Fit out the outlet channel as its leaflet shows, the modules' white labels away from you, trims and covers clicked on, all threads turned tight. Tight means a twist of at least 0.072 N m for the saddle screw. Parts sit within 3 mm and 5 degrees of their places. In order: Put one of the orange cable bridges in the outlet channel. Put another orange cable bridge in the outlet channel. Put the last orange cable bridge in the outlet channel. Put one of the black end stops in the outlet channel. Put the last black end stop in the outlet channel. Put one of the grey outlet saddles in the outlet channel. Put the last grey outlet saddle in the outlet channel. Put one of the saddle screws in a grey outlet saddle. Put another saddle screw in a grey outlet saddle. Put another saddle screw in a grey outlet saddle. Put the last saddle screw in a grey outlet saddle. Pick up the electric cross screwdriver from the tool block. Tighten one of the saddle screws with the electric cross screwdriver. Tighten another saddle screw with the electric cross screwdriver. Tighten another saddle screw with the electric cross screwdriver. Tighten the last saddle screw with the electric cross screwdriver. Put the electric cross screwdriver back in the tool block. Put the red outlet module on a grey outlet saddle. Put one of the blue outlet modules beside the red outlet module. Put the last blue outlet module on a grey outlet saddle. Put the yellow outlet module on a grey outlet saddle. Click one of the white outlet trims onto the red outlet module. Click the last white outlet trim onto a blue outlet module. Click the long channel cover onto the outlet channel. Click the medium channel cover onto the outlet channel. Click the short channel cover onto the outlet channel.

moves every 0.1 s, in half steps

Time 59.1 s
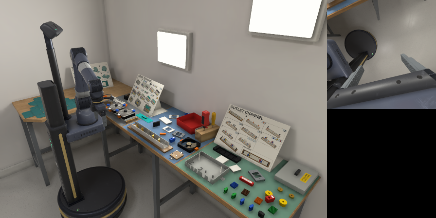C527 R402675550500600501561501421110e360588618

hold
R500494500
R500480500e500482500
R501464503e500464500
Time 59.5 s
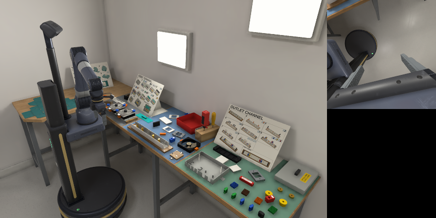C527 R402672550500600501561501421110e360587618

R501454503e499456502
R499454502e499458502
R500460500e500458500
R500474500e502466497
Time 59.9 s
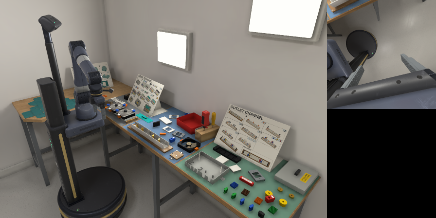C527 R402663550500600501561501421110e360578618

hold
hold
hold
hold
hold
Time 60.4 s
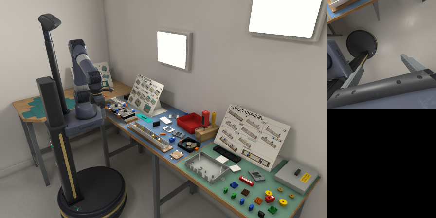C527 R402663550500600501561501421110e360576618

R514498512500500500460
R530500524500500500460
R555500540500502500460
R577498555500504500460
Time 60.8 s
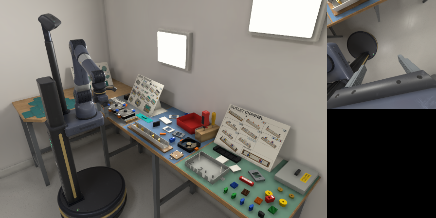C527 R409663555500600501561501421090e362575619

R591498566500504500460
R596500572500506500460
R598500573501510498460
R597500571501512498466
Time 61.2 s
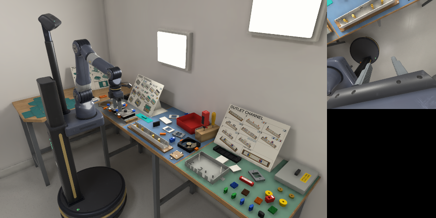C527 R429663570499600501557501418054e367576621

R601500573501514498500
R601500573501516498500
R596498572499518497500
R596498572499518497500
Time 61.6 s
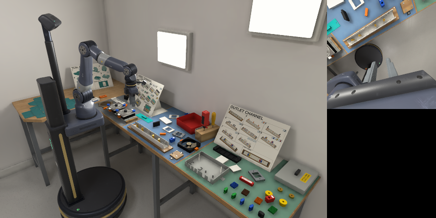C527 R450663585500600500547500412029e378579622

R599500572501516498500
R599504572501518498500
R596510569501518498500
R594516568501520498500
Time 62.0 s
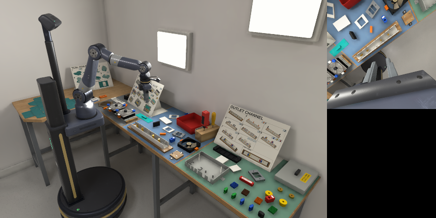C527 R471664601500600500535500406029e392585624

R596528569500522500500
R589540565500524500500
R582560561501524498500
R572576551501522498500
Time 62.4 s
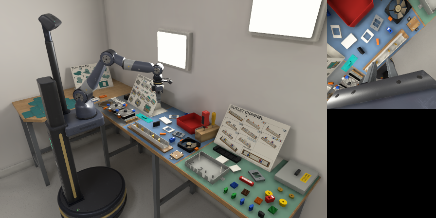C527 R491673616499600500518500402029e409596627

R553594539501518498500
R536606526501516498500
R518614512499514497500
R505620503499512497500
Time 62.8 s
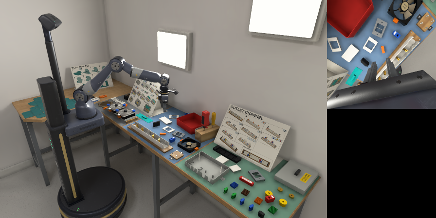C527 R499695622500600500505500400029e420607629

R500620500501510498500
R498616499500506500500
R498600499500504500500
R497584501
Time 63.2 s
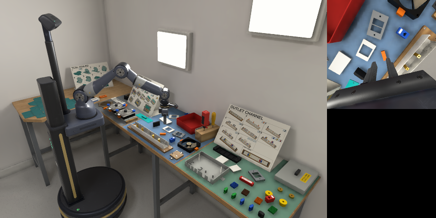C527 R500720622499600500499500400029e427618629

R498556499
R498534499
R500512500
hold
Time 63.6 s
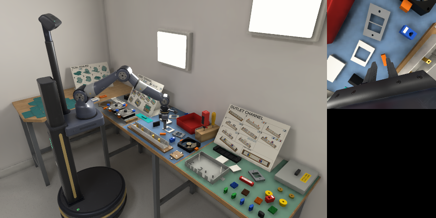C527 R500729622500600500499500400029e430622628

R497498501
hold
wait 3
R497496501
hold
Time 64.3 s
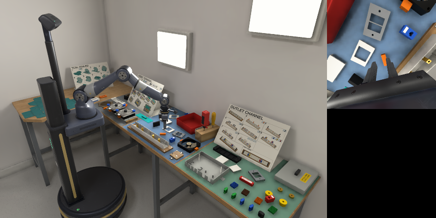C527 R499729622500600500499500400029e430622628

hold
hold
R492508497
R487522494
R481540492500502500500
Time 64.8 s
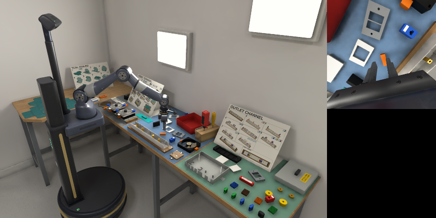C527 R498731621500600500499500400029e430623628

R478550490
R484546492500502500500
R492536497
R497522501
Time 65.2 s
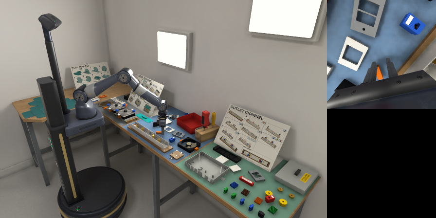C527 R496740620500600500498500400028e431626627

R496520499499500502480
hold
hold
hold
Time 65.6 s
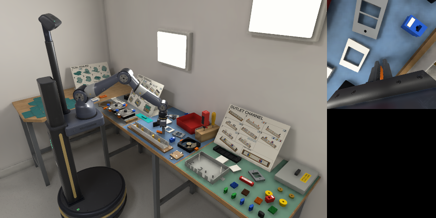C527 R496741620500600500497500400007e432627627

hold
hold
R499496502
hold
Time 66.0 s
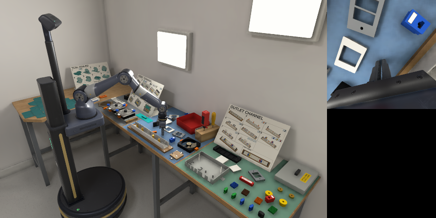C527 R495743620499600500498500400007e432628627

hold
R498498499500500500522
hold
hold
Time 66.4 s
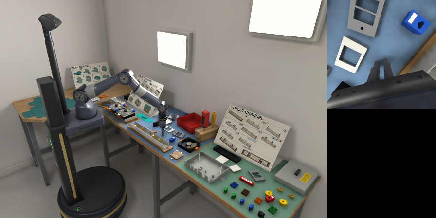C527 R495743620499600500498500400019e432628627

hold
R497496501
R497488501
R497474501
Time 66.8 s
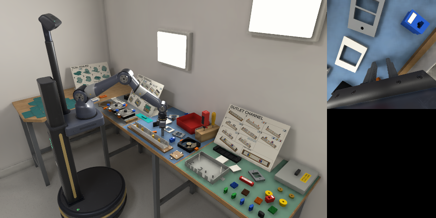C527 R495742620499600500498500400029e432627627

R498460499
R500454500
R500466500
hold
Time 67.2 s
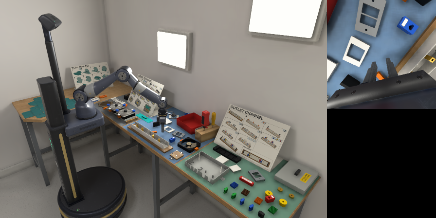C527 R495734620499600500498500400029e430622627

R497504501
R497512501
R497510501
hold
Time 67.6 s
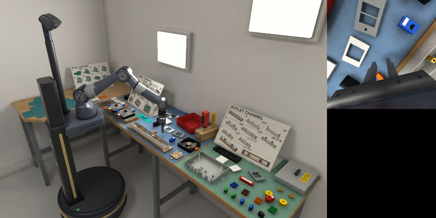C527 R495736620499600500498500400029e430623627

hold
hold
R498482499
R498464499498506499500
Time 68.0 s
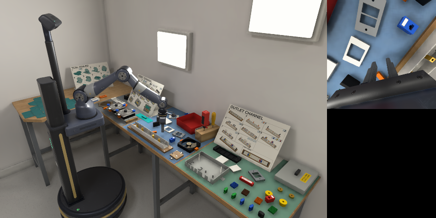C527 R495733620499600500497500400029e430623627

R498448499496524499500
R497438501490544501540
R495438504486558503540
R491444511485568505538
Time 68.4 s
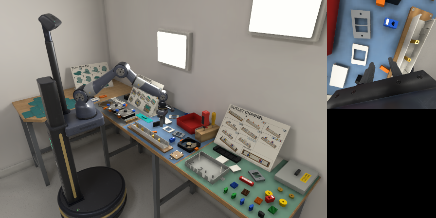C527 R495721621496600492463491407046e426616630

R487458520486568507500
R484470528487564508500
R483482534490556508500
R481488536493546507500
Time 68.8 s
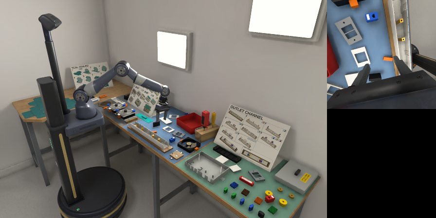C527 R492715627486598487427481434070e426615634

R484492532497530505500
R486496525499514502500
R491498513
R497500505
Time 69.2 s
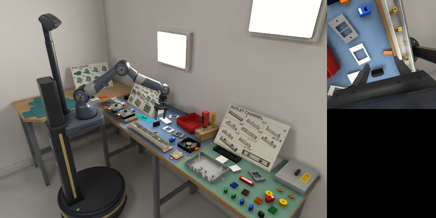C527 R490715631483598487421479442070e426615637

hold
hold
B501499500
B507494504
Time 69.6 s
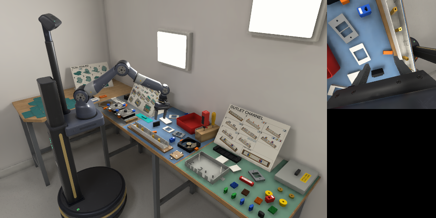C527 R490715631483598488422479442070e426615637

B518484511
B528475516
B531472517
B526477514
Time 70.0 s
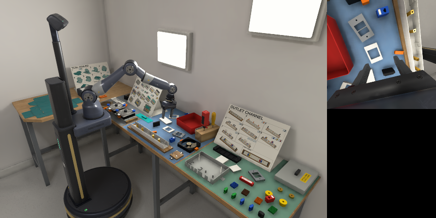C527 R505715637483598487424479438070e439615640

B516487509
hold
hold
R496496499
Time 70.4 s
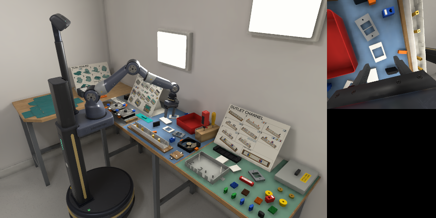C527 R508714639484598487425479437070e444615641

hold
hold
hold
hold
R498510499
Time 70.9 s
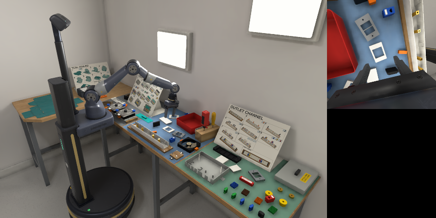C527 R508715639483598487425479437070e444615641

R498524496
R498546496
R499562497
R498566499
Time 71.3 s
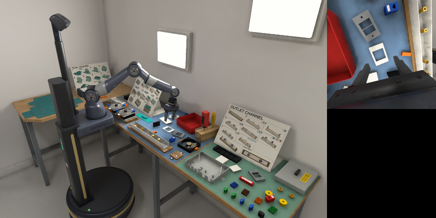C527 R508724639483598487425479437070e447620641

R498558499
R498540499
R498524499
R500510500
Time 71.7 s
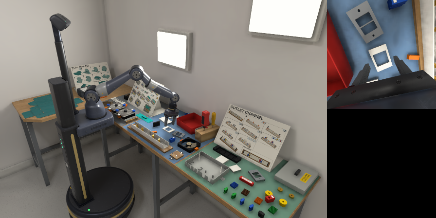C527 R508734638483598487425479438070e450625641

hold
hold
hold
R496488499
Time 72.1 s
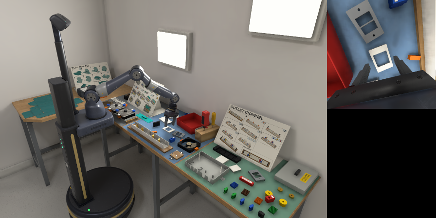C527 R508734638483598487425479437070e450626641

R494480498
R481480492500496500500
R468488486501492498460
R465492487502480497460
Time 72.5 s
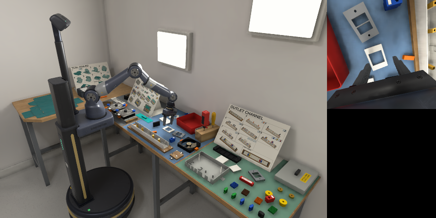C527 R504731637485598486428480434061e447621641

R467496488505464496462
R464498486508446495500
R459498483510434495500
R453498481510430495500
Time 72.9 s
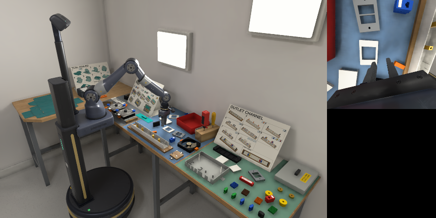C527 R496731633494599489461487409028e442612639

R448498481512430496500
R449500483513430499500
R453500484512432500500
R453500484512438500500
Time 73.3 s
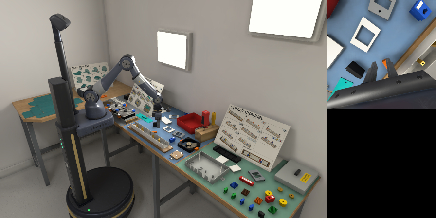C527 R485731630499600497510497401028e436604634

R455502485509450501500
R458506487504470501500
R469510489502488501500
R483516494
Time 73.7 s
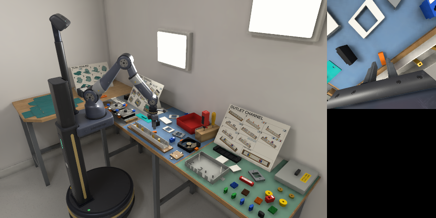C527 R478733627499600500529500404028e433601631

R492520497
R498514499
hold
hold
hold
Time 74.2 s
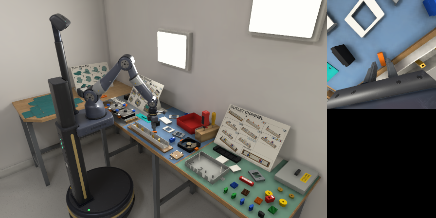C527 R477735627499600500529500404028e435603630

R500510500
R500522500
R499528497
R499528497
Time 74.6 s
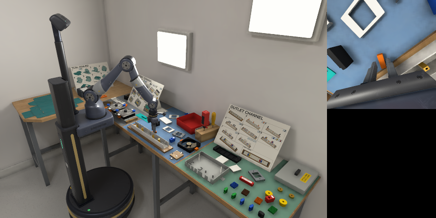C527 R477739626499600500529500404028e437606630

R498522499500502500500
R499512502
hold
hold
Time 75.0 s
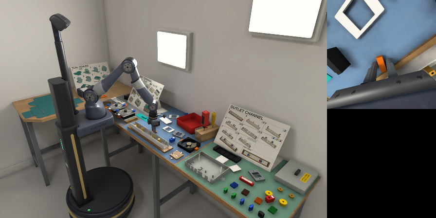C527 R477743627499600500528500404028e439608630

R498498499500500500480
hold
hold
hold
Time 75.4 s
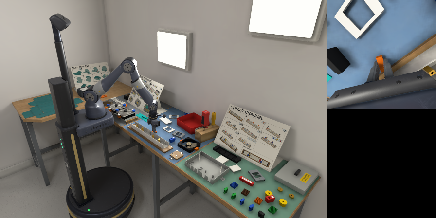C527 R477742626499600500528500404015e439608630

hold
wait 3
R500486500
R498468499
R498446499500496500500
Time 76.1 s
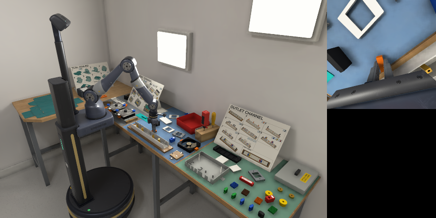C527 R478739626499600500528500404015e437606630

R501432496500494500500
R506436480500492500500
R511452462500490500500
R518470447500484500500
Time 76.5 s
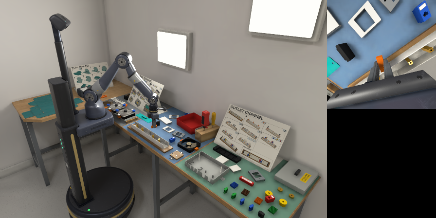C527 R479727622499600500534500406015e430599628

R520482439500478500500
R530488421499474502500
R536492404499470502500
R537496395500470500500
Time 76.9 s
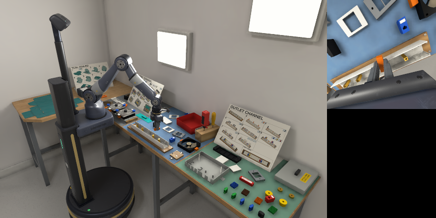C527 R486724605498600500552501414015e432602619

R537500395498472499500
R532502406498478499500
R526504424498486499500
R519506445
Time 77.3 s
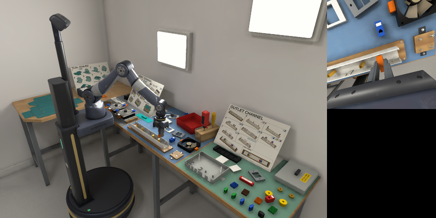C527 R493724585499600500565501424015e435609609

R513510465
R505516484
R501520496
R499512502
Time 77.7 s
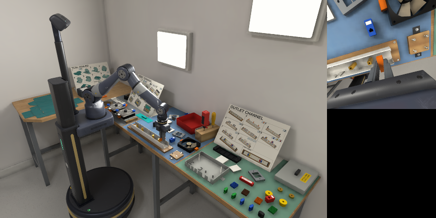C527 R495728580499600500565501424015e437613606

R499502502
hold
hold
R499502502500498500500
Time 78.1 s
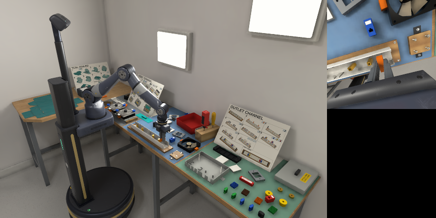C527 R495729581499600500565501424015e437614606

R500506500
R502508501
R502510501
R500510500
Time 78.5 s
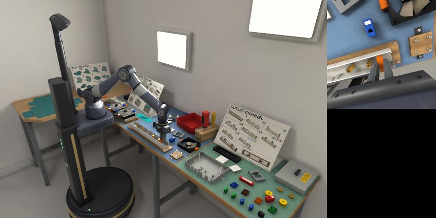C527 R496731581499600500566501425015e438615606

R497510501
R497510501
R499510502
R500510500
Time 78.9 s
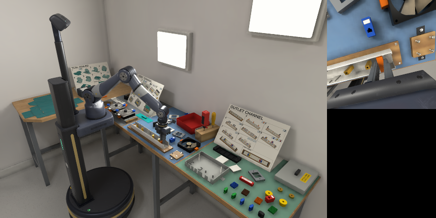C527 R496733581499600500566501425015e439617605

R499510502
R497510501
R497506501
hold
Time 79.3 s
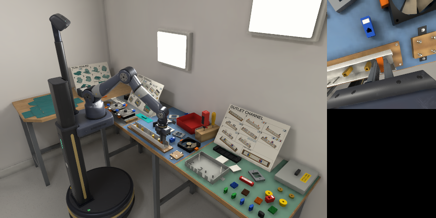C527 R496735581499600500566501425015e439618605

hold
R497502501500500500510
R497502501500500500508
hold
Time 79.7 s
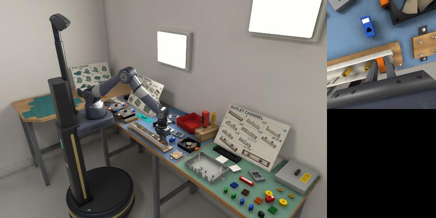C527 R495735581499600500566501425023e439618605

hold
R499490502
R499474502
R499454502
R499440502
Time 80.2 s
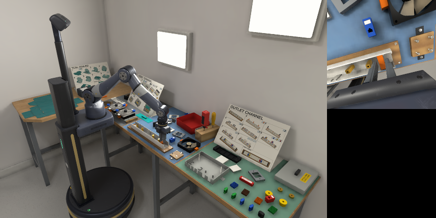C527 R495730581499600500566501425023e437615606

R486442515
R466454538
R445466562
R430478581
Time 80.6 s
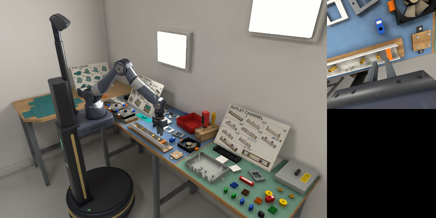C527 R489720588499600500566500425023e431604611

R420486593500498500500
R418490597
R418494597
R418496597502498501500
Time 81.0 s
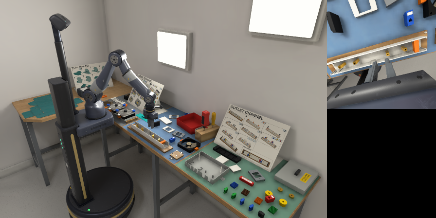C527 R472718608499600499567500425023e421592622

R418498597
R419500595502498501500
R419500595
R419500595500498500500
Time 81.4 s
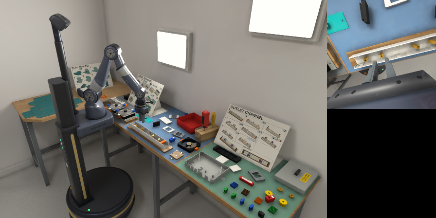C527 R454717629499600500568500426023e412585632

R419500595
R418500597502498501500
R420500593
R419500595502498501500
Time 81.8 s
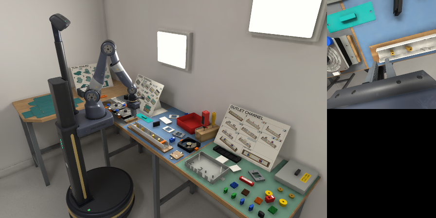C527 R436717649499600499569500427023e403581643

R421498596
R419500598502498501500
R419500595
R418500597502498501500
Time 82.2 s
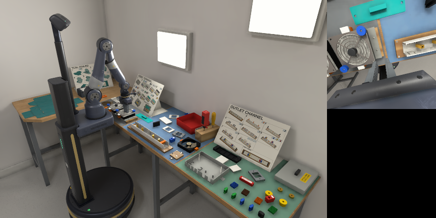C527 R420717667499600498570499428023e394579654

R419500598
R419500598502498501500
R421500596503498502500
R421498599503498502500
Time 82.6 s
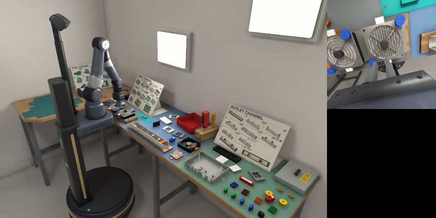C527 R400717689500600498571499429023e385579665

R418500600502498501500
R419500598502498501500
R418502600
R419504598
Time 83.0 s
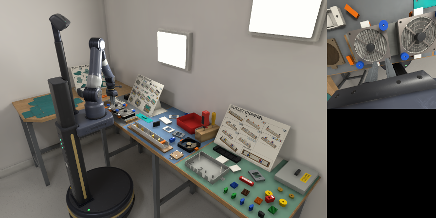C527 R383718710501600499572499430023e375582675

R419508598502498501500
R419514598
R429520587
R443530573
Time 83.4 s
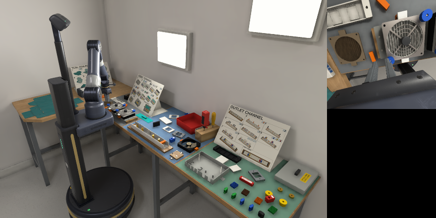C527 R366721729501600499572499431023e366588687

R464542548
R484556521
R497554505
R502542501
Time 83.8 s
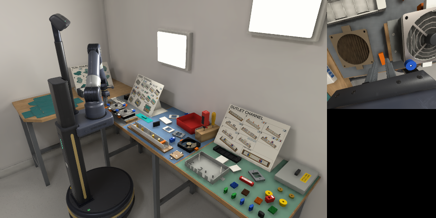C527 R361732735501600499572499431023e363597698

R502524501
hold
R501500498
hold
hold
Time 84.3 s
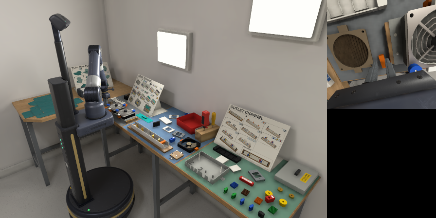C527 R361735736500600499572499431023e363599700

hold
hold
R502500497
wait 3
R502510497
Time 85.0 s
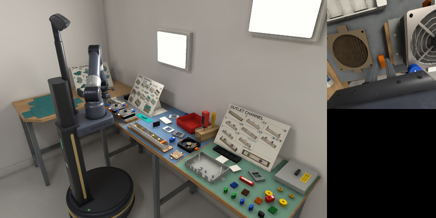C527 R361735736500600499572499431023e364599700

R502522497
R501528496
R499528497
R501520498
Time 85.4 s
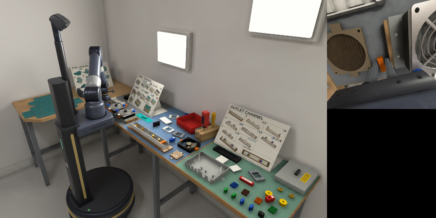C527 R361741735500600499572499431023e363603704

R500510500
hold
hold
R501498498500500500485
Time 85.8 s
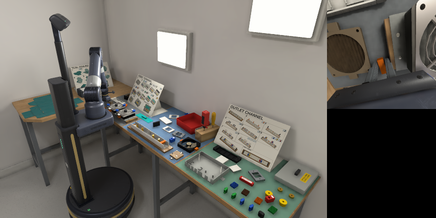C527 R361742735500600499572499431023e363604705

hold
hold
hold
hold
hold
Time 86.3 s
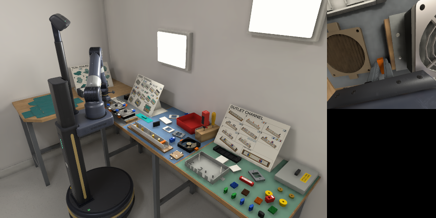C527 R361742735500600499572499431015e363604705

R501482498
R501460498
R501428496
R505404492
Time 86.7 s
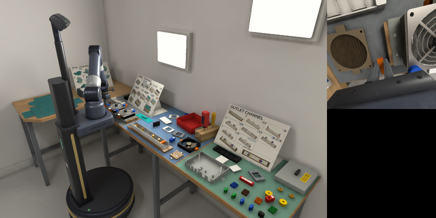C527 R361734735500600499572499431015e364598699

R523412472500502500500
R542436451
R562466426
R577488412500502500500
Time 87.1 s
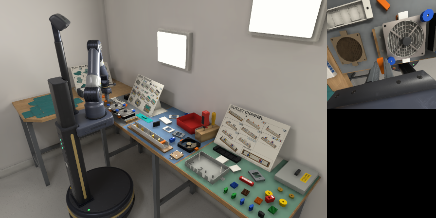C527 R370719725500600500572500430015e369586684

R585498403
R585500403498502499500
R584500400498502499500
R586500401
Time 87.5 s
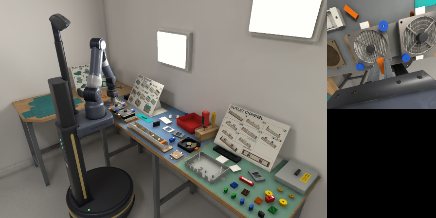C527 R388719705499600500570500429015e379582674

R587500399498502499500
R586500401498504499500
R585500403
R585500403499502497500
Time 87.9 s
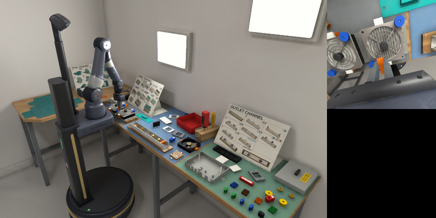C527 R406719684499600500569501428015e390580663

R587500399499502497500
R586500401498502499500
R587502399498502499500
R587502404498502499500
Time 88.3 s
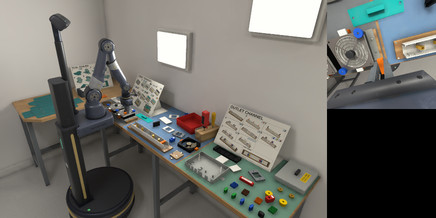C527 R424719663499600501568501427015e400580651

R585500403498504499500
R589500400
R586500401
R585500403498502499500
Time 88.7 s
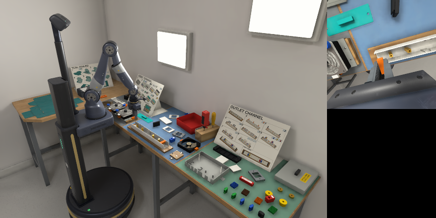C527 R442719643499600501567502425015e409583639

R589500400
R587502404498502499500
R583504406
R573510417
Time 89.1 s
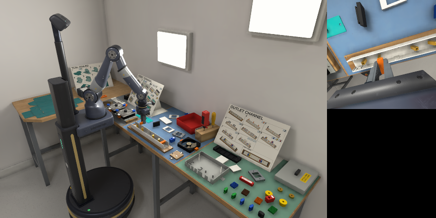C527 R461720623499600501565502424015e417588628

R552528443
R528542468
R512542489
R504534498
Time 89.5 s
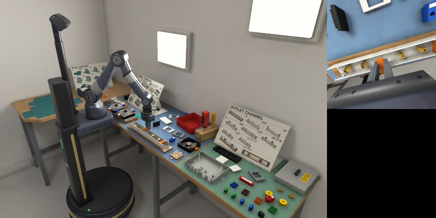C527 R468727614499600501566501424015e426595623

R500518500
hold
hold
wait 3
R498500503
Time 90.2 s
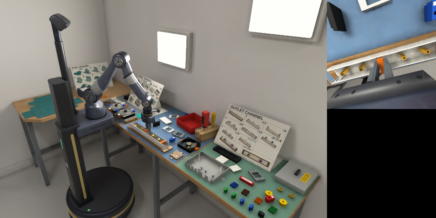C527 R468729614499600501565501424015e427597623

hold
hold
hold
R497500501
R497504501
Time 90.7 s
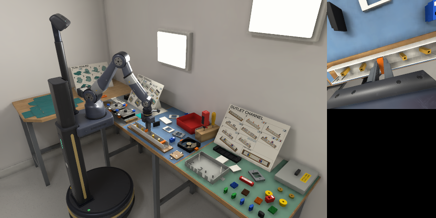C527 R468730615499600501565501424015e427597623

R497506501
R498508499
R498510499
R498512499
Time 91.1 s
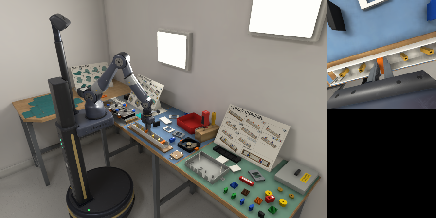C527 R468731614499600501565501424015e429598622

R499512502
R499510502
R499510502
R498508499
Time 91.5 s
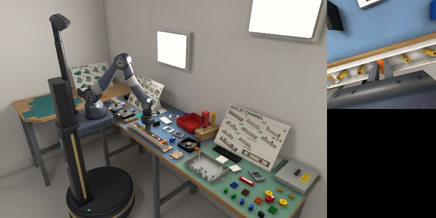C527 R468734615500600501565501424015e430600622

hold
R497502501
hold
hold
R500500500
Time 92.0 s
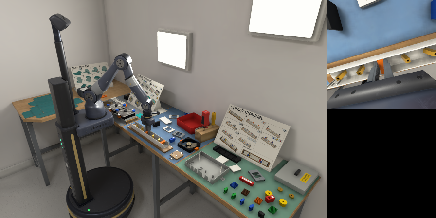C527 R468734614500600501565501424015e430600622

hold
hold
hold
R497500501500500500510
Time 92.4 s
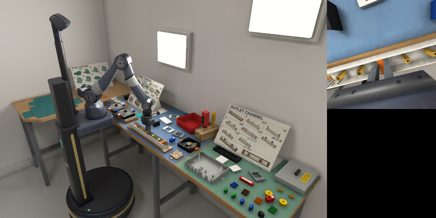C527 R468734614500600501565501424015e430600622

R497500501500500500508
hold
R500498500
R500494500
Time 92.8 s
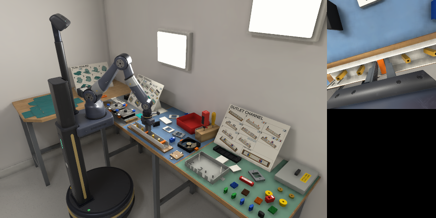C527 R468734614499600501565501424023e430600622

R500482500
R497466501
R497448501
R493440510
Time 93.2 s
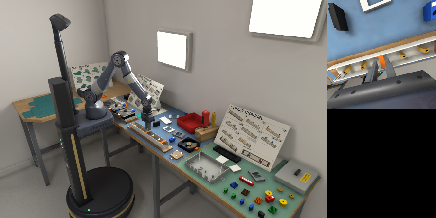C527 R468726615500600501565501424023e426595623

R484450535
R471462562498498499506
R459476588500494500500
R450484606500488500500
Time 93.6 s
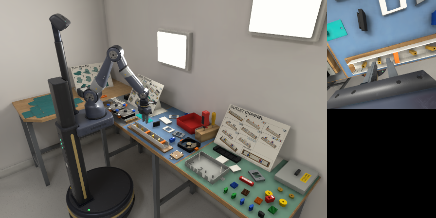C527 R461719630500600500568500427029e417588631

R448490612500484500500
R447492614500482500500
R448496612502480501500
R448498612502480501500
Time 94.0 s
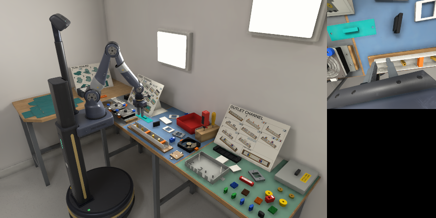C527 R449717654500600500577500437029e410584644

R447500614502480501500
R447500614502480501500
R448500612502480501500
R448500612502482501500
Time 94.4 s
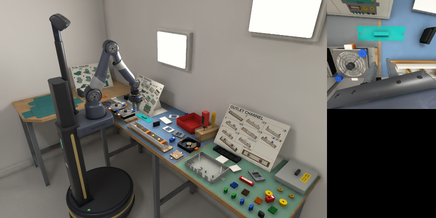C527 R439717675500600499585500447029e405583656

R447500614502482501500
R447500614502480501500
R449500615502480501500
R450500613502482501500
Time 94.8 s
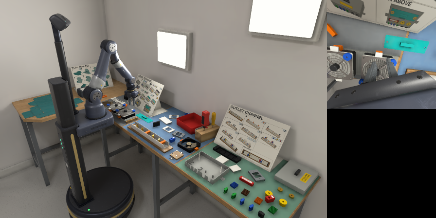C527 R427717702500600499592500461029e399585669

R450500613502480501500
R449504615502478501500
R448506612502478501500
R448508612502480501500
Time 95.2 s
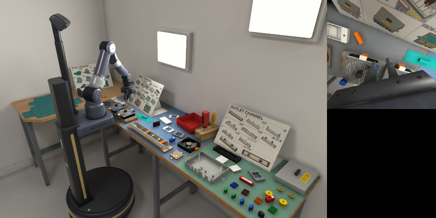C527 R415718726500600499597500476029e393589682

R452514610502484501500
R454522604502488501500
R464532581
R475542557
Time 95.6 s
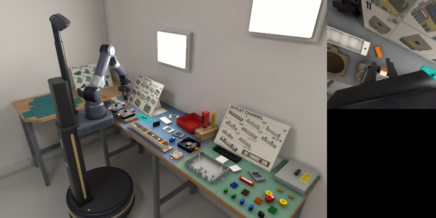C527 R406724746499600499599500483029e389598695

R487556527502498501500
R497560505
R502548497
R502530497
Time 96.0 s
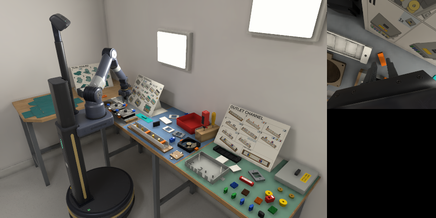C527 R405735748499600499599501484029e390606703

R499514497501500498500
hold
hold
hold
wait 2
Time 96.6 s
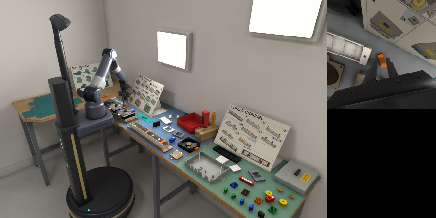C527 R405736748500600499599500484029e390607704

R503496495
hold
hold
hold
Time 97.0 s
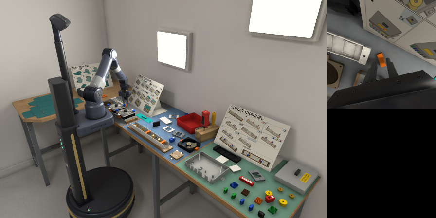C527 R405736748500600499599500484029e391607703

R499508497
R499518497
R501526498
R501526498
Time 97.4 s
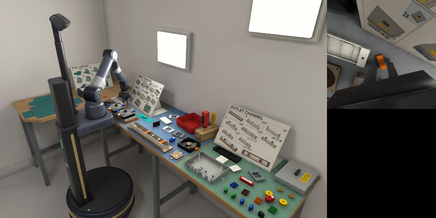C527 R405740748500600499599500484029e391609705

R501518498
R499508497
R499502497
hold
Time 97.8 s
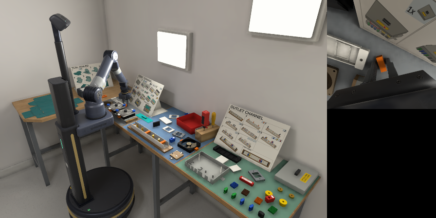C527 R405743748500600499599500484029e392611706

R501498498500500500479
hold
hold
hold
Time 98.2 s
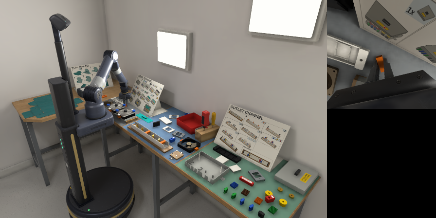C527 R405743748500600499599500484015e392611706

hold
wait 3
R499482497
R499464497
R499440497500502500500
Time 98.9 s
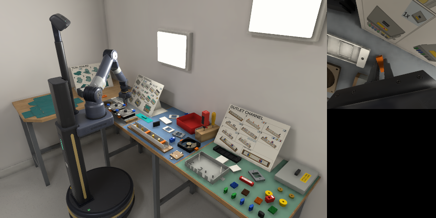C527 R405740748500600499599500484015e391608705

R503426492
R508428469500504500500
R518442443500506500500
R527458415500512500500
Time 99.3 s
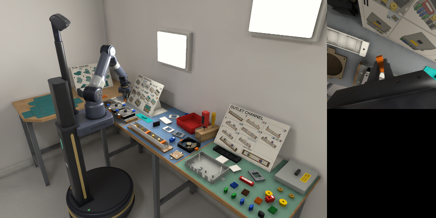C527 R407725742500600499598500481015e390597694

R533472398499518502500
R535482387499524502500
R538488384500530500500
R537492381498530499500
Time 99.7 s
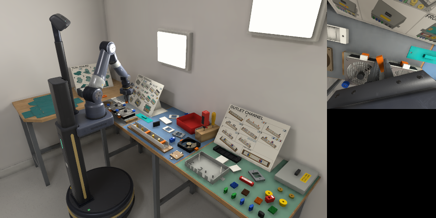C527 R415720719499600500593501463015e394589680

R536494383498526499500
R538496379498526499500
R539498382498524499500
R539500382498524499500
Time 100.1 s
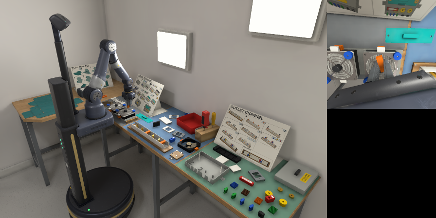C527 R423719693499600500584501446015e398584667

R537502381500524500500
R537502381500526500500
R539502382497528501500
R538504384497524501500
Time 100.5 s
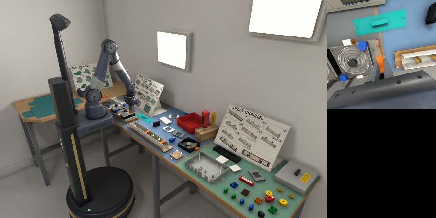C527 R431719668498600500572501431015e403582654

R538508386498518499500
R534510400498510499500
R528514420
R518524450
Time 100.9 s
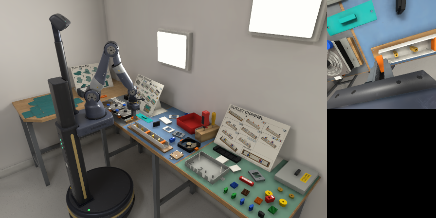C527 R438722647498600500565501424015e410584642

R510534473
R504534491498500499500
R501528498
R500516500
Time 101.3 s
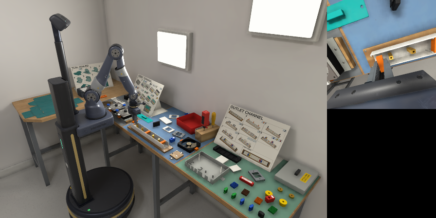C527 R439729644499600500565501424015e417588641

hold
hold
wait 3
R499500502
hold
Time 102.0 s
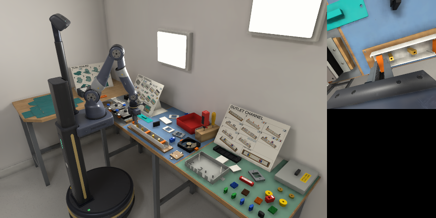C527 R440729644499600500565500424015e418589641

hold
R500500500
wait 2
R500502500
R500506500
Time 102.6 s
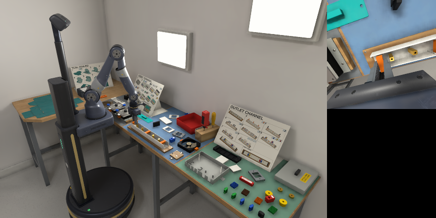C527 R440730644499600500565500424015e419589642

R500508500
R500510500
R500510500
R498510499
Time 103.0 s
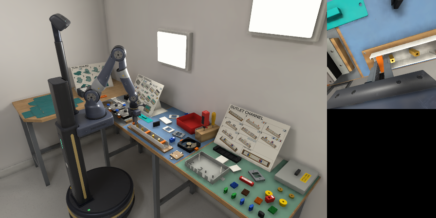C527 R440732644499600500565500424015e421591642

R498510499
R500512500
R500512500
hold
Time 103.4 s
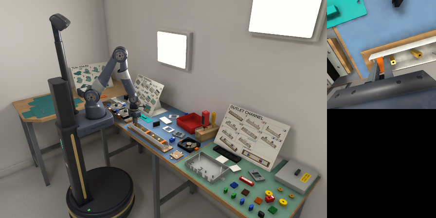C527 R440734644499600500565500424015e423592642

hold
R500504500500500500510
R500504500500500500508
hold
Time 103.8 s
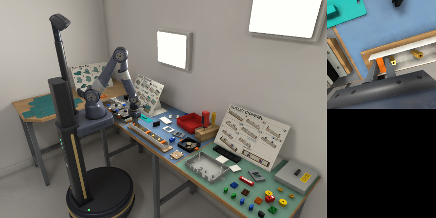C527 R440735644499600500565501424023e424593642

hold
R498494499
R498480499
R500462500
R498442499
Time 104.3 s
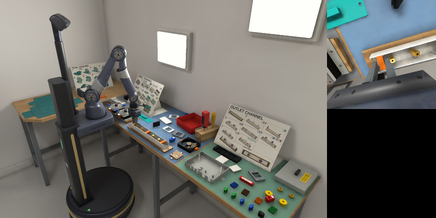C527 R440731644499600500565500424023e420590642

R497432505
R489440531
R484454561500500500540
R476468592500498500540
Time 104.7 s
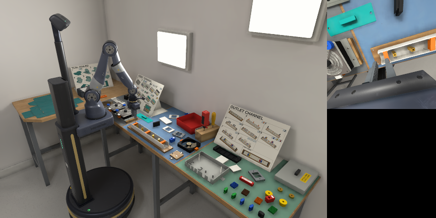C527 R438718650499600499565500424025e405582644

R470478612500496500539
R467486620500496500500
R467492620500494500500
R467496620500494500500
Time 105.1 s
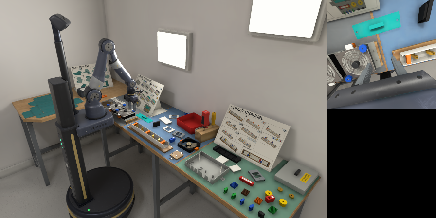C527 R431715675500600498568499427061e398581656

R469500621501494498500
R469500621501494498500
R468500622
R469500621500496500500
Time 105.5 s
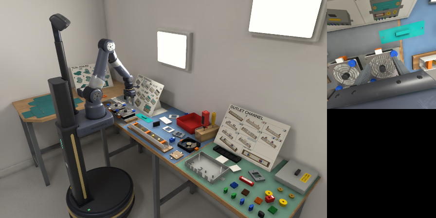C527 R424714701501600497571497429064e395583669

R469502621500494500500
R467502620502494501500
R468500622503496499500
R469500621501496498500
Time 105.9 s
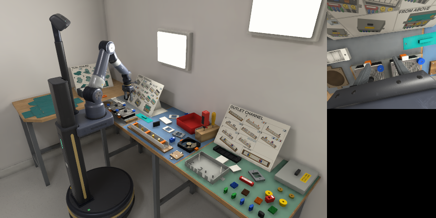C527 R417715727502600497573496432064e392589682

R469500621500494500500
R468500618500494500500
R468502618501494498500
R470504616501494498500
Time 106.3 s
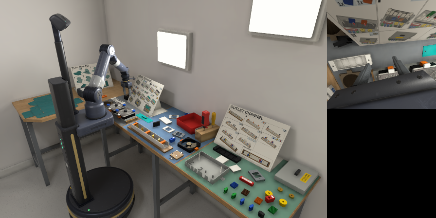C527 R410715753503600496576495435064e388599696

R468504618500494500500
R470508616
R471514610503498499500
R474520595503498499500
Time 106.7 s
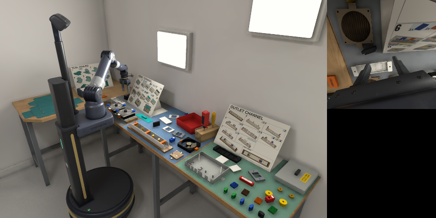C527 R403717779504600495578494438064e385614711

R483526570
R491542539
R497550512
R500542500
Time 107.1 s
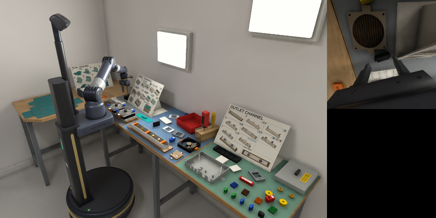C527 R400726789504600496578494438064e384627718

R499528497
R499514497
hold
R501498498
hold
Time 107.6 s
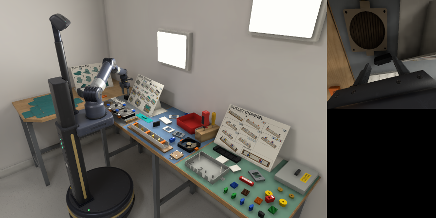C527 R400731789504600496578495438064e384629719

hold
hold
R501496496
R499496494
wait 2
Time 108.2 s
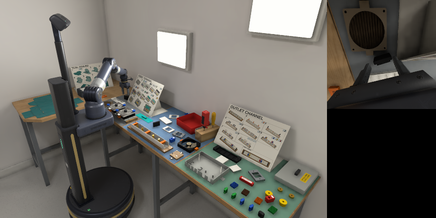C527 R400730789504600496578495438064e384629719

R501500498
R503508495
R504520491
R504530491
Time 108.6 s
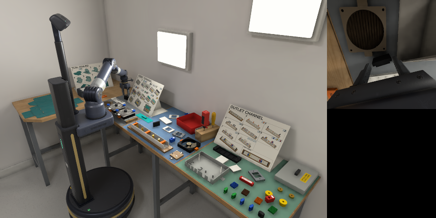C527 R401734788504600496578495438064e384630719

R502534494
R499524497
R499512497
hold
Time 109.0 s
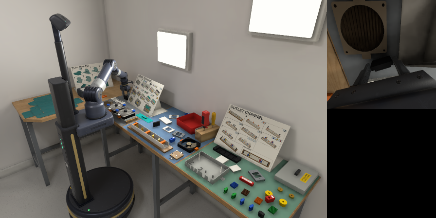C527 R401738788504600496578495438064e385633720

R501500498
R501498498500500500485
R499498497
hold
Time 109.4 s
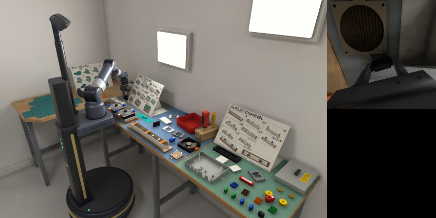C527 R401738788504600496578495438058e385633720

hold
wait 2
R501480498
R501460498
R499432497500498500500
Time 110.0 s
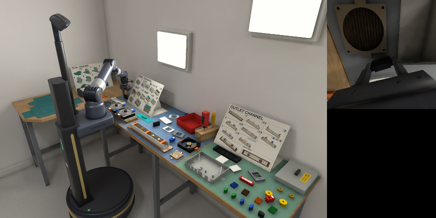C527 R401735788504600496578495438058e385631719

R500412493500494500500
R505410474500492500500
R510426452500492500500
R515448436500490500500
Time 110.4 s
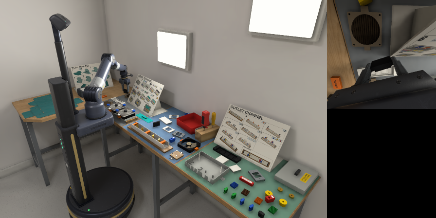C527 R402717783504600497582495442058e384617712

R518466425500488500500
R519476412500478500500
R523480398500464500500
R527486389497458501500
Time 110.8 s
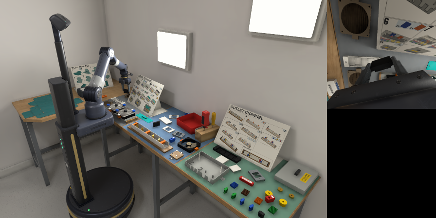C527 R407712765504600498590495458058e386602700

R527490382497458501500
R528494377500458500500
R528496377500460500500
R527498379498464499500
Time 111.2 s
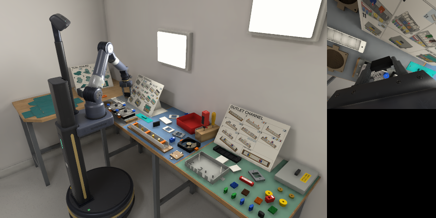C527 R413710739504600500599496488058e388590685

R528498377498464499500
R529498375499464502500
R529498378499464502500
R530498377498464499500
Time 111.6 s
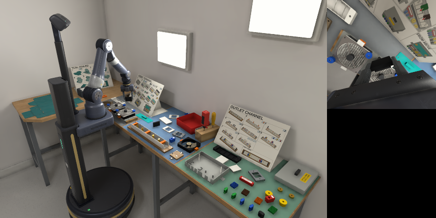C527 R418710716504600501599496511058e390583670

R529500378498464499500
R528500380498462499500
R528500380500460500500
R529502378500460500500
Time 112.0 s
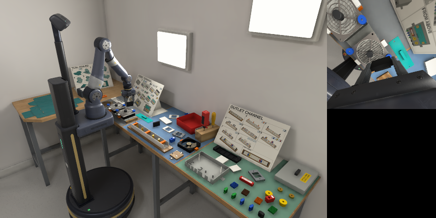C527 R425710687503600502591496542058e391578657

R530504377498462499500
R529508378497468501500
R529514383497474501500
R525520399498486499500
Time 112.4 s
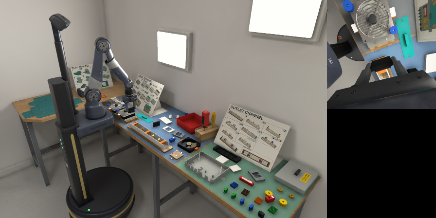C527 R431712661502600504578496562058e394578646

R519528419498494499500
R513540454
R508552481498498499500
R504548498
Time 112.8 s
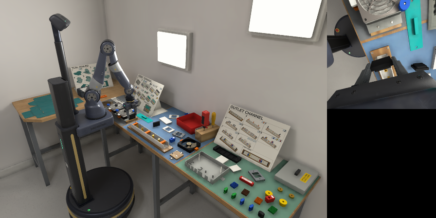C527 R434720650502600503576496565058e405581643

R502532501
R500516500
hold
hold
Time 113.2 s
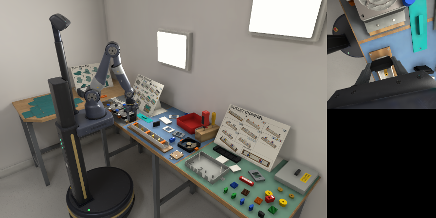C527 R434725650503600503576496565058e411584644

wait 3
R502500501
hold
R499500502
hold
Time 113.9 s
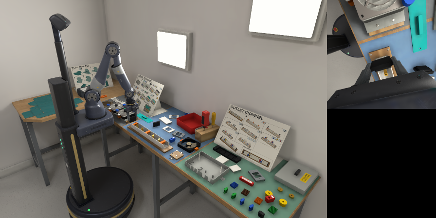C527 R434725650503600503576496565058e411584644

hold
hold
R500502500
R498506499
R498508499
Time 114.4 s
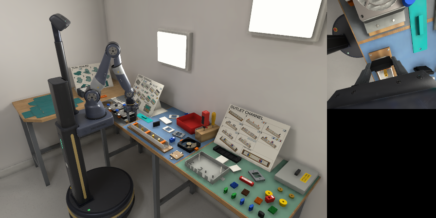C527 R434725650503600503576496565058e412585644

R498510499
R500512500
R501512498
R501510498
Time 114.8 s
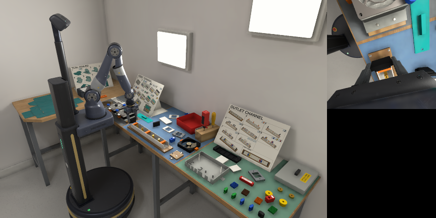C527 R434728650503600503576496565058e414587645

R500510500
R500510500
R500510500
R498510499
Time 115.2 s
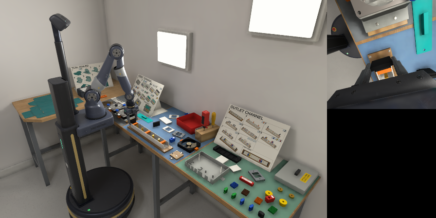C527 R434730650503600503576496565058e417588645

R498512499
R498512499
R500510500
R500510500
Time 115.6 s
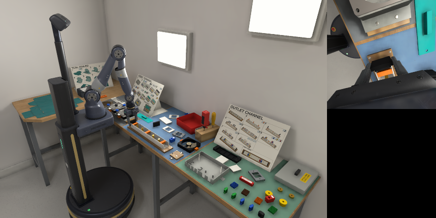C527 R434733650503600503576496565058e420590646

R500510500
R500510500
R498508499
hold
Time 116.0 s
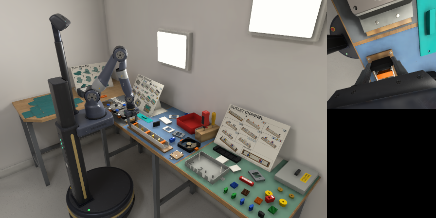C527 R434735650503600503576496565058e422592646

hold
R500502500500500500512
hold
hold
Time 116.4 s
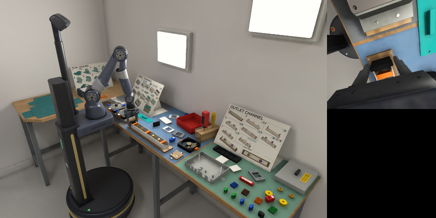C527 R434735650503600503576496565070e423592646

R498500499
R498496499
R498482499
R500468500
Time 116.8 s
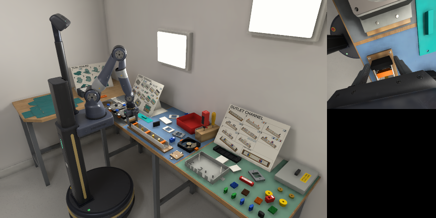C527 R434733650503600503576496565070e421591646

R503458499
R510458499500502500500
R537470502
R567484503499506502504
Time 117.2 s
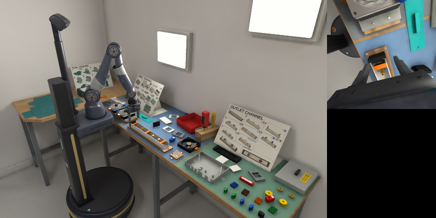C527 R440725651503600503577496564070e413586644

R595492505498512503500
R612496504498518503500
R618500505498520503500
R617500504498520503500
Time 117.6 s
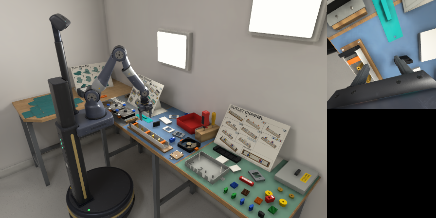C527 R464725652500600501585500553074e421591645

R602502505499516502500
R586504504500512500500
R562508504
R537512502
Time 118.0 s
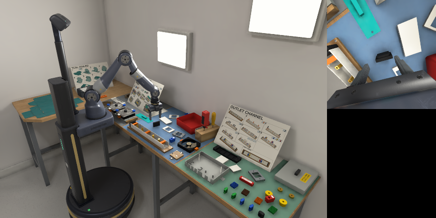C527 R481727653499600501588501547074e431599645

R516518501498500499500
R504520501
R500512500
R498504499
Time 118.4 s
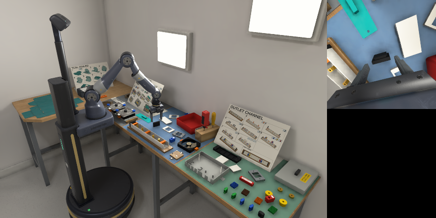C527 R482730653499600500588501547074e434602646

hold
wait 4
R497498498
hold
hold
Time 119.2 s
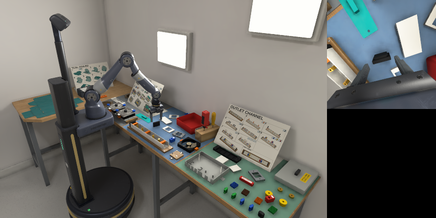C527 R482730653499600500588501547074e433602646

R499500502
R499510502
R499522502
R498532499
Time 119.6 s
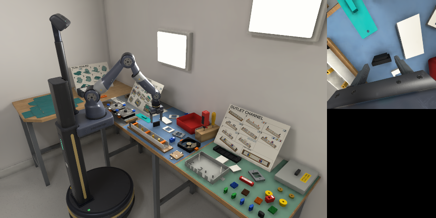C527 R482733653499600500588501547074e435604646

R498534499
R498526499
R500514500
hold
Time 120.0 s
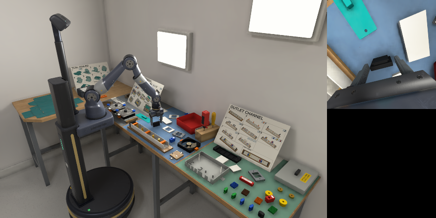C527 R482738653499600500588501547074e438607646

hold
R497498501500500500475
hold
hold
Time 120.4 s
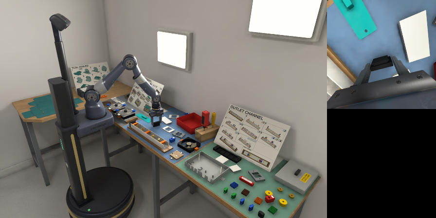C527 R482738653499600500588501547059e438607646

hold
hold
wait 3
R498484499
R498468499
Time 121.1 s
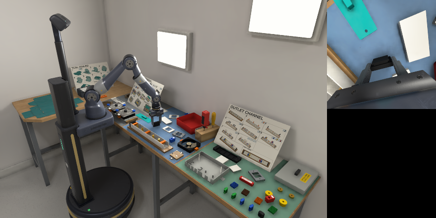C527 R482737653499600500588501547058e437607646

R499448497
R500436493
R505436470
R511452443500498500500
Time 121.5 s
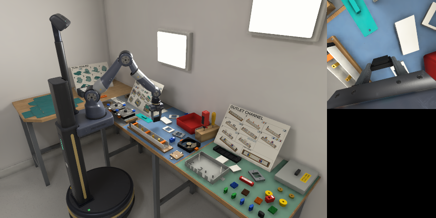C527 R483725651499600500588501547058e431599644

R521466413500492500500
R525476392500490500500
R528486384500488500500
R526492383500488500500
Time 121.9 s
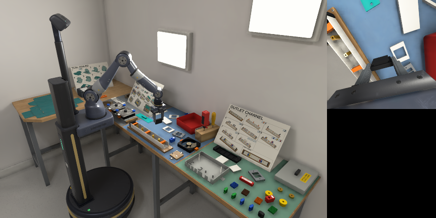C527 R488720629499600501585500553058e431599632

R527496386498490499500
R525498388498490499500
R525500388498490499500
R525500388500490500500
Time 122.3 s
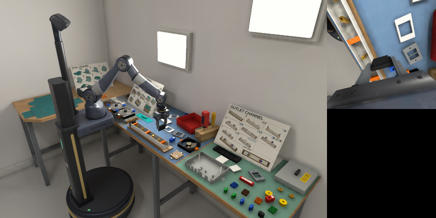C527 R494719605499600501580500560058e433603619

R527500386500490500500
R525502388498490499500
R520504403
R516506420
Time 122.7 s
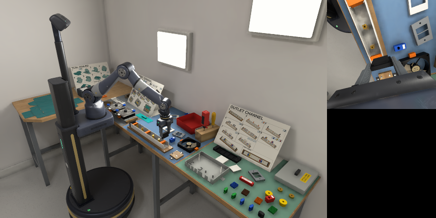C527 R500720581499600501576500565058e436612607

R513510444
R507516467
R503520488
R499520497
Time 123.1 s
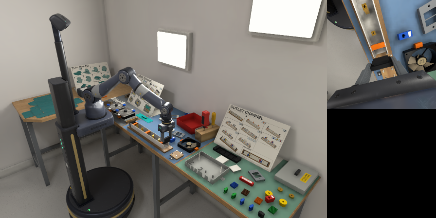C527 R502724572499600501576500565058e438618602

R499512502
hold
hold
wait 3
R498498503
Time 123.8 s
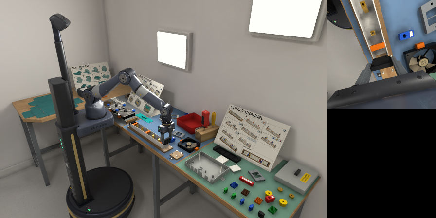C527 R502725573500600500576500565058e439619602

hold
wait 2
R499500502
R499502502
R497506501
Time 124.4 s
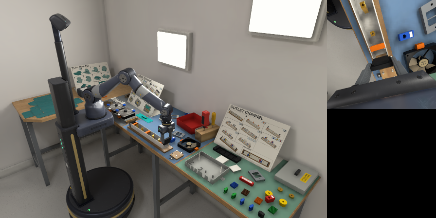C527 R502726573500600500576500565058e439619602

R497508501
R497510501
R499510502
R499510502
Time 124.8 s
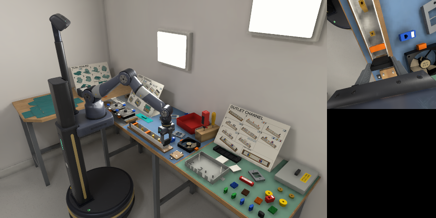C527 R502728573500600500576500565058e439620602

R499510502
R500510500
R500510500
R497510501
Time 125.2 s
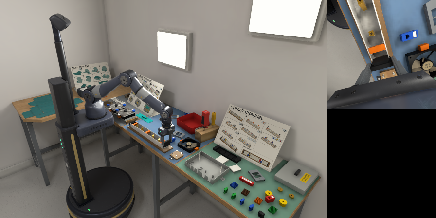C527 R502731573499600500576500565058e440622602

R497508501
R499510502
R499510502
R499510502
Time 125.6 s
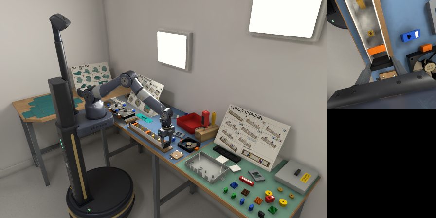C527 R502733573500600500576500565058e441623601

R499510502
R500510500
R500508500
hold
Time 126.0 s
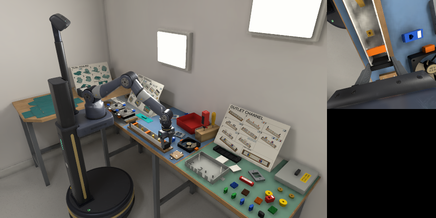C527 R502735573499600500576500565058e441625601

hold
R497502501500500500512
hold
hold
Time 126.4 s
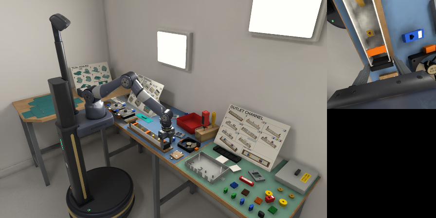C527 R502736573499600500576500565070e442625601

R499498502
R499494502
R499480502
R499466502
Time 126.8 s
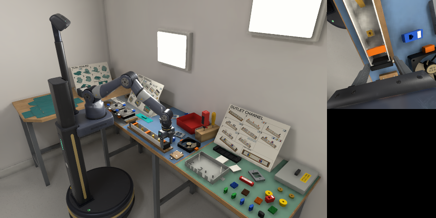C527 R502734573499600500576500565070e441624601

R501458506
R507462519500498500500
R524476547
R539486576500494500504
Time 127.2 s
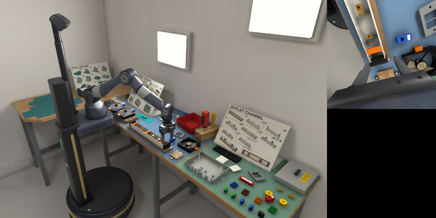C527 R505727577500600500575500566070e441620605

R550494599500488500500
R554498607500484500500
R558500609500482500500
R558504609501482498500
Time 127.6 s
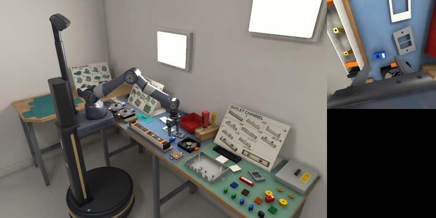C527 R517727600499600500568501574074e447623617

R549508597501486498500
R540516581500490500500
R525528550
R512538525501498498500
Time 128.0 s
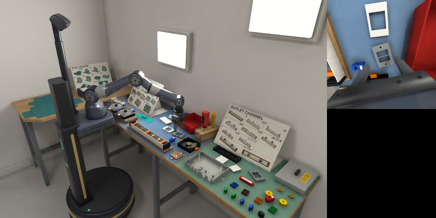C527 R525731617499600500562501579074e452631626

R503536507
R499528502
hold
R498502499
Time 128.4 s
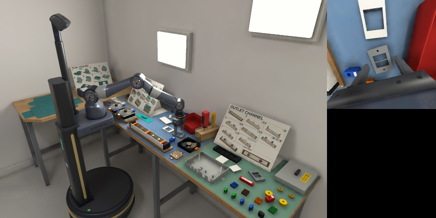C527 R526737618500600500561500579074e453635626

hold
hold
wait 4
R496506499
R496516499
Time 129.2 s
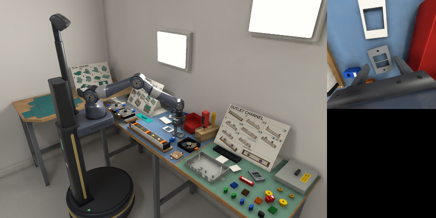C527 R526738618500600500561500579074e453636626

R496524499
R498524499
R498516499
R498508499
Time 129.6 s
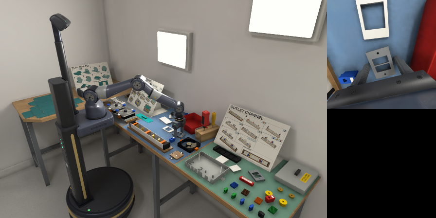C527 R526743618500600500561500579074e454639626

hold
hold
R499498502500500500475
hold
hold
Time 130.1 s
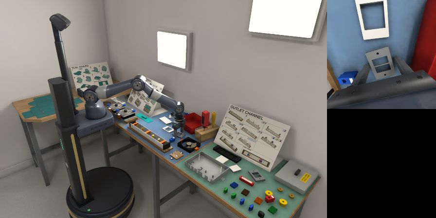C527 R526743618499600500561500579074e454639626

hold
hold
hold
hold
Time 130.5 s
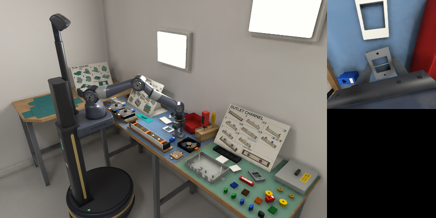C527 R526743618499600500561500579058e454639626

hold
hold
hold
R498482499
R498464499
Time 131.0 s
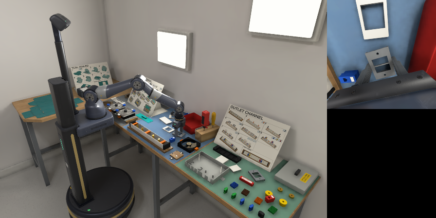C527 R526741618500600500561500579058e454638626

R496442499
R489432502
R461436508500502500500
R426452514502504501500
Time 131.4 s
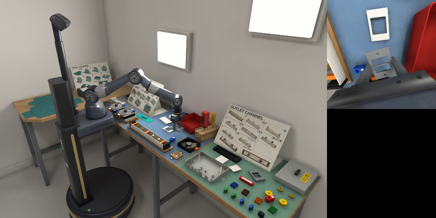C527 R520728619500600500562500578058e450627626

R400466518500508500500
R383478522499512502500
R378488526501512503500
R377494525502512501500
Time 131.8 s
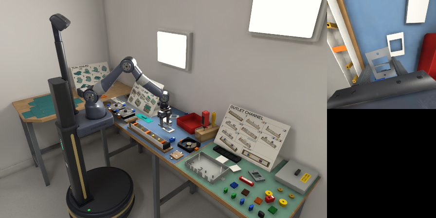C527 R496724624500600500569500573058e438607629

R375498523500510500500
R375500523499510502500
R377500525501512503500
R380502522501510503500
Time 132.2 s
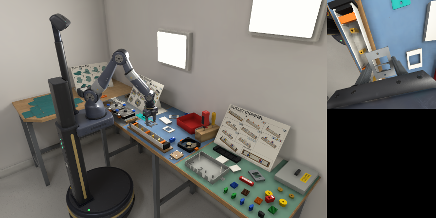C527 R469724628500600500575500567058e426594631

R390504522500506500500
R406506520500504500500
R432510513
R458514506
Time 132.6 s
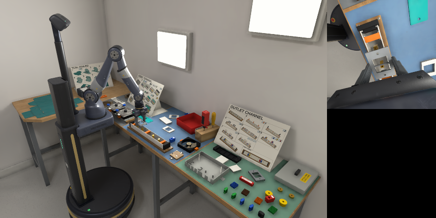C527 R451726632500600500576500565058e418589633

R482520502
R494524501
R497516501
hold
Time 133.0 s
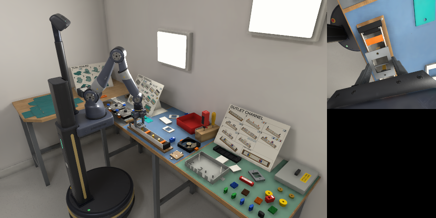C527 R450729632500600500576500565058e421591633

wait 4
R503500499
hold
hold
hold
R498500499
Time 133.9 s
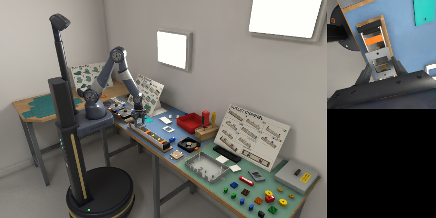C527 R450729632499600500576500565058e422591633

R498504499
R497508501
R499510502
R500510500
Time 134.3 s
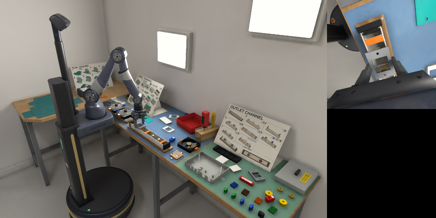C527 R450731632499600500576500565058e423592633

R500510500
R500510500
hold
R498502499
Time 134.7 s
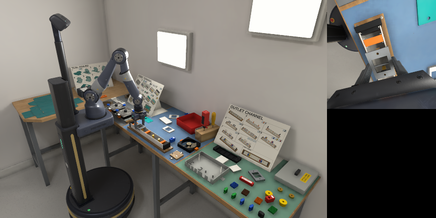C527 R450733632499600500576500565058e425593633

hold
hold
R498502499500500500512
hold
hold
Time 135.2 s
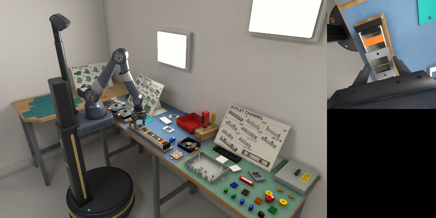C527 R450733632499600500576500565070e425593633

hold
R499492502
R500478500
R500460500500502500500
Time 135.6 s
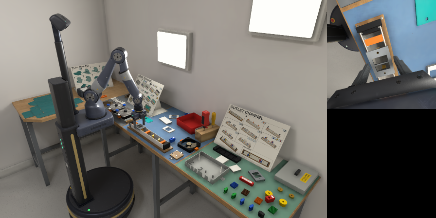C527 R450730632499600500576500565070e423592633

R500440500500508500500
R509434504500512500500
R527446510500516500500
R541462515500520500504
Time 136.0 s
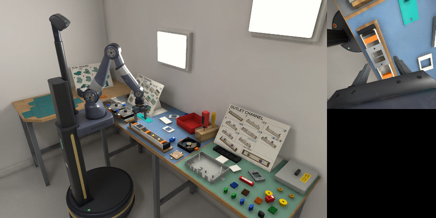C527 R454718633500600500582500557070e413585634

R543478514500522500500
R550488516502530501500
R562492522502542501500
R573492526500544500500
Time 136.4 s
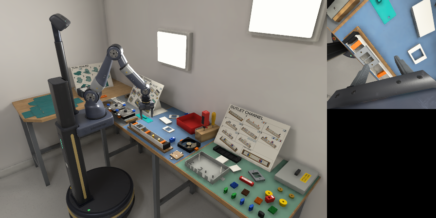C527 R467715638499600500594501533074e416587636

R573494526500536500500
R561498520500522500500
R542498513501510498500
R523498508
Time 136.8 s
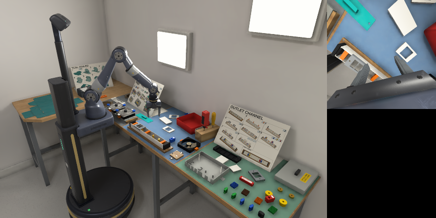C527 R478715642499600501598501519074e423592639

hold
R502500501500500500500
hold
hold
B500498500
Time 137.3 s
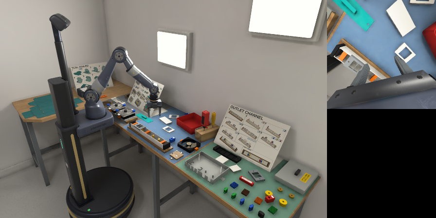C527 R479715642499600501598501519074e423592639

B499492500
B497482500
B496472500
R501500496500500500500 B495463501
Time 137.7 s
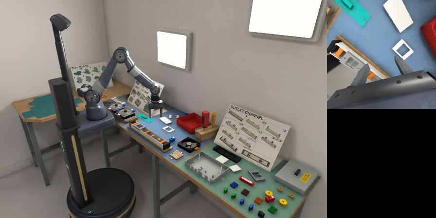C527 R482715636499600500598501519074e427592633

B494454501
B493448500
B492442500
B491438501
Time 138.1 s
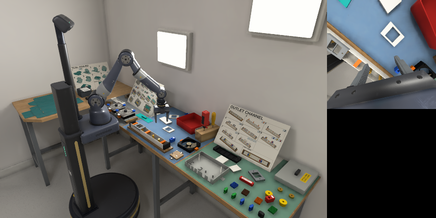C527 R495715618499600500598501520074e439592614

B491434501
B490433500
B490433500
B491435501
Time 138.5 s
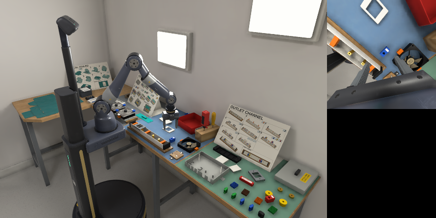C527 R511715593499600500598501520074e455592590

B492437501
B492443501
B492447500
B494455500
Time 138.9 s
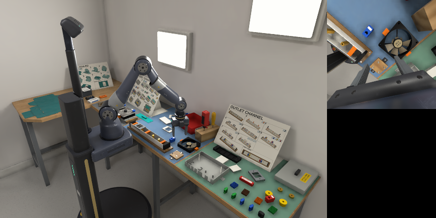C527 R525715572499600500598501520074e469592568

R497498501 B495463500
B496472501
B497482501
B499492500
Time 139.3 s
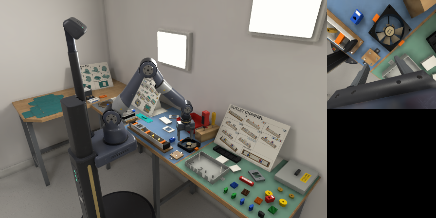C527 R532715561499600501598501520074e476592557

B501495500
B502489500
B503478500
B504468500
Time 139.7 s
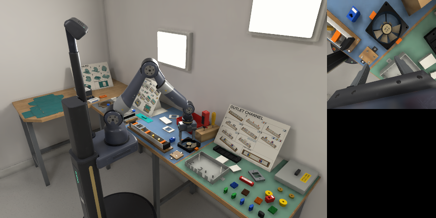C527 R536714558499600500598501520074e480592554

B505458500
B506451500
B507445500
B508440500
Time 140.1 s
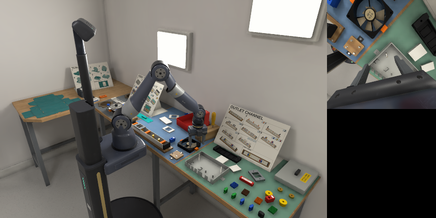C527 R551715544499600500598501520074e496592540

B509435500
B509432500
B509432500
B509434499
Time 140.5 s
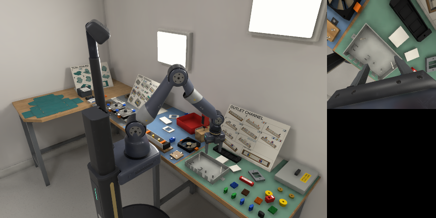C527 R574715524499600500598501520074e518592521

B508436499
B508439500
B507443501
B507450500
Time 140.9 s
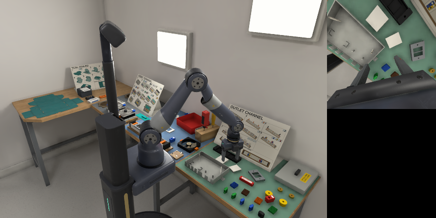C527 R594715507499600500598501520074e538592503

B506458500
B505466500
B503476500
B501486500
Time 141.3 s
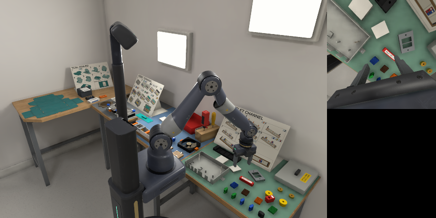C527 R606715496499600500598501520074e550592493

hold
hold
hold
hold
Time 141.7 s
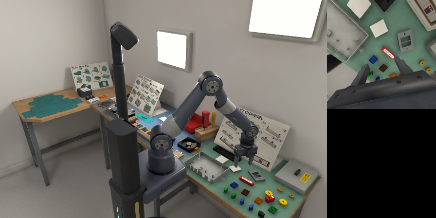C527 R606715496499600500598501520074e550592492

hold
R512500503
R528500511
R556502520
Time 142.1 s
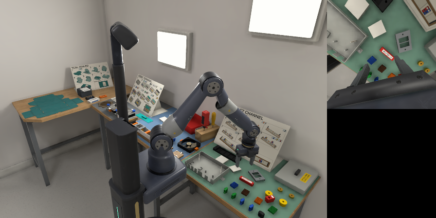C527 R609715497499600500598501520074e552594493

R578506527
R594516532
R594526532
R570544524
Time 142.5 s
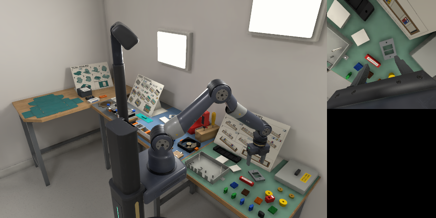C527 R628718503499600500598501520074e564605496

R545560515
R517568506
R503566502
R498548499
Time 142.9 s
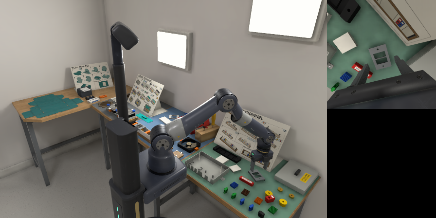C527 R634732506499600500598501520074e572617498

R498532499
R498514499
hold
hold
hold
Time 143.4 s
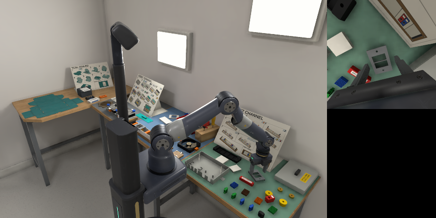C527 R634737506499600500598501520074e574619498

hold
R496498499
hold
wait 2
R497506498
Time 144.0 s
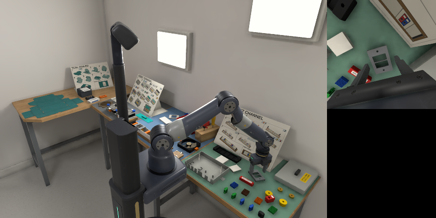C527 R634737506499600500598501520074e573619498

R494516498
R494524498
R497524498
R498516499
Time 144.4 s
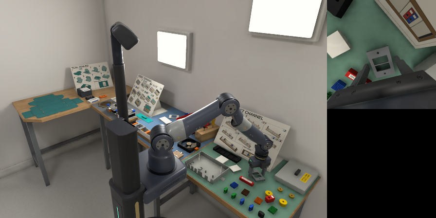C527 R633742505499600500598501520074e575622498

R498508499
hold
hold
R500498500500502500475
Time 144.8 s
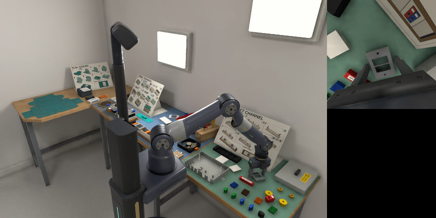C527 R633743505499600500598501520074e575622498

hold
hold
hold
hold
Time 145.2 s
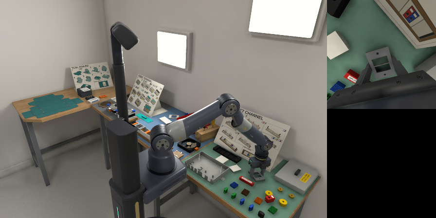C527 R633743505499600500598501519058e575622498

hold
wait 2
R497482501
R497462501
R496442499
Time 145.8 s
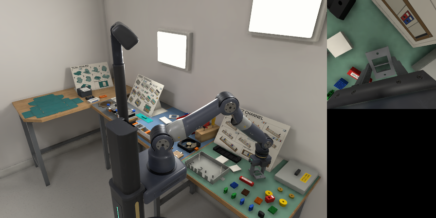C527 R633738505499600500598501519058e574620498

R491432503500498500500
R466438519
R435452537500498500500
R411466552500496500500
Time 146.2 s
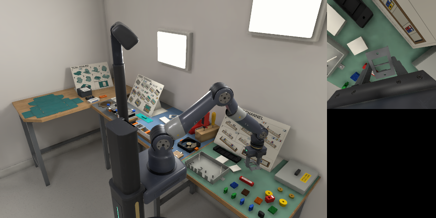C527 R624726511499600500598500521058e566608500

R396476561500492500500
R392486563500488500500
R389492564500486500500
R389496564502486501500
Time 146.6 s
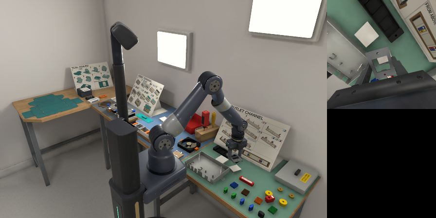C527 R600723524500600500596500530058e554597507

R392496563502486501500
R392498563501486503500
R391500565501488503500
R391500565500488500500
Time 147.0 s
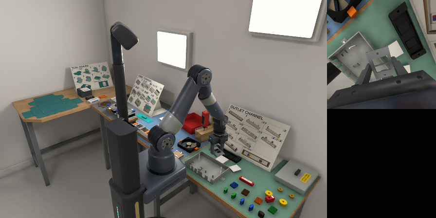C527 R576723538500600500592501539058e542591516

R392498563500488500500
R389498564502488501500
R392500563502488501500
R394500564501486503500
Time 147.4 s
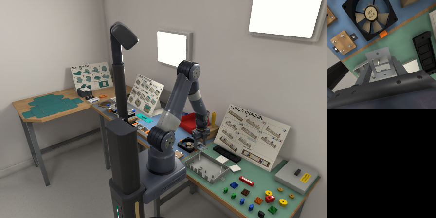C527 R555723550500600499589500546058e529587524

R394500564501486503500
R391500565502488501500
R391500565502488501500
R392500563502488501500
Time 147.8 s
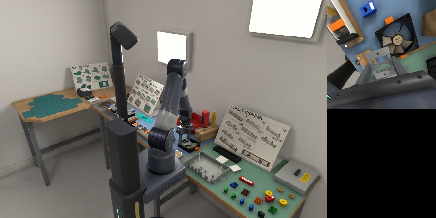C527 R529723565500600499583500555058e516587532

R394500564501488503500
R391500568501488503500
R391500568502488501500
R392502566502490501500
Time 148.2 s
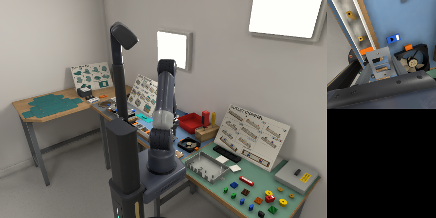C527 R505723579500600499578500563058e503588540

R391502565499492502500
R404504559
R418506552502498501500
R443510537
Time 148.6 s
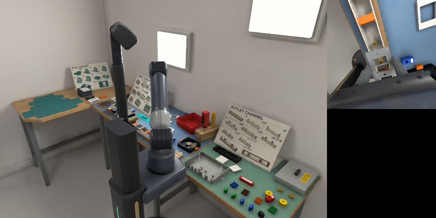C527 R486724591500600499576500565058e491593546

R465514520
R486520507
R498524503
R502516501
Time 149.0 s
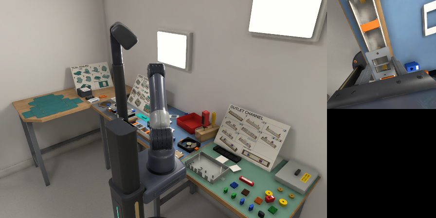C527 R483729593500600499576501565058e488596550

R501504498
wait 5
R504500498
hold
hold
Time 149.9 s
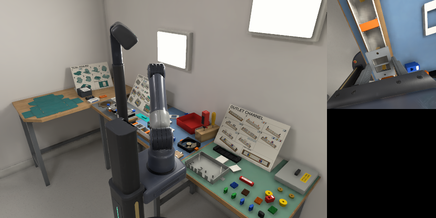C527 R483729593500600499576500565058e488597551

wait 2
R501502498
R501506498
R501510498
R501510498
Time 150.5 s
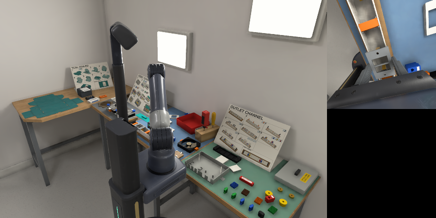C527 R483731593500600499576500565058e488598552

R501510498
R501508498
R499506497
hold
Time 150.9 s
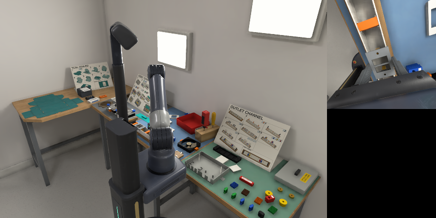C527 R483733593500600499576501565058e488599553

hold
R501498498
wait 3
R501500498500500500512
hold
hold
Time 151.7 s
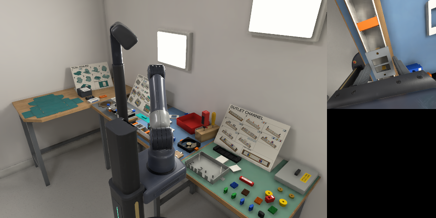C527 R483733593500600499576500565069e488599553

hold
R499494497
R499482497
R502472497
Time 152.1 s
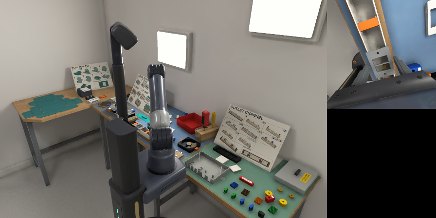C527 R483731593500600499576500565070e488598552

R508470491
R524476478500500500460
R547484457500500500460
R566492438500500500460
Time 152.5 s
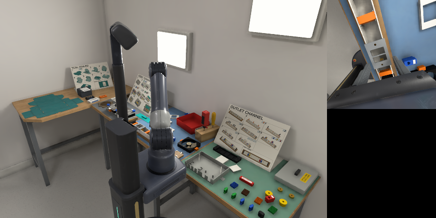C527 R488726588500600499576501565061e491593547

R581496427500500500461
R587498421
R587500421
R582504425
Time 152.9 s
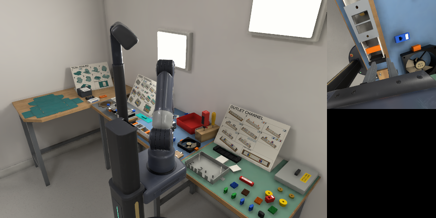C527 R507726572499600500576501565025e502589540

R570510436
R553516451
R532526469
R515532484
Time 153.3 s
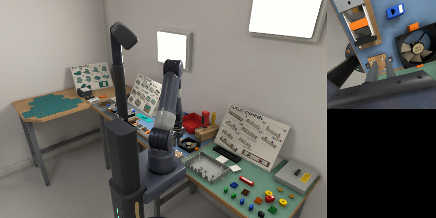C527 R518729561499600500576501565022e511589539

R504530493
R501524498
hold
hold
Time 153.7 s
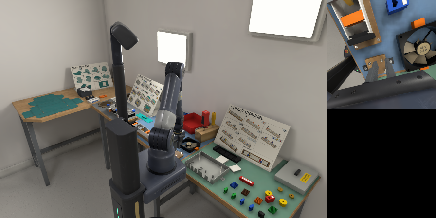C527 R519735561500600499576501565022e513593543

hold
hold
R501512498
R501524498
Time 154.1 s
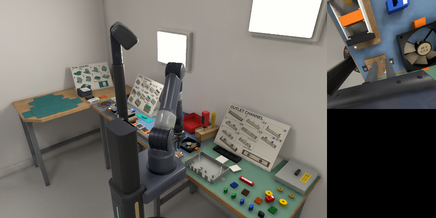C527 R519736561500600499576501565022e514594544

R501522498
R500512500
R501506498
hold
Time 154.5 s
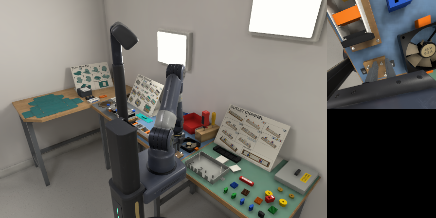C527 R519739561500600499576501565022e515597547

hold
R500498500500500500478
hold
hold
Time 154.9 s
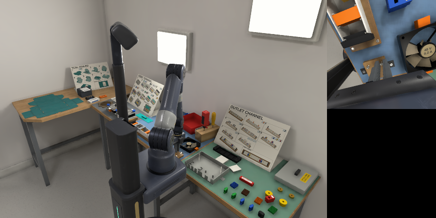C527 R519739561500600499576501565009e515597547

R499500497
hold
hold
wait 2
R501484498
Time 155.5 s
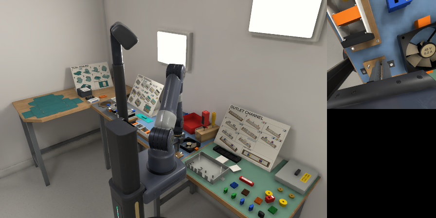C527 R519739561500600499576501565008e515597547

R499464497
R498442499
R492430505
R471440522
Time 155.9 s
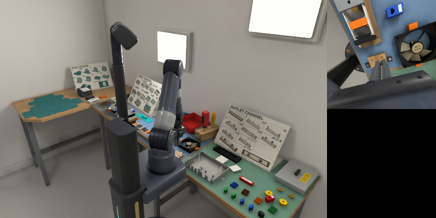C527 R517726562500600499576501565008e511588537

R444458545
R424476565
R413488575
R411498574
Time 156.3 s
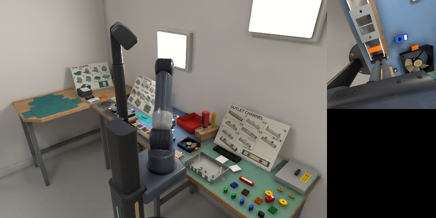C527 R501722576501600499576500565008e499587538

R420502565
R438506551
R461508534
R479516517
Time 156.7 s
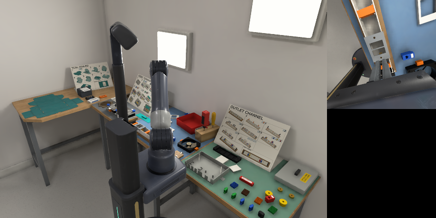C527 R489723586500600499576501565008e492591544

R495520504
R501514498
hold
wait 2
R501500498
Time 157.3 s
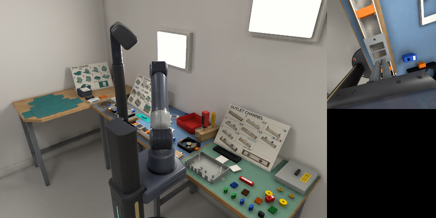C527 R488726586500600499576501565008e491593546

R501504498
R501508498
R501510498
R501510498
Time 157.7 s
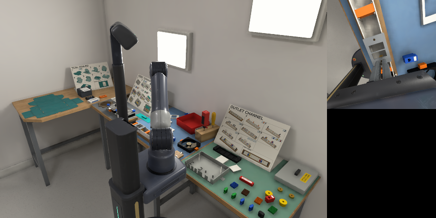C527 R489728586500600499576501565008e491594547

R501510498
R500510500
R499508497
hold
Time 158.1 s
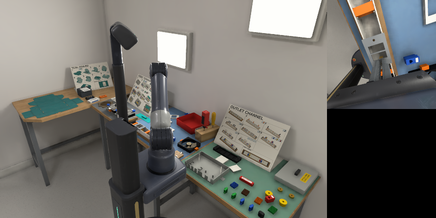C527 R488730586500600499576501565008e491595549

hold
R501500498500500500514
hold
hold
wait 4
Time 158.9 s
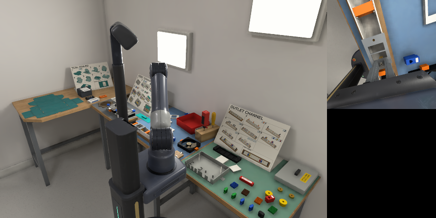C527 R489730586500600499576501565022e491595549

hold
R501494498
R501480498
R507472490
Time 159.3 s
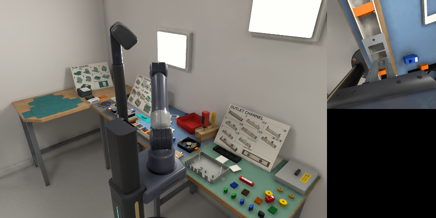C527 R489728586500600499576501565022e491594548

R517474473
R533484450
R554492425
R566498407
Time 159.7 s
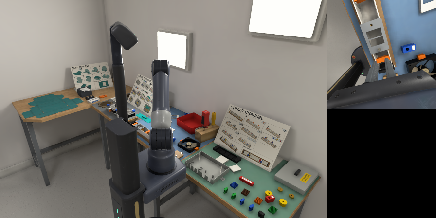C527 R496724576500600499576501565022e496589541

R569502402
R565508408
R552518424
R537532447
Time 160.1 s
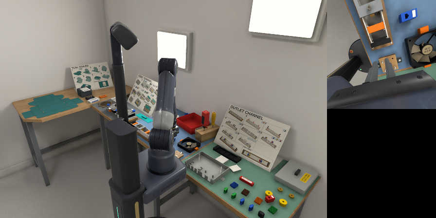C527 R509726558499600500576501565022e505586535

R517550473
R505554492
R501544498
R501530498
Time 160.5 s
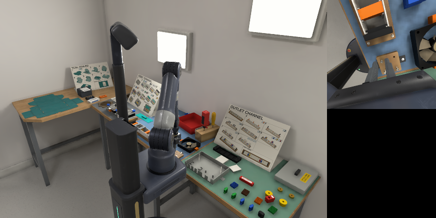C527 R511737554500600499576501565022e509594545

R501516498
R500506500500500500478
hold
hold
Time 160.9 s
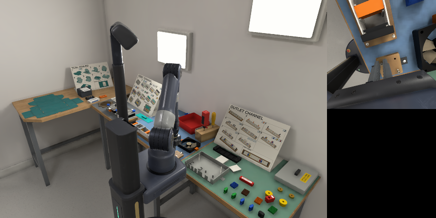C527 R511739554500600499576501565009e510596548

hold
hold
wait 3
R499484497
R499468497
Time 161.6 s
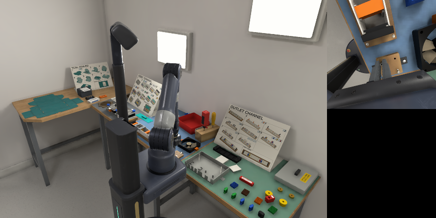C527 R511738554500600499576501565008e510595547

R501448498
R499436502
R485440516
R469454537
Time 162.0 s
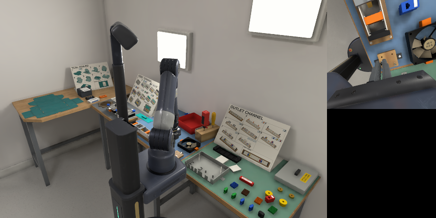C527 R510726556500600499576501565008e505585534

R453468565
R439480582
R432490589502500501500
R431496591
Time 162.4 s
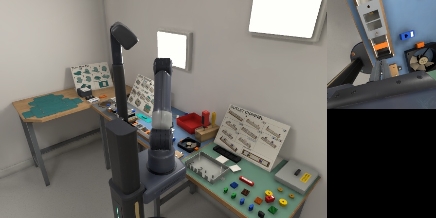C527 R498721572500600499576500565008e496586536

R434500591
R435502589
R439502579
R449504567
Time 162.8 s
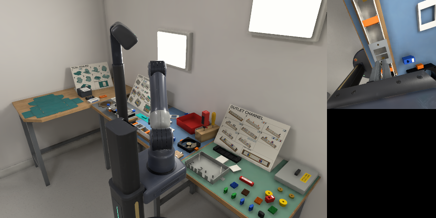C527 R483722591500600499576501565008e489592545

R465506546
R479510529
R491516513
R498520503
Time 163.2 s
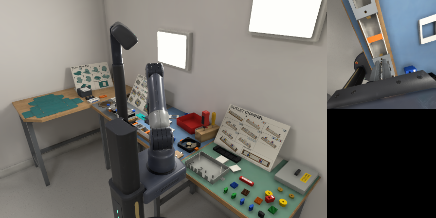C527 R478724599500600499576501565008e486597550

R499512497
R501504496
hold
hold
hold
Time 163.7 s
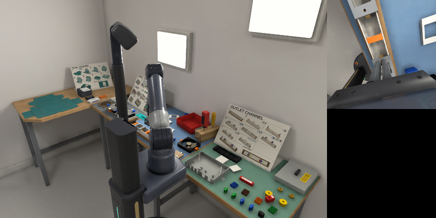C527 R478726599500600499576501565008e485597551

R503502499
R503506499
R501508498
R501508498
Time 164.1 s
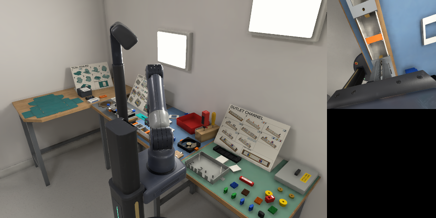C527 R478728599500600499576501565008e485598552

R501510498
R500510500
R500510500
R501506498
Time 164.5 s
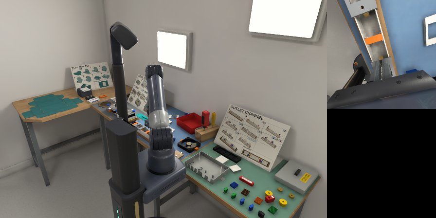C527 R478730599500600499576501565008e485600553

hold
hold
R501500498500500500514
hold
hold
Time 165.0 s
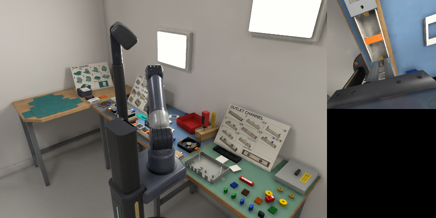C527 R478730599500600499576501565021e485600554

hold
R501492498
R501478498
R507470493
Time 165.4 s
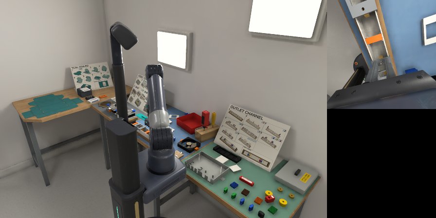C527 R478727599500600499576501565022e485599552

R518474480
R537480462
R563488441
R582494422
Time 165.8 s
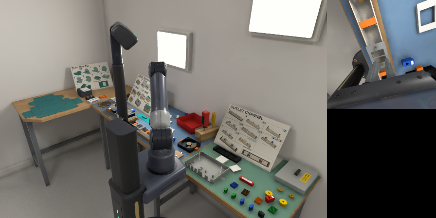C527 R488724589500600499576501565022e490593546

R588496412
R591498409
R592500410
R592502410
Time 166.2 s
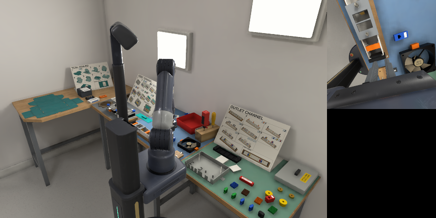C527 R508724570499600500576501565022e501587538

R592506410
R581512419
R567520434
R547532454
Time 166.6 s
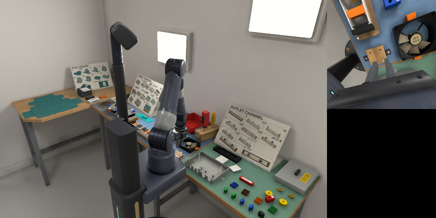C527 R524727555499600500576501565022e513586533

R524548478
R508554495
R502546501
R500532500
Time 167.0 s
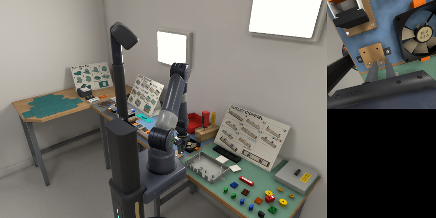C527 R525737553499600499576501565022e520594542

R499518497
R499506497500500500478
hold
hold
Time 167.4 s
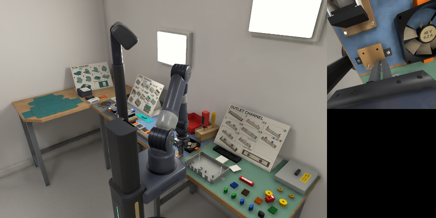C527 R525739553499600499576501565009e521596544

hold
hold
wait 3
R501484498
R501466498
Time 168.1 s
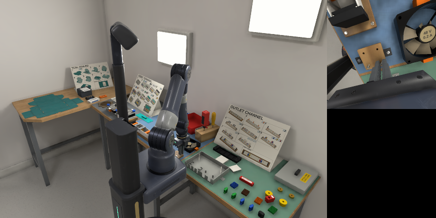C527 R525738553499600499576501565008e521595543

R501448498
R496436502
R481440519
R462454537
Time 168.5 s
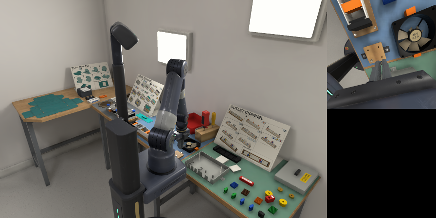C527 R524726555499600499576501565008e514586532

R441470562
R424480577
R417486584
R415490586
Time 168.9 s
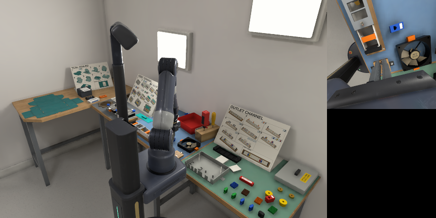C527 R509720571500600499576501565008e503585535

R415496586
R414498587
R415498586
R415500586
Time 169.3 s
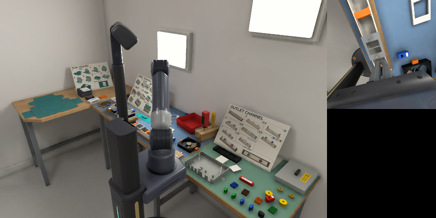C527 R490720590500600499576501565008e492590543

R417502584
R415500586
R414500587
R418502585
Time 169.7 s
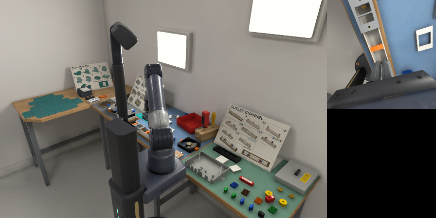C527 R471720608500600499576501565008e483599552

R425504578
R437506564
R453510546
R473514527
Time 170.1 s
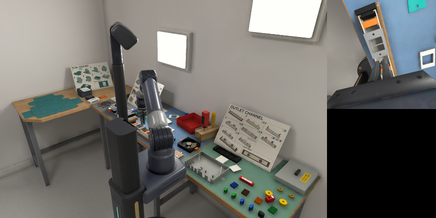C527 R457722623500600499576501565008e475609560

R490520512
R497522501
R501514498
hold
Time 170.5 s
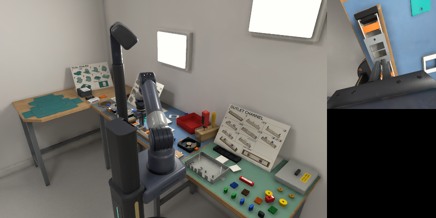C527 R455726624500600499576501565008e474613562

hold
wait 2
R499502497
R499506497
R501510498
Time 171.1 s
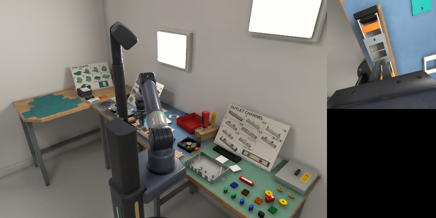C527 R455727624500600499576501565008e474613562

R501510498
R501508498
R501508498
R501508498
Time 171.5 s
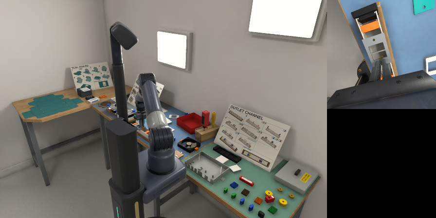C527 R456729624500600499576501565008e474615563

hold
hold
R501500498501500498514
hold
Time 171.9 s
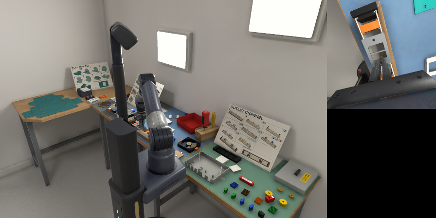C527 R456730624500600499576501565012e474615563

hold
hold
R499496497
R499484497
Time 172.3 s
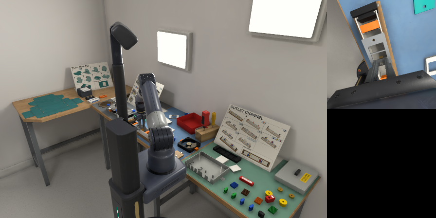C527 R456730624500600499576500565022e474615563

R502472497
R508470491
R517474478
R536482452
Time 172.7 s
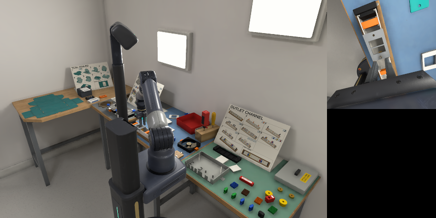C527 R457725622500600499576500565022e475610560

R557488427
R572492411
R577494404
R577496404
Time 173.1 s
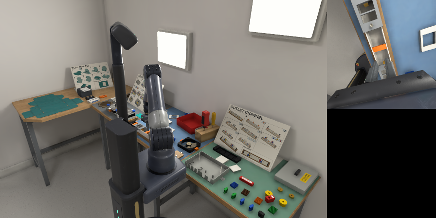C527 R474723602500600500576500565022e483598551

R575498403
R576498402
R578498403
R579500401
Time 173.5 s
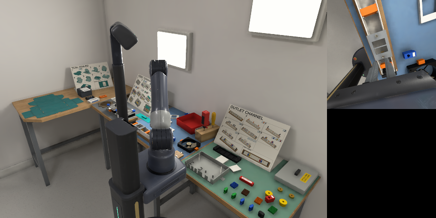C527 R490722581500600500576500565022e491590542

R578502403
R576502402
R576504402
R573508407500500500500
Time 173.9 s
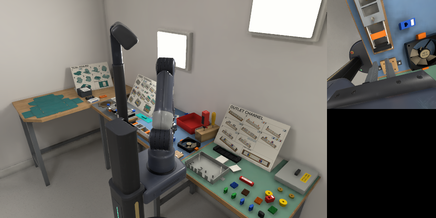C527 R507723560500600500576500565022e501585534

R571514413
R559520428
R541526448
R523542472
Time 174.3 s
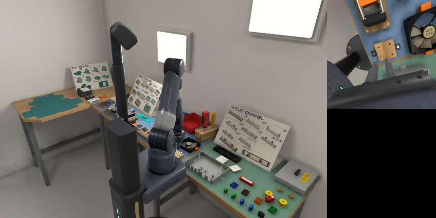C527 R518728547499600500576500565022e512585532

R508556491
R502552501
R500536500
R499522497
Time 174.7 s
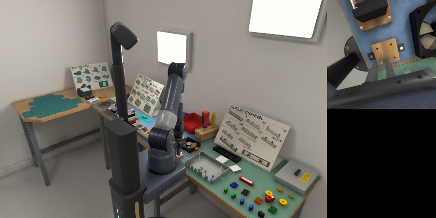C527 R518738546500600500576501565022e517594543

R501510498500500500478
R500502500
hold
hold
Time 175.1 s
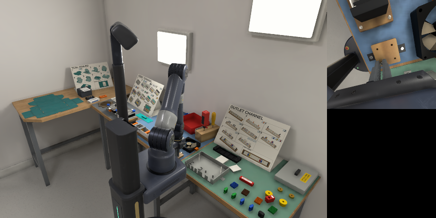C527 R518739547500600500576501565008e518595545

hold
R501500498
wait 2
R501484498
R501464498
R499446497
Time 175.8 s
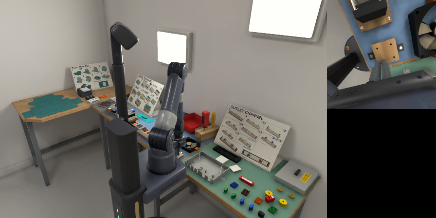C527 R518735547500600500576501565008e516592541

R496436502
R481440521
R463454545
R444470568
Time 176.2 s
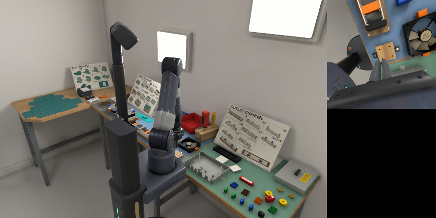C527 R514723551500600499576500565008e507583529

R429480587
R424488594
R422492597
R422494597
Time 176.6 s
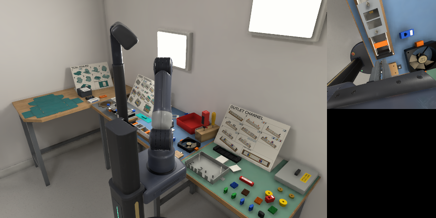C527 R498720571500600499576500565008e497585535

R423498596
R423500596
R422500597
R423500596
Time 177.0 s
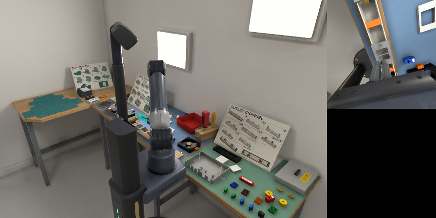C527 R481720592500600499576500565008e488592544

R423500596
R423500593
R422500595
R424500594
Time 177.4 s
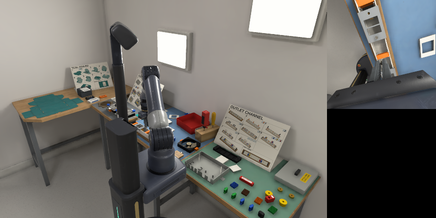C527 R464720613500600499576501565008e479602555

R423502596
R432504587
R439506575
R458508554
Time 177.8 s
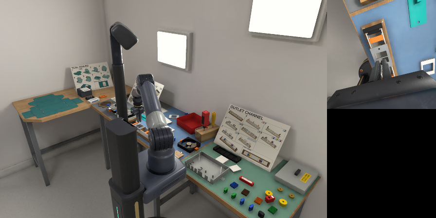C527 R448722632500600499576501565008e471618564

R475512531
R488518514
R498522503
R501514498
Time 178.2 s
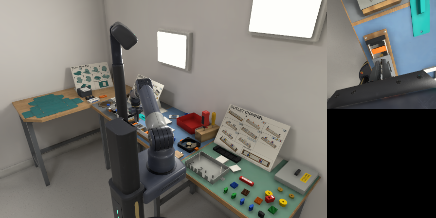C527 R444726637500600499576501565008e469624567

R501504498
hold
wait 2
R503500499
R503504499
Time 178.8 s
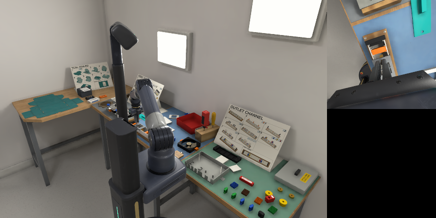C527 R445727637500600499576501565008e469625568

R502508497
R502510497
R501510498
R501510498
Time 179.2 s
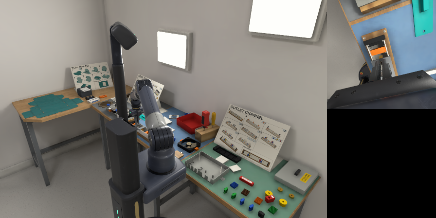C527 R445729637500600499576501565008e469626568

R499510497
hold
hold
R501500498500500500514
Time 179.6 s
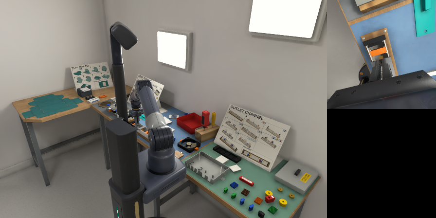C527 R445730637500600499576501565008e468627568

hold
R501500498
hold
R501496498
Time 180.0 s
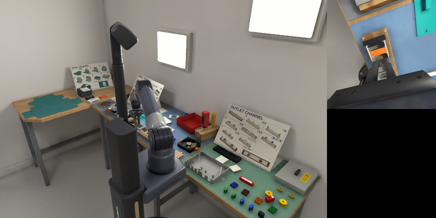C527 R445730637500600499576501565022e468627569

R501482498
R501464498
R501430498500502500500
R499400497500506500536
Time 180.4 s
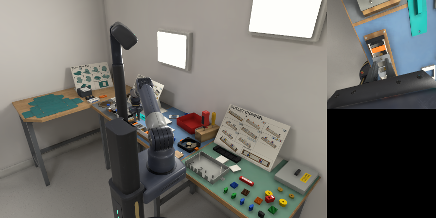C527 R445720637500600499577501564023e469623567

R501378498500512500500
R504374498500518500500
R522380493500526500500
R542390487500532500500
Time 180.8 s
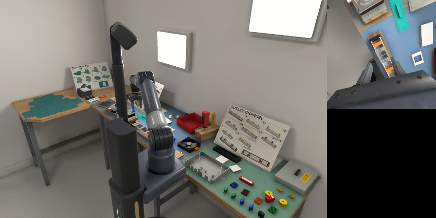C527 R448694636500600500586500551058e472611560

R554416483500532500500
R559442483500530500500
R561464483498532499500
R567470482500540500500
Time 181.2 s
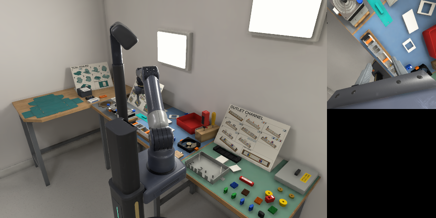C527 R460682633500600499596500529058e479602554

R587474476500550500500
R610476471500556500500
R619482468500556500500
R623488465500552500500
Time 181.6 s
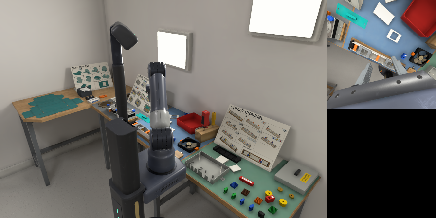C527 R484678627499600500599501488058e489594547

R626492465500550500500
R624496467498548499500
R622498467498546499500
R624500467500544500500
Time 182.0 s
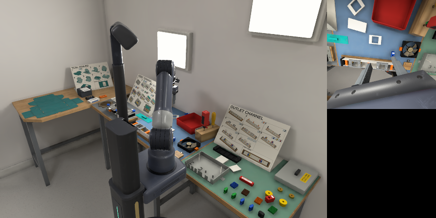C527 R511677621499600499589501454058e500590542

R623500465500544500500
R626498465501546498500
R623498465499546497500
R623500465498544499500
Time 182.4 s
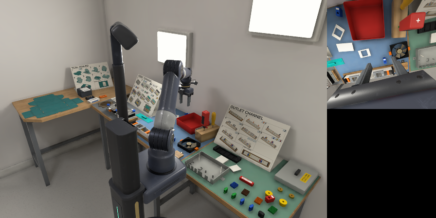C527 R538677614499600499568500426058e511589539

R624502467500538500500
R622502467501530498500
R611504469501518498500
R598504473500508500500
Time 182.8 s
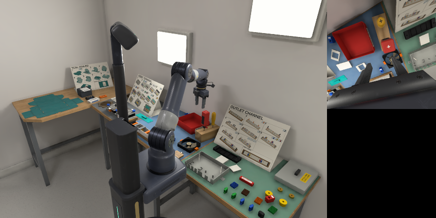C527 R563678608499600500552501415058e522592538

R571510479
R543514485
R517520492
R505524496
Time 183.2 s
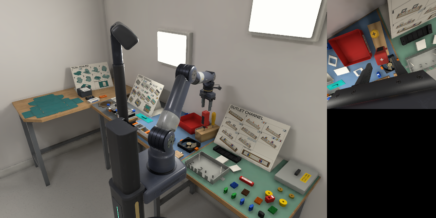C527 R571682606499600500552500415058e528595539

R499518497
hold
hold
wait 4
R498498496
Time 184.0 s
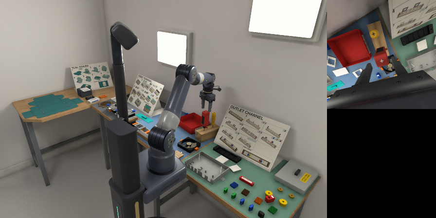C527 R571684606499600500552500415058e528595539

hold
hold
hold
R499512497
R501532498
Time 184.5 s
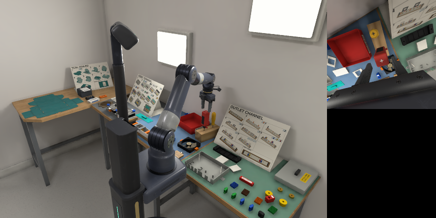C527 R571685606499600500552500415058e528596539

R501562498
R499580497
R499576497
R499556497
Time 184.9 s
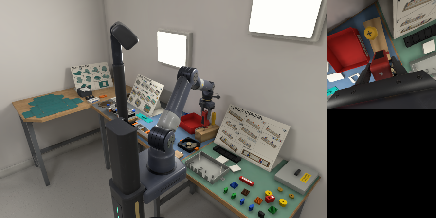C527 R571700606499600499552500415058e531600543

R499534497
R499516497
hold
R499500497
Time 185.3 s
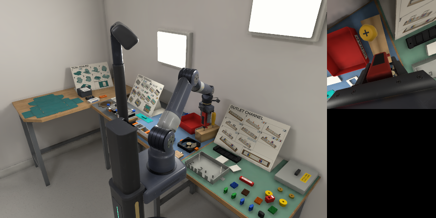C527 R571705606499600500552500415058e532602545

R499498497500500500460
R499498497500500500460
R499498497501500498460
R499498497501500498460
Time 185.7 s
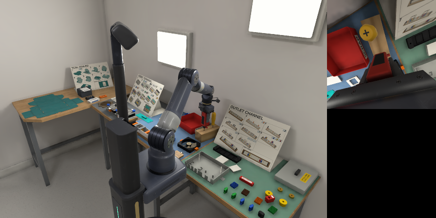C527 R571705606499600500552500415042e532602545

R499498497500500500490
R499498497500500500490
R499498497500500500490
hold
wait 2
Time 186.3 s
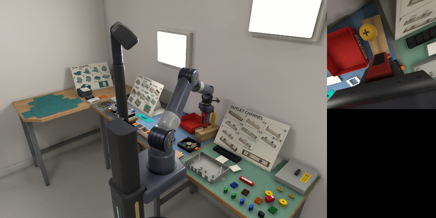C527 R571705606499600500552500415042e532602545

hold
R499480497
R499460497
R499428497
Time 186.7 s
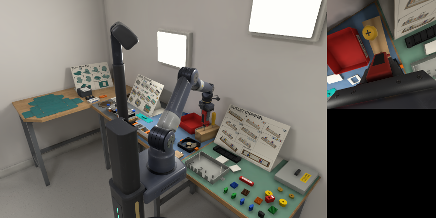C527 R571700606499600500552500415042e531601544

R499410497
R499414497
R494436498
R467460507
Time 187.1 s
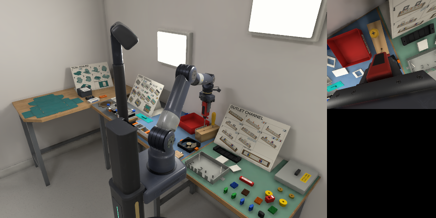C527 R570684606499600500552500415042e528595539

R435478515
R405488521
R387492527
R379494528
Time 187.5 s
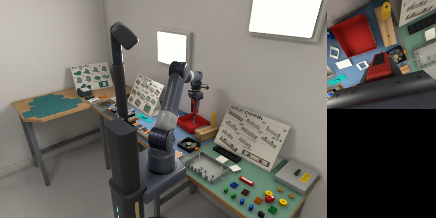C527 R549682611500600500552500415042e518592539

R379494528
R376494529
R379496528
R379498528
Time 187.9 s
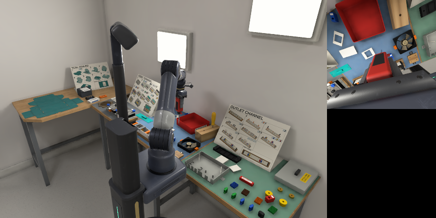C527 R522682618500600499552500415042e507590541

R379496528
R376496529
R378496530
R378496530
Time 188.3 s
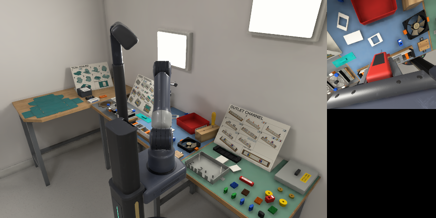C527 R495682625500600499552499415042e496592545

R379496528
R376498529
R377498527
R378500530
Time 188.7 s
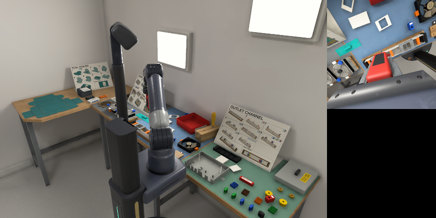C527 R468682631500600499552499415042e485597551

R383500529
R395504525
R416506519
R445514512
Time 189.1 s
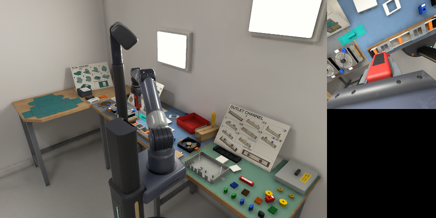C527 R447684636500600499552499415042e474606557

R470520506
R490524501
R498524499
R501514498
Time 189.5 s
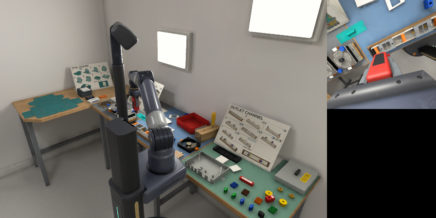C527 R444690637500600499552500415042e471610559

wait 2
R502496497
R502498497
R504506498
R504516498
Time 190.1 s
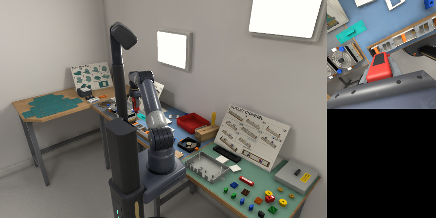C527 R445691637500600499552500415042e472610559

R502520497500502500500
R499516497
R501516498
R501514498
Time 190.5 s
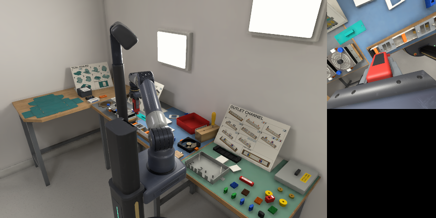C527 R445693637500600500551500414042e471611560

hold
R501512498
R501510498
R501508498500502500500
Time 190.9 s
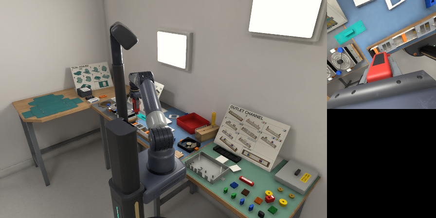C527 R445693637500600499551499414042e471611560

hold
R502508497
hold
hold
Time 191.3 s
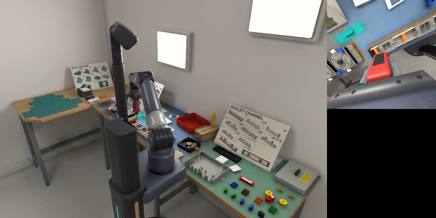C527 R445693637500600499551500414042e471611560

R501510498
hold
R501510498500502500500
hold
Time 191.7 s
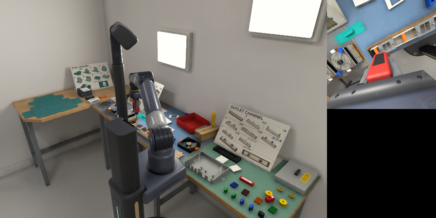C527 R445693637500600499550499414042e471611560

hold
hold
hold
hold
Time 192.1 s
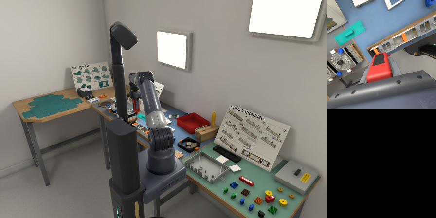C527 R445693637500600499550499413042e471611560

hold
R502508497500502500500
hold
R501510498
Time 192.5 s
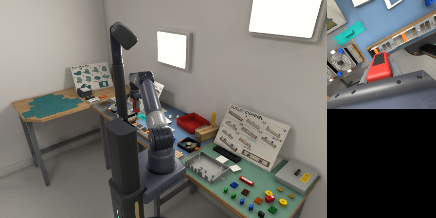C527 R445693637500600499549500413042e471611560

hold
hold
hold
R501510496501502498500
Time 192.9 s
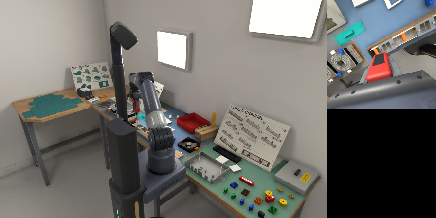C527 R445693637500600499549499413042e471611560

hold
hold
hold
hold
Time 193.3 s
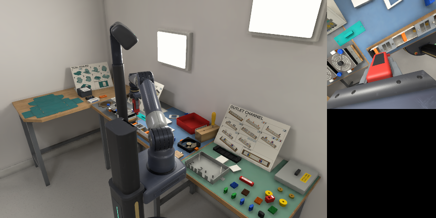C527 R445693637500600500548500412042e471611560

hold
R503510499500502500500
hold
hold
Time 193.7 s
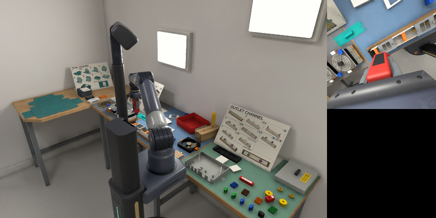C527 R445694637500600499548499412042e471611560

R502510497
hold
R501496498500500500500
hold
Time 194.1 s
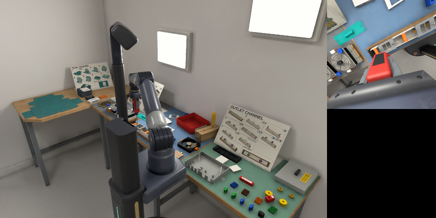C527 R445694637500600499550499413042e471611560

hold
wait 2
R501496498500500500500
R501494498500498500500
R502484497
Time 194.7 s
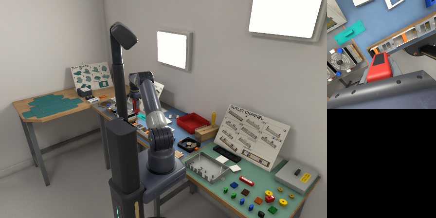C527 R445693637500600499551499414042e471611560

R505472492
R521472475500498500500
R535484458
R543492449502498501500
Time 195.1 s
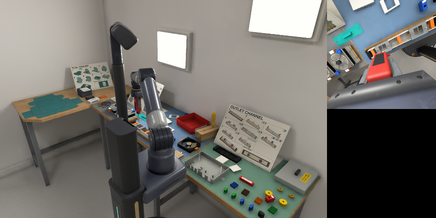C527 R450689631500600499551500414042e474605556

R544496447
R533502460500498500500
R519506479
R505506492
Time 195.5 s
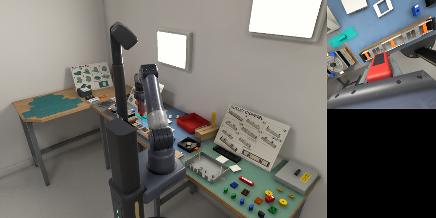C527 R456690625500600500552500415042e478598550

hold
hold
R501496498
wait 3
R503498499
hold
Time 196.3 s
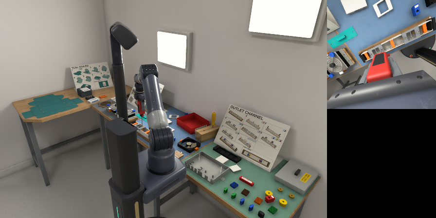C527 R456691625500600500552500415042e478598550

hold
hold
R501500496
R499506494
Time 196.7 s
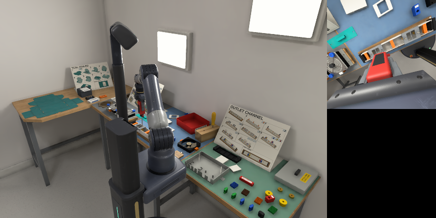C527 R456691625500600500552500415042e478598550

R498510496
R499514497
R501516498
R501516498500502500500
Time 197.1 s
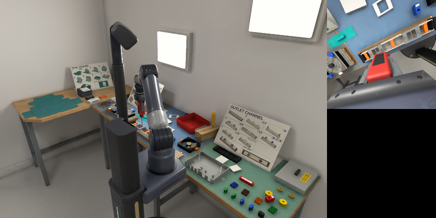C527 R456692624500600500552500415042e478598550

R501512498
hold
R501510498
hold
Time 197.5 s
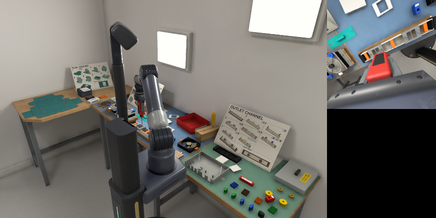C527 R456692624500600500552500414042e477598550

R501508498
hold
R502508497500502500500
hold
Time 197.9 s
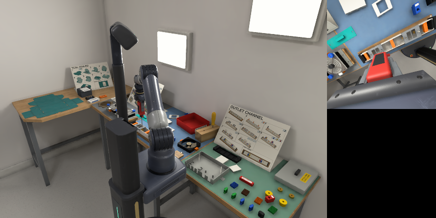C527 R456693625500600499551500414042e477598550

hold
R501508498
R501510498
hold
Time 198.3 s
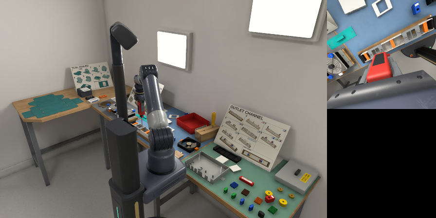C527 R456693625500600499551499414042e477599551

hold
R502508497500502500500
hold
R502510497
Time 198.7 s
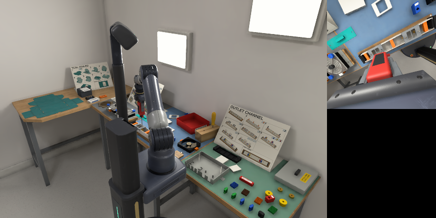C527 R456693625500600499550500414042e477598550

hold
R501508498500502500500
hold
R502510497
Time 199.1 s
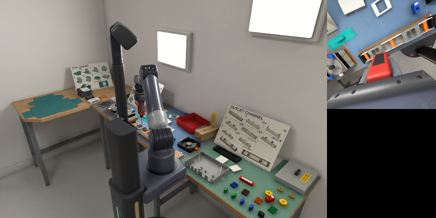C527 R456693625500600499550499413042e477599551

hold
hold
hold
R501508498500502500500
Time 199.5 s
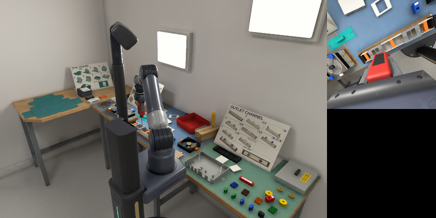C527 R456693624500600500549500413042e478598550

hold
R501510498
hold
hold
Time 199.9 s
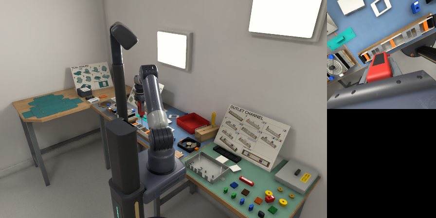C527 R456693624500600499549500413042e477599551

hold
hold
R501508498500502500500
hold
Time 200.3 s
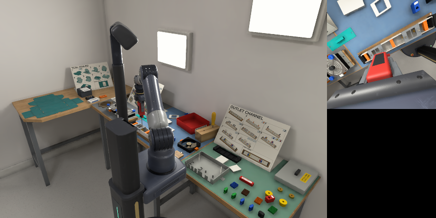C527 R456693625500600499548499412042e477599551

R502510497
hold
hold
R501508498500502500500
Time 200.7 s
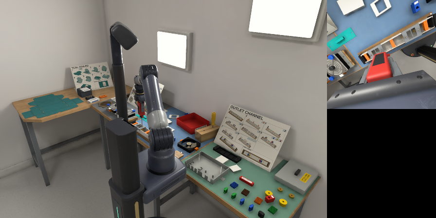C527 R456694624500600500548500412042e477599551

hold
hold
R501508498
R501510498
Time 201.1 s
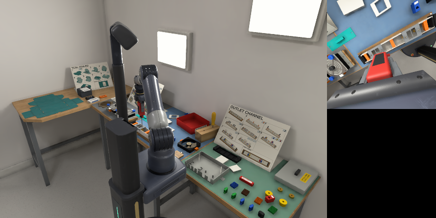C527 R456694624500600499549500413042e477599551

hold
R501498498500500500500
hold
hold
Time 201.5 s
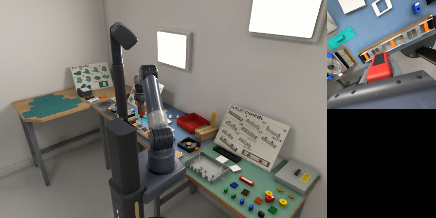C527 R456694625500600499551499414042e477599551

hold
hold
R501496498500500500500
R501494498500496500500
R502482497
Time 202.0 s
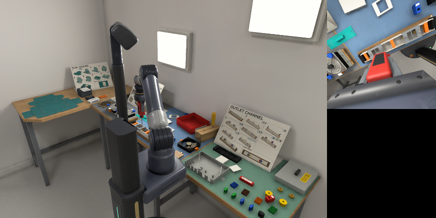C527 R456693625500600499552499414042e477599551

R508470491500498500500
R526468471
R544486447
R564494427
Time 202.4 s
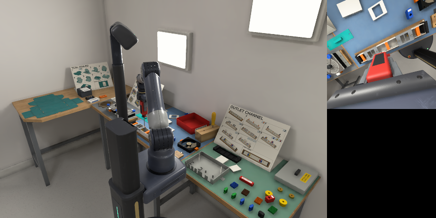C527 R463689617500600499552500415042e481593545

R575496415500498500500
R571496417
R558498430
R538502456
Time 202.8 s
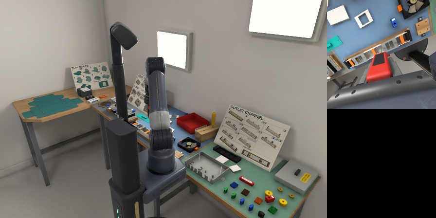C527 R477689601500600500553500415042e488584532

R523506476
R508506491
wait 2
R501496498
hold
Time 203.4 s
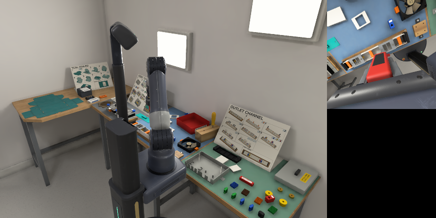C527 R478690600500600499553500415042e489583531

R501502496
R499510494
R498514496500502500500
R499516497
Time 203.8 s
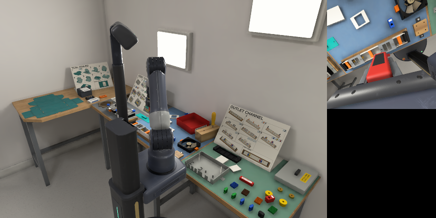C527 R478692599500600499552500415042e489583531

R501516498
R501514498
R501510498
hold
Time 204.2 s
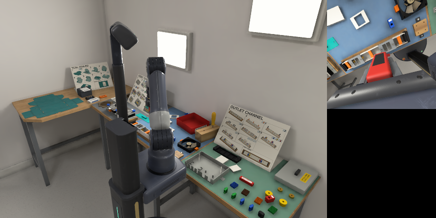C527 R478692599500600499552499415042e488583532

R502508497502502501500
hold
hold
hold
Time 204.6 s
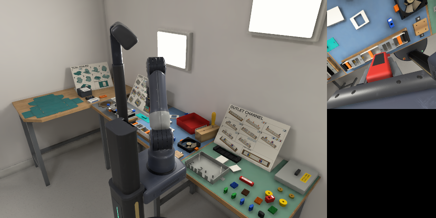C527 R478692599499600499551500414042e489583531

hold
hold
hold
R501508498500502500500
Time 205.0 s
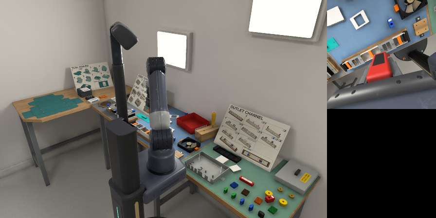C527 R478692599499600499551500414042e489583532

hold
hold
hold
hold
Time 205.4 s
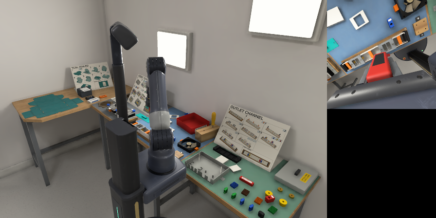C527 R478693599500600499551500414042e489584532

hold
hold
R501508498
R501508498500502500500
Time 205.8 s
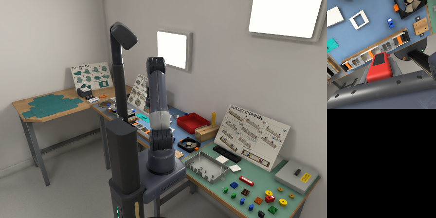C527 R478693599500600499551499414042e489584532

hold
hold
hold
hold
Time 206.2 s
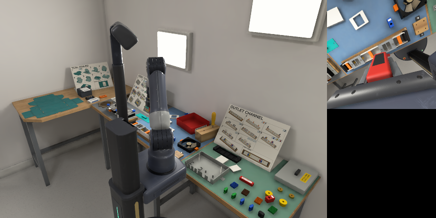C527 R478693599500600499550499413042e488584532

R502508497503502499500
hold
R501508498
R501508498500500500500
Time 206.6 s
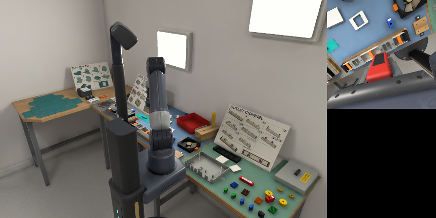C527 R478693599500600499549500413042e488584532

R501508498
hold
hold
hold
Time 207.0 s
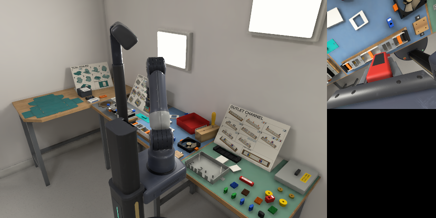C527 R478693599500600499549500413042e488584532

R501508498500502500500
hold
hold
hold
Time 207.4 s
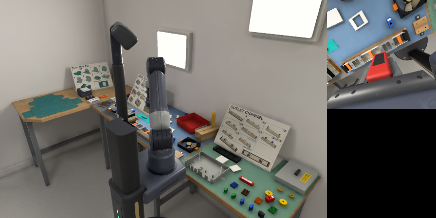C527 R478693599500600499549499413042e488584532

R502508497
R502508497502502501500
hold
hold
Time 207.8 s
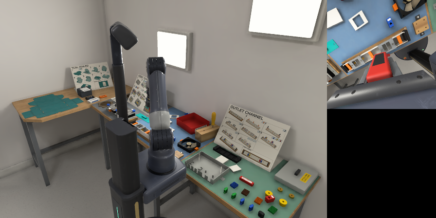C527 R478693599500600499549500413042e488584532

hold
R501508498
R501498498500500500500
hold
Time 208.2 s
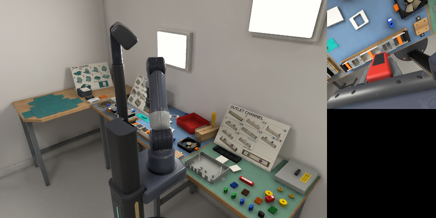C527 R478693599500600500551500414042e488584532

hold
hold
hold
R501496498500500500500
R501494498500496500500
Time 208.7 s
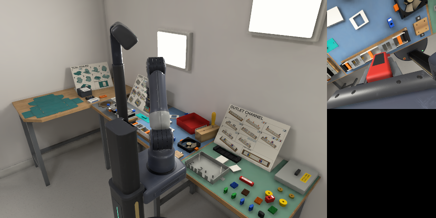C527 R478693599500600499551500414042e489584532

R502484497
R507472493
R520472477
R533484460
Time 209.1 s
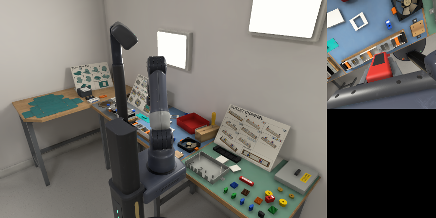C527 R481689596500600499552500414042e490582528

R543492449
R543496449500498500500
R531504463
R516508479
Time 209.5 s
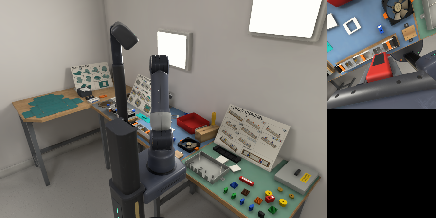C527 R488690587499600500552500415042e493578521

R507506490
R503500495
hold
hold
R501502498
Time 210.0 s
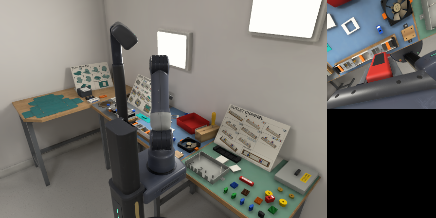C527 R489690587500600499552500415042e493578521

R501510498
R501514498500502500500
R501512498
R501512498
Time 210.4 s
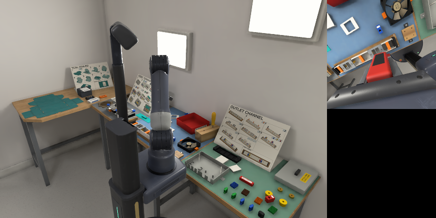C527 R489692587499600499552500414042e493579522

R501510498
hold
R501508498
hold
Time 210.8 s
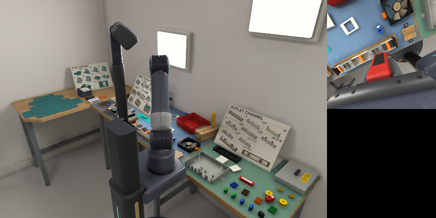C527 R489692587499600499552499414042e493579522

R501506498503502499500
hold
R501508498
hold
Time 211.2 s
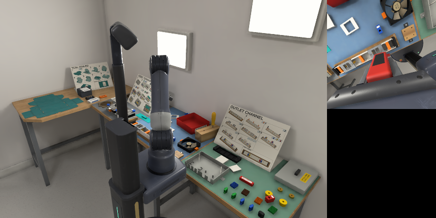C527 R489692587500600499551500414042e493579522

hold
R501506498500502500500
hold
R501508498
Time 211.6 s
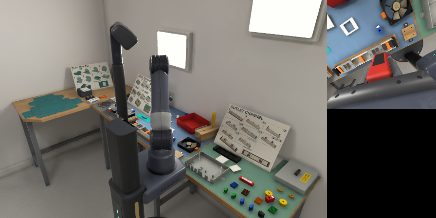C527 R489692587500600499550499414042e493579522

hold
hold
hold
hold
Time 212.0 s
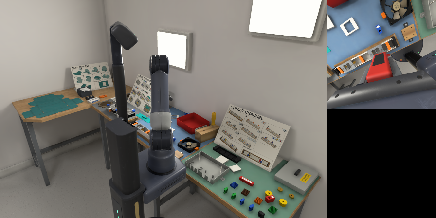C527 R489693587500600499550499414042e493579522

R501508498502502501500
hold
hold
hold
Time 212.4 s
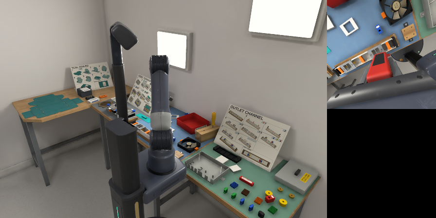C527 R489693587499600499550500413042e493579522

hold
hold
R501508498500502500500
hold
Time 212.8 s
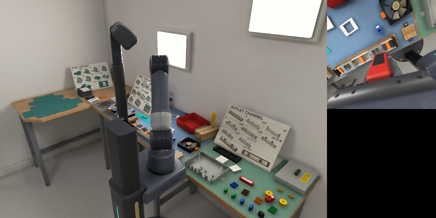C527 R489693587499600499549499413042e493579523

hold
hold
hold
R501508498
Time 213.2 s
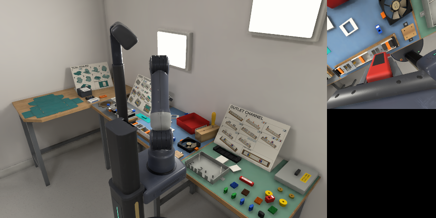C527 R489693587499600499549499413042e493579523

R501508498503502499500
hold
hold
hold
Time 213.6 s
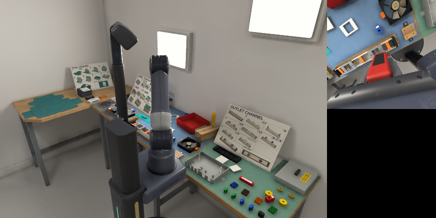C527 R489693587500600499548500412042e493579522

hold
hold
R501508498500502500500
hold
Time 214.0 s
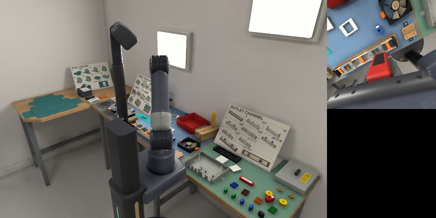C527 R489693587500600499548499412042e493579523

R501508498
hold
hold
hold
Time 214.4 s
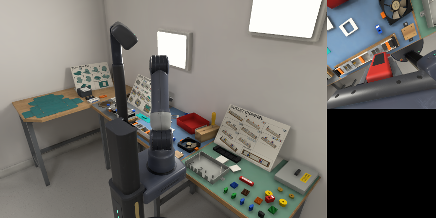C527 R489693587500600499549499413042e493579523

R501498498500500500500
hold
hold
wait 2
R501498498500500500500
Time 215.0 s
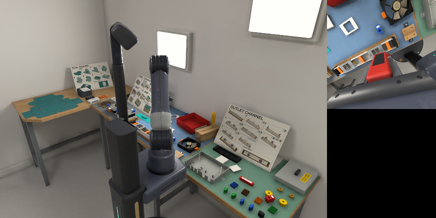C527 R489693587500600499550499414042e493579523

R501494498500496500500
R501482498
R501466498
R504452498
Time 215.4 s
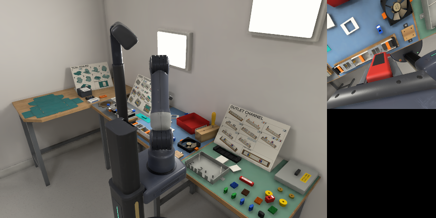C527 R489690587500600499552499414042e493578521

R510450499
R536460507
R567470515
R595480519
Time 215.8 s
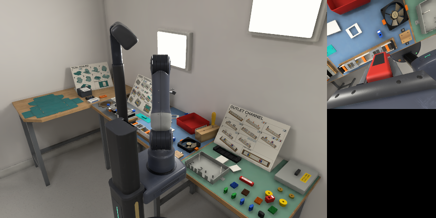C527 R496682589499600499552499415042e495577518

R610488522
R613492524
R618494524501498498500
R618496524
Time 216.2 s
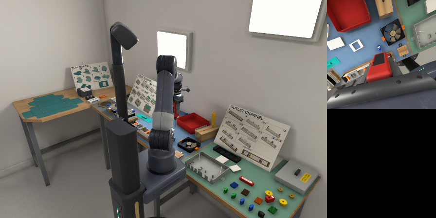C527 R520680595499600499552500415042e503580523

R616498523
R618498524
R616498523
R618500524
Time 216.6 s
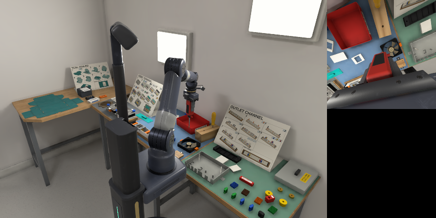C527 R546680601499600499553500415042e514585531

R612502523
R598502521
R580504516
R554510512
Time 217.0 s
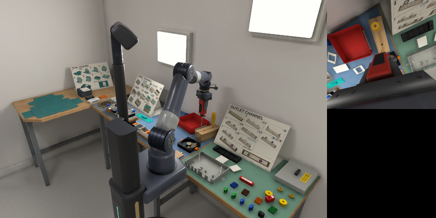C527 R567681606499600499553500415042e526593538

R530514505
R512518500
R502520497
R498512496
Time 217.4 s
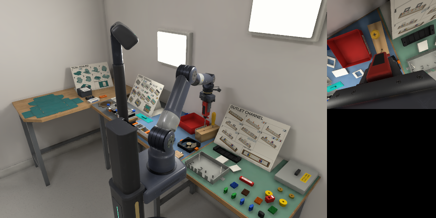C527 R572686607499600499553500415042e529596540

hold
hold
R499496497502500501500
hold
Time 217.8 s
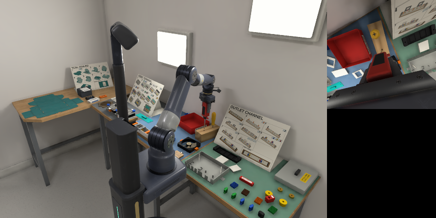C527 R571687607499600500553501415042e529597540

R498498496
R497504493
R497508493501502498500
R499512494
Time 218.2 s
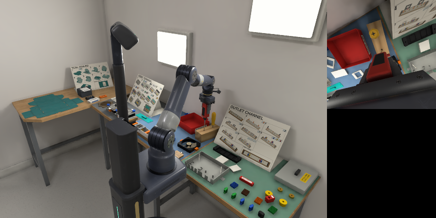C527 R571689606499600501552501415042e529596540

R499516497
R499522497
R499536497
R499552497
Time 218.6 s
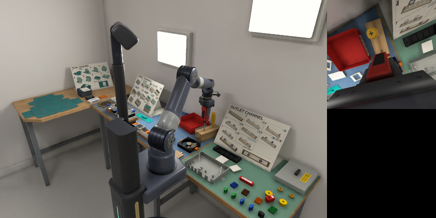C527 R571696606500600500552500415042e530598542

R499554497
R501542498
R500526500
R498512499
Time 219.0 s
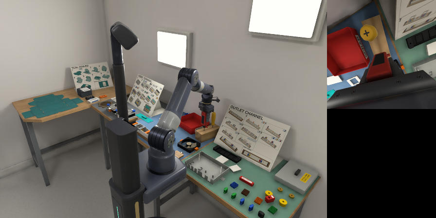C527 R571705606499600500552500414042e532602545

R499504497
hold
hold
hold
R498498499500500500516
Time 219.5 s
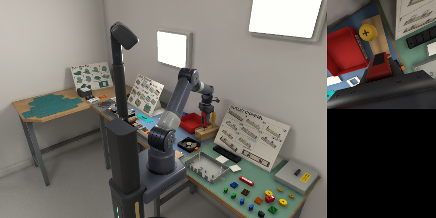C527 R571705606499600500552501415042e532602545

hold
R499500497
hold
R499490497
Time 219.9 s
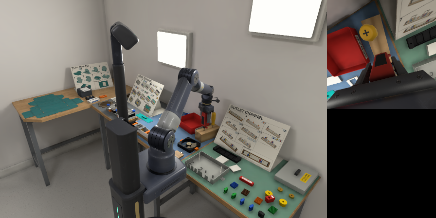C527 R571705606499600500552500415058e532602545

R499474497
R499448497
R499422497
R499410497
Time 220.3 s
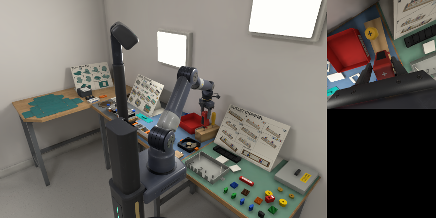C527 R571695606499600500552501415058e530598542

R499420497
R505444484
R514466464
R525484435500502500500
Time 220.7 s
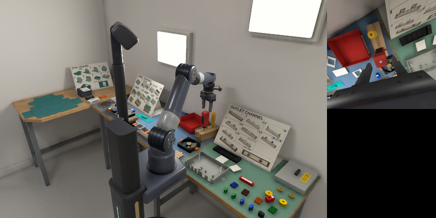C527 R573682603499600500552500415058e528594537

R536490409500504500500
R545492391500510500500
R547494385500520500500
R547498385500528500500
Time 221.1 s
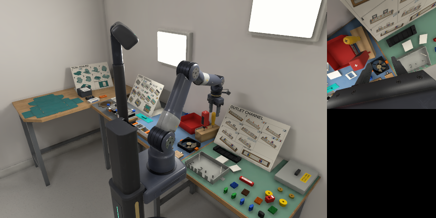C527 R582681581499600501545501410058e529587525

R547498385500534500500
R547498385500538500500
R548500386500540500500
R547500387498540499500
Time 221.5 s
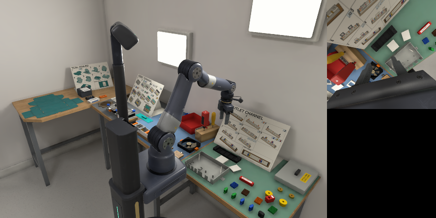C527 R593681557499600502518502402058e530584513

R547500385497540501500
R547498385497540501500
R549500384500540500500
R547500387500540500500
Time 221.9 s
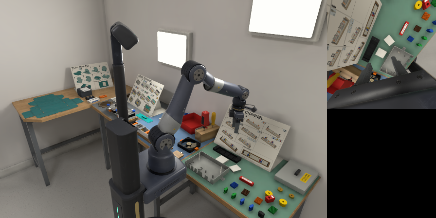C527 R603681532499600501488501401058e533583504

R548500383498542499500
R545500386498542499500
R547500385500540500500
R548500386499542502500
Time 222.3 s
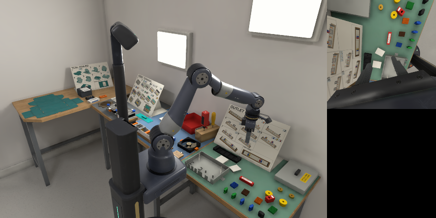C527 R614681507499600502458501409058e539585495

R547504387497544501500
R546510389498546499500
R545516391498550499500
R541522400498550499500
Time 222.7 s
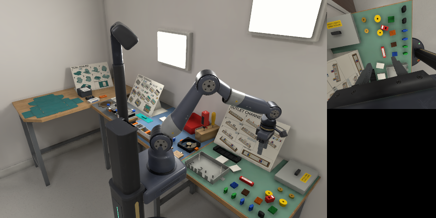C527 R625683483499600501429500430058e548590486

R534526419500544500500
R528534432500538500500
R529550430498534499500
R525570440498528499500
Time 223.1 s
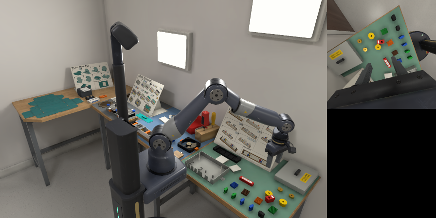C527 R632692466499600501411500455058e556598478

R517594456500526500500
R509612475500522500500
R504620491498516499500
R498610499498510499500
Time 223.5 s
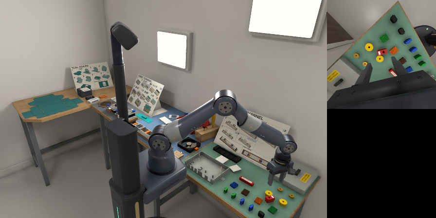C527 R635715460499600501405499470058e566609474

R496596502498506499500
R499572502501504498500
R499546502
R498526499
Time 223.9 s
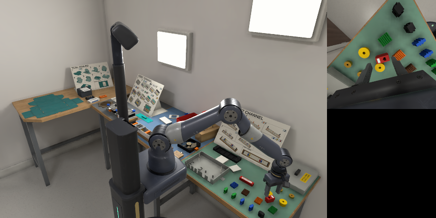C527 R634732460499600502404499473058e571618472

R497508501
hold
hold
hold
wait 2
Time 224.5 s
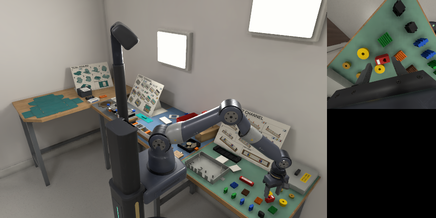C527 R634733460499600501404500473058e572619472

R496498502
hold
hold
hold
R497506501498500499500
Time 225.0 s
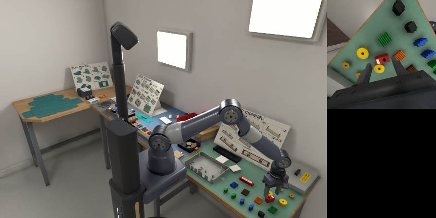C527 R634733460499600501404500473058e572618473

R496516499
R496522499
R497522498
R498516499
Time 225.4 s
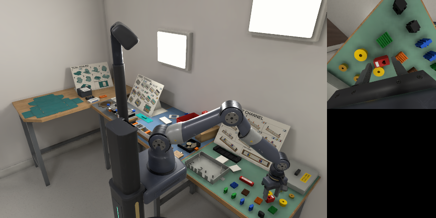C527 R634737460500600501404500473058e573621472

R497510501
hold
hold
R500498500500500500475
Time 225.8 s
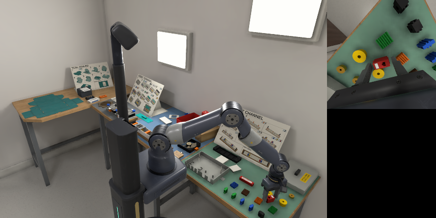C527 R633739460500600501404500473058e573621472

hold
hold
R497498501
hold
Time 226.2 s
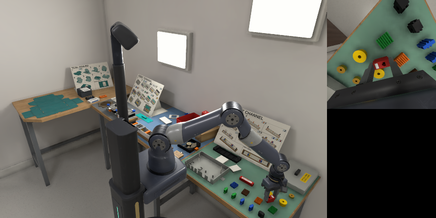C527 R633739460499600501404500473042e573621472

hold
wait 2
R497484501
R497464501
R500434500500494500500
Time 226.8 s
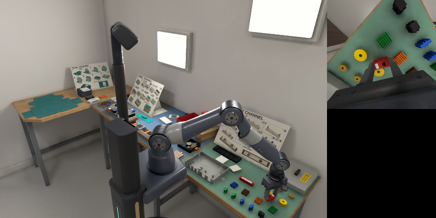C527 R633735460500600501404500473042e572619472

R496414499500486500500
R484408495500480500500
R469418489499476502500
R459442485499476502500
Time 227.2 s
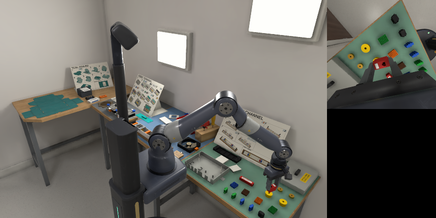C527 R631717459499600500408500460042e564608473

R452464483500476500500
R439478477500472500500
R425480472500468500500
R422486473500472500500
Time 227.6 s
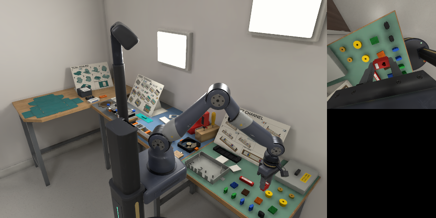C527 R618711454500600500419500441042e555598472

R428492475500482500500
R448496481501490503500
R467498488
R484500495
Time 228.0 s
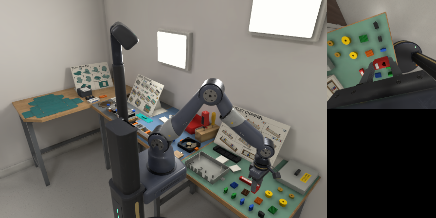C527 R606710449499600501425500434042e548593470

hold
hold
hold
B500502500
B499509500
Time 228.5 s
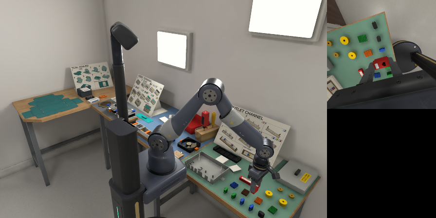C527 R606710449499600501425500434042e548593470

B497519500
B495529500
B494538500
B494546499
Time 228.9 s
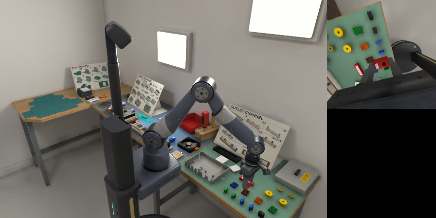C527 R597710457499600501425500434042e539593477

B493554499
B492559500
B491563500
B490567499
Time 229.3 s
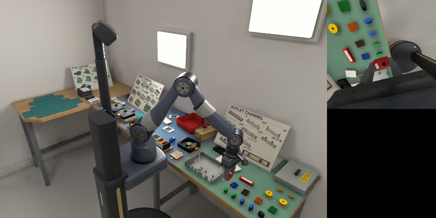C527 R577710473499600501425500434042e520593494

R497498501 B490567499
B491566500
B491565500
B491563499
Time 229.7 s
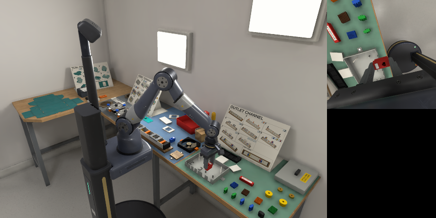C527 R555710492499600501424500434042e497593513

B492557499
B493551500
B494544500
B495536500
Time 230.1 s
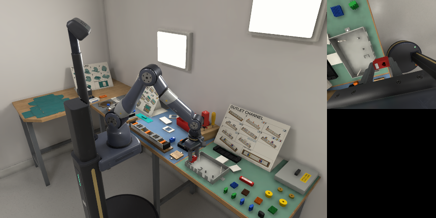C527 R537710507499600501424500435042e480593528

B496527500
B497517500
R502500497500500500500 B499508500
R501500498 B501506500
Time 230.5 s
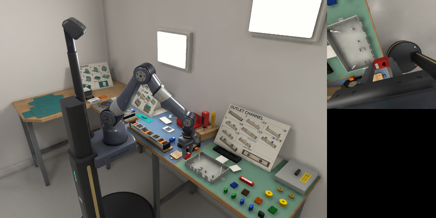C527 R531710513499600501424500435042e473593534

B504512499
B506522499
B509532500
B511541500
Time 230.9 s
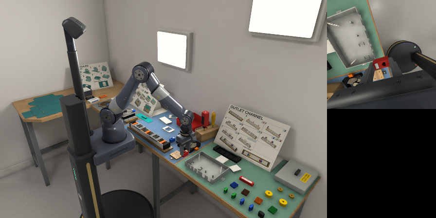C527 R527710520499600501424500435042e470593542

B514549499
B515554499
B516559499
B517562499
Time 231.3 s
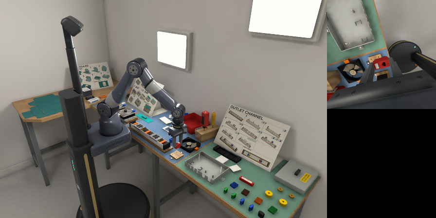C527 R517710542499600501424500435042e459593563

B518564499
B519565499
B518564498
B517561498
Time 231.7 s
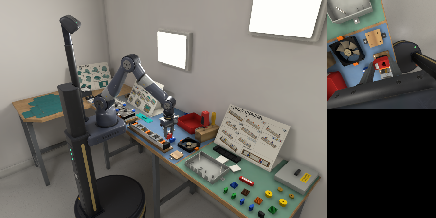C527 R504710568499600501424500435042e447593590

B516558499
B515553500
B513546499
B510538499
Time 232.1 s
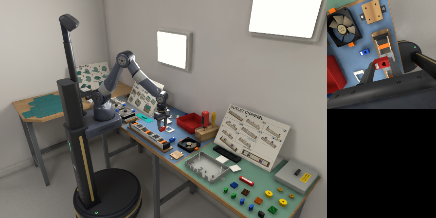C527 R494710590499600500424500435042e437593611

B508531499
B506521500
B504511500
hold
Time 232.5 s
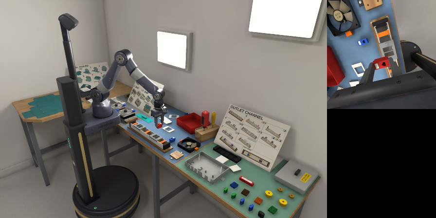C527 R489710599499600500424500436042e432593621

hold
hold
hold
hold
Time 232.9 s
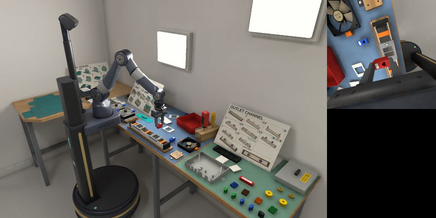C527 R490710599499600501424500436042e432593620

R487500498
R473504494
R462518489
R460534488500498500500
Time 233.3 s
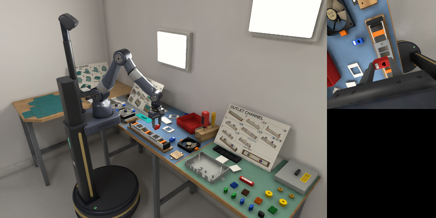C527 R484713597499600501424500435042e431592620

R473550494
R489556498
R497546501
R499528502
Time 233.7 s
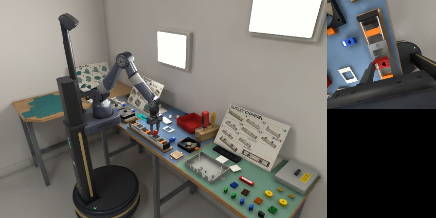C527 R481723597499600501424500435042e435596617

R499512502
hold
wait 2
R499504497
R499508497
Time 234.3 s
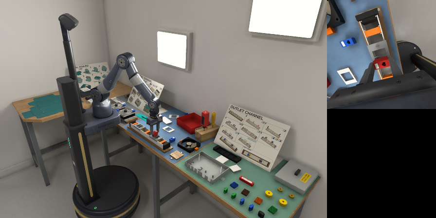C527 R481725597499600501424500435042e436597616

R500510500
R500510500498500499500
R500510500
R497510501
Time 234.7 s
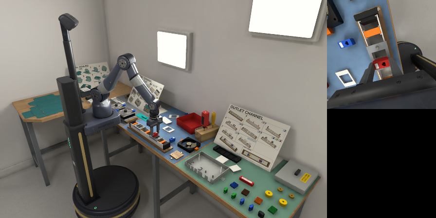C527 R482727596499600500424500435042e437598615

R500510500
R500510500
R499508502
R497504501
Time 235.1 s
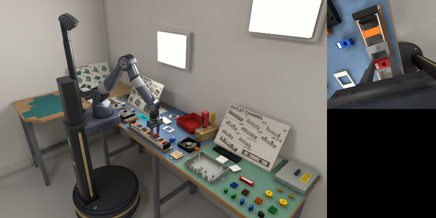C527 R482729596500600500424500435042e439600615

hold
hold
R498502499500500500512
hold
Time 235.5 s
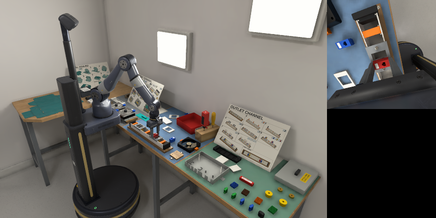C527 R482729596500600500424500435044e438600615

hold
hold
R499498502
R499488502
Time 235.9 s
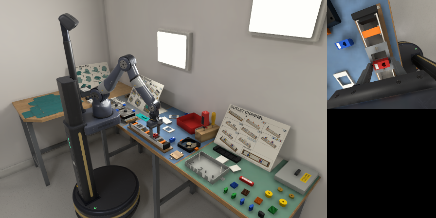C527 R482729596500600500424500435054e439600615

R499474502
R502462501
R509456501
R535464501
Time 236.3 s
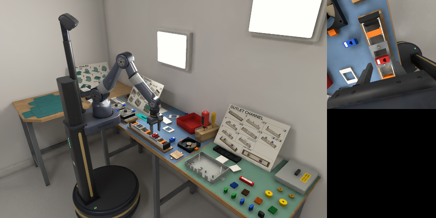C527 R483721596500600500424500435054e435596617

R565478502500500500503
R592492502
R608500503
R600512503
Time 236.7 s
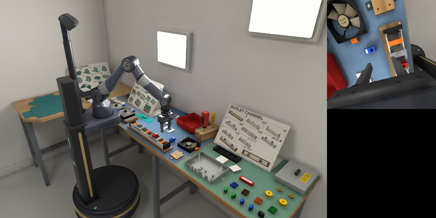C527 R504720597499600500424500435057e443603618

R582524503
R549540501
R521552501
R503546499
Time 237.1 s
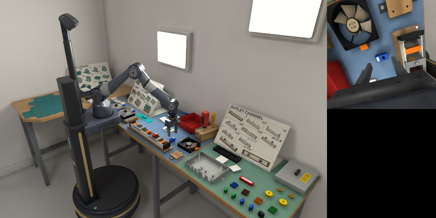C527 R513729597499600500424500435057e452614617

R497532501
R497516501
hold
hold
R498508499
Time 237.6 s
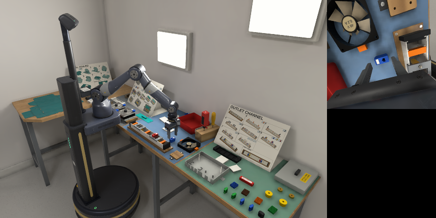C527 R513733597500600500424500435057e453617616

R498518499
R498524499
R497524501
R499518502
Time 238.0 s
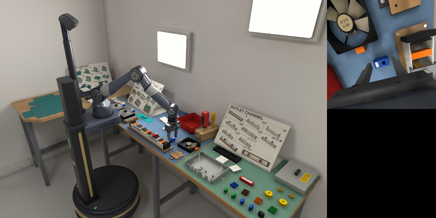C527 R513738597500600500424500435057e455620616

R499510502
hold
hold
R498498499500500500476
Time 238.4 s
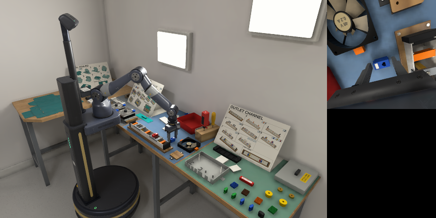C527 R513739597500600500424500435057e455620616

hold
hold
R499498502
hold
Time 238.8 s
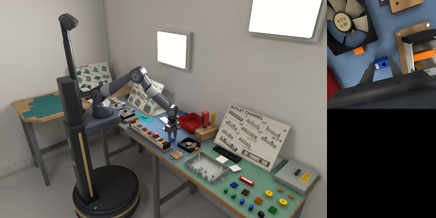C527 R513739597500600500424500435042e455621616

hold
hold
R498484499
R498464499
R497434501
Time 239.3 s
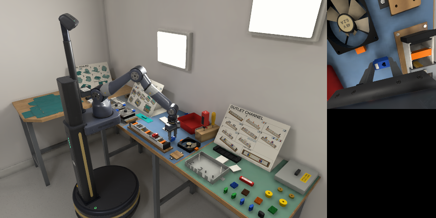C527 R513735597500600500424500435042e454618616

R492414502
R470416495
R444432487
R416460483
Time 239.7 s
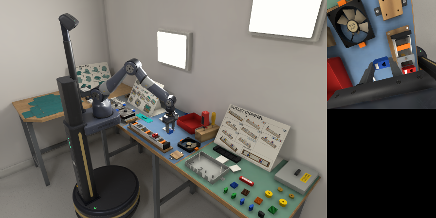C527 R507719596500600500424500435042e445606617

R401484480
R408496480
R432504487
R459518493
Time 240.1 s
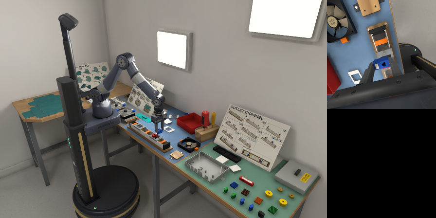C527 R489717592500600500424500435042e435597615

R481530497
R493532500
R497528501
R500516500
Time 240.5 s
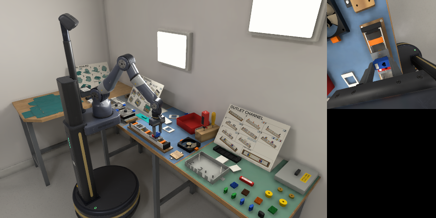C527 R486724591500600500424500435042e437599614

hold
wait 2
R498500503
R494502506
R494504506
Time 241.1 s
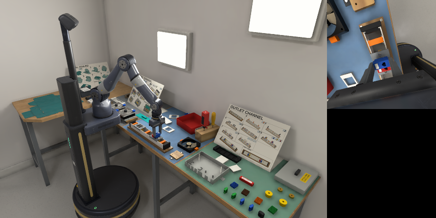C527 R486725592500600500424500435042e438599614

R498508503
R499512502
R499510502
R499510502
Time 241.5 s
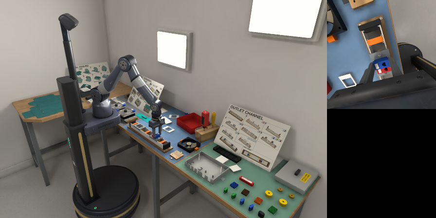C527 R485727592500600500424500435042e439601613

R499510502
R497510501
R498510499
R500506500
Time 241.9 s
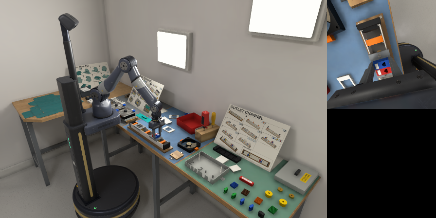C527 R485729592500600500424500435042e440602613

hold
hold
R499502502498500499512
hold
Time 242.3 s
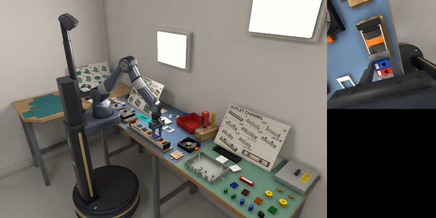C527 R485730592500600500424500435049e440602613

R497500501500500500500
hold
hold
R500484500
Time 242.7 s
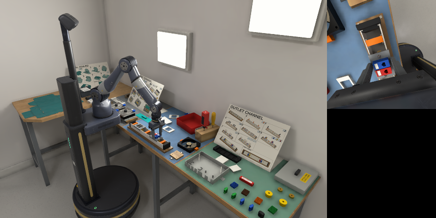C527 R485729592500600500424500435054e440602613

R501470503
R503466509
R510470518500500500481
R527478544
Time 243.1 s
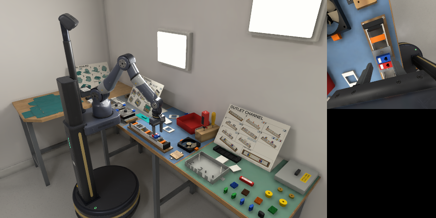C527 R487723595500600500424500435049e437599615

R544486572500496500500
R557492592498484499500
R563496601496472495500
R564498606494462494500
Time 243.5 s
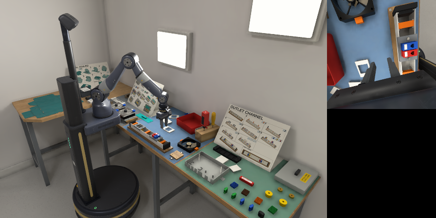C527 R500721615502600498435500424035e442599626

R566498608494454494500
R569498607497452493500
R569498607498454492500
R565498605498458492500
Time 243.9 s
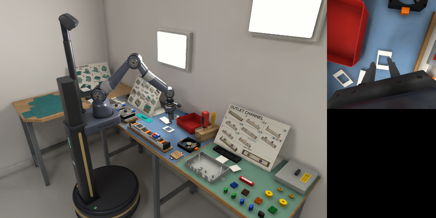C527 R514721638508600496464499407035e447603639

R566498608498456492500
R566500608500456493500
R568500609500456493500
R568500609501452491500
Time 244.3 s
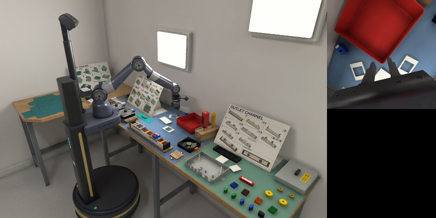C527 R529721662514599499497500400035e453611650

R566502608502450489500
R565504605502456489500
R562506603502466494500
R555508591501478496500
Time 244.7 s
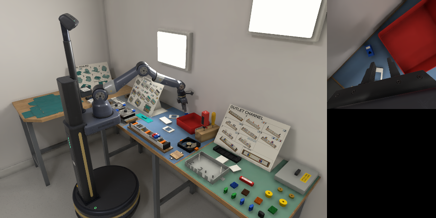C527 R543723685518598505527500404035e459624661

R545512574
R529522547501498498500
R514534523
R505534508
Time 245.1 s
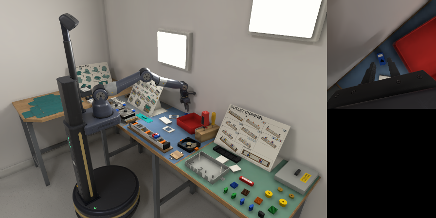C527 R549729694518598505529500404035e463637667

R500528500501500498500
R499518497
hold
hold
hold
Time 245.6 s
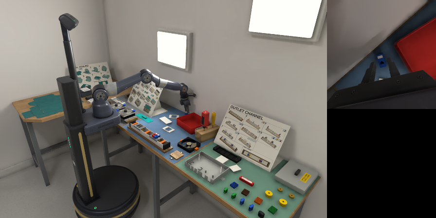C527 R549732694519598506529500404035e464640667

hold
hold
R497498498
hold
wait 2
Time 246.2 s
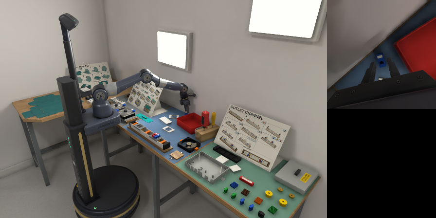C527 R549732694519598506529500404035e463640667

R502506501
R503516502
R502524501
R500522500
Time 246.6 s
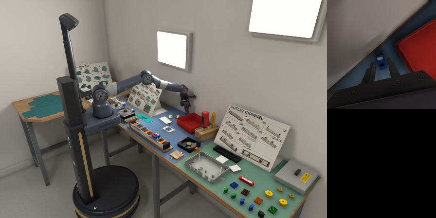C527 R549736694519598506529500404035e464643667

R500516500
R499508502
R497502501
hold
hold
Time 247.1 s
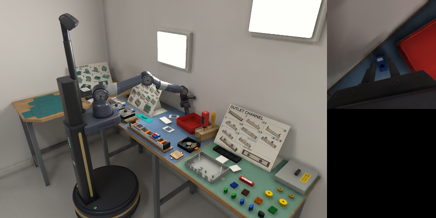C527 R549738695519598506529500404035e465645667

R498498499500500500476
hold
hold
hold
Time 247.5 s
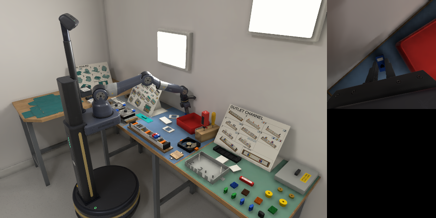C527 R549738695519598506529500404020e465645667

hold
hold
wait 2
R498482499
R498462499
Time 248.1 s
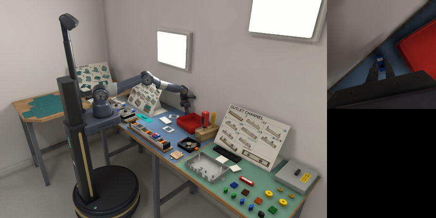C527 R549736695519598506529500404020e464644667

R498440499
R493432496
R467438481500498500500
R439448462500496500500
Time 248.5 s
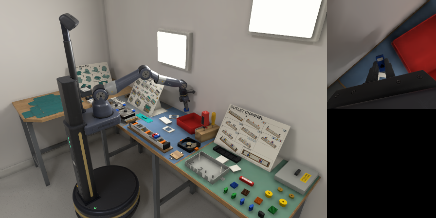C527 R545723692519598506530500405020e461632666

R412462448502492501500
R398476441502488501500
R391486436499484502500
R388492437499482502500
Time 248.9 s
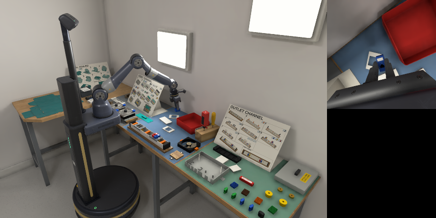C527 R524718679519598509539500408020e450609659

R390496435499482502500
R388498434499484502500
R390500435499486502500
R388500437499486502500
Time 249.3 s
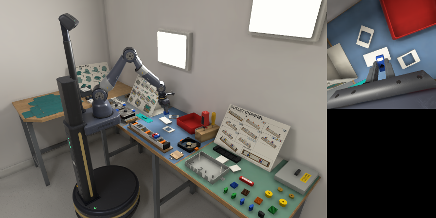C527 R500717665518598511550500413020e438595651

R391500436499486502500
R390500435499484502500
R391502436500484500500
R393502437500484500500
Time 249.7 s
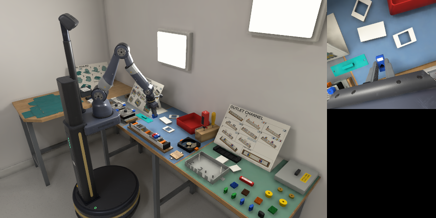C527 R477717651517598513560500420020e427586643

R391502436499486502500
R393502437499488502500
R404504442499492502500
R419508452
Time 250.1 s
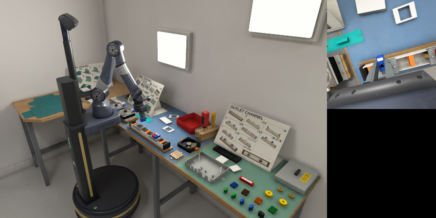C527 R455718638516598514565500424020e417581635

R444512466
R465516480
R485522490
R497526498
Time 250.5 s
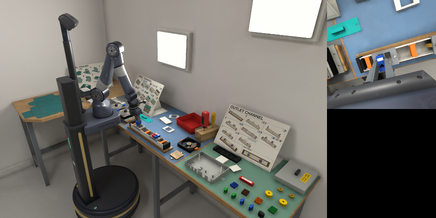C527 R448722634515598513565500424020e417582631

R500518500
hold
hold
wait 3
R502500501
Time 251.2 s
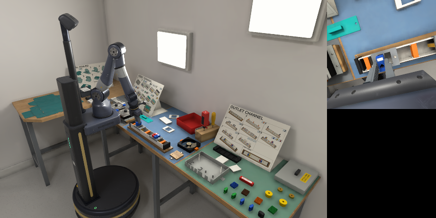C527 R448723634515598513565500424020e420583631

hold
R502500501
hold
R500500500
hold
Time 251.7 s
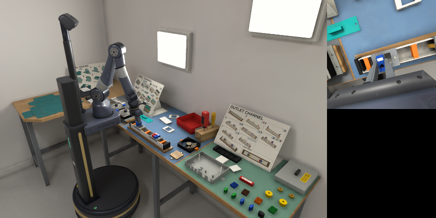C527 R449723634515598513565500424020e421583631

R500502500
R500506500
R500510500
R500510500
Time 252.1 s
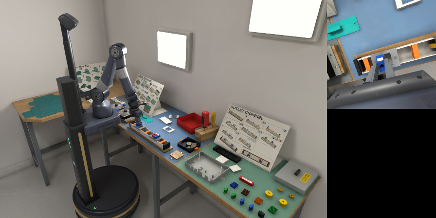C527 R449725634515598513565500424020e422584630

R500510500
R500512500
R500512500
R500510500
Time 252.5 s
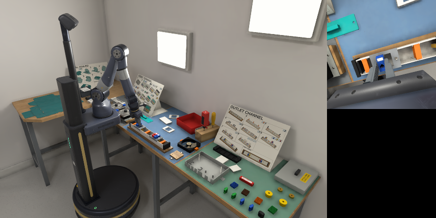C527 R449727634515598513565500424020e425586630

R500508500
hold
hold
R500500500
hold
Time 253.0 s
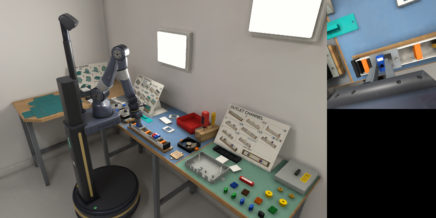C527 R449728634515598513565500424020e426587629

hold
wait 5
R500500500500500500513
hold
hold
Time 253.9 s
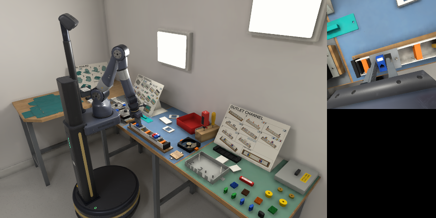C527 R449728634515598513565500424032e426587629

hold
hold
R500490500
R499476502
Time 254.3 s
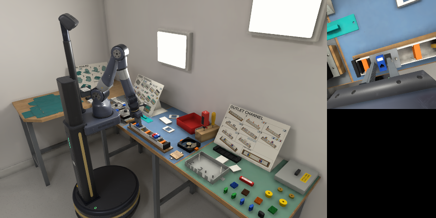C527 R449726634515598513565500424033e425586630

R500446507500498500500
R501414513500496500500
R501392517499492502500
R499384521498486503524
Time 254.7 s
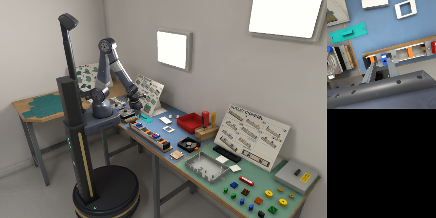C527 R449707637514598514569500428033e405577636

R497382527497476505500
R498382537497468505500
R496396554494462506500
R492414571494458506500
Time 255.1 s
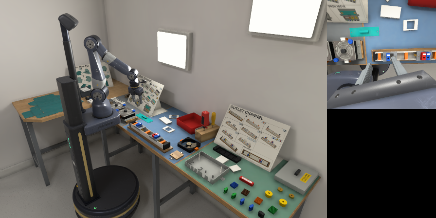C527 R448684647507599512585500447057e379573641

R491436576496462507500
R491458568497468505500
R493472558498468503500
R493482548495464504500
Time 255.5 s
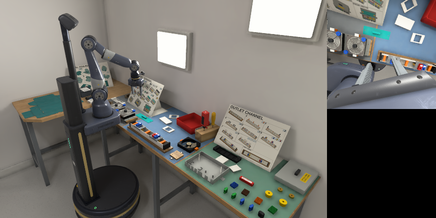C527 R446675660502600509595501470057e373573640

R492484552492452505500
R491480566490438505500
R490478577486430503500
R489480586486428500500
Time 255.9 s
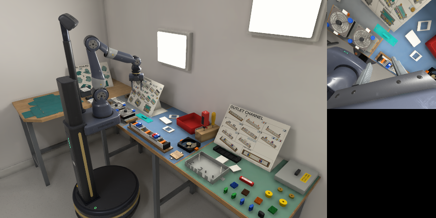C527 R444670675497600499599503516057e378573640

R488482595487426498500
R488484599488426497500
R489488608487426494500
R488490614488426492500
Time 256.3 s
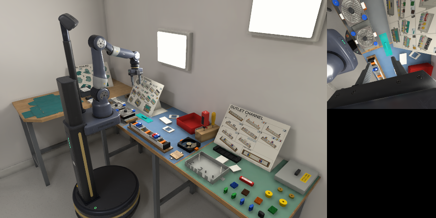C527 R441667697505599488575504566057e385573646

R489492619488426492500
R490492622491428492500
R490494622493430488500
R488494624496430488500
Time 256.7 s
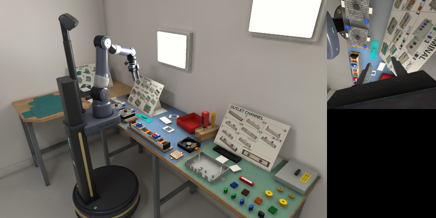C527 R438666724519597487530507595057e390576660

R488494624497430486500
R489494627497430486500
R489494627500430486500
R491494628504428486500
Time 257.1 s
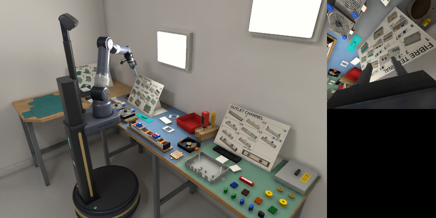C527 R435665752533594499479508597057e391580674

R488492628504430486500
R488492628506434487500
R487492630508438488500
R488492628508444491500
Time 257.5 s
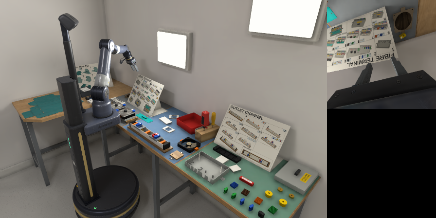C527 R431664780536591520436509576057e391586687

R486494627507454493500
R486498624506462494500
R488514621508470495500
R490534615507478497500
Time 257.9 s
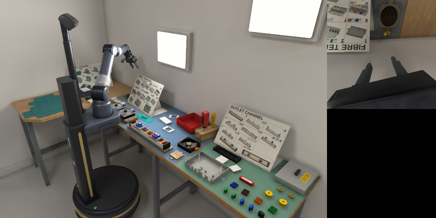C527 R427666807533589532418510557057e392599703

R495554595504488498500
R500570574503496499500
R503584550
R504594531
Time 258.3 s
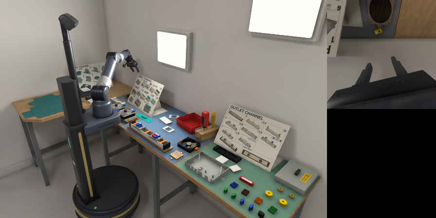C527 R426683822532588534416510554057e393617718

R505596518
R507598507
R508598503
R505598503
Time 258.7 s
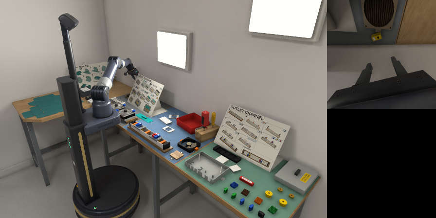C527 R427704824532588534417509554057e394627723

R506598502
R508594498
R512584493
R514574490
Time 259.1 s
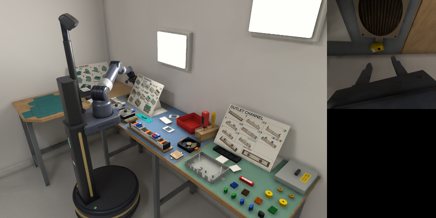C527 R429724824532588534417509554057e396638727

R514558490
R511538490
R507520493
hold
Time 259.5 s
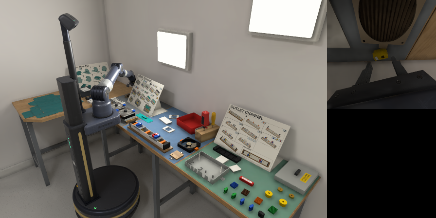C527 R431732823532588534417509554057e398642728

hold
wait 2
R499496497
R499494497
hold
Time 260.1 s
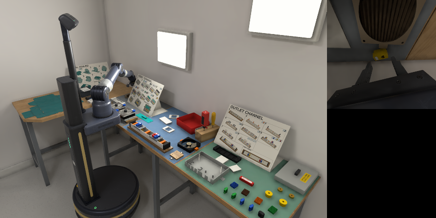C527 R431732823532588534417509554057e398642728

hold
R499500494
R499508494
R501514496
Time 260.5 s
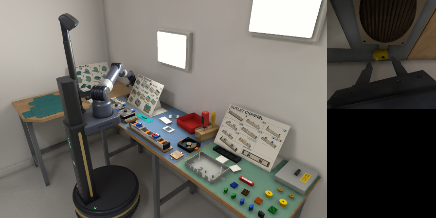C527 R431733822532588534417509554057e398642728

R501522496
R499522497
R499518497
R499508497
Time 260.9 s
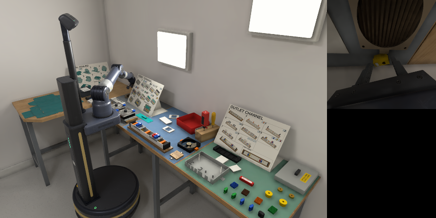C527 R431738822532588534417509554057e398645729

R499500497
hold
R499498497500500500476
hold
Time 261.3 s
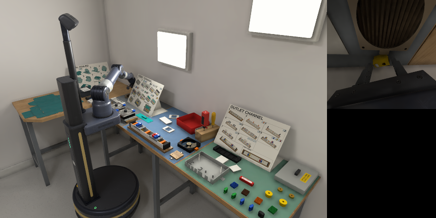C527 R431738822532588534417509555051e398646729

hold
hold
hold
hold
R498480499
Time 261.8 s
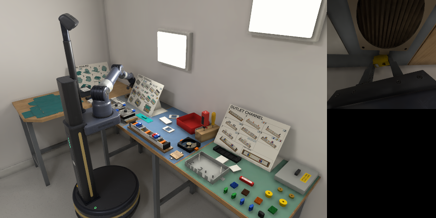C527 R431738822532588534417509555043e398646729

R497460501
R491436506
R485422509
R486408507
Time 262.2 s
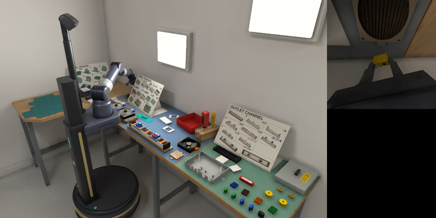C527 R429726824532588534417509554043e396639727

R489402502
R492398497
R493390493
R494390491
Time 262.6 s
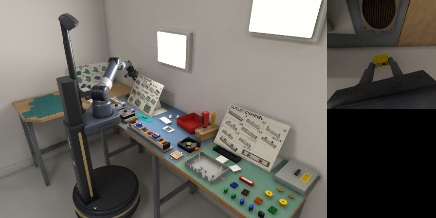C527 R427704824532588534417509554043e395628724

R495386490
R496390488
R497388483
R499394468
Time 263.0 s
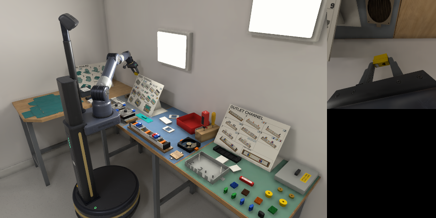C527 R426680822532588534417509554043e393618719

R503402452500502500500
R509418424500508500500
R512436401500514500500
R517462382500528500500
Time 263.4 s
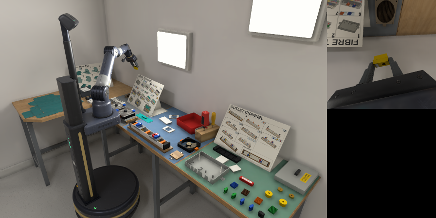C527 R428662808534588533420509559043e392600705

R522486371499544502500
R523502367499558502500
R525510363500570500500
R523514367500578500500
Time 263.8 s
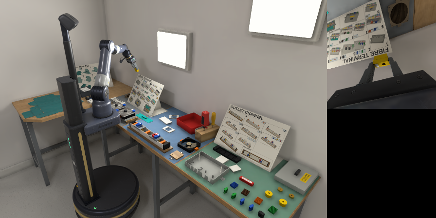C527 R432661783543588520444508582043e390587689

R521514368500588500500
R519512372499592502500
R518512378499594502500
R514512380500594500500
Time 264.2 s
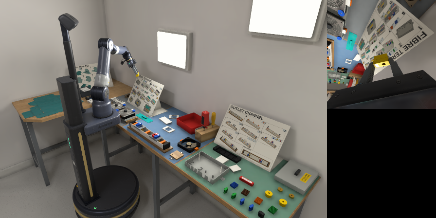C527 R437664752545588487512508599043e391584682

R512512379500594500500
R511512381500594500500
R510512385498594499500
R509512384498594499500
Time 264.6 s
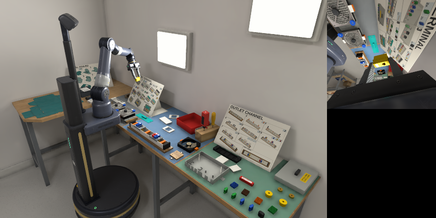C527 R440667727527588461573507568043e394582677

R507510387500592500500
R507510390500592500500
R506510392500592500500
R505512393500592500500
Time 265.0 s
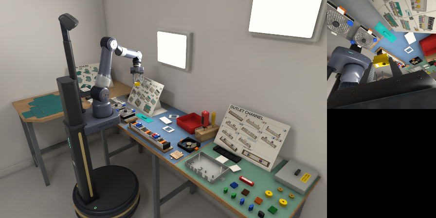C527 R441669703496588453600507505043e400580669

R507510395498590499500
R508510396498592499500
R508510400498590499500
R510512401498590499500
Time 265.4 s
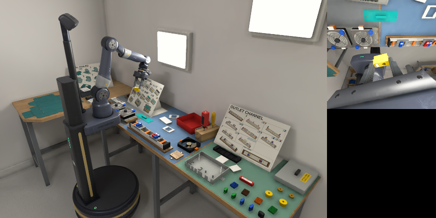C527 R443672681467588465579506440043e403578658

R510512401498590499500
R511510402498590499500
R513510403498590499500
R515514404498590499500
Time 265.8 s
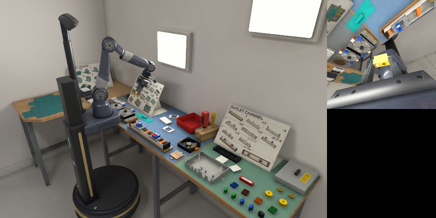C527 R446674660452588494522506403043e404577647

R518520407498588499500
R519534409498590499500
R518554414498588499500
R518580428497578501500
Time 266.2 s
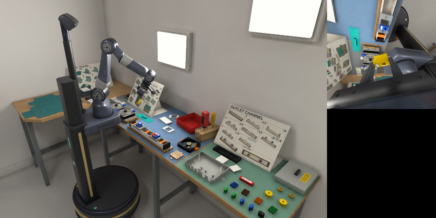C527 R450682641459588525456505410043e408578636

R516602443497566501500
R512616460498548499500
R508620469498532499500
R504610479498518499500
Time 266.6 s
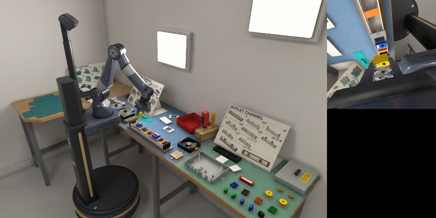C527 R452703632470587538426504432043e423586625

R503592485498508499500
R503564492
R501540498
R500516500
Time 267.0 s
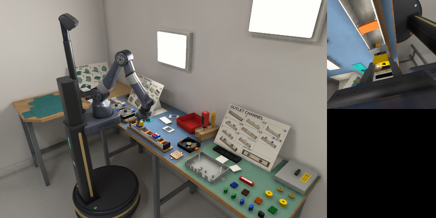C527 R453721629472588539423503437043e433594620

hold
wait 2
R499500502
hold
R496502502504502498500
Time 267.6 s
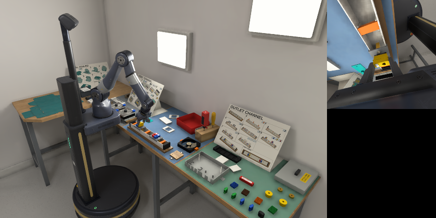C527 R453722629472588539423503437043e434594620

R494506506
R494508506503502495500
R497508505502502497500
R498510503501502498500
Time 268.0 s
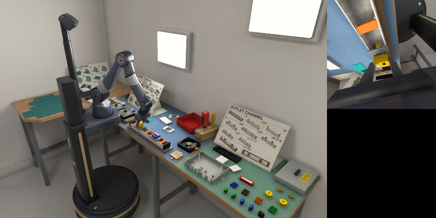C527 R452723630475588541422507438043e434595618

R499512502
R500510500
R498510499
R497512501
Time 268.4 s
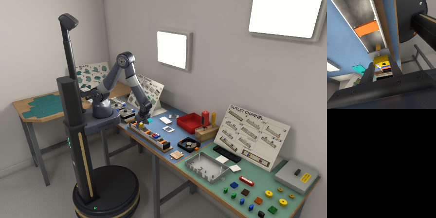C527 R452726630475588542422507438043e436596618

R497512501
R498510499
hold
hold
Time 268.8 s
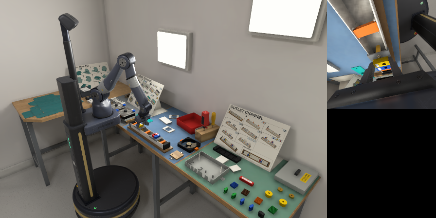C527 R452728630476587542422508438043e437597617

R500500500500500500500
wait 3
R499500502500500500512
hold
hold
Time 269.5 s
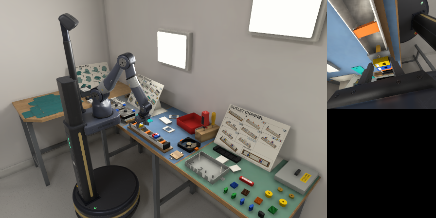C527 R452728630476587542422508438053e437598617

hold
R498498499
R498488499
R500476500
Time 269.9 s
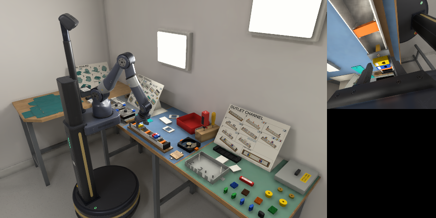C527 R452726630476587542422508438055e436597617

R508472503
R518472505497500501520
R547482509494500498500
R578490513492500495500
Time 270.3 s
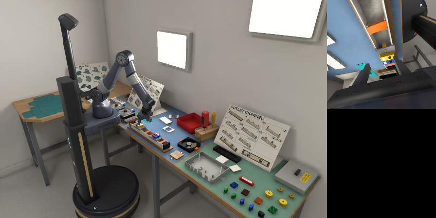C527 R460721631476589539422507438072e434594621

R602498516483498489500
R613502517474498485500
R621504517469498482500
R619504515468498479500
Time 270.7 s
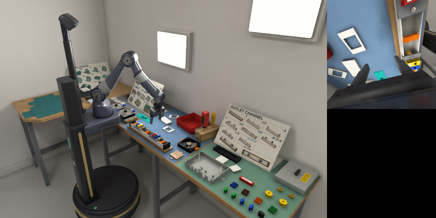C527 R484722635486597521423503436075e440597629

R604506513470498480500
R587510509472498481500
R574522508481498485500
R564532508488498490500
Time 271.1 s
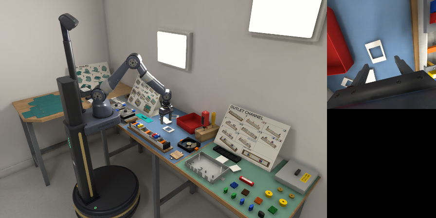C527 R503726637497600504425500434075e447603637

R537546505
R515556503495500497500
R501548498
R498534499
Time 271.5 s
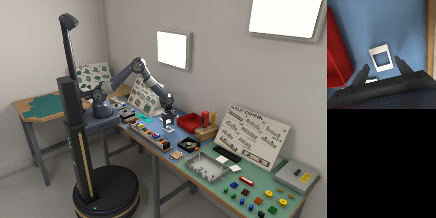C527 R507736638499600500425499434075e453611639

R498516499
hold
R496500499
hold
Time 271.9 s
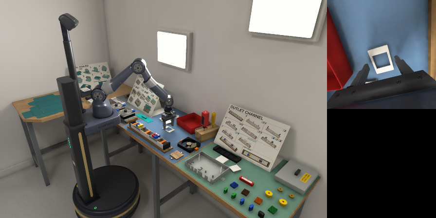C527 R506738638499600500425499434075e454612639

hold
R500504500
R498514499
R497520501
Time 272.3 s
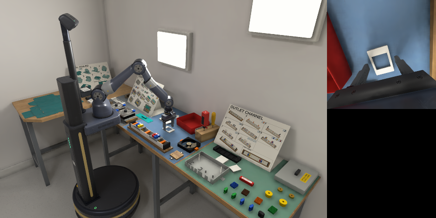C527 R506740638499600500425499434075e455613638

R497520501
R498514499
R498508499
hold
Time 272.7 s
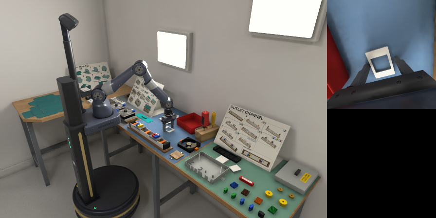C527 R506743637499600500425499434075e457615638

hold
R500500500500500500475
hold
hold
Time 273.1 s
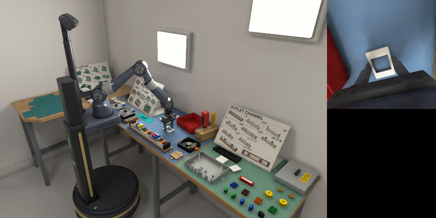C527 R506743638499600500425499434059e457616638

hold
hold
R497498501
hold
hold
R498498499
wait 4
R499500502
hold
R497500501
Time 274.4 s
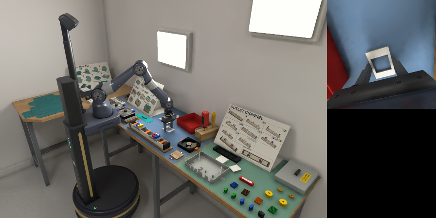C527 R506743638499600500425499434058e457616639

R497500501
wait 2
R497484501
R498464499
R498436499
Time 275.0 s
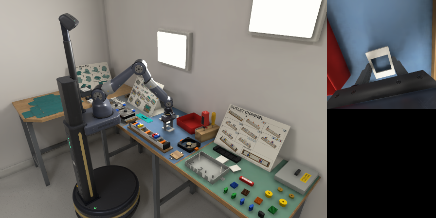C527 R506740638499600500425499434058e455613639

R494418494
R484418470
R469436442
R455458416
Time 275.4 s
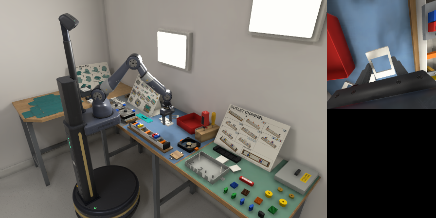C527 R503724631499600501425500434058e446602635

R443476401500502500500
R440490391
R441498392
R446502403
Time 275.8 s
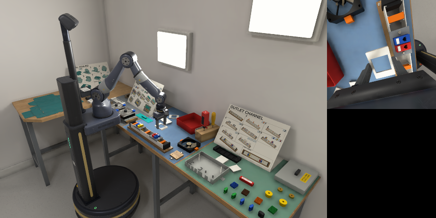C527 R491721609499600501424500435058e439597623

R452504416
R467506438
R479510462
R489518483
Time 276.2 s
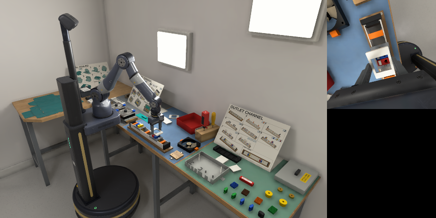C527 R484722595499600501424500435058e436597616

R496522495
R500514500
hold
R499498502
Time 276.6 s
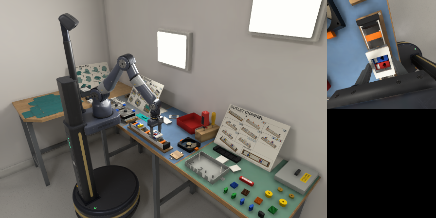C527 R483726594499600501424500435058e437599615

hold
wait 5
R502502501
R502504501
R500506500
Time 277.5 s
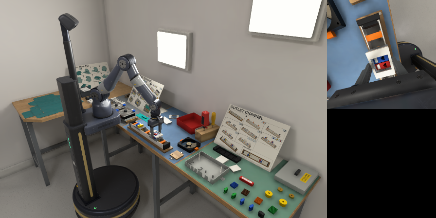C527 R484726594499600501424500435058e438599615

R498510499
R497512501
R499510502
R499510502
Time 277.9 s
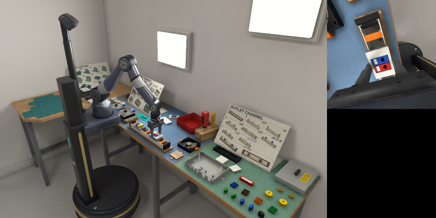C527 R484729594499600501424500435058e439600614

R500510500
R500508500
R499504502
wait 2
R499506502
R499510502
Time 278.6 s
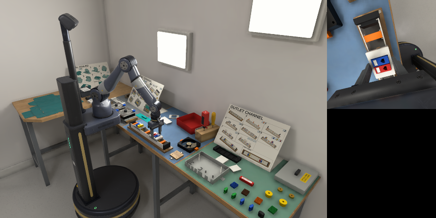C527 R484730594499600501424500435058e440601614

R499516502
R499520502
R499526502
R499528502
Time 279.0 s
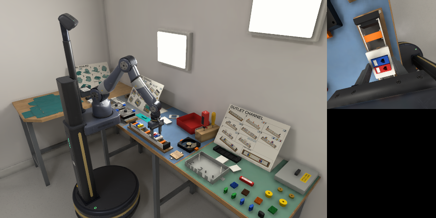C527 R484730594499600501424500435058e440602613

R499530502
R499528502
R499520502
R499508502
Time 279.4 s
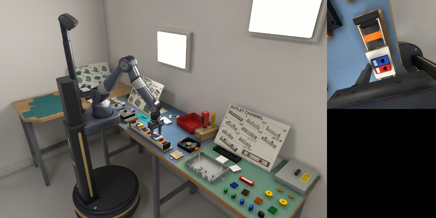C527 R483730594499600501424500435058e440602613

R499502502
R499498502
hold
hold
hold
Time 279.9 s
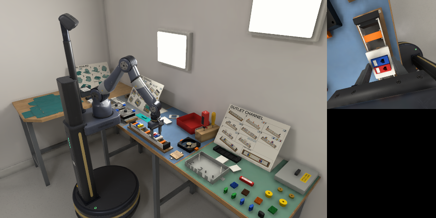C527 R483730594499600501424500435058e440601614

R499498502500500500512
hold
hold
hold
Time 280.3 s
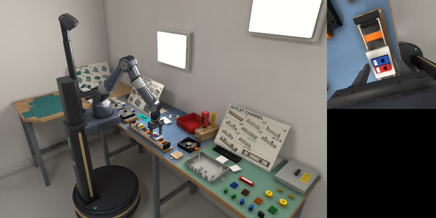C527 R483730594499600501424500435070e440601614

R500490500
R500476500
R500468507
R504470519
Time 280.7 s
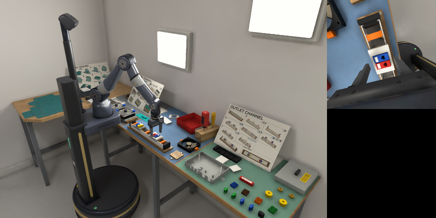C527 R484726595499600501424500435070e438599615

R515480543500500500504
R528486573500498500500
R538492599500492500500
R542494611500482500500
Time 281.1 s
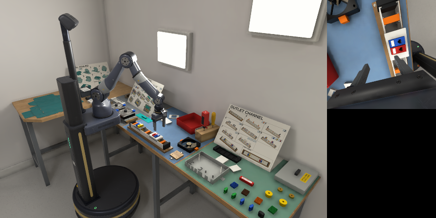C527 R490722612499600500427499432074e439597624

R542498616500472500500
R542498616502468501500
R543498614503468499500
R543498614501470498500
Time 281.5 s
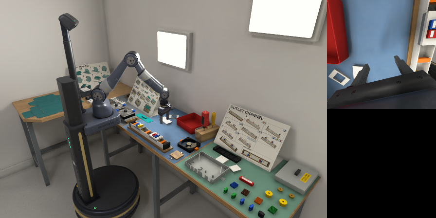C527 R500722637499600500445499417074e443599637

R544500615501470498500
R545500618501468498500
R543502617500466500500
R542504616500464500500
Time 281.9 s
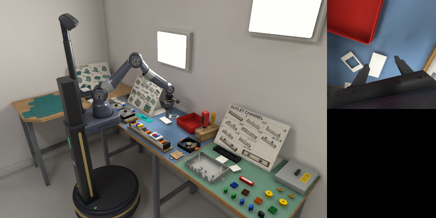C527 R509723663499600499467499406074e448605651

R541508613501466498500
R542510611503472499500
R538516599503480499500
R530524582501490498500
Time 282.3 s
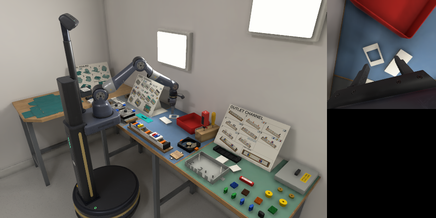C527 R518726686499600500485500401074e453615663

R518534553
R508548524500498500500
R502550504
R499540497
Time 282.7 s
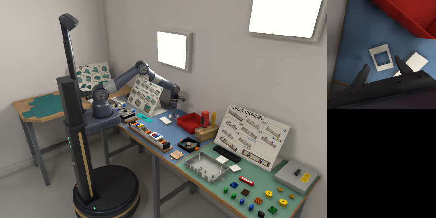C527 R520736691499600499487499401074e457624668

R499524497
R498508499
hold
hold
hold
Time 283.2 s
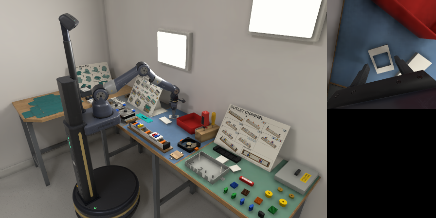C527 R520738691499600500487500401074e458626668

hold
R498498496
hold
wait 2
R498506499
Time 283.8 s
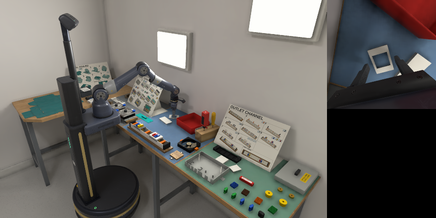C527 R520738691499600500487500401074e458626668

R498514499
R498520499
R498520499
R498514499
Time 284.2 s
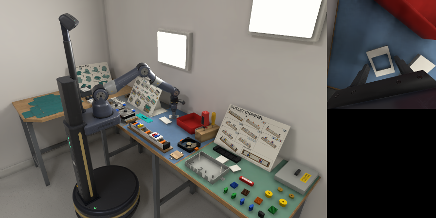C527 R519742690499600500487500401074e459629669

R498506499
hold
R498500499
R498498499501500498475
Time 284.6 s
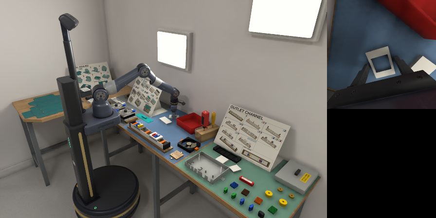C527 R519743690499600500487500401074e459629669

hold
R500498500500500500500
hold
hold
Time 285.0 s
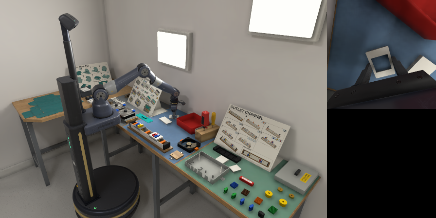C527 R520743691499600500487500401058e459629669

hold
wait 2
R497484498
R497464498
R498438499500502500500
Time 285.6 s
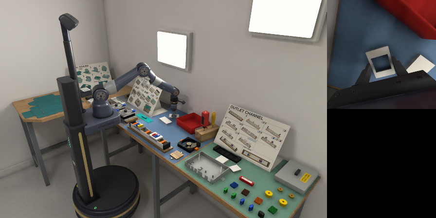C527 R519740690499600500487500401058e458627668

R495422497500504500500
R479422484500506500500
R461438468500508500500
R449456457500510500500
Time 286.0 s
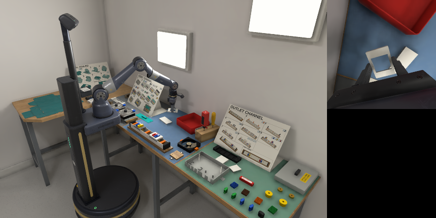C527 R515724687500600500482500402058e452614665

R444472454500514500500
R433482445500524500500
R421486434499534502500
R410488425499536502500
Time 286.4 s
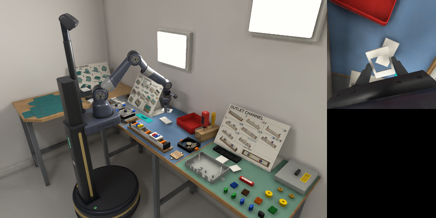C527 R501720675500600500465500406058e443601659

R407492423500536500500
R404496421500534500500
R405498422500530500500
R407498423500530500500
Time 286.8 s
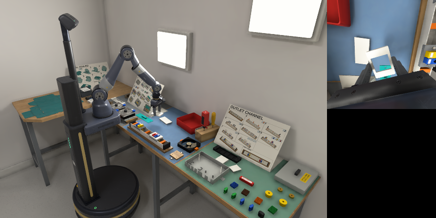C527 R481719658500600500443500418058e433591650

R407500423499532502500
R405502422499532502500
R409502424500526500500
R416504431500516500500
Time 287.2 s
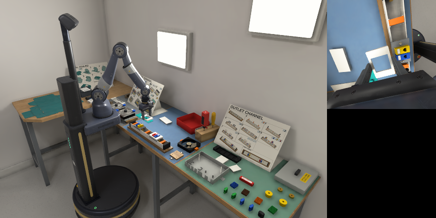C527 R461719641500600501426501433058e423584641

R430506442
R451512461
R472516477
R488522490
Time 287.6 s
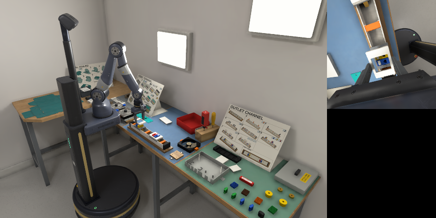C527 R450721632500600501424500435058e421583635

R498524496
R500516500
hold
hold
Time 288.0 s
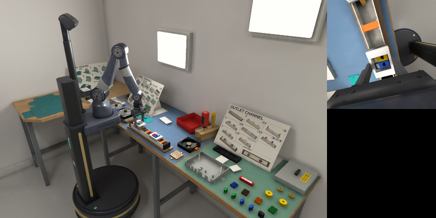C527 R450725632500600500424500435058e425585635

hold
hold
R500500500
R502500501
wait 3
R500502500
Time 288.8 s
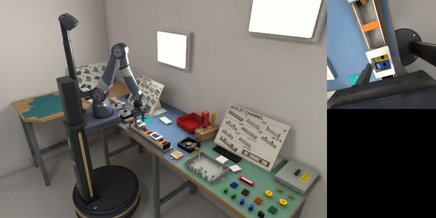C527 R450725632500600500424500435058e425585635

R500504500
R500508500
R500510500
R500510500
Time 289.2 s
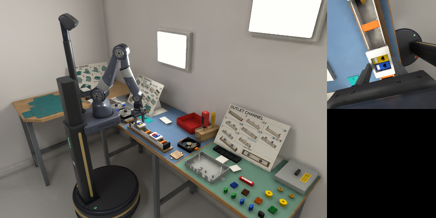C527 R450727632500600500424500435058e427586635

R498510499
R498510499
R500510500
R500510500
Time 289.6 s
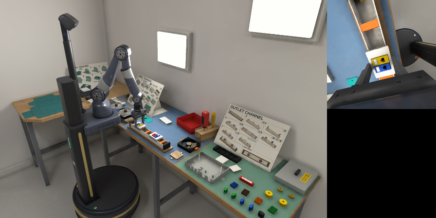C527 R450729632500600500424500435058e429588634

hold
hold
R499506502
R499510502
R499516502
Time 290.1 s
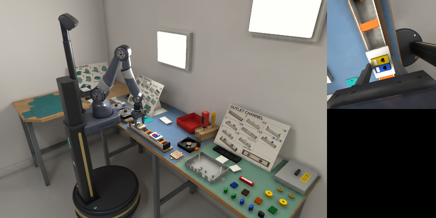C527 R450729632500600500424500435058e430588634

R500520500
R500524500
R500526500
R500528500
R500526500
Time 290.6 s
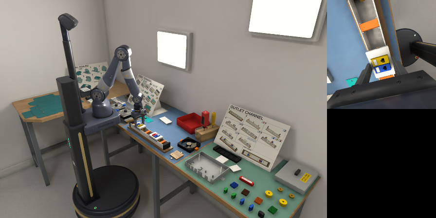C527 R450729632500600500424500435058e430589634

R500518500
R499508502
R500502500
R500498500
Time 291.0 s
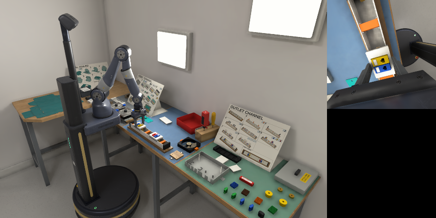C527 R450729632500600500424500435058e430588634

hold
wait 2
R500498500500500500512
hold
hold
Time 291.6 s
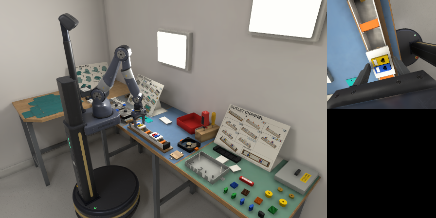C527 R450729632500600500424500435070e430588634

hold
R497490501
R497474501
R502462504
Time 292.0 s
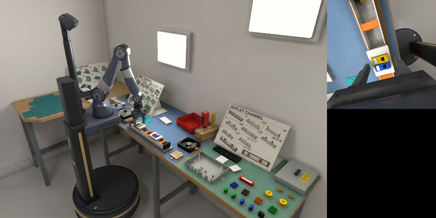C527 R450727632500600500424500435070e427586635

R511460509
R532466524500502500504
R560476547
R582488565500504500500
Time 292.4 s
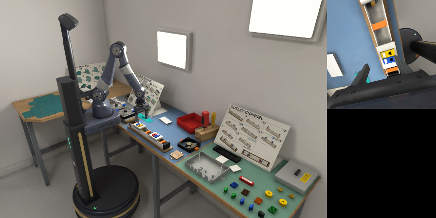C527 R457720637500600500424500435074e422584639

R596494577500508500500
R599498579502510501500
R601500580502510501500
R601504580500510500500
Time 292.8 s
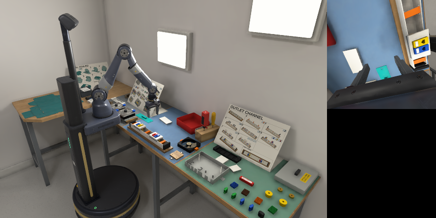C527 R478719655499600500420499440074e432590648

R597508578501510498500
R590518571501508498500
R578532560501506498500
R552548541
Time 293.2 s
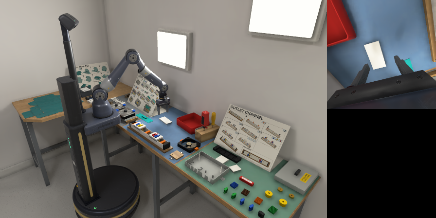C527 R498723670499600500416499446074e443601657

R523562520501502498500
R505560503
R499546497
R498526499
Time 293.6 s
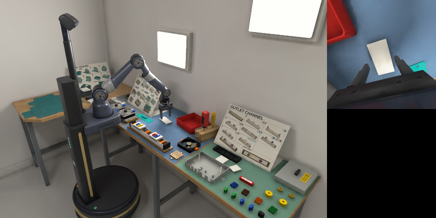C527 R501735673499600500416499446074e450610659

R498510499
hold
hold
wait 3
R497498498
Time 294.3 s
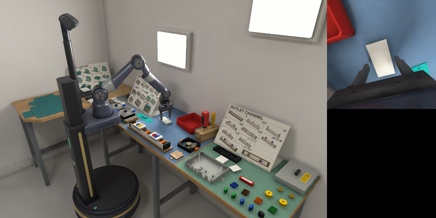C527 R501737673500600500416500446074e451611659

hold
R498498499
hold
hold
R498508499
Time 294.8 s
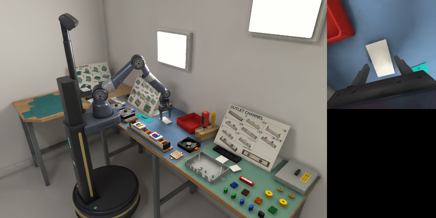C527 R501737673500600500416500446074e451610659

R498518499
R498524499500502500500
R500522500
R498518499
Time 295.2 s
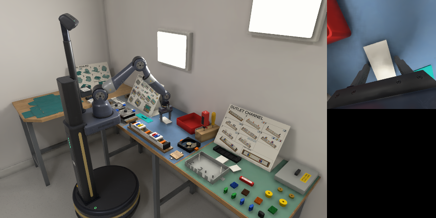C527 R501742673499600500415499447074e453614660

R498508499
R498502499
hold
R498500499500500500475
hold
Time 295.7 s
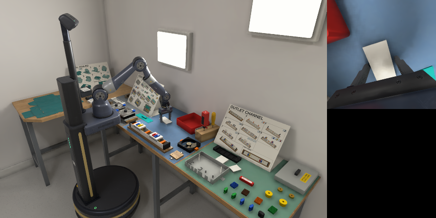C527 R501743673499600500415499447074e454614660

hold
hold
hold
hold
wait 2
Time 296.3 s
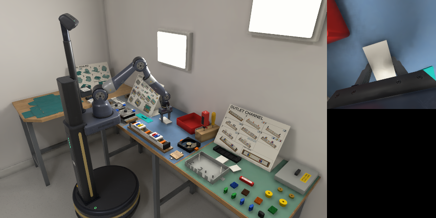C527 R501743673499600500415499447058e454615660

R498484499
R498466499
R498442499
R496426495500498500500
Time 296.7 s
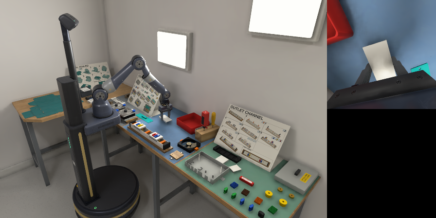C527 R501736673499600500415499447058e451610659

R486426477
R473440454500496500500
R457456427500494500500
R446472407500492500500
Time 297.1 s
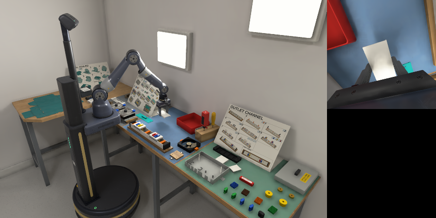C527 R495723663500600500417500444058e442599653

R441484400499492502500
R440490399499492502500
R440496399499492502500
R440500399500492500500
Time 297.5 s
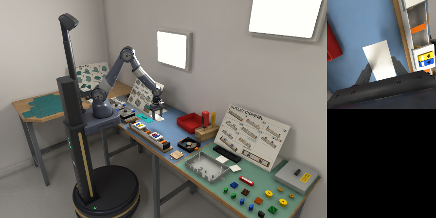C527 R483721641499600500421500439058e435592641

R441500400500492500500
R441502400498492499500
R449504414
R459504428
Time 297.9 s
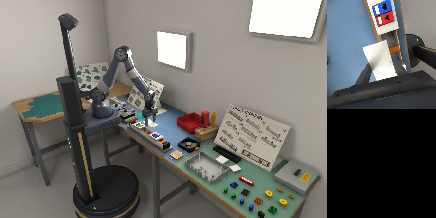C527 R471721621500600501424501435058e430589629

R472508451499500502500
R483514472
R492520487
R498522496
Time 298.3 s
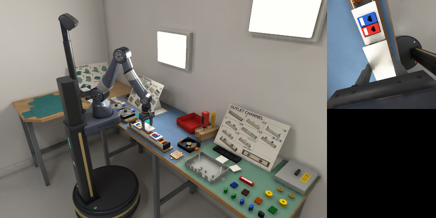C527 R467724613499600500424500435058e430590625

R500514500
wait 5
R499500502
hold
hold
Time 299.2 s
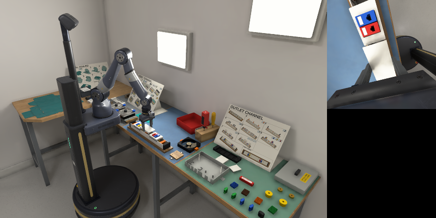C527 R467726613499600500424500435058e432591624

hold
R500500500
R500504500
R500506500
R498508499
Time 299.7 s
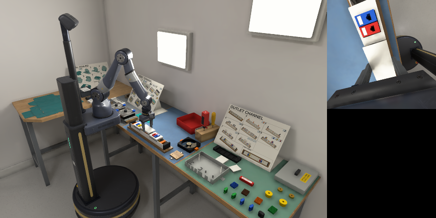C527 R467727613500600500424500435058e432592624

R498510499
R498512499
R500510500
R499510502
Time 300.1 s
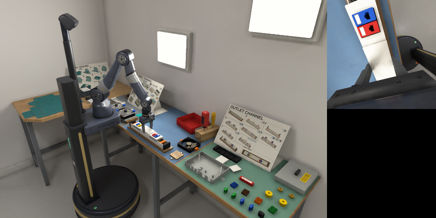C527 R467730613499600500424500435058e434593623

R499510502
R500512500
R500510500
R500508500
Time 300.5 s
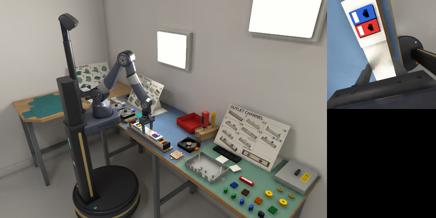C527 R467732613499600500424500435058e436595623

R500504500
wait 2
R500506500
R500510500
R500514500
R500518500
R500522500
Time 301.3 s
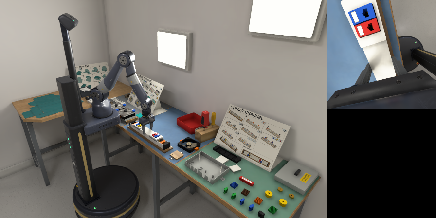C527 R467733613500600500424500435058e437595622

R500526500
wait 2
R500516500
R500508500
R500502500
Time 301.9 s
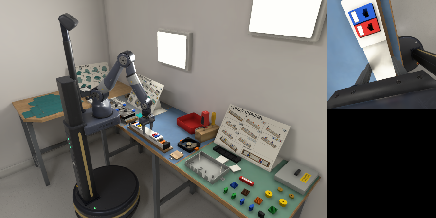C527 R467733613500600500424500435058e436595623

R500498500
R500496500
hold
hold
R500498500500500500500
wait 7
R500500500500500500512
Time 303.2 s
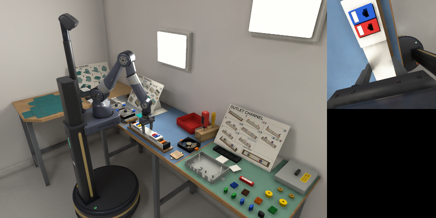C527 R467733613500600500424500435058e436595623

hold
hold
hold
R497496501
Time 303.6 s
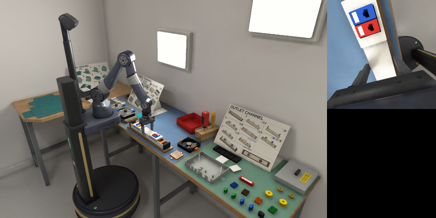C527 R467733613500600500424500435070e436595623

R497482501
R500464500
R500448500500496500500
R502440504500492500500
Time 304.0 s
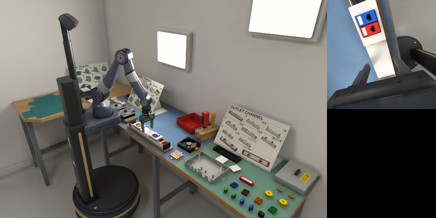C527 R467726613500600500425500434070e431591624

R512448522500488500500
R525460538500486500504
R532476547500488500500
R532486547500486500500
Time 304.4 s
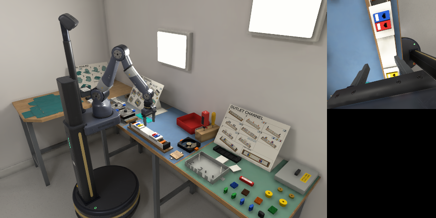C527 R471717620500600500431500428074e427587630

R525492538502476501500
R523494534502462501500
R526496541500444500500
R534496551500428500500
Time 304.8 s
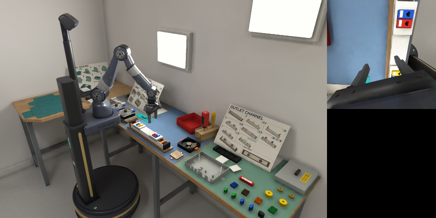C527 R477716629499600500454500411074e429588635

R542494561500420500500
R546494566500418500500
R549496575500416500500
R554498578501418498500
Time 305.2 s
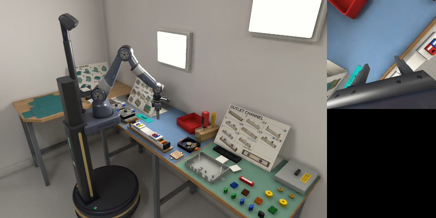C527 R487715643499600500514500401074e433590642

R555498581503424499500
R553498580502436501500
R550498573500456500500
R540500560500476500500
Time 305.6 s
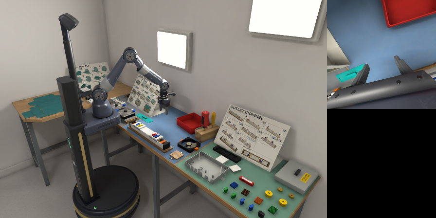C527 R499715660499600500558501418074e439596650

R528500542501488498500
R517500525
R507498512
R501498503
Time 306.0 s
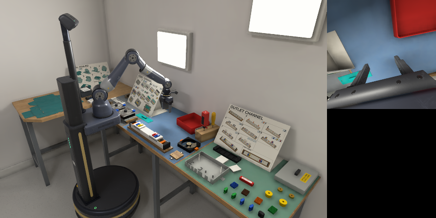C527 R503715667499600500562500422074e442599654

hold
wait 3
R497498498
R498498496
hold
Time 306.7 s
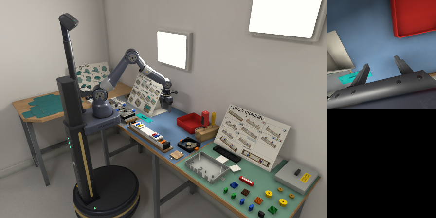C527 R503715666499600500562501421074e442599653

hold
hold
B499498500
B498493500
B496486500
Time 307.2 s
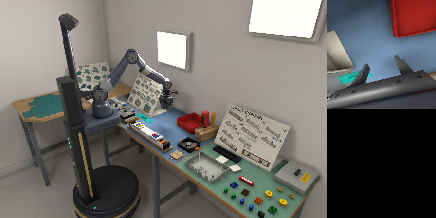C527 R503715665499600500562500421074e442599652

B495480500
B493473501
B491466501
B489460500
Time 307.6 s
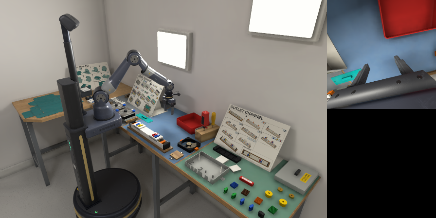C527 R508715655499600500562500422074e447599642

B487456500
B486450501
B485446501
B483441501
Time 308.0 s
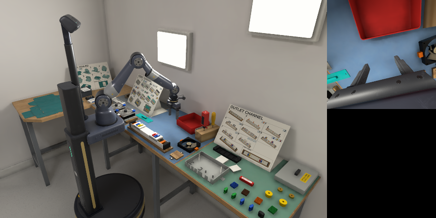C527 R517715635499600500562500422074e456599622

B482438501
B482435501
B481432500
B481432500
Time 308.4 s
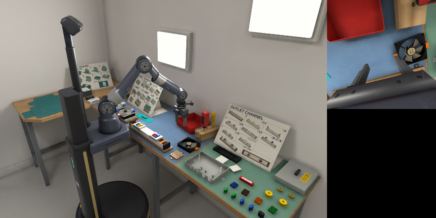C527 R530715609499600500562500422074e469599595

B481431501
B481431501
B480431501
B481433501
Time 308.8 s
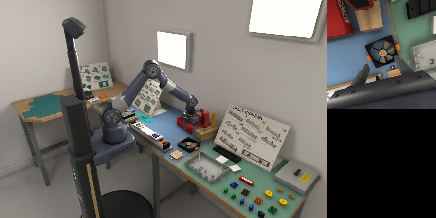C527 R543715580499600500562501422074e482599567

B482435501
B482435501
B483439501
B484443501
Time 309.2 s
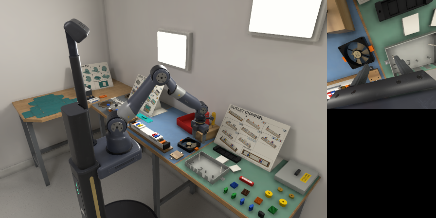C527 R555715555499600500563501422074e494599541

B486449500
B487453500
B488458501
B490464501
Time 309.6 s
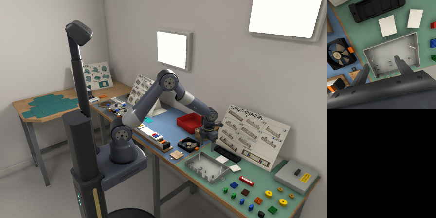C527 R564715535499600500563501422074e503599522

B492469500
B493476500
B495483500
B497490500
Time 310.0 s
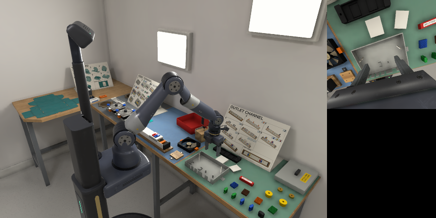C527 R569715525499600500563501422074e508599512

hold
hold
hold
hold
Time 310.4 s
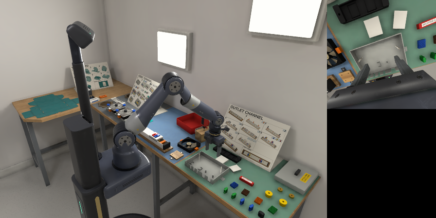C527 R570715524499600500563501422074e509599511

hold
R509498508
R521500519
R542504535
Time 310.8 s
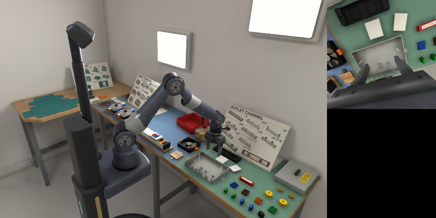C527 R572715526499600500563501422074e510600512

R560508547
R571518556
R568530556
R552548541
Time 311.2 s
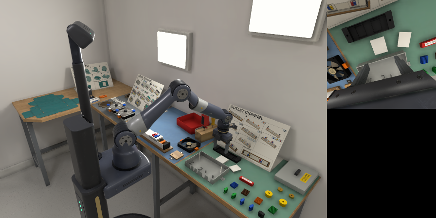C527 R586719538499600500563501422074e519613518

R530562524
R511568509
R502562501
R499546497
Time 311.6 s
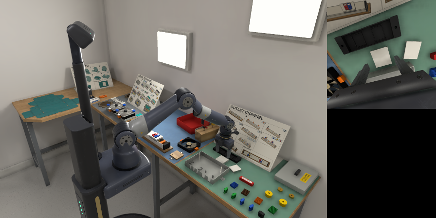C527 R590733541499600500563501422074e525624521

R499528497
R498512499
hold
hold
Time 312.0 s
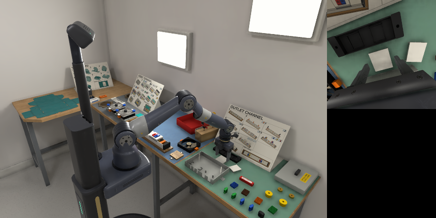C527 R590737541499600500563501422074e526626521

hold
R497508501
R497518501
R498524499
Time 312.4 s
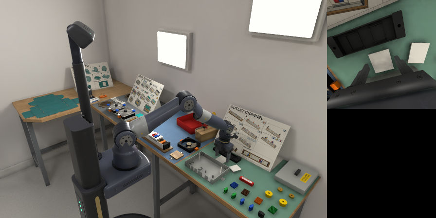C527 R590740541499600500563501422074e527628521

R498524499
R498518499
R498508499
R498502499
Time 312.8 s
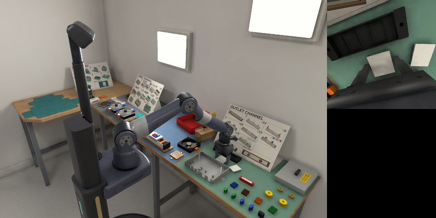C527 R590743541499600500563501422074e528630522

hold
R498500499500500500475
hold
hold
hold
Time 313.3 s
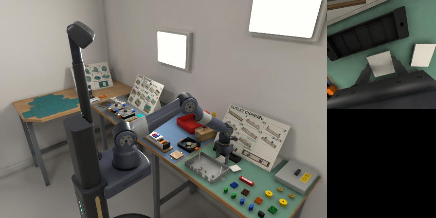C527 R590743541499600500563501422059e528631522

hold
hold
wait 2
R498480499
R498462499
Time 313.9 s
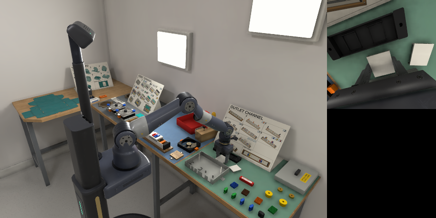C527 R590741541499600500563500422058e527630522

R498440499500496500500
R494424501500492500500
R473426511500490500500
R449442519499488502500
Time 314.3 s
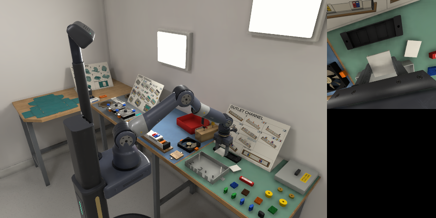C527 R588728542499600500567501425058e523620521

R440460523500486500500
R439476524500482500500
R433486526500466500500
R423488531502446501500
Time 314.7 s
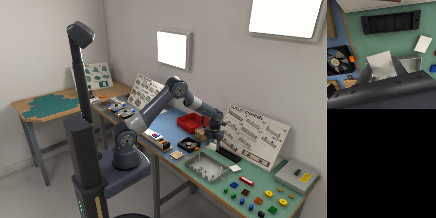C527 R573722548500600500582500442058e514609524

R407488537502434501500
R393490543500428500500
R387492546500428500500
R385494544499434502500
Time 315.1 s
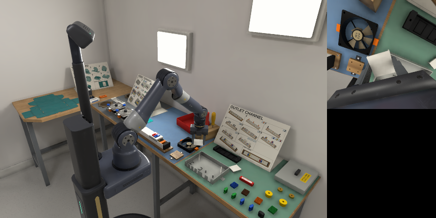C527 R550720558500600500600500491058e502599528

R382498545501436503500
R385500544502438501500
R387498546502434501500
R387498546500432500500
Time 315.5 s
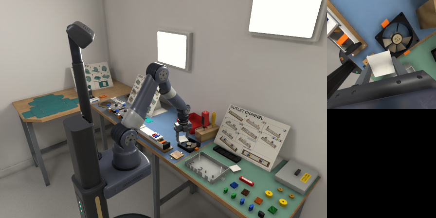C527 R525720567499600500592501540058e490592534

R387500546500440500500
R388502544501452503500
R401504538501472503500
R417506532
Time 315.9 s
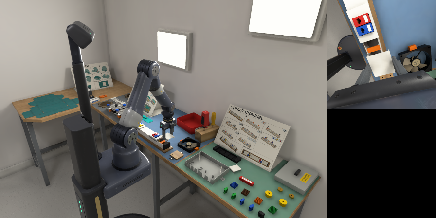C527 R502721576499600499576501565058e478589539

R441510524
R465516513
R485522505
R496522499
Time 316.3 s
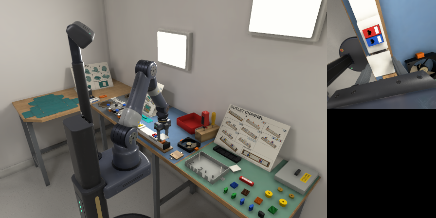C527 R495725579499600499576501565058e475591544

R501514498
hold
hold
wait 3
R499504497500498500500
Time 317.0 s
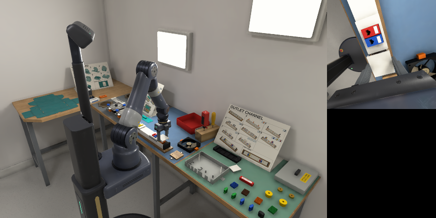C527 R495726579499600500576501565058e476592545

R499508497
R501510498
R501510498
R501510498
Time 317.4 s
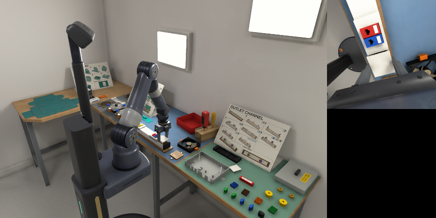C527 R495728579499600499576501565058e476593546

R499510497
R499510497
R499510497
R500510500
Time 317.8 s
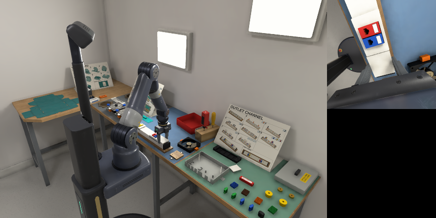C527 R495731579499600499576501565058e477595548

R500510500
R499512497
R499508497
hold
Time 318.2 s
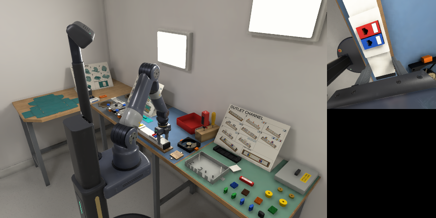C527 R495733579499600499576501565058e478596549

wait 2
R501506498
R501510498
R501514498
R500518500500500500500
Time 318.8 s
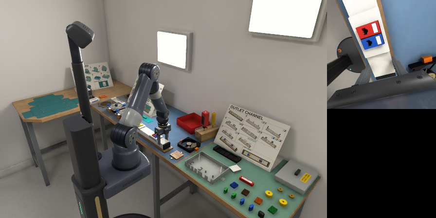C527 R495733579499600500576501565058e478596550

R500524500
R501526498
hold
R499524497
R499516497
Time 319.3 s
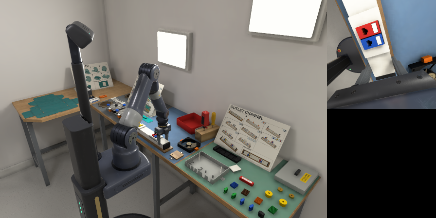C527 R495733579499600500576501565058e478597550

R499506497
R499500497
R499496497
hold
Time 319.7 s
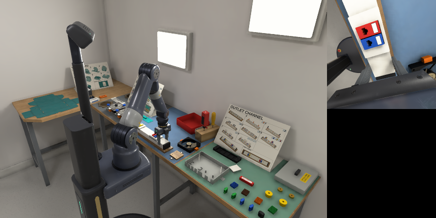C527 R495733579499600500576501565058e478596550

hold
hold
R499498497
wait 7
R499498497500500500512
hold
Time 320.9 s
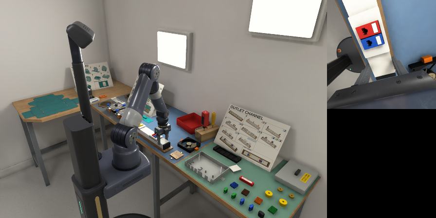C527 R495733579499600499576501565064e478596550

hold
hold
R500496500
R500482500
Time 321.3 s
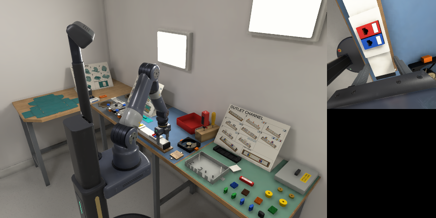C527 R495732579499600499576501565070e478596549

R501468498
R507466493
R520470487500500500497
R546478473
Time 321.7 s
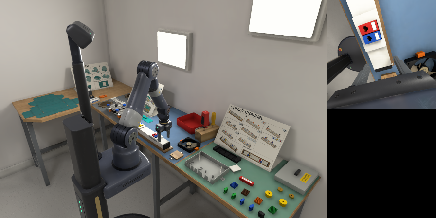C527 R498725577499600500576501566067e477592545

R574488460
R593494449500504500500
R604496443500508500500
R605496442500510500500
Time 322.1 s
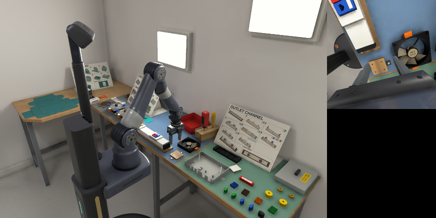C527 R519724567499600500578501562067e486592537

R605498442500512500500
R608498441498514499500
R608500441498514499500
R605500442499512497500
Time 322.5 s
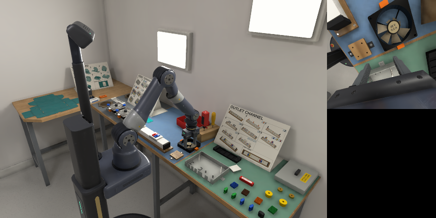C527 R542724554498600500584502554067e498596529

R605500442499512497500
R608498441498512499500
R608498441500512500500
R604500443501512498500
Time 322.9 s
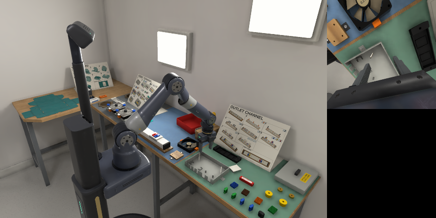C527 R566724542498600500588501547067e510603522

R605500442499512497500
R605502442498514499500
R604504443500514500500
R604506443501512498500
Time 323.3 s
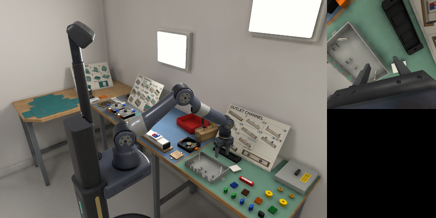C527 R589725530498600500593502538067e521615515

R600508446499508497500
R584514455
R563520465
R535530480
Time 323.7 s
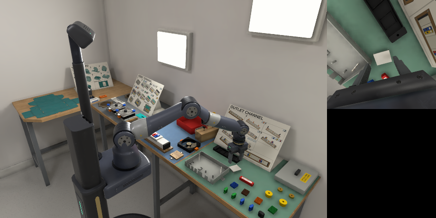C527 R606729521499600500593501536067e531631510

R515540491
R503538499501502498500
R500526500
R498512499
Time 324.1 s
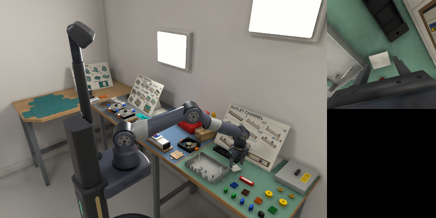C527 R607737521499600501594501535067e533638509

hold
hold
R497498501
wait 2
R496496502
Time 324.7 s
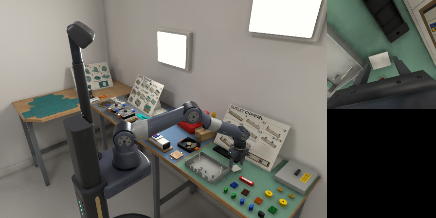C527 R607737521499600501594500535067e533638509

hold
hold
hold
R495508497
R493518496
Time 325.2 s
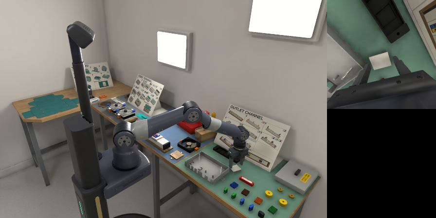C527 R606737521499600501594500535067e533638510

R493524496
R497524498
R498518499
R498508499
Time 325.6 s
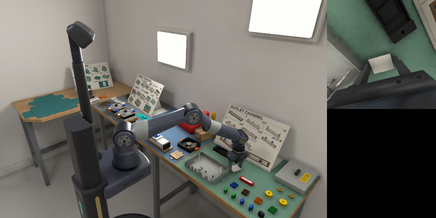C527 R606742521499600501594501535067e534640510

R498504499500498500500
R498504499500498500482
hold
hold
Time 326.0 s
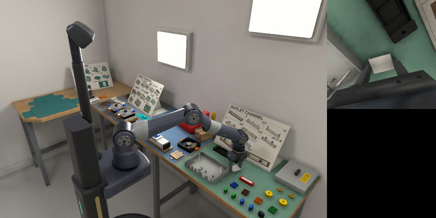C527 R605742520499600500594501535059e534641510

R500504500
hold
hold
R500488500
R500468500
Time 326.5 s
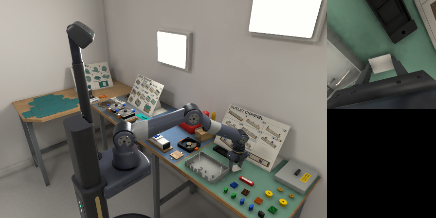C527 R606742521499600500593501536058e534640510

R498440499
R493424503
R475424517
R448440535
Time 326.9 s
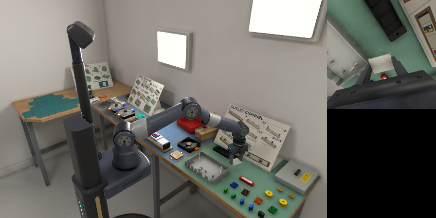C527 R604728522499600501594501535058e530630510

R423456555500498500500
R410470565500496500500
R403480573499494502500
R399486575499492502500
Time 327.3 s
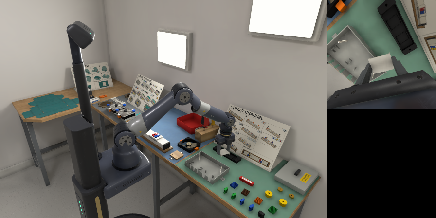C527 R586721535499600500592501538058e519613517

R400492573500492500500
R401494571502494501500
R401498571502494501500
R403498573500492500500
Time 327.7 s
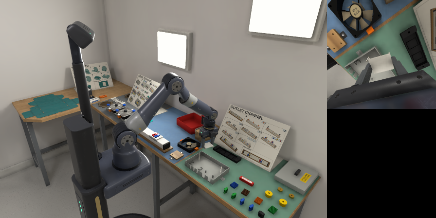C527 R564720551499600500590501543058e508603525

R401498574500492500500
R400498573502492501500
R404498571502494501500
R400498573499494502500
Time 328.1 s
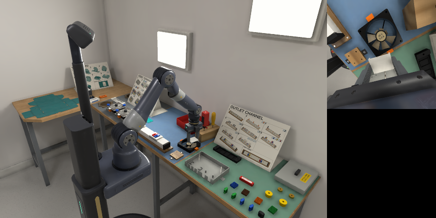C527 R543720567500600500588500548058e497597534

R400500573499492502500
R403500573502492501500
R403498573502494501500
R401498571502494501500
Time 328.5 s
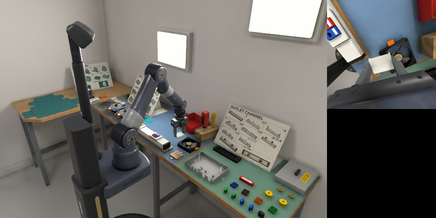C527 R521720583499600499585501552058e486595543

R404498571502492501500
R403498573500492500500
R400500573500492500500
R403500573502494501500
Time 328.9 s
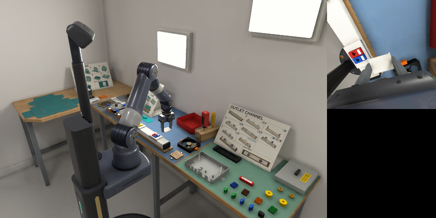C527 R499720599500600499582501557058e474596551

R403498573502494501500
R404498571502492501500
R401498571502492501500
R404498571499494502500
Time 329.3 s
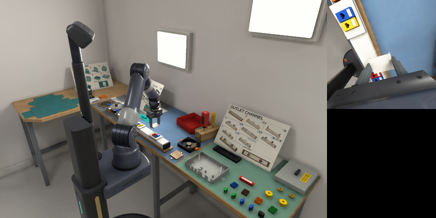C527 R478720615500600499579500561058e463599559

R403498573499494502500
R404500571502494501500
R402502570
R405502569502498501500
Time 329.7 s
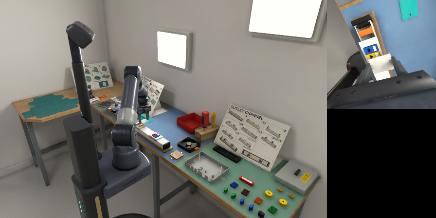C527 R456720631500600499577501564058e452606567

R416502562
R428504551
R451510535
R471514522
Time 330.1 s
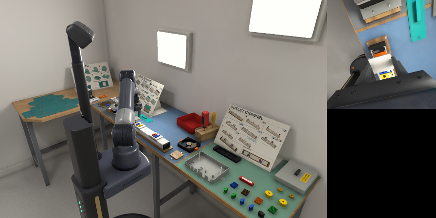C527 R441722642500600499576501565058e444614573

R487520508
R497522501
R501514498
R501504498
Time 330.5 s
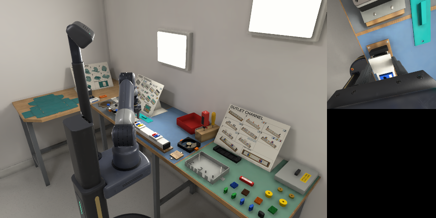C527 R439726644500600499576501565058e443617576

hold
hold
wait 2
R502498497
R503498495
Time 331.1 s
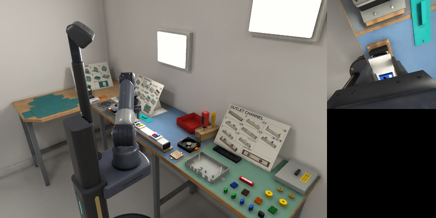C527 R439726643500600499576501565058e443617576

hold
hold
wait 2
R499502497
R498506499
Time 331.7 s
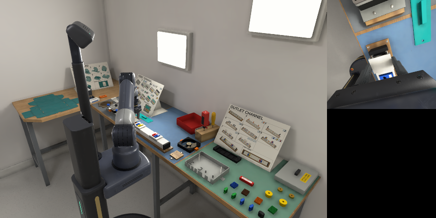C527 R439727643500600499576501565058e443617576

R498508499
R499510497
R499510497
R499510497
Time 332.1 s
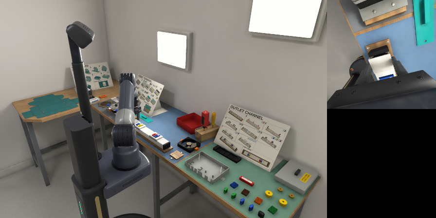C527 R439729643500600499576501565058e443618576

R501508498
R501508498
R501510498
R499510497
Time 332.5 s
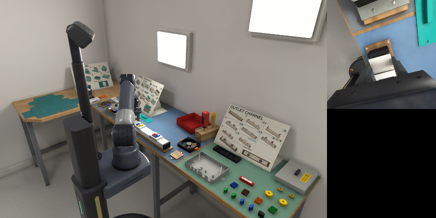C527 R439732643500600499576501565058e443620577

hold
R499500497
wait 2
R501504498
R501508498
R501512498
R501518498
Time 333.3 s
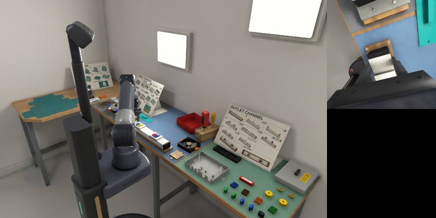C527 R439732643499600499576501565058e443620578

R499522497
R499524497
hold
hold
R499514497
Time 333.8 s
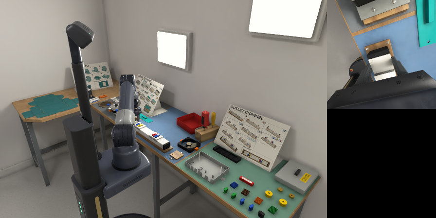C527 R439732643499600499576501565058e443621578

R499506497
R499500497
R499496497
R499494497
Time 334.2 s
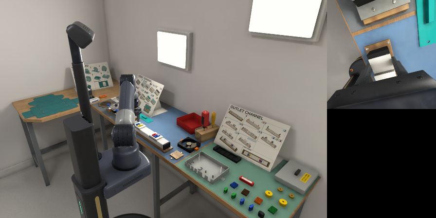C527 R439732643499600499576501565058e443620577

hold
hold
R499498497
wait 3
R499498497500500500512
hold
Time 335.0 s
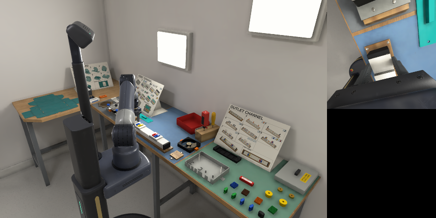C527 R439732643499600499576502565064e443620578

hold
hold
R501492498
R501478498
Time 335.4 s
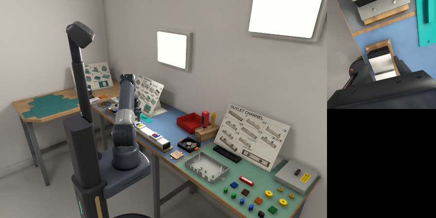C527 R439731643499600499576501565070e443620577

R501456498
R501426498
R498404496
R490396489
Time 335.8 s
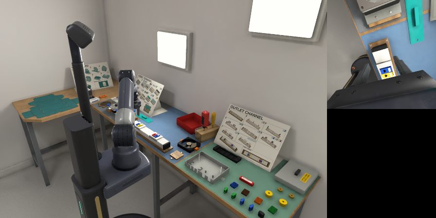C527 R439715643499600499576501565070e443612572

R480406480
R464432467
R459462461
R466482468
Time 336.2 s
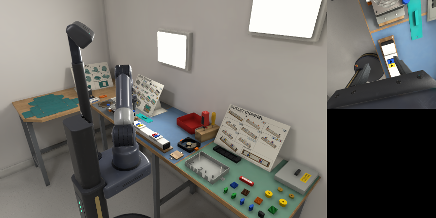C527 R431702637499600499576501565070e440602564

R480494480
hold
hold
hold
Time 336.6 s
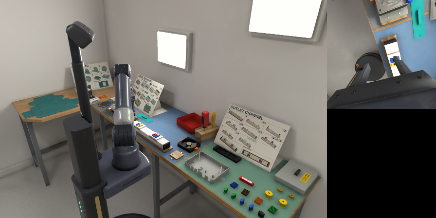C527 R430702635499600499576501565070e439601563

hold
hold
hold
hold
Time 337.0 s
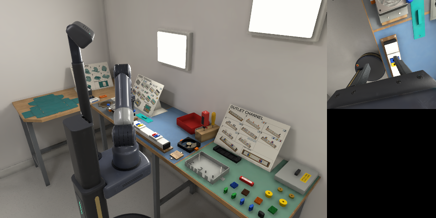C527 R430702635499600499576501565070e439601563

hold
hold
hold
hold
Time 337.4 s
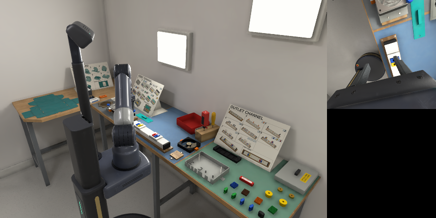C527 R430702635499600499576501565070e439601563

done
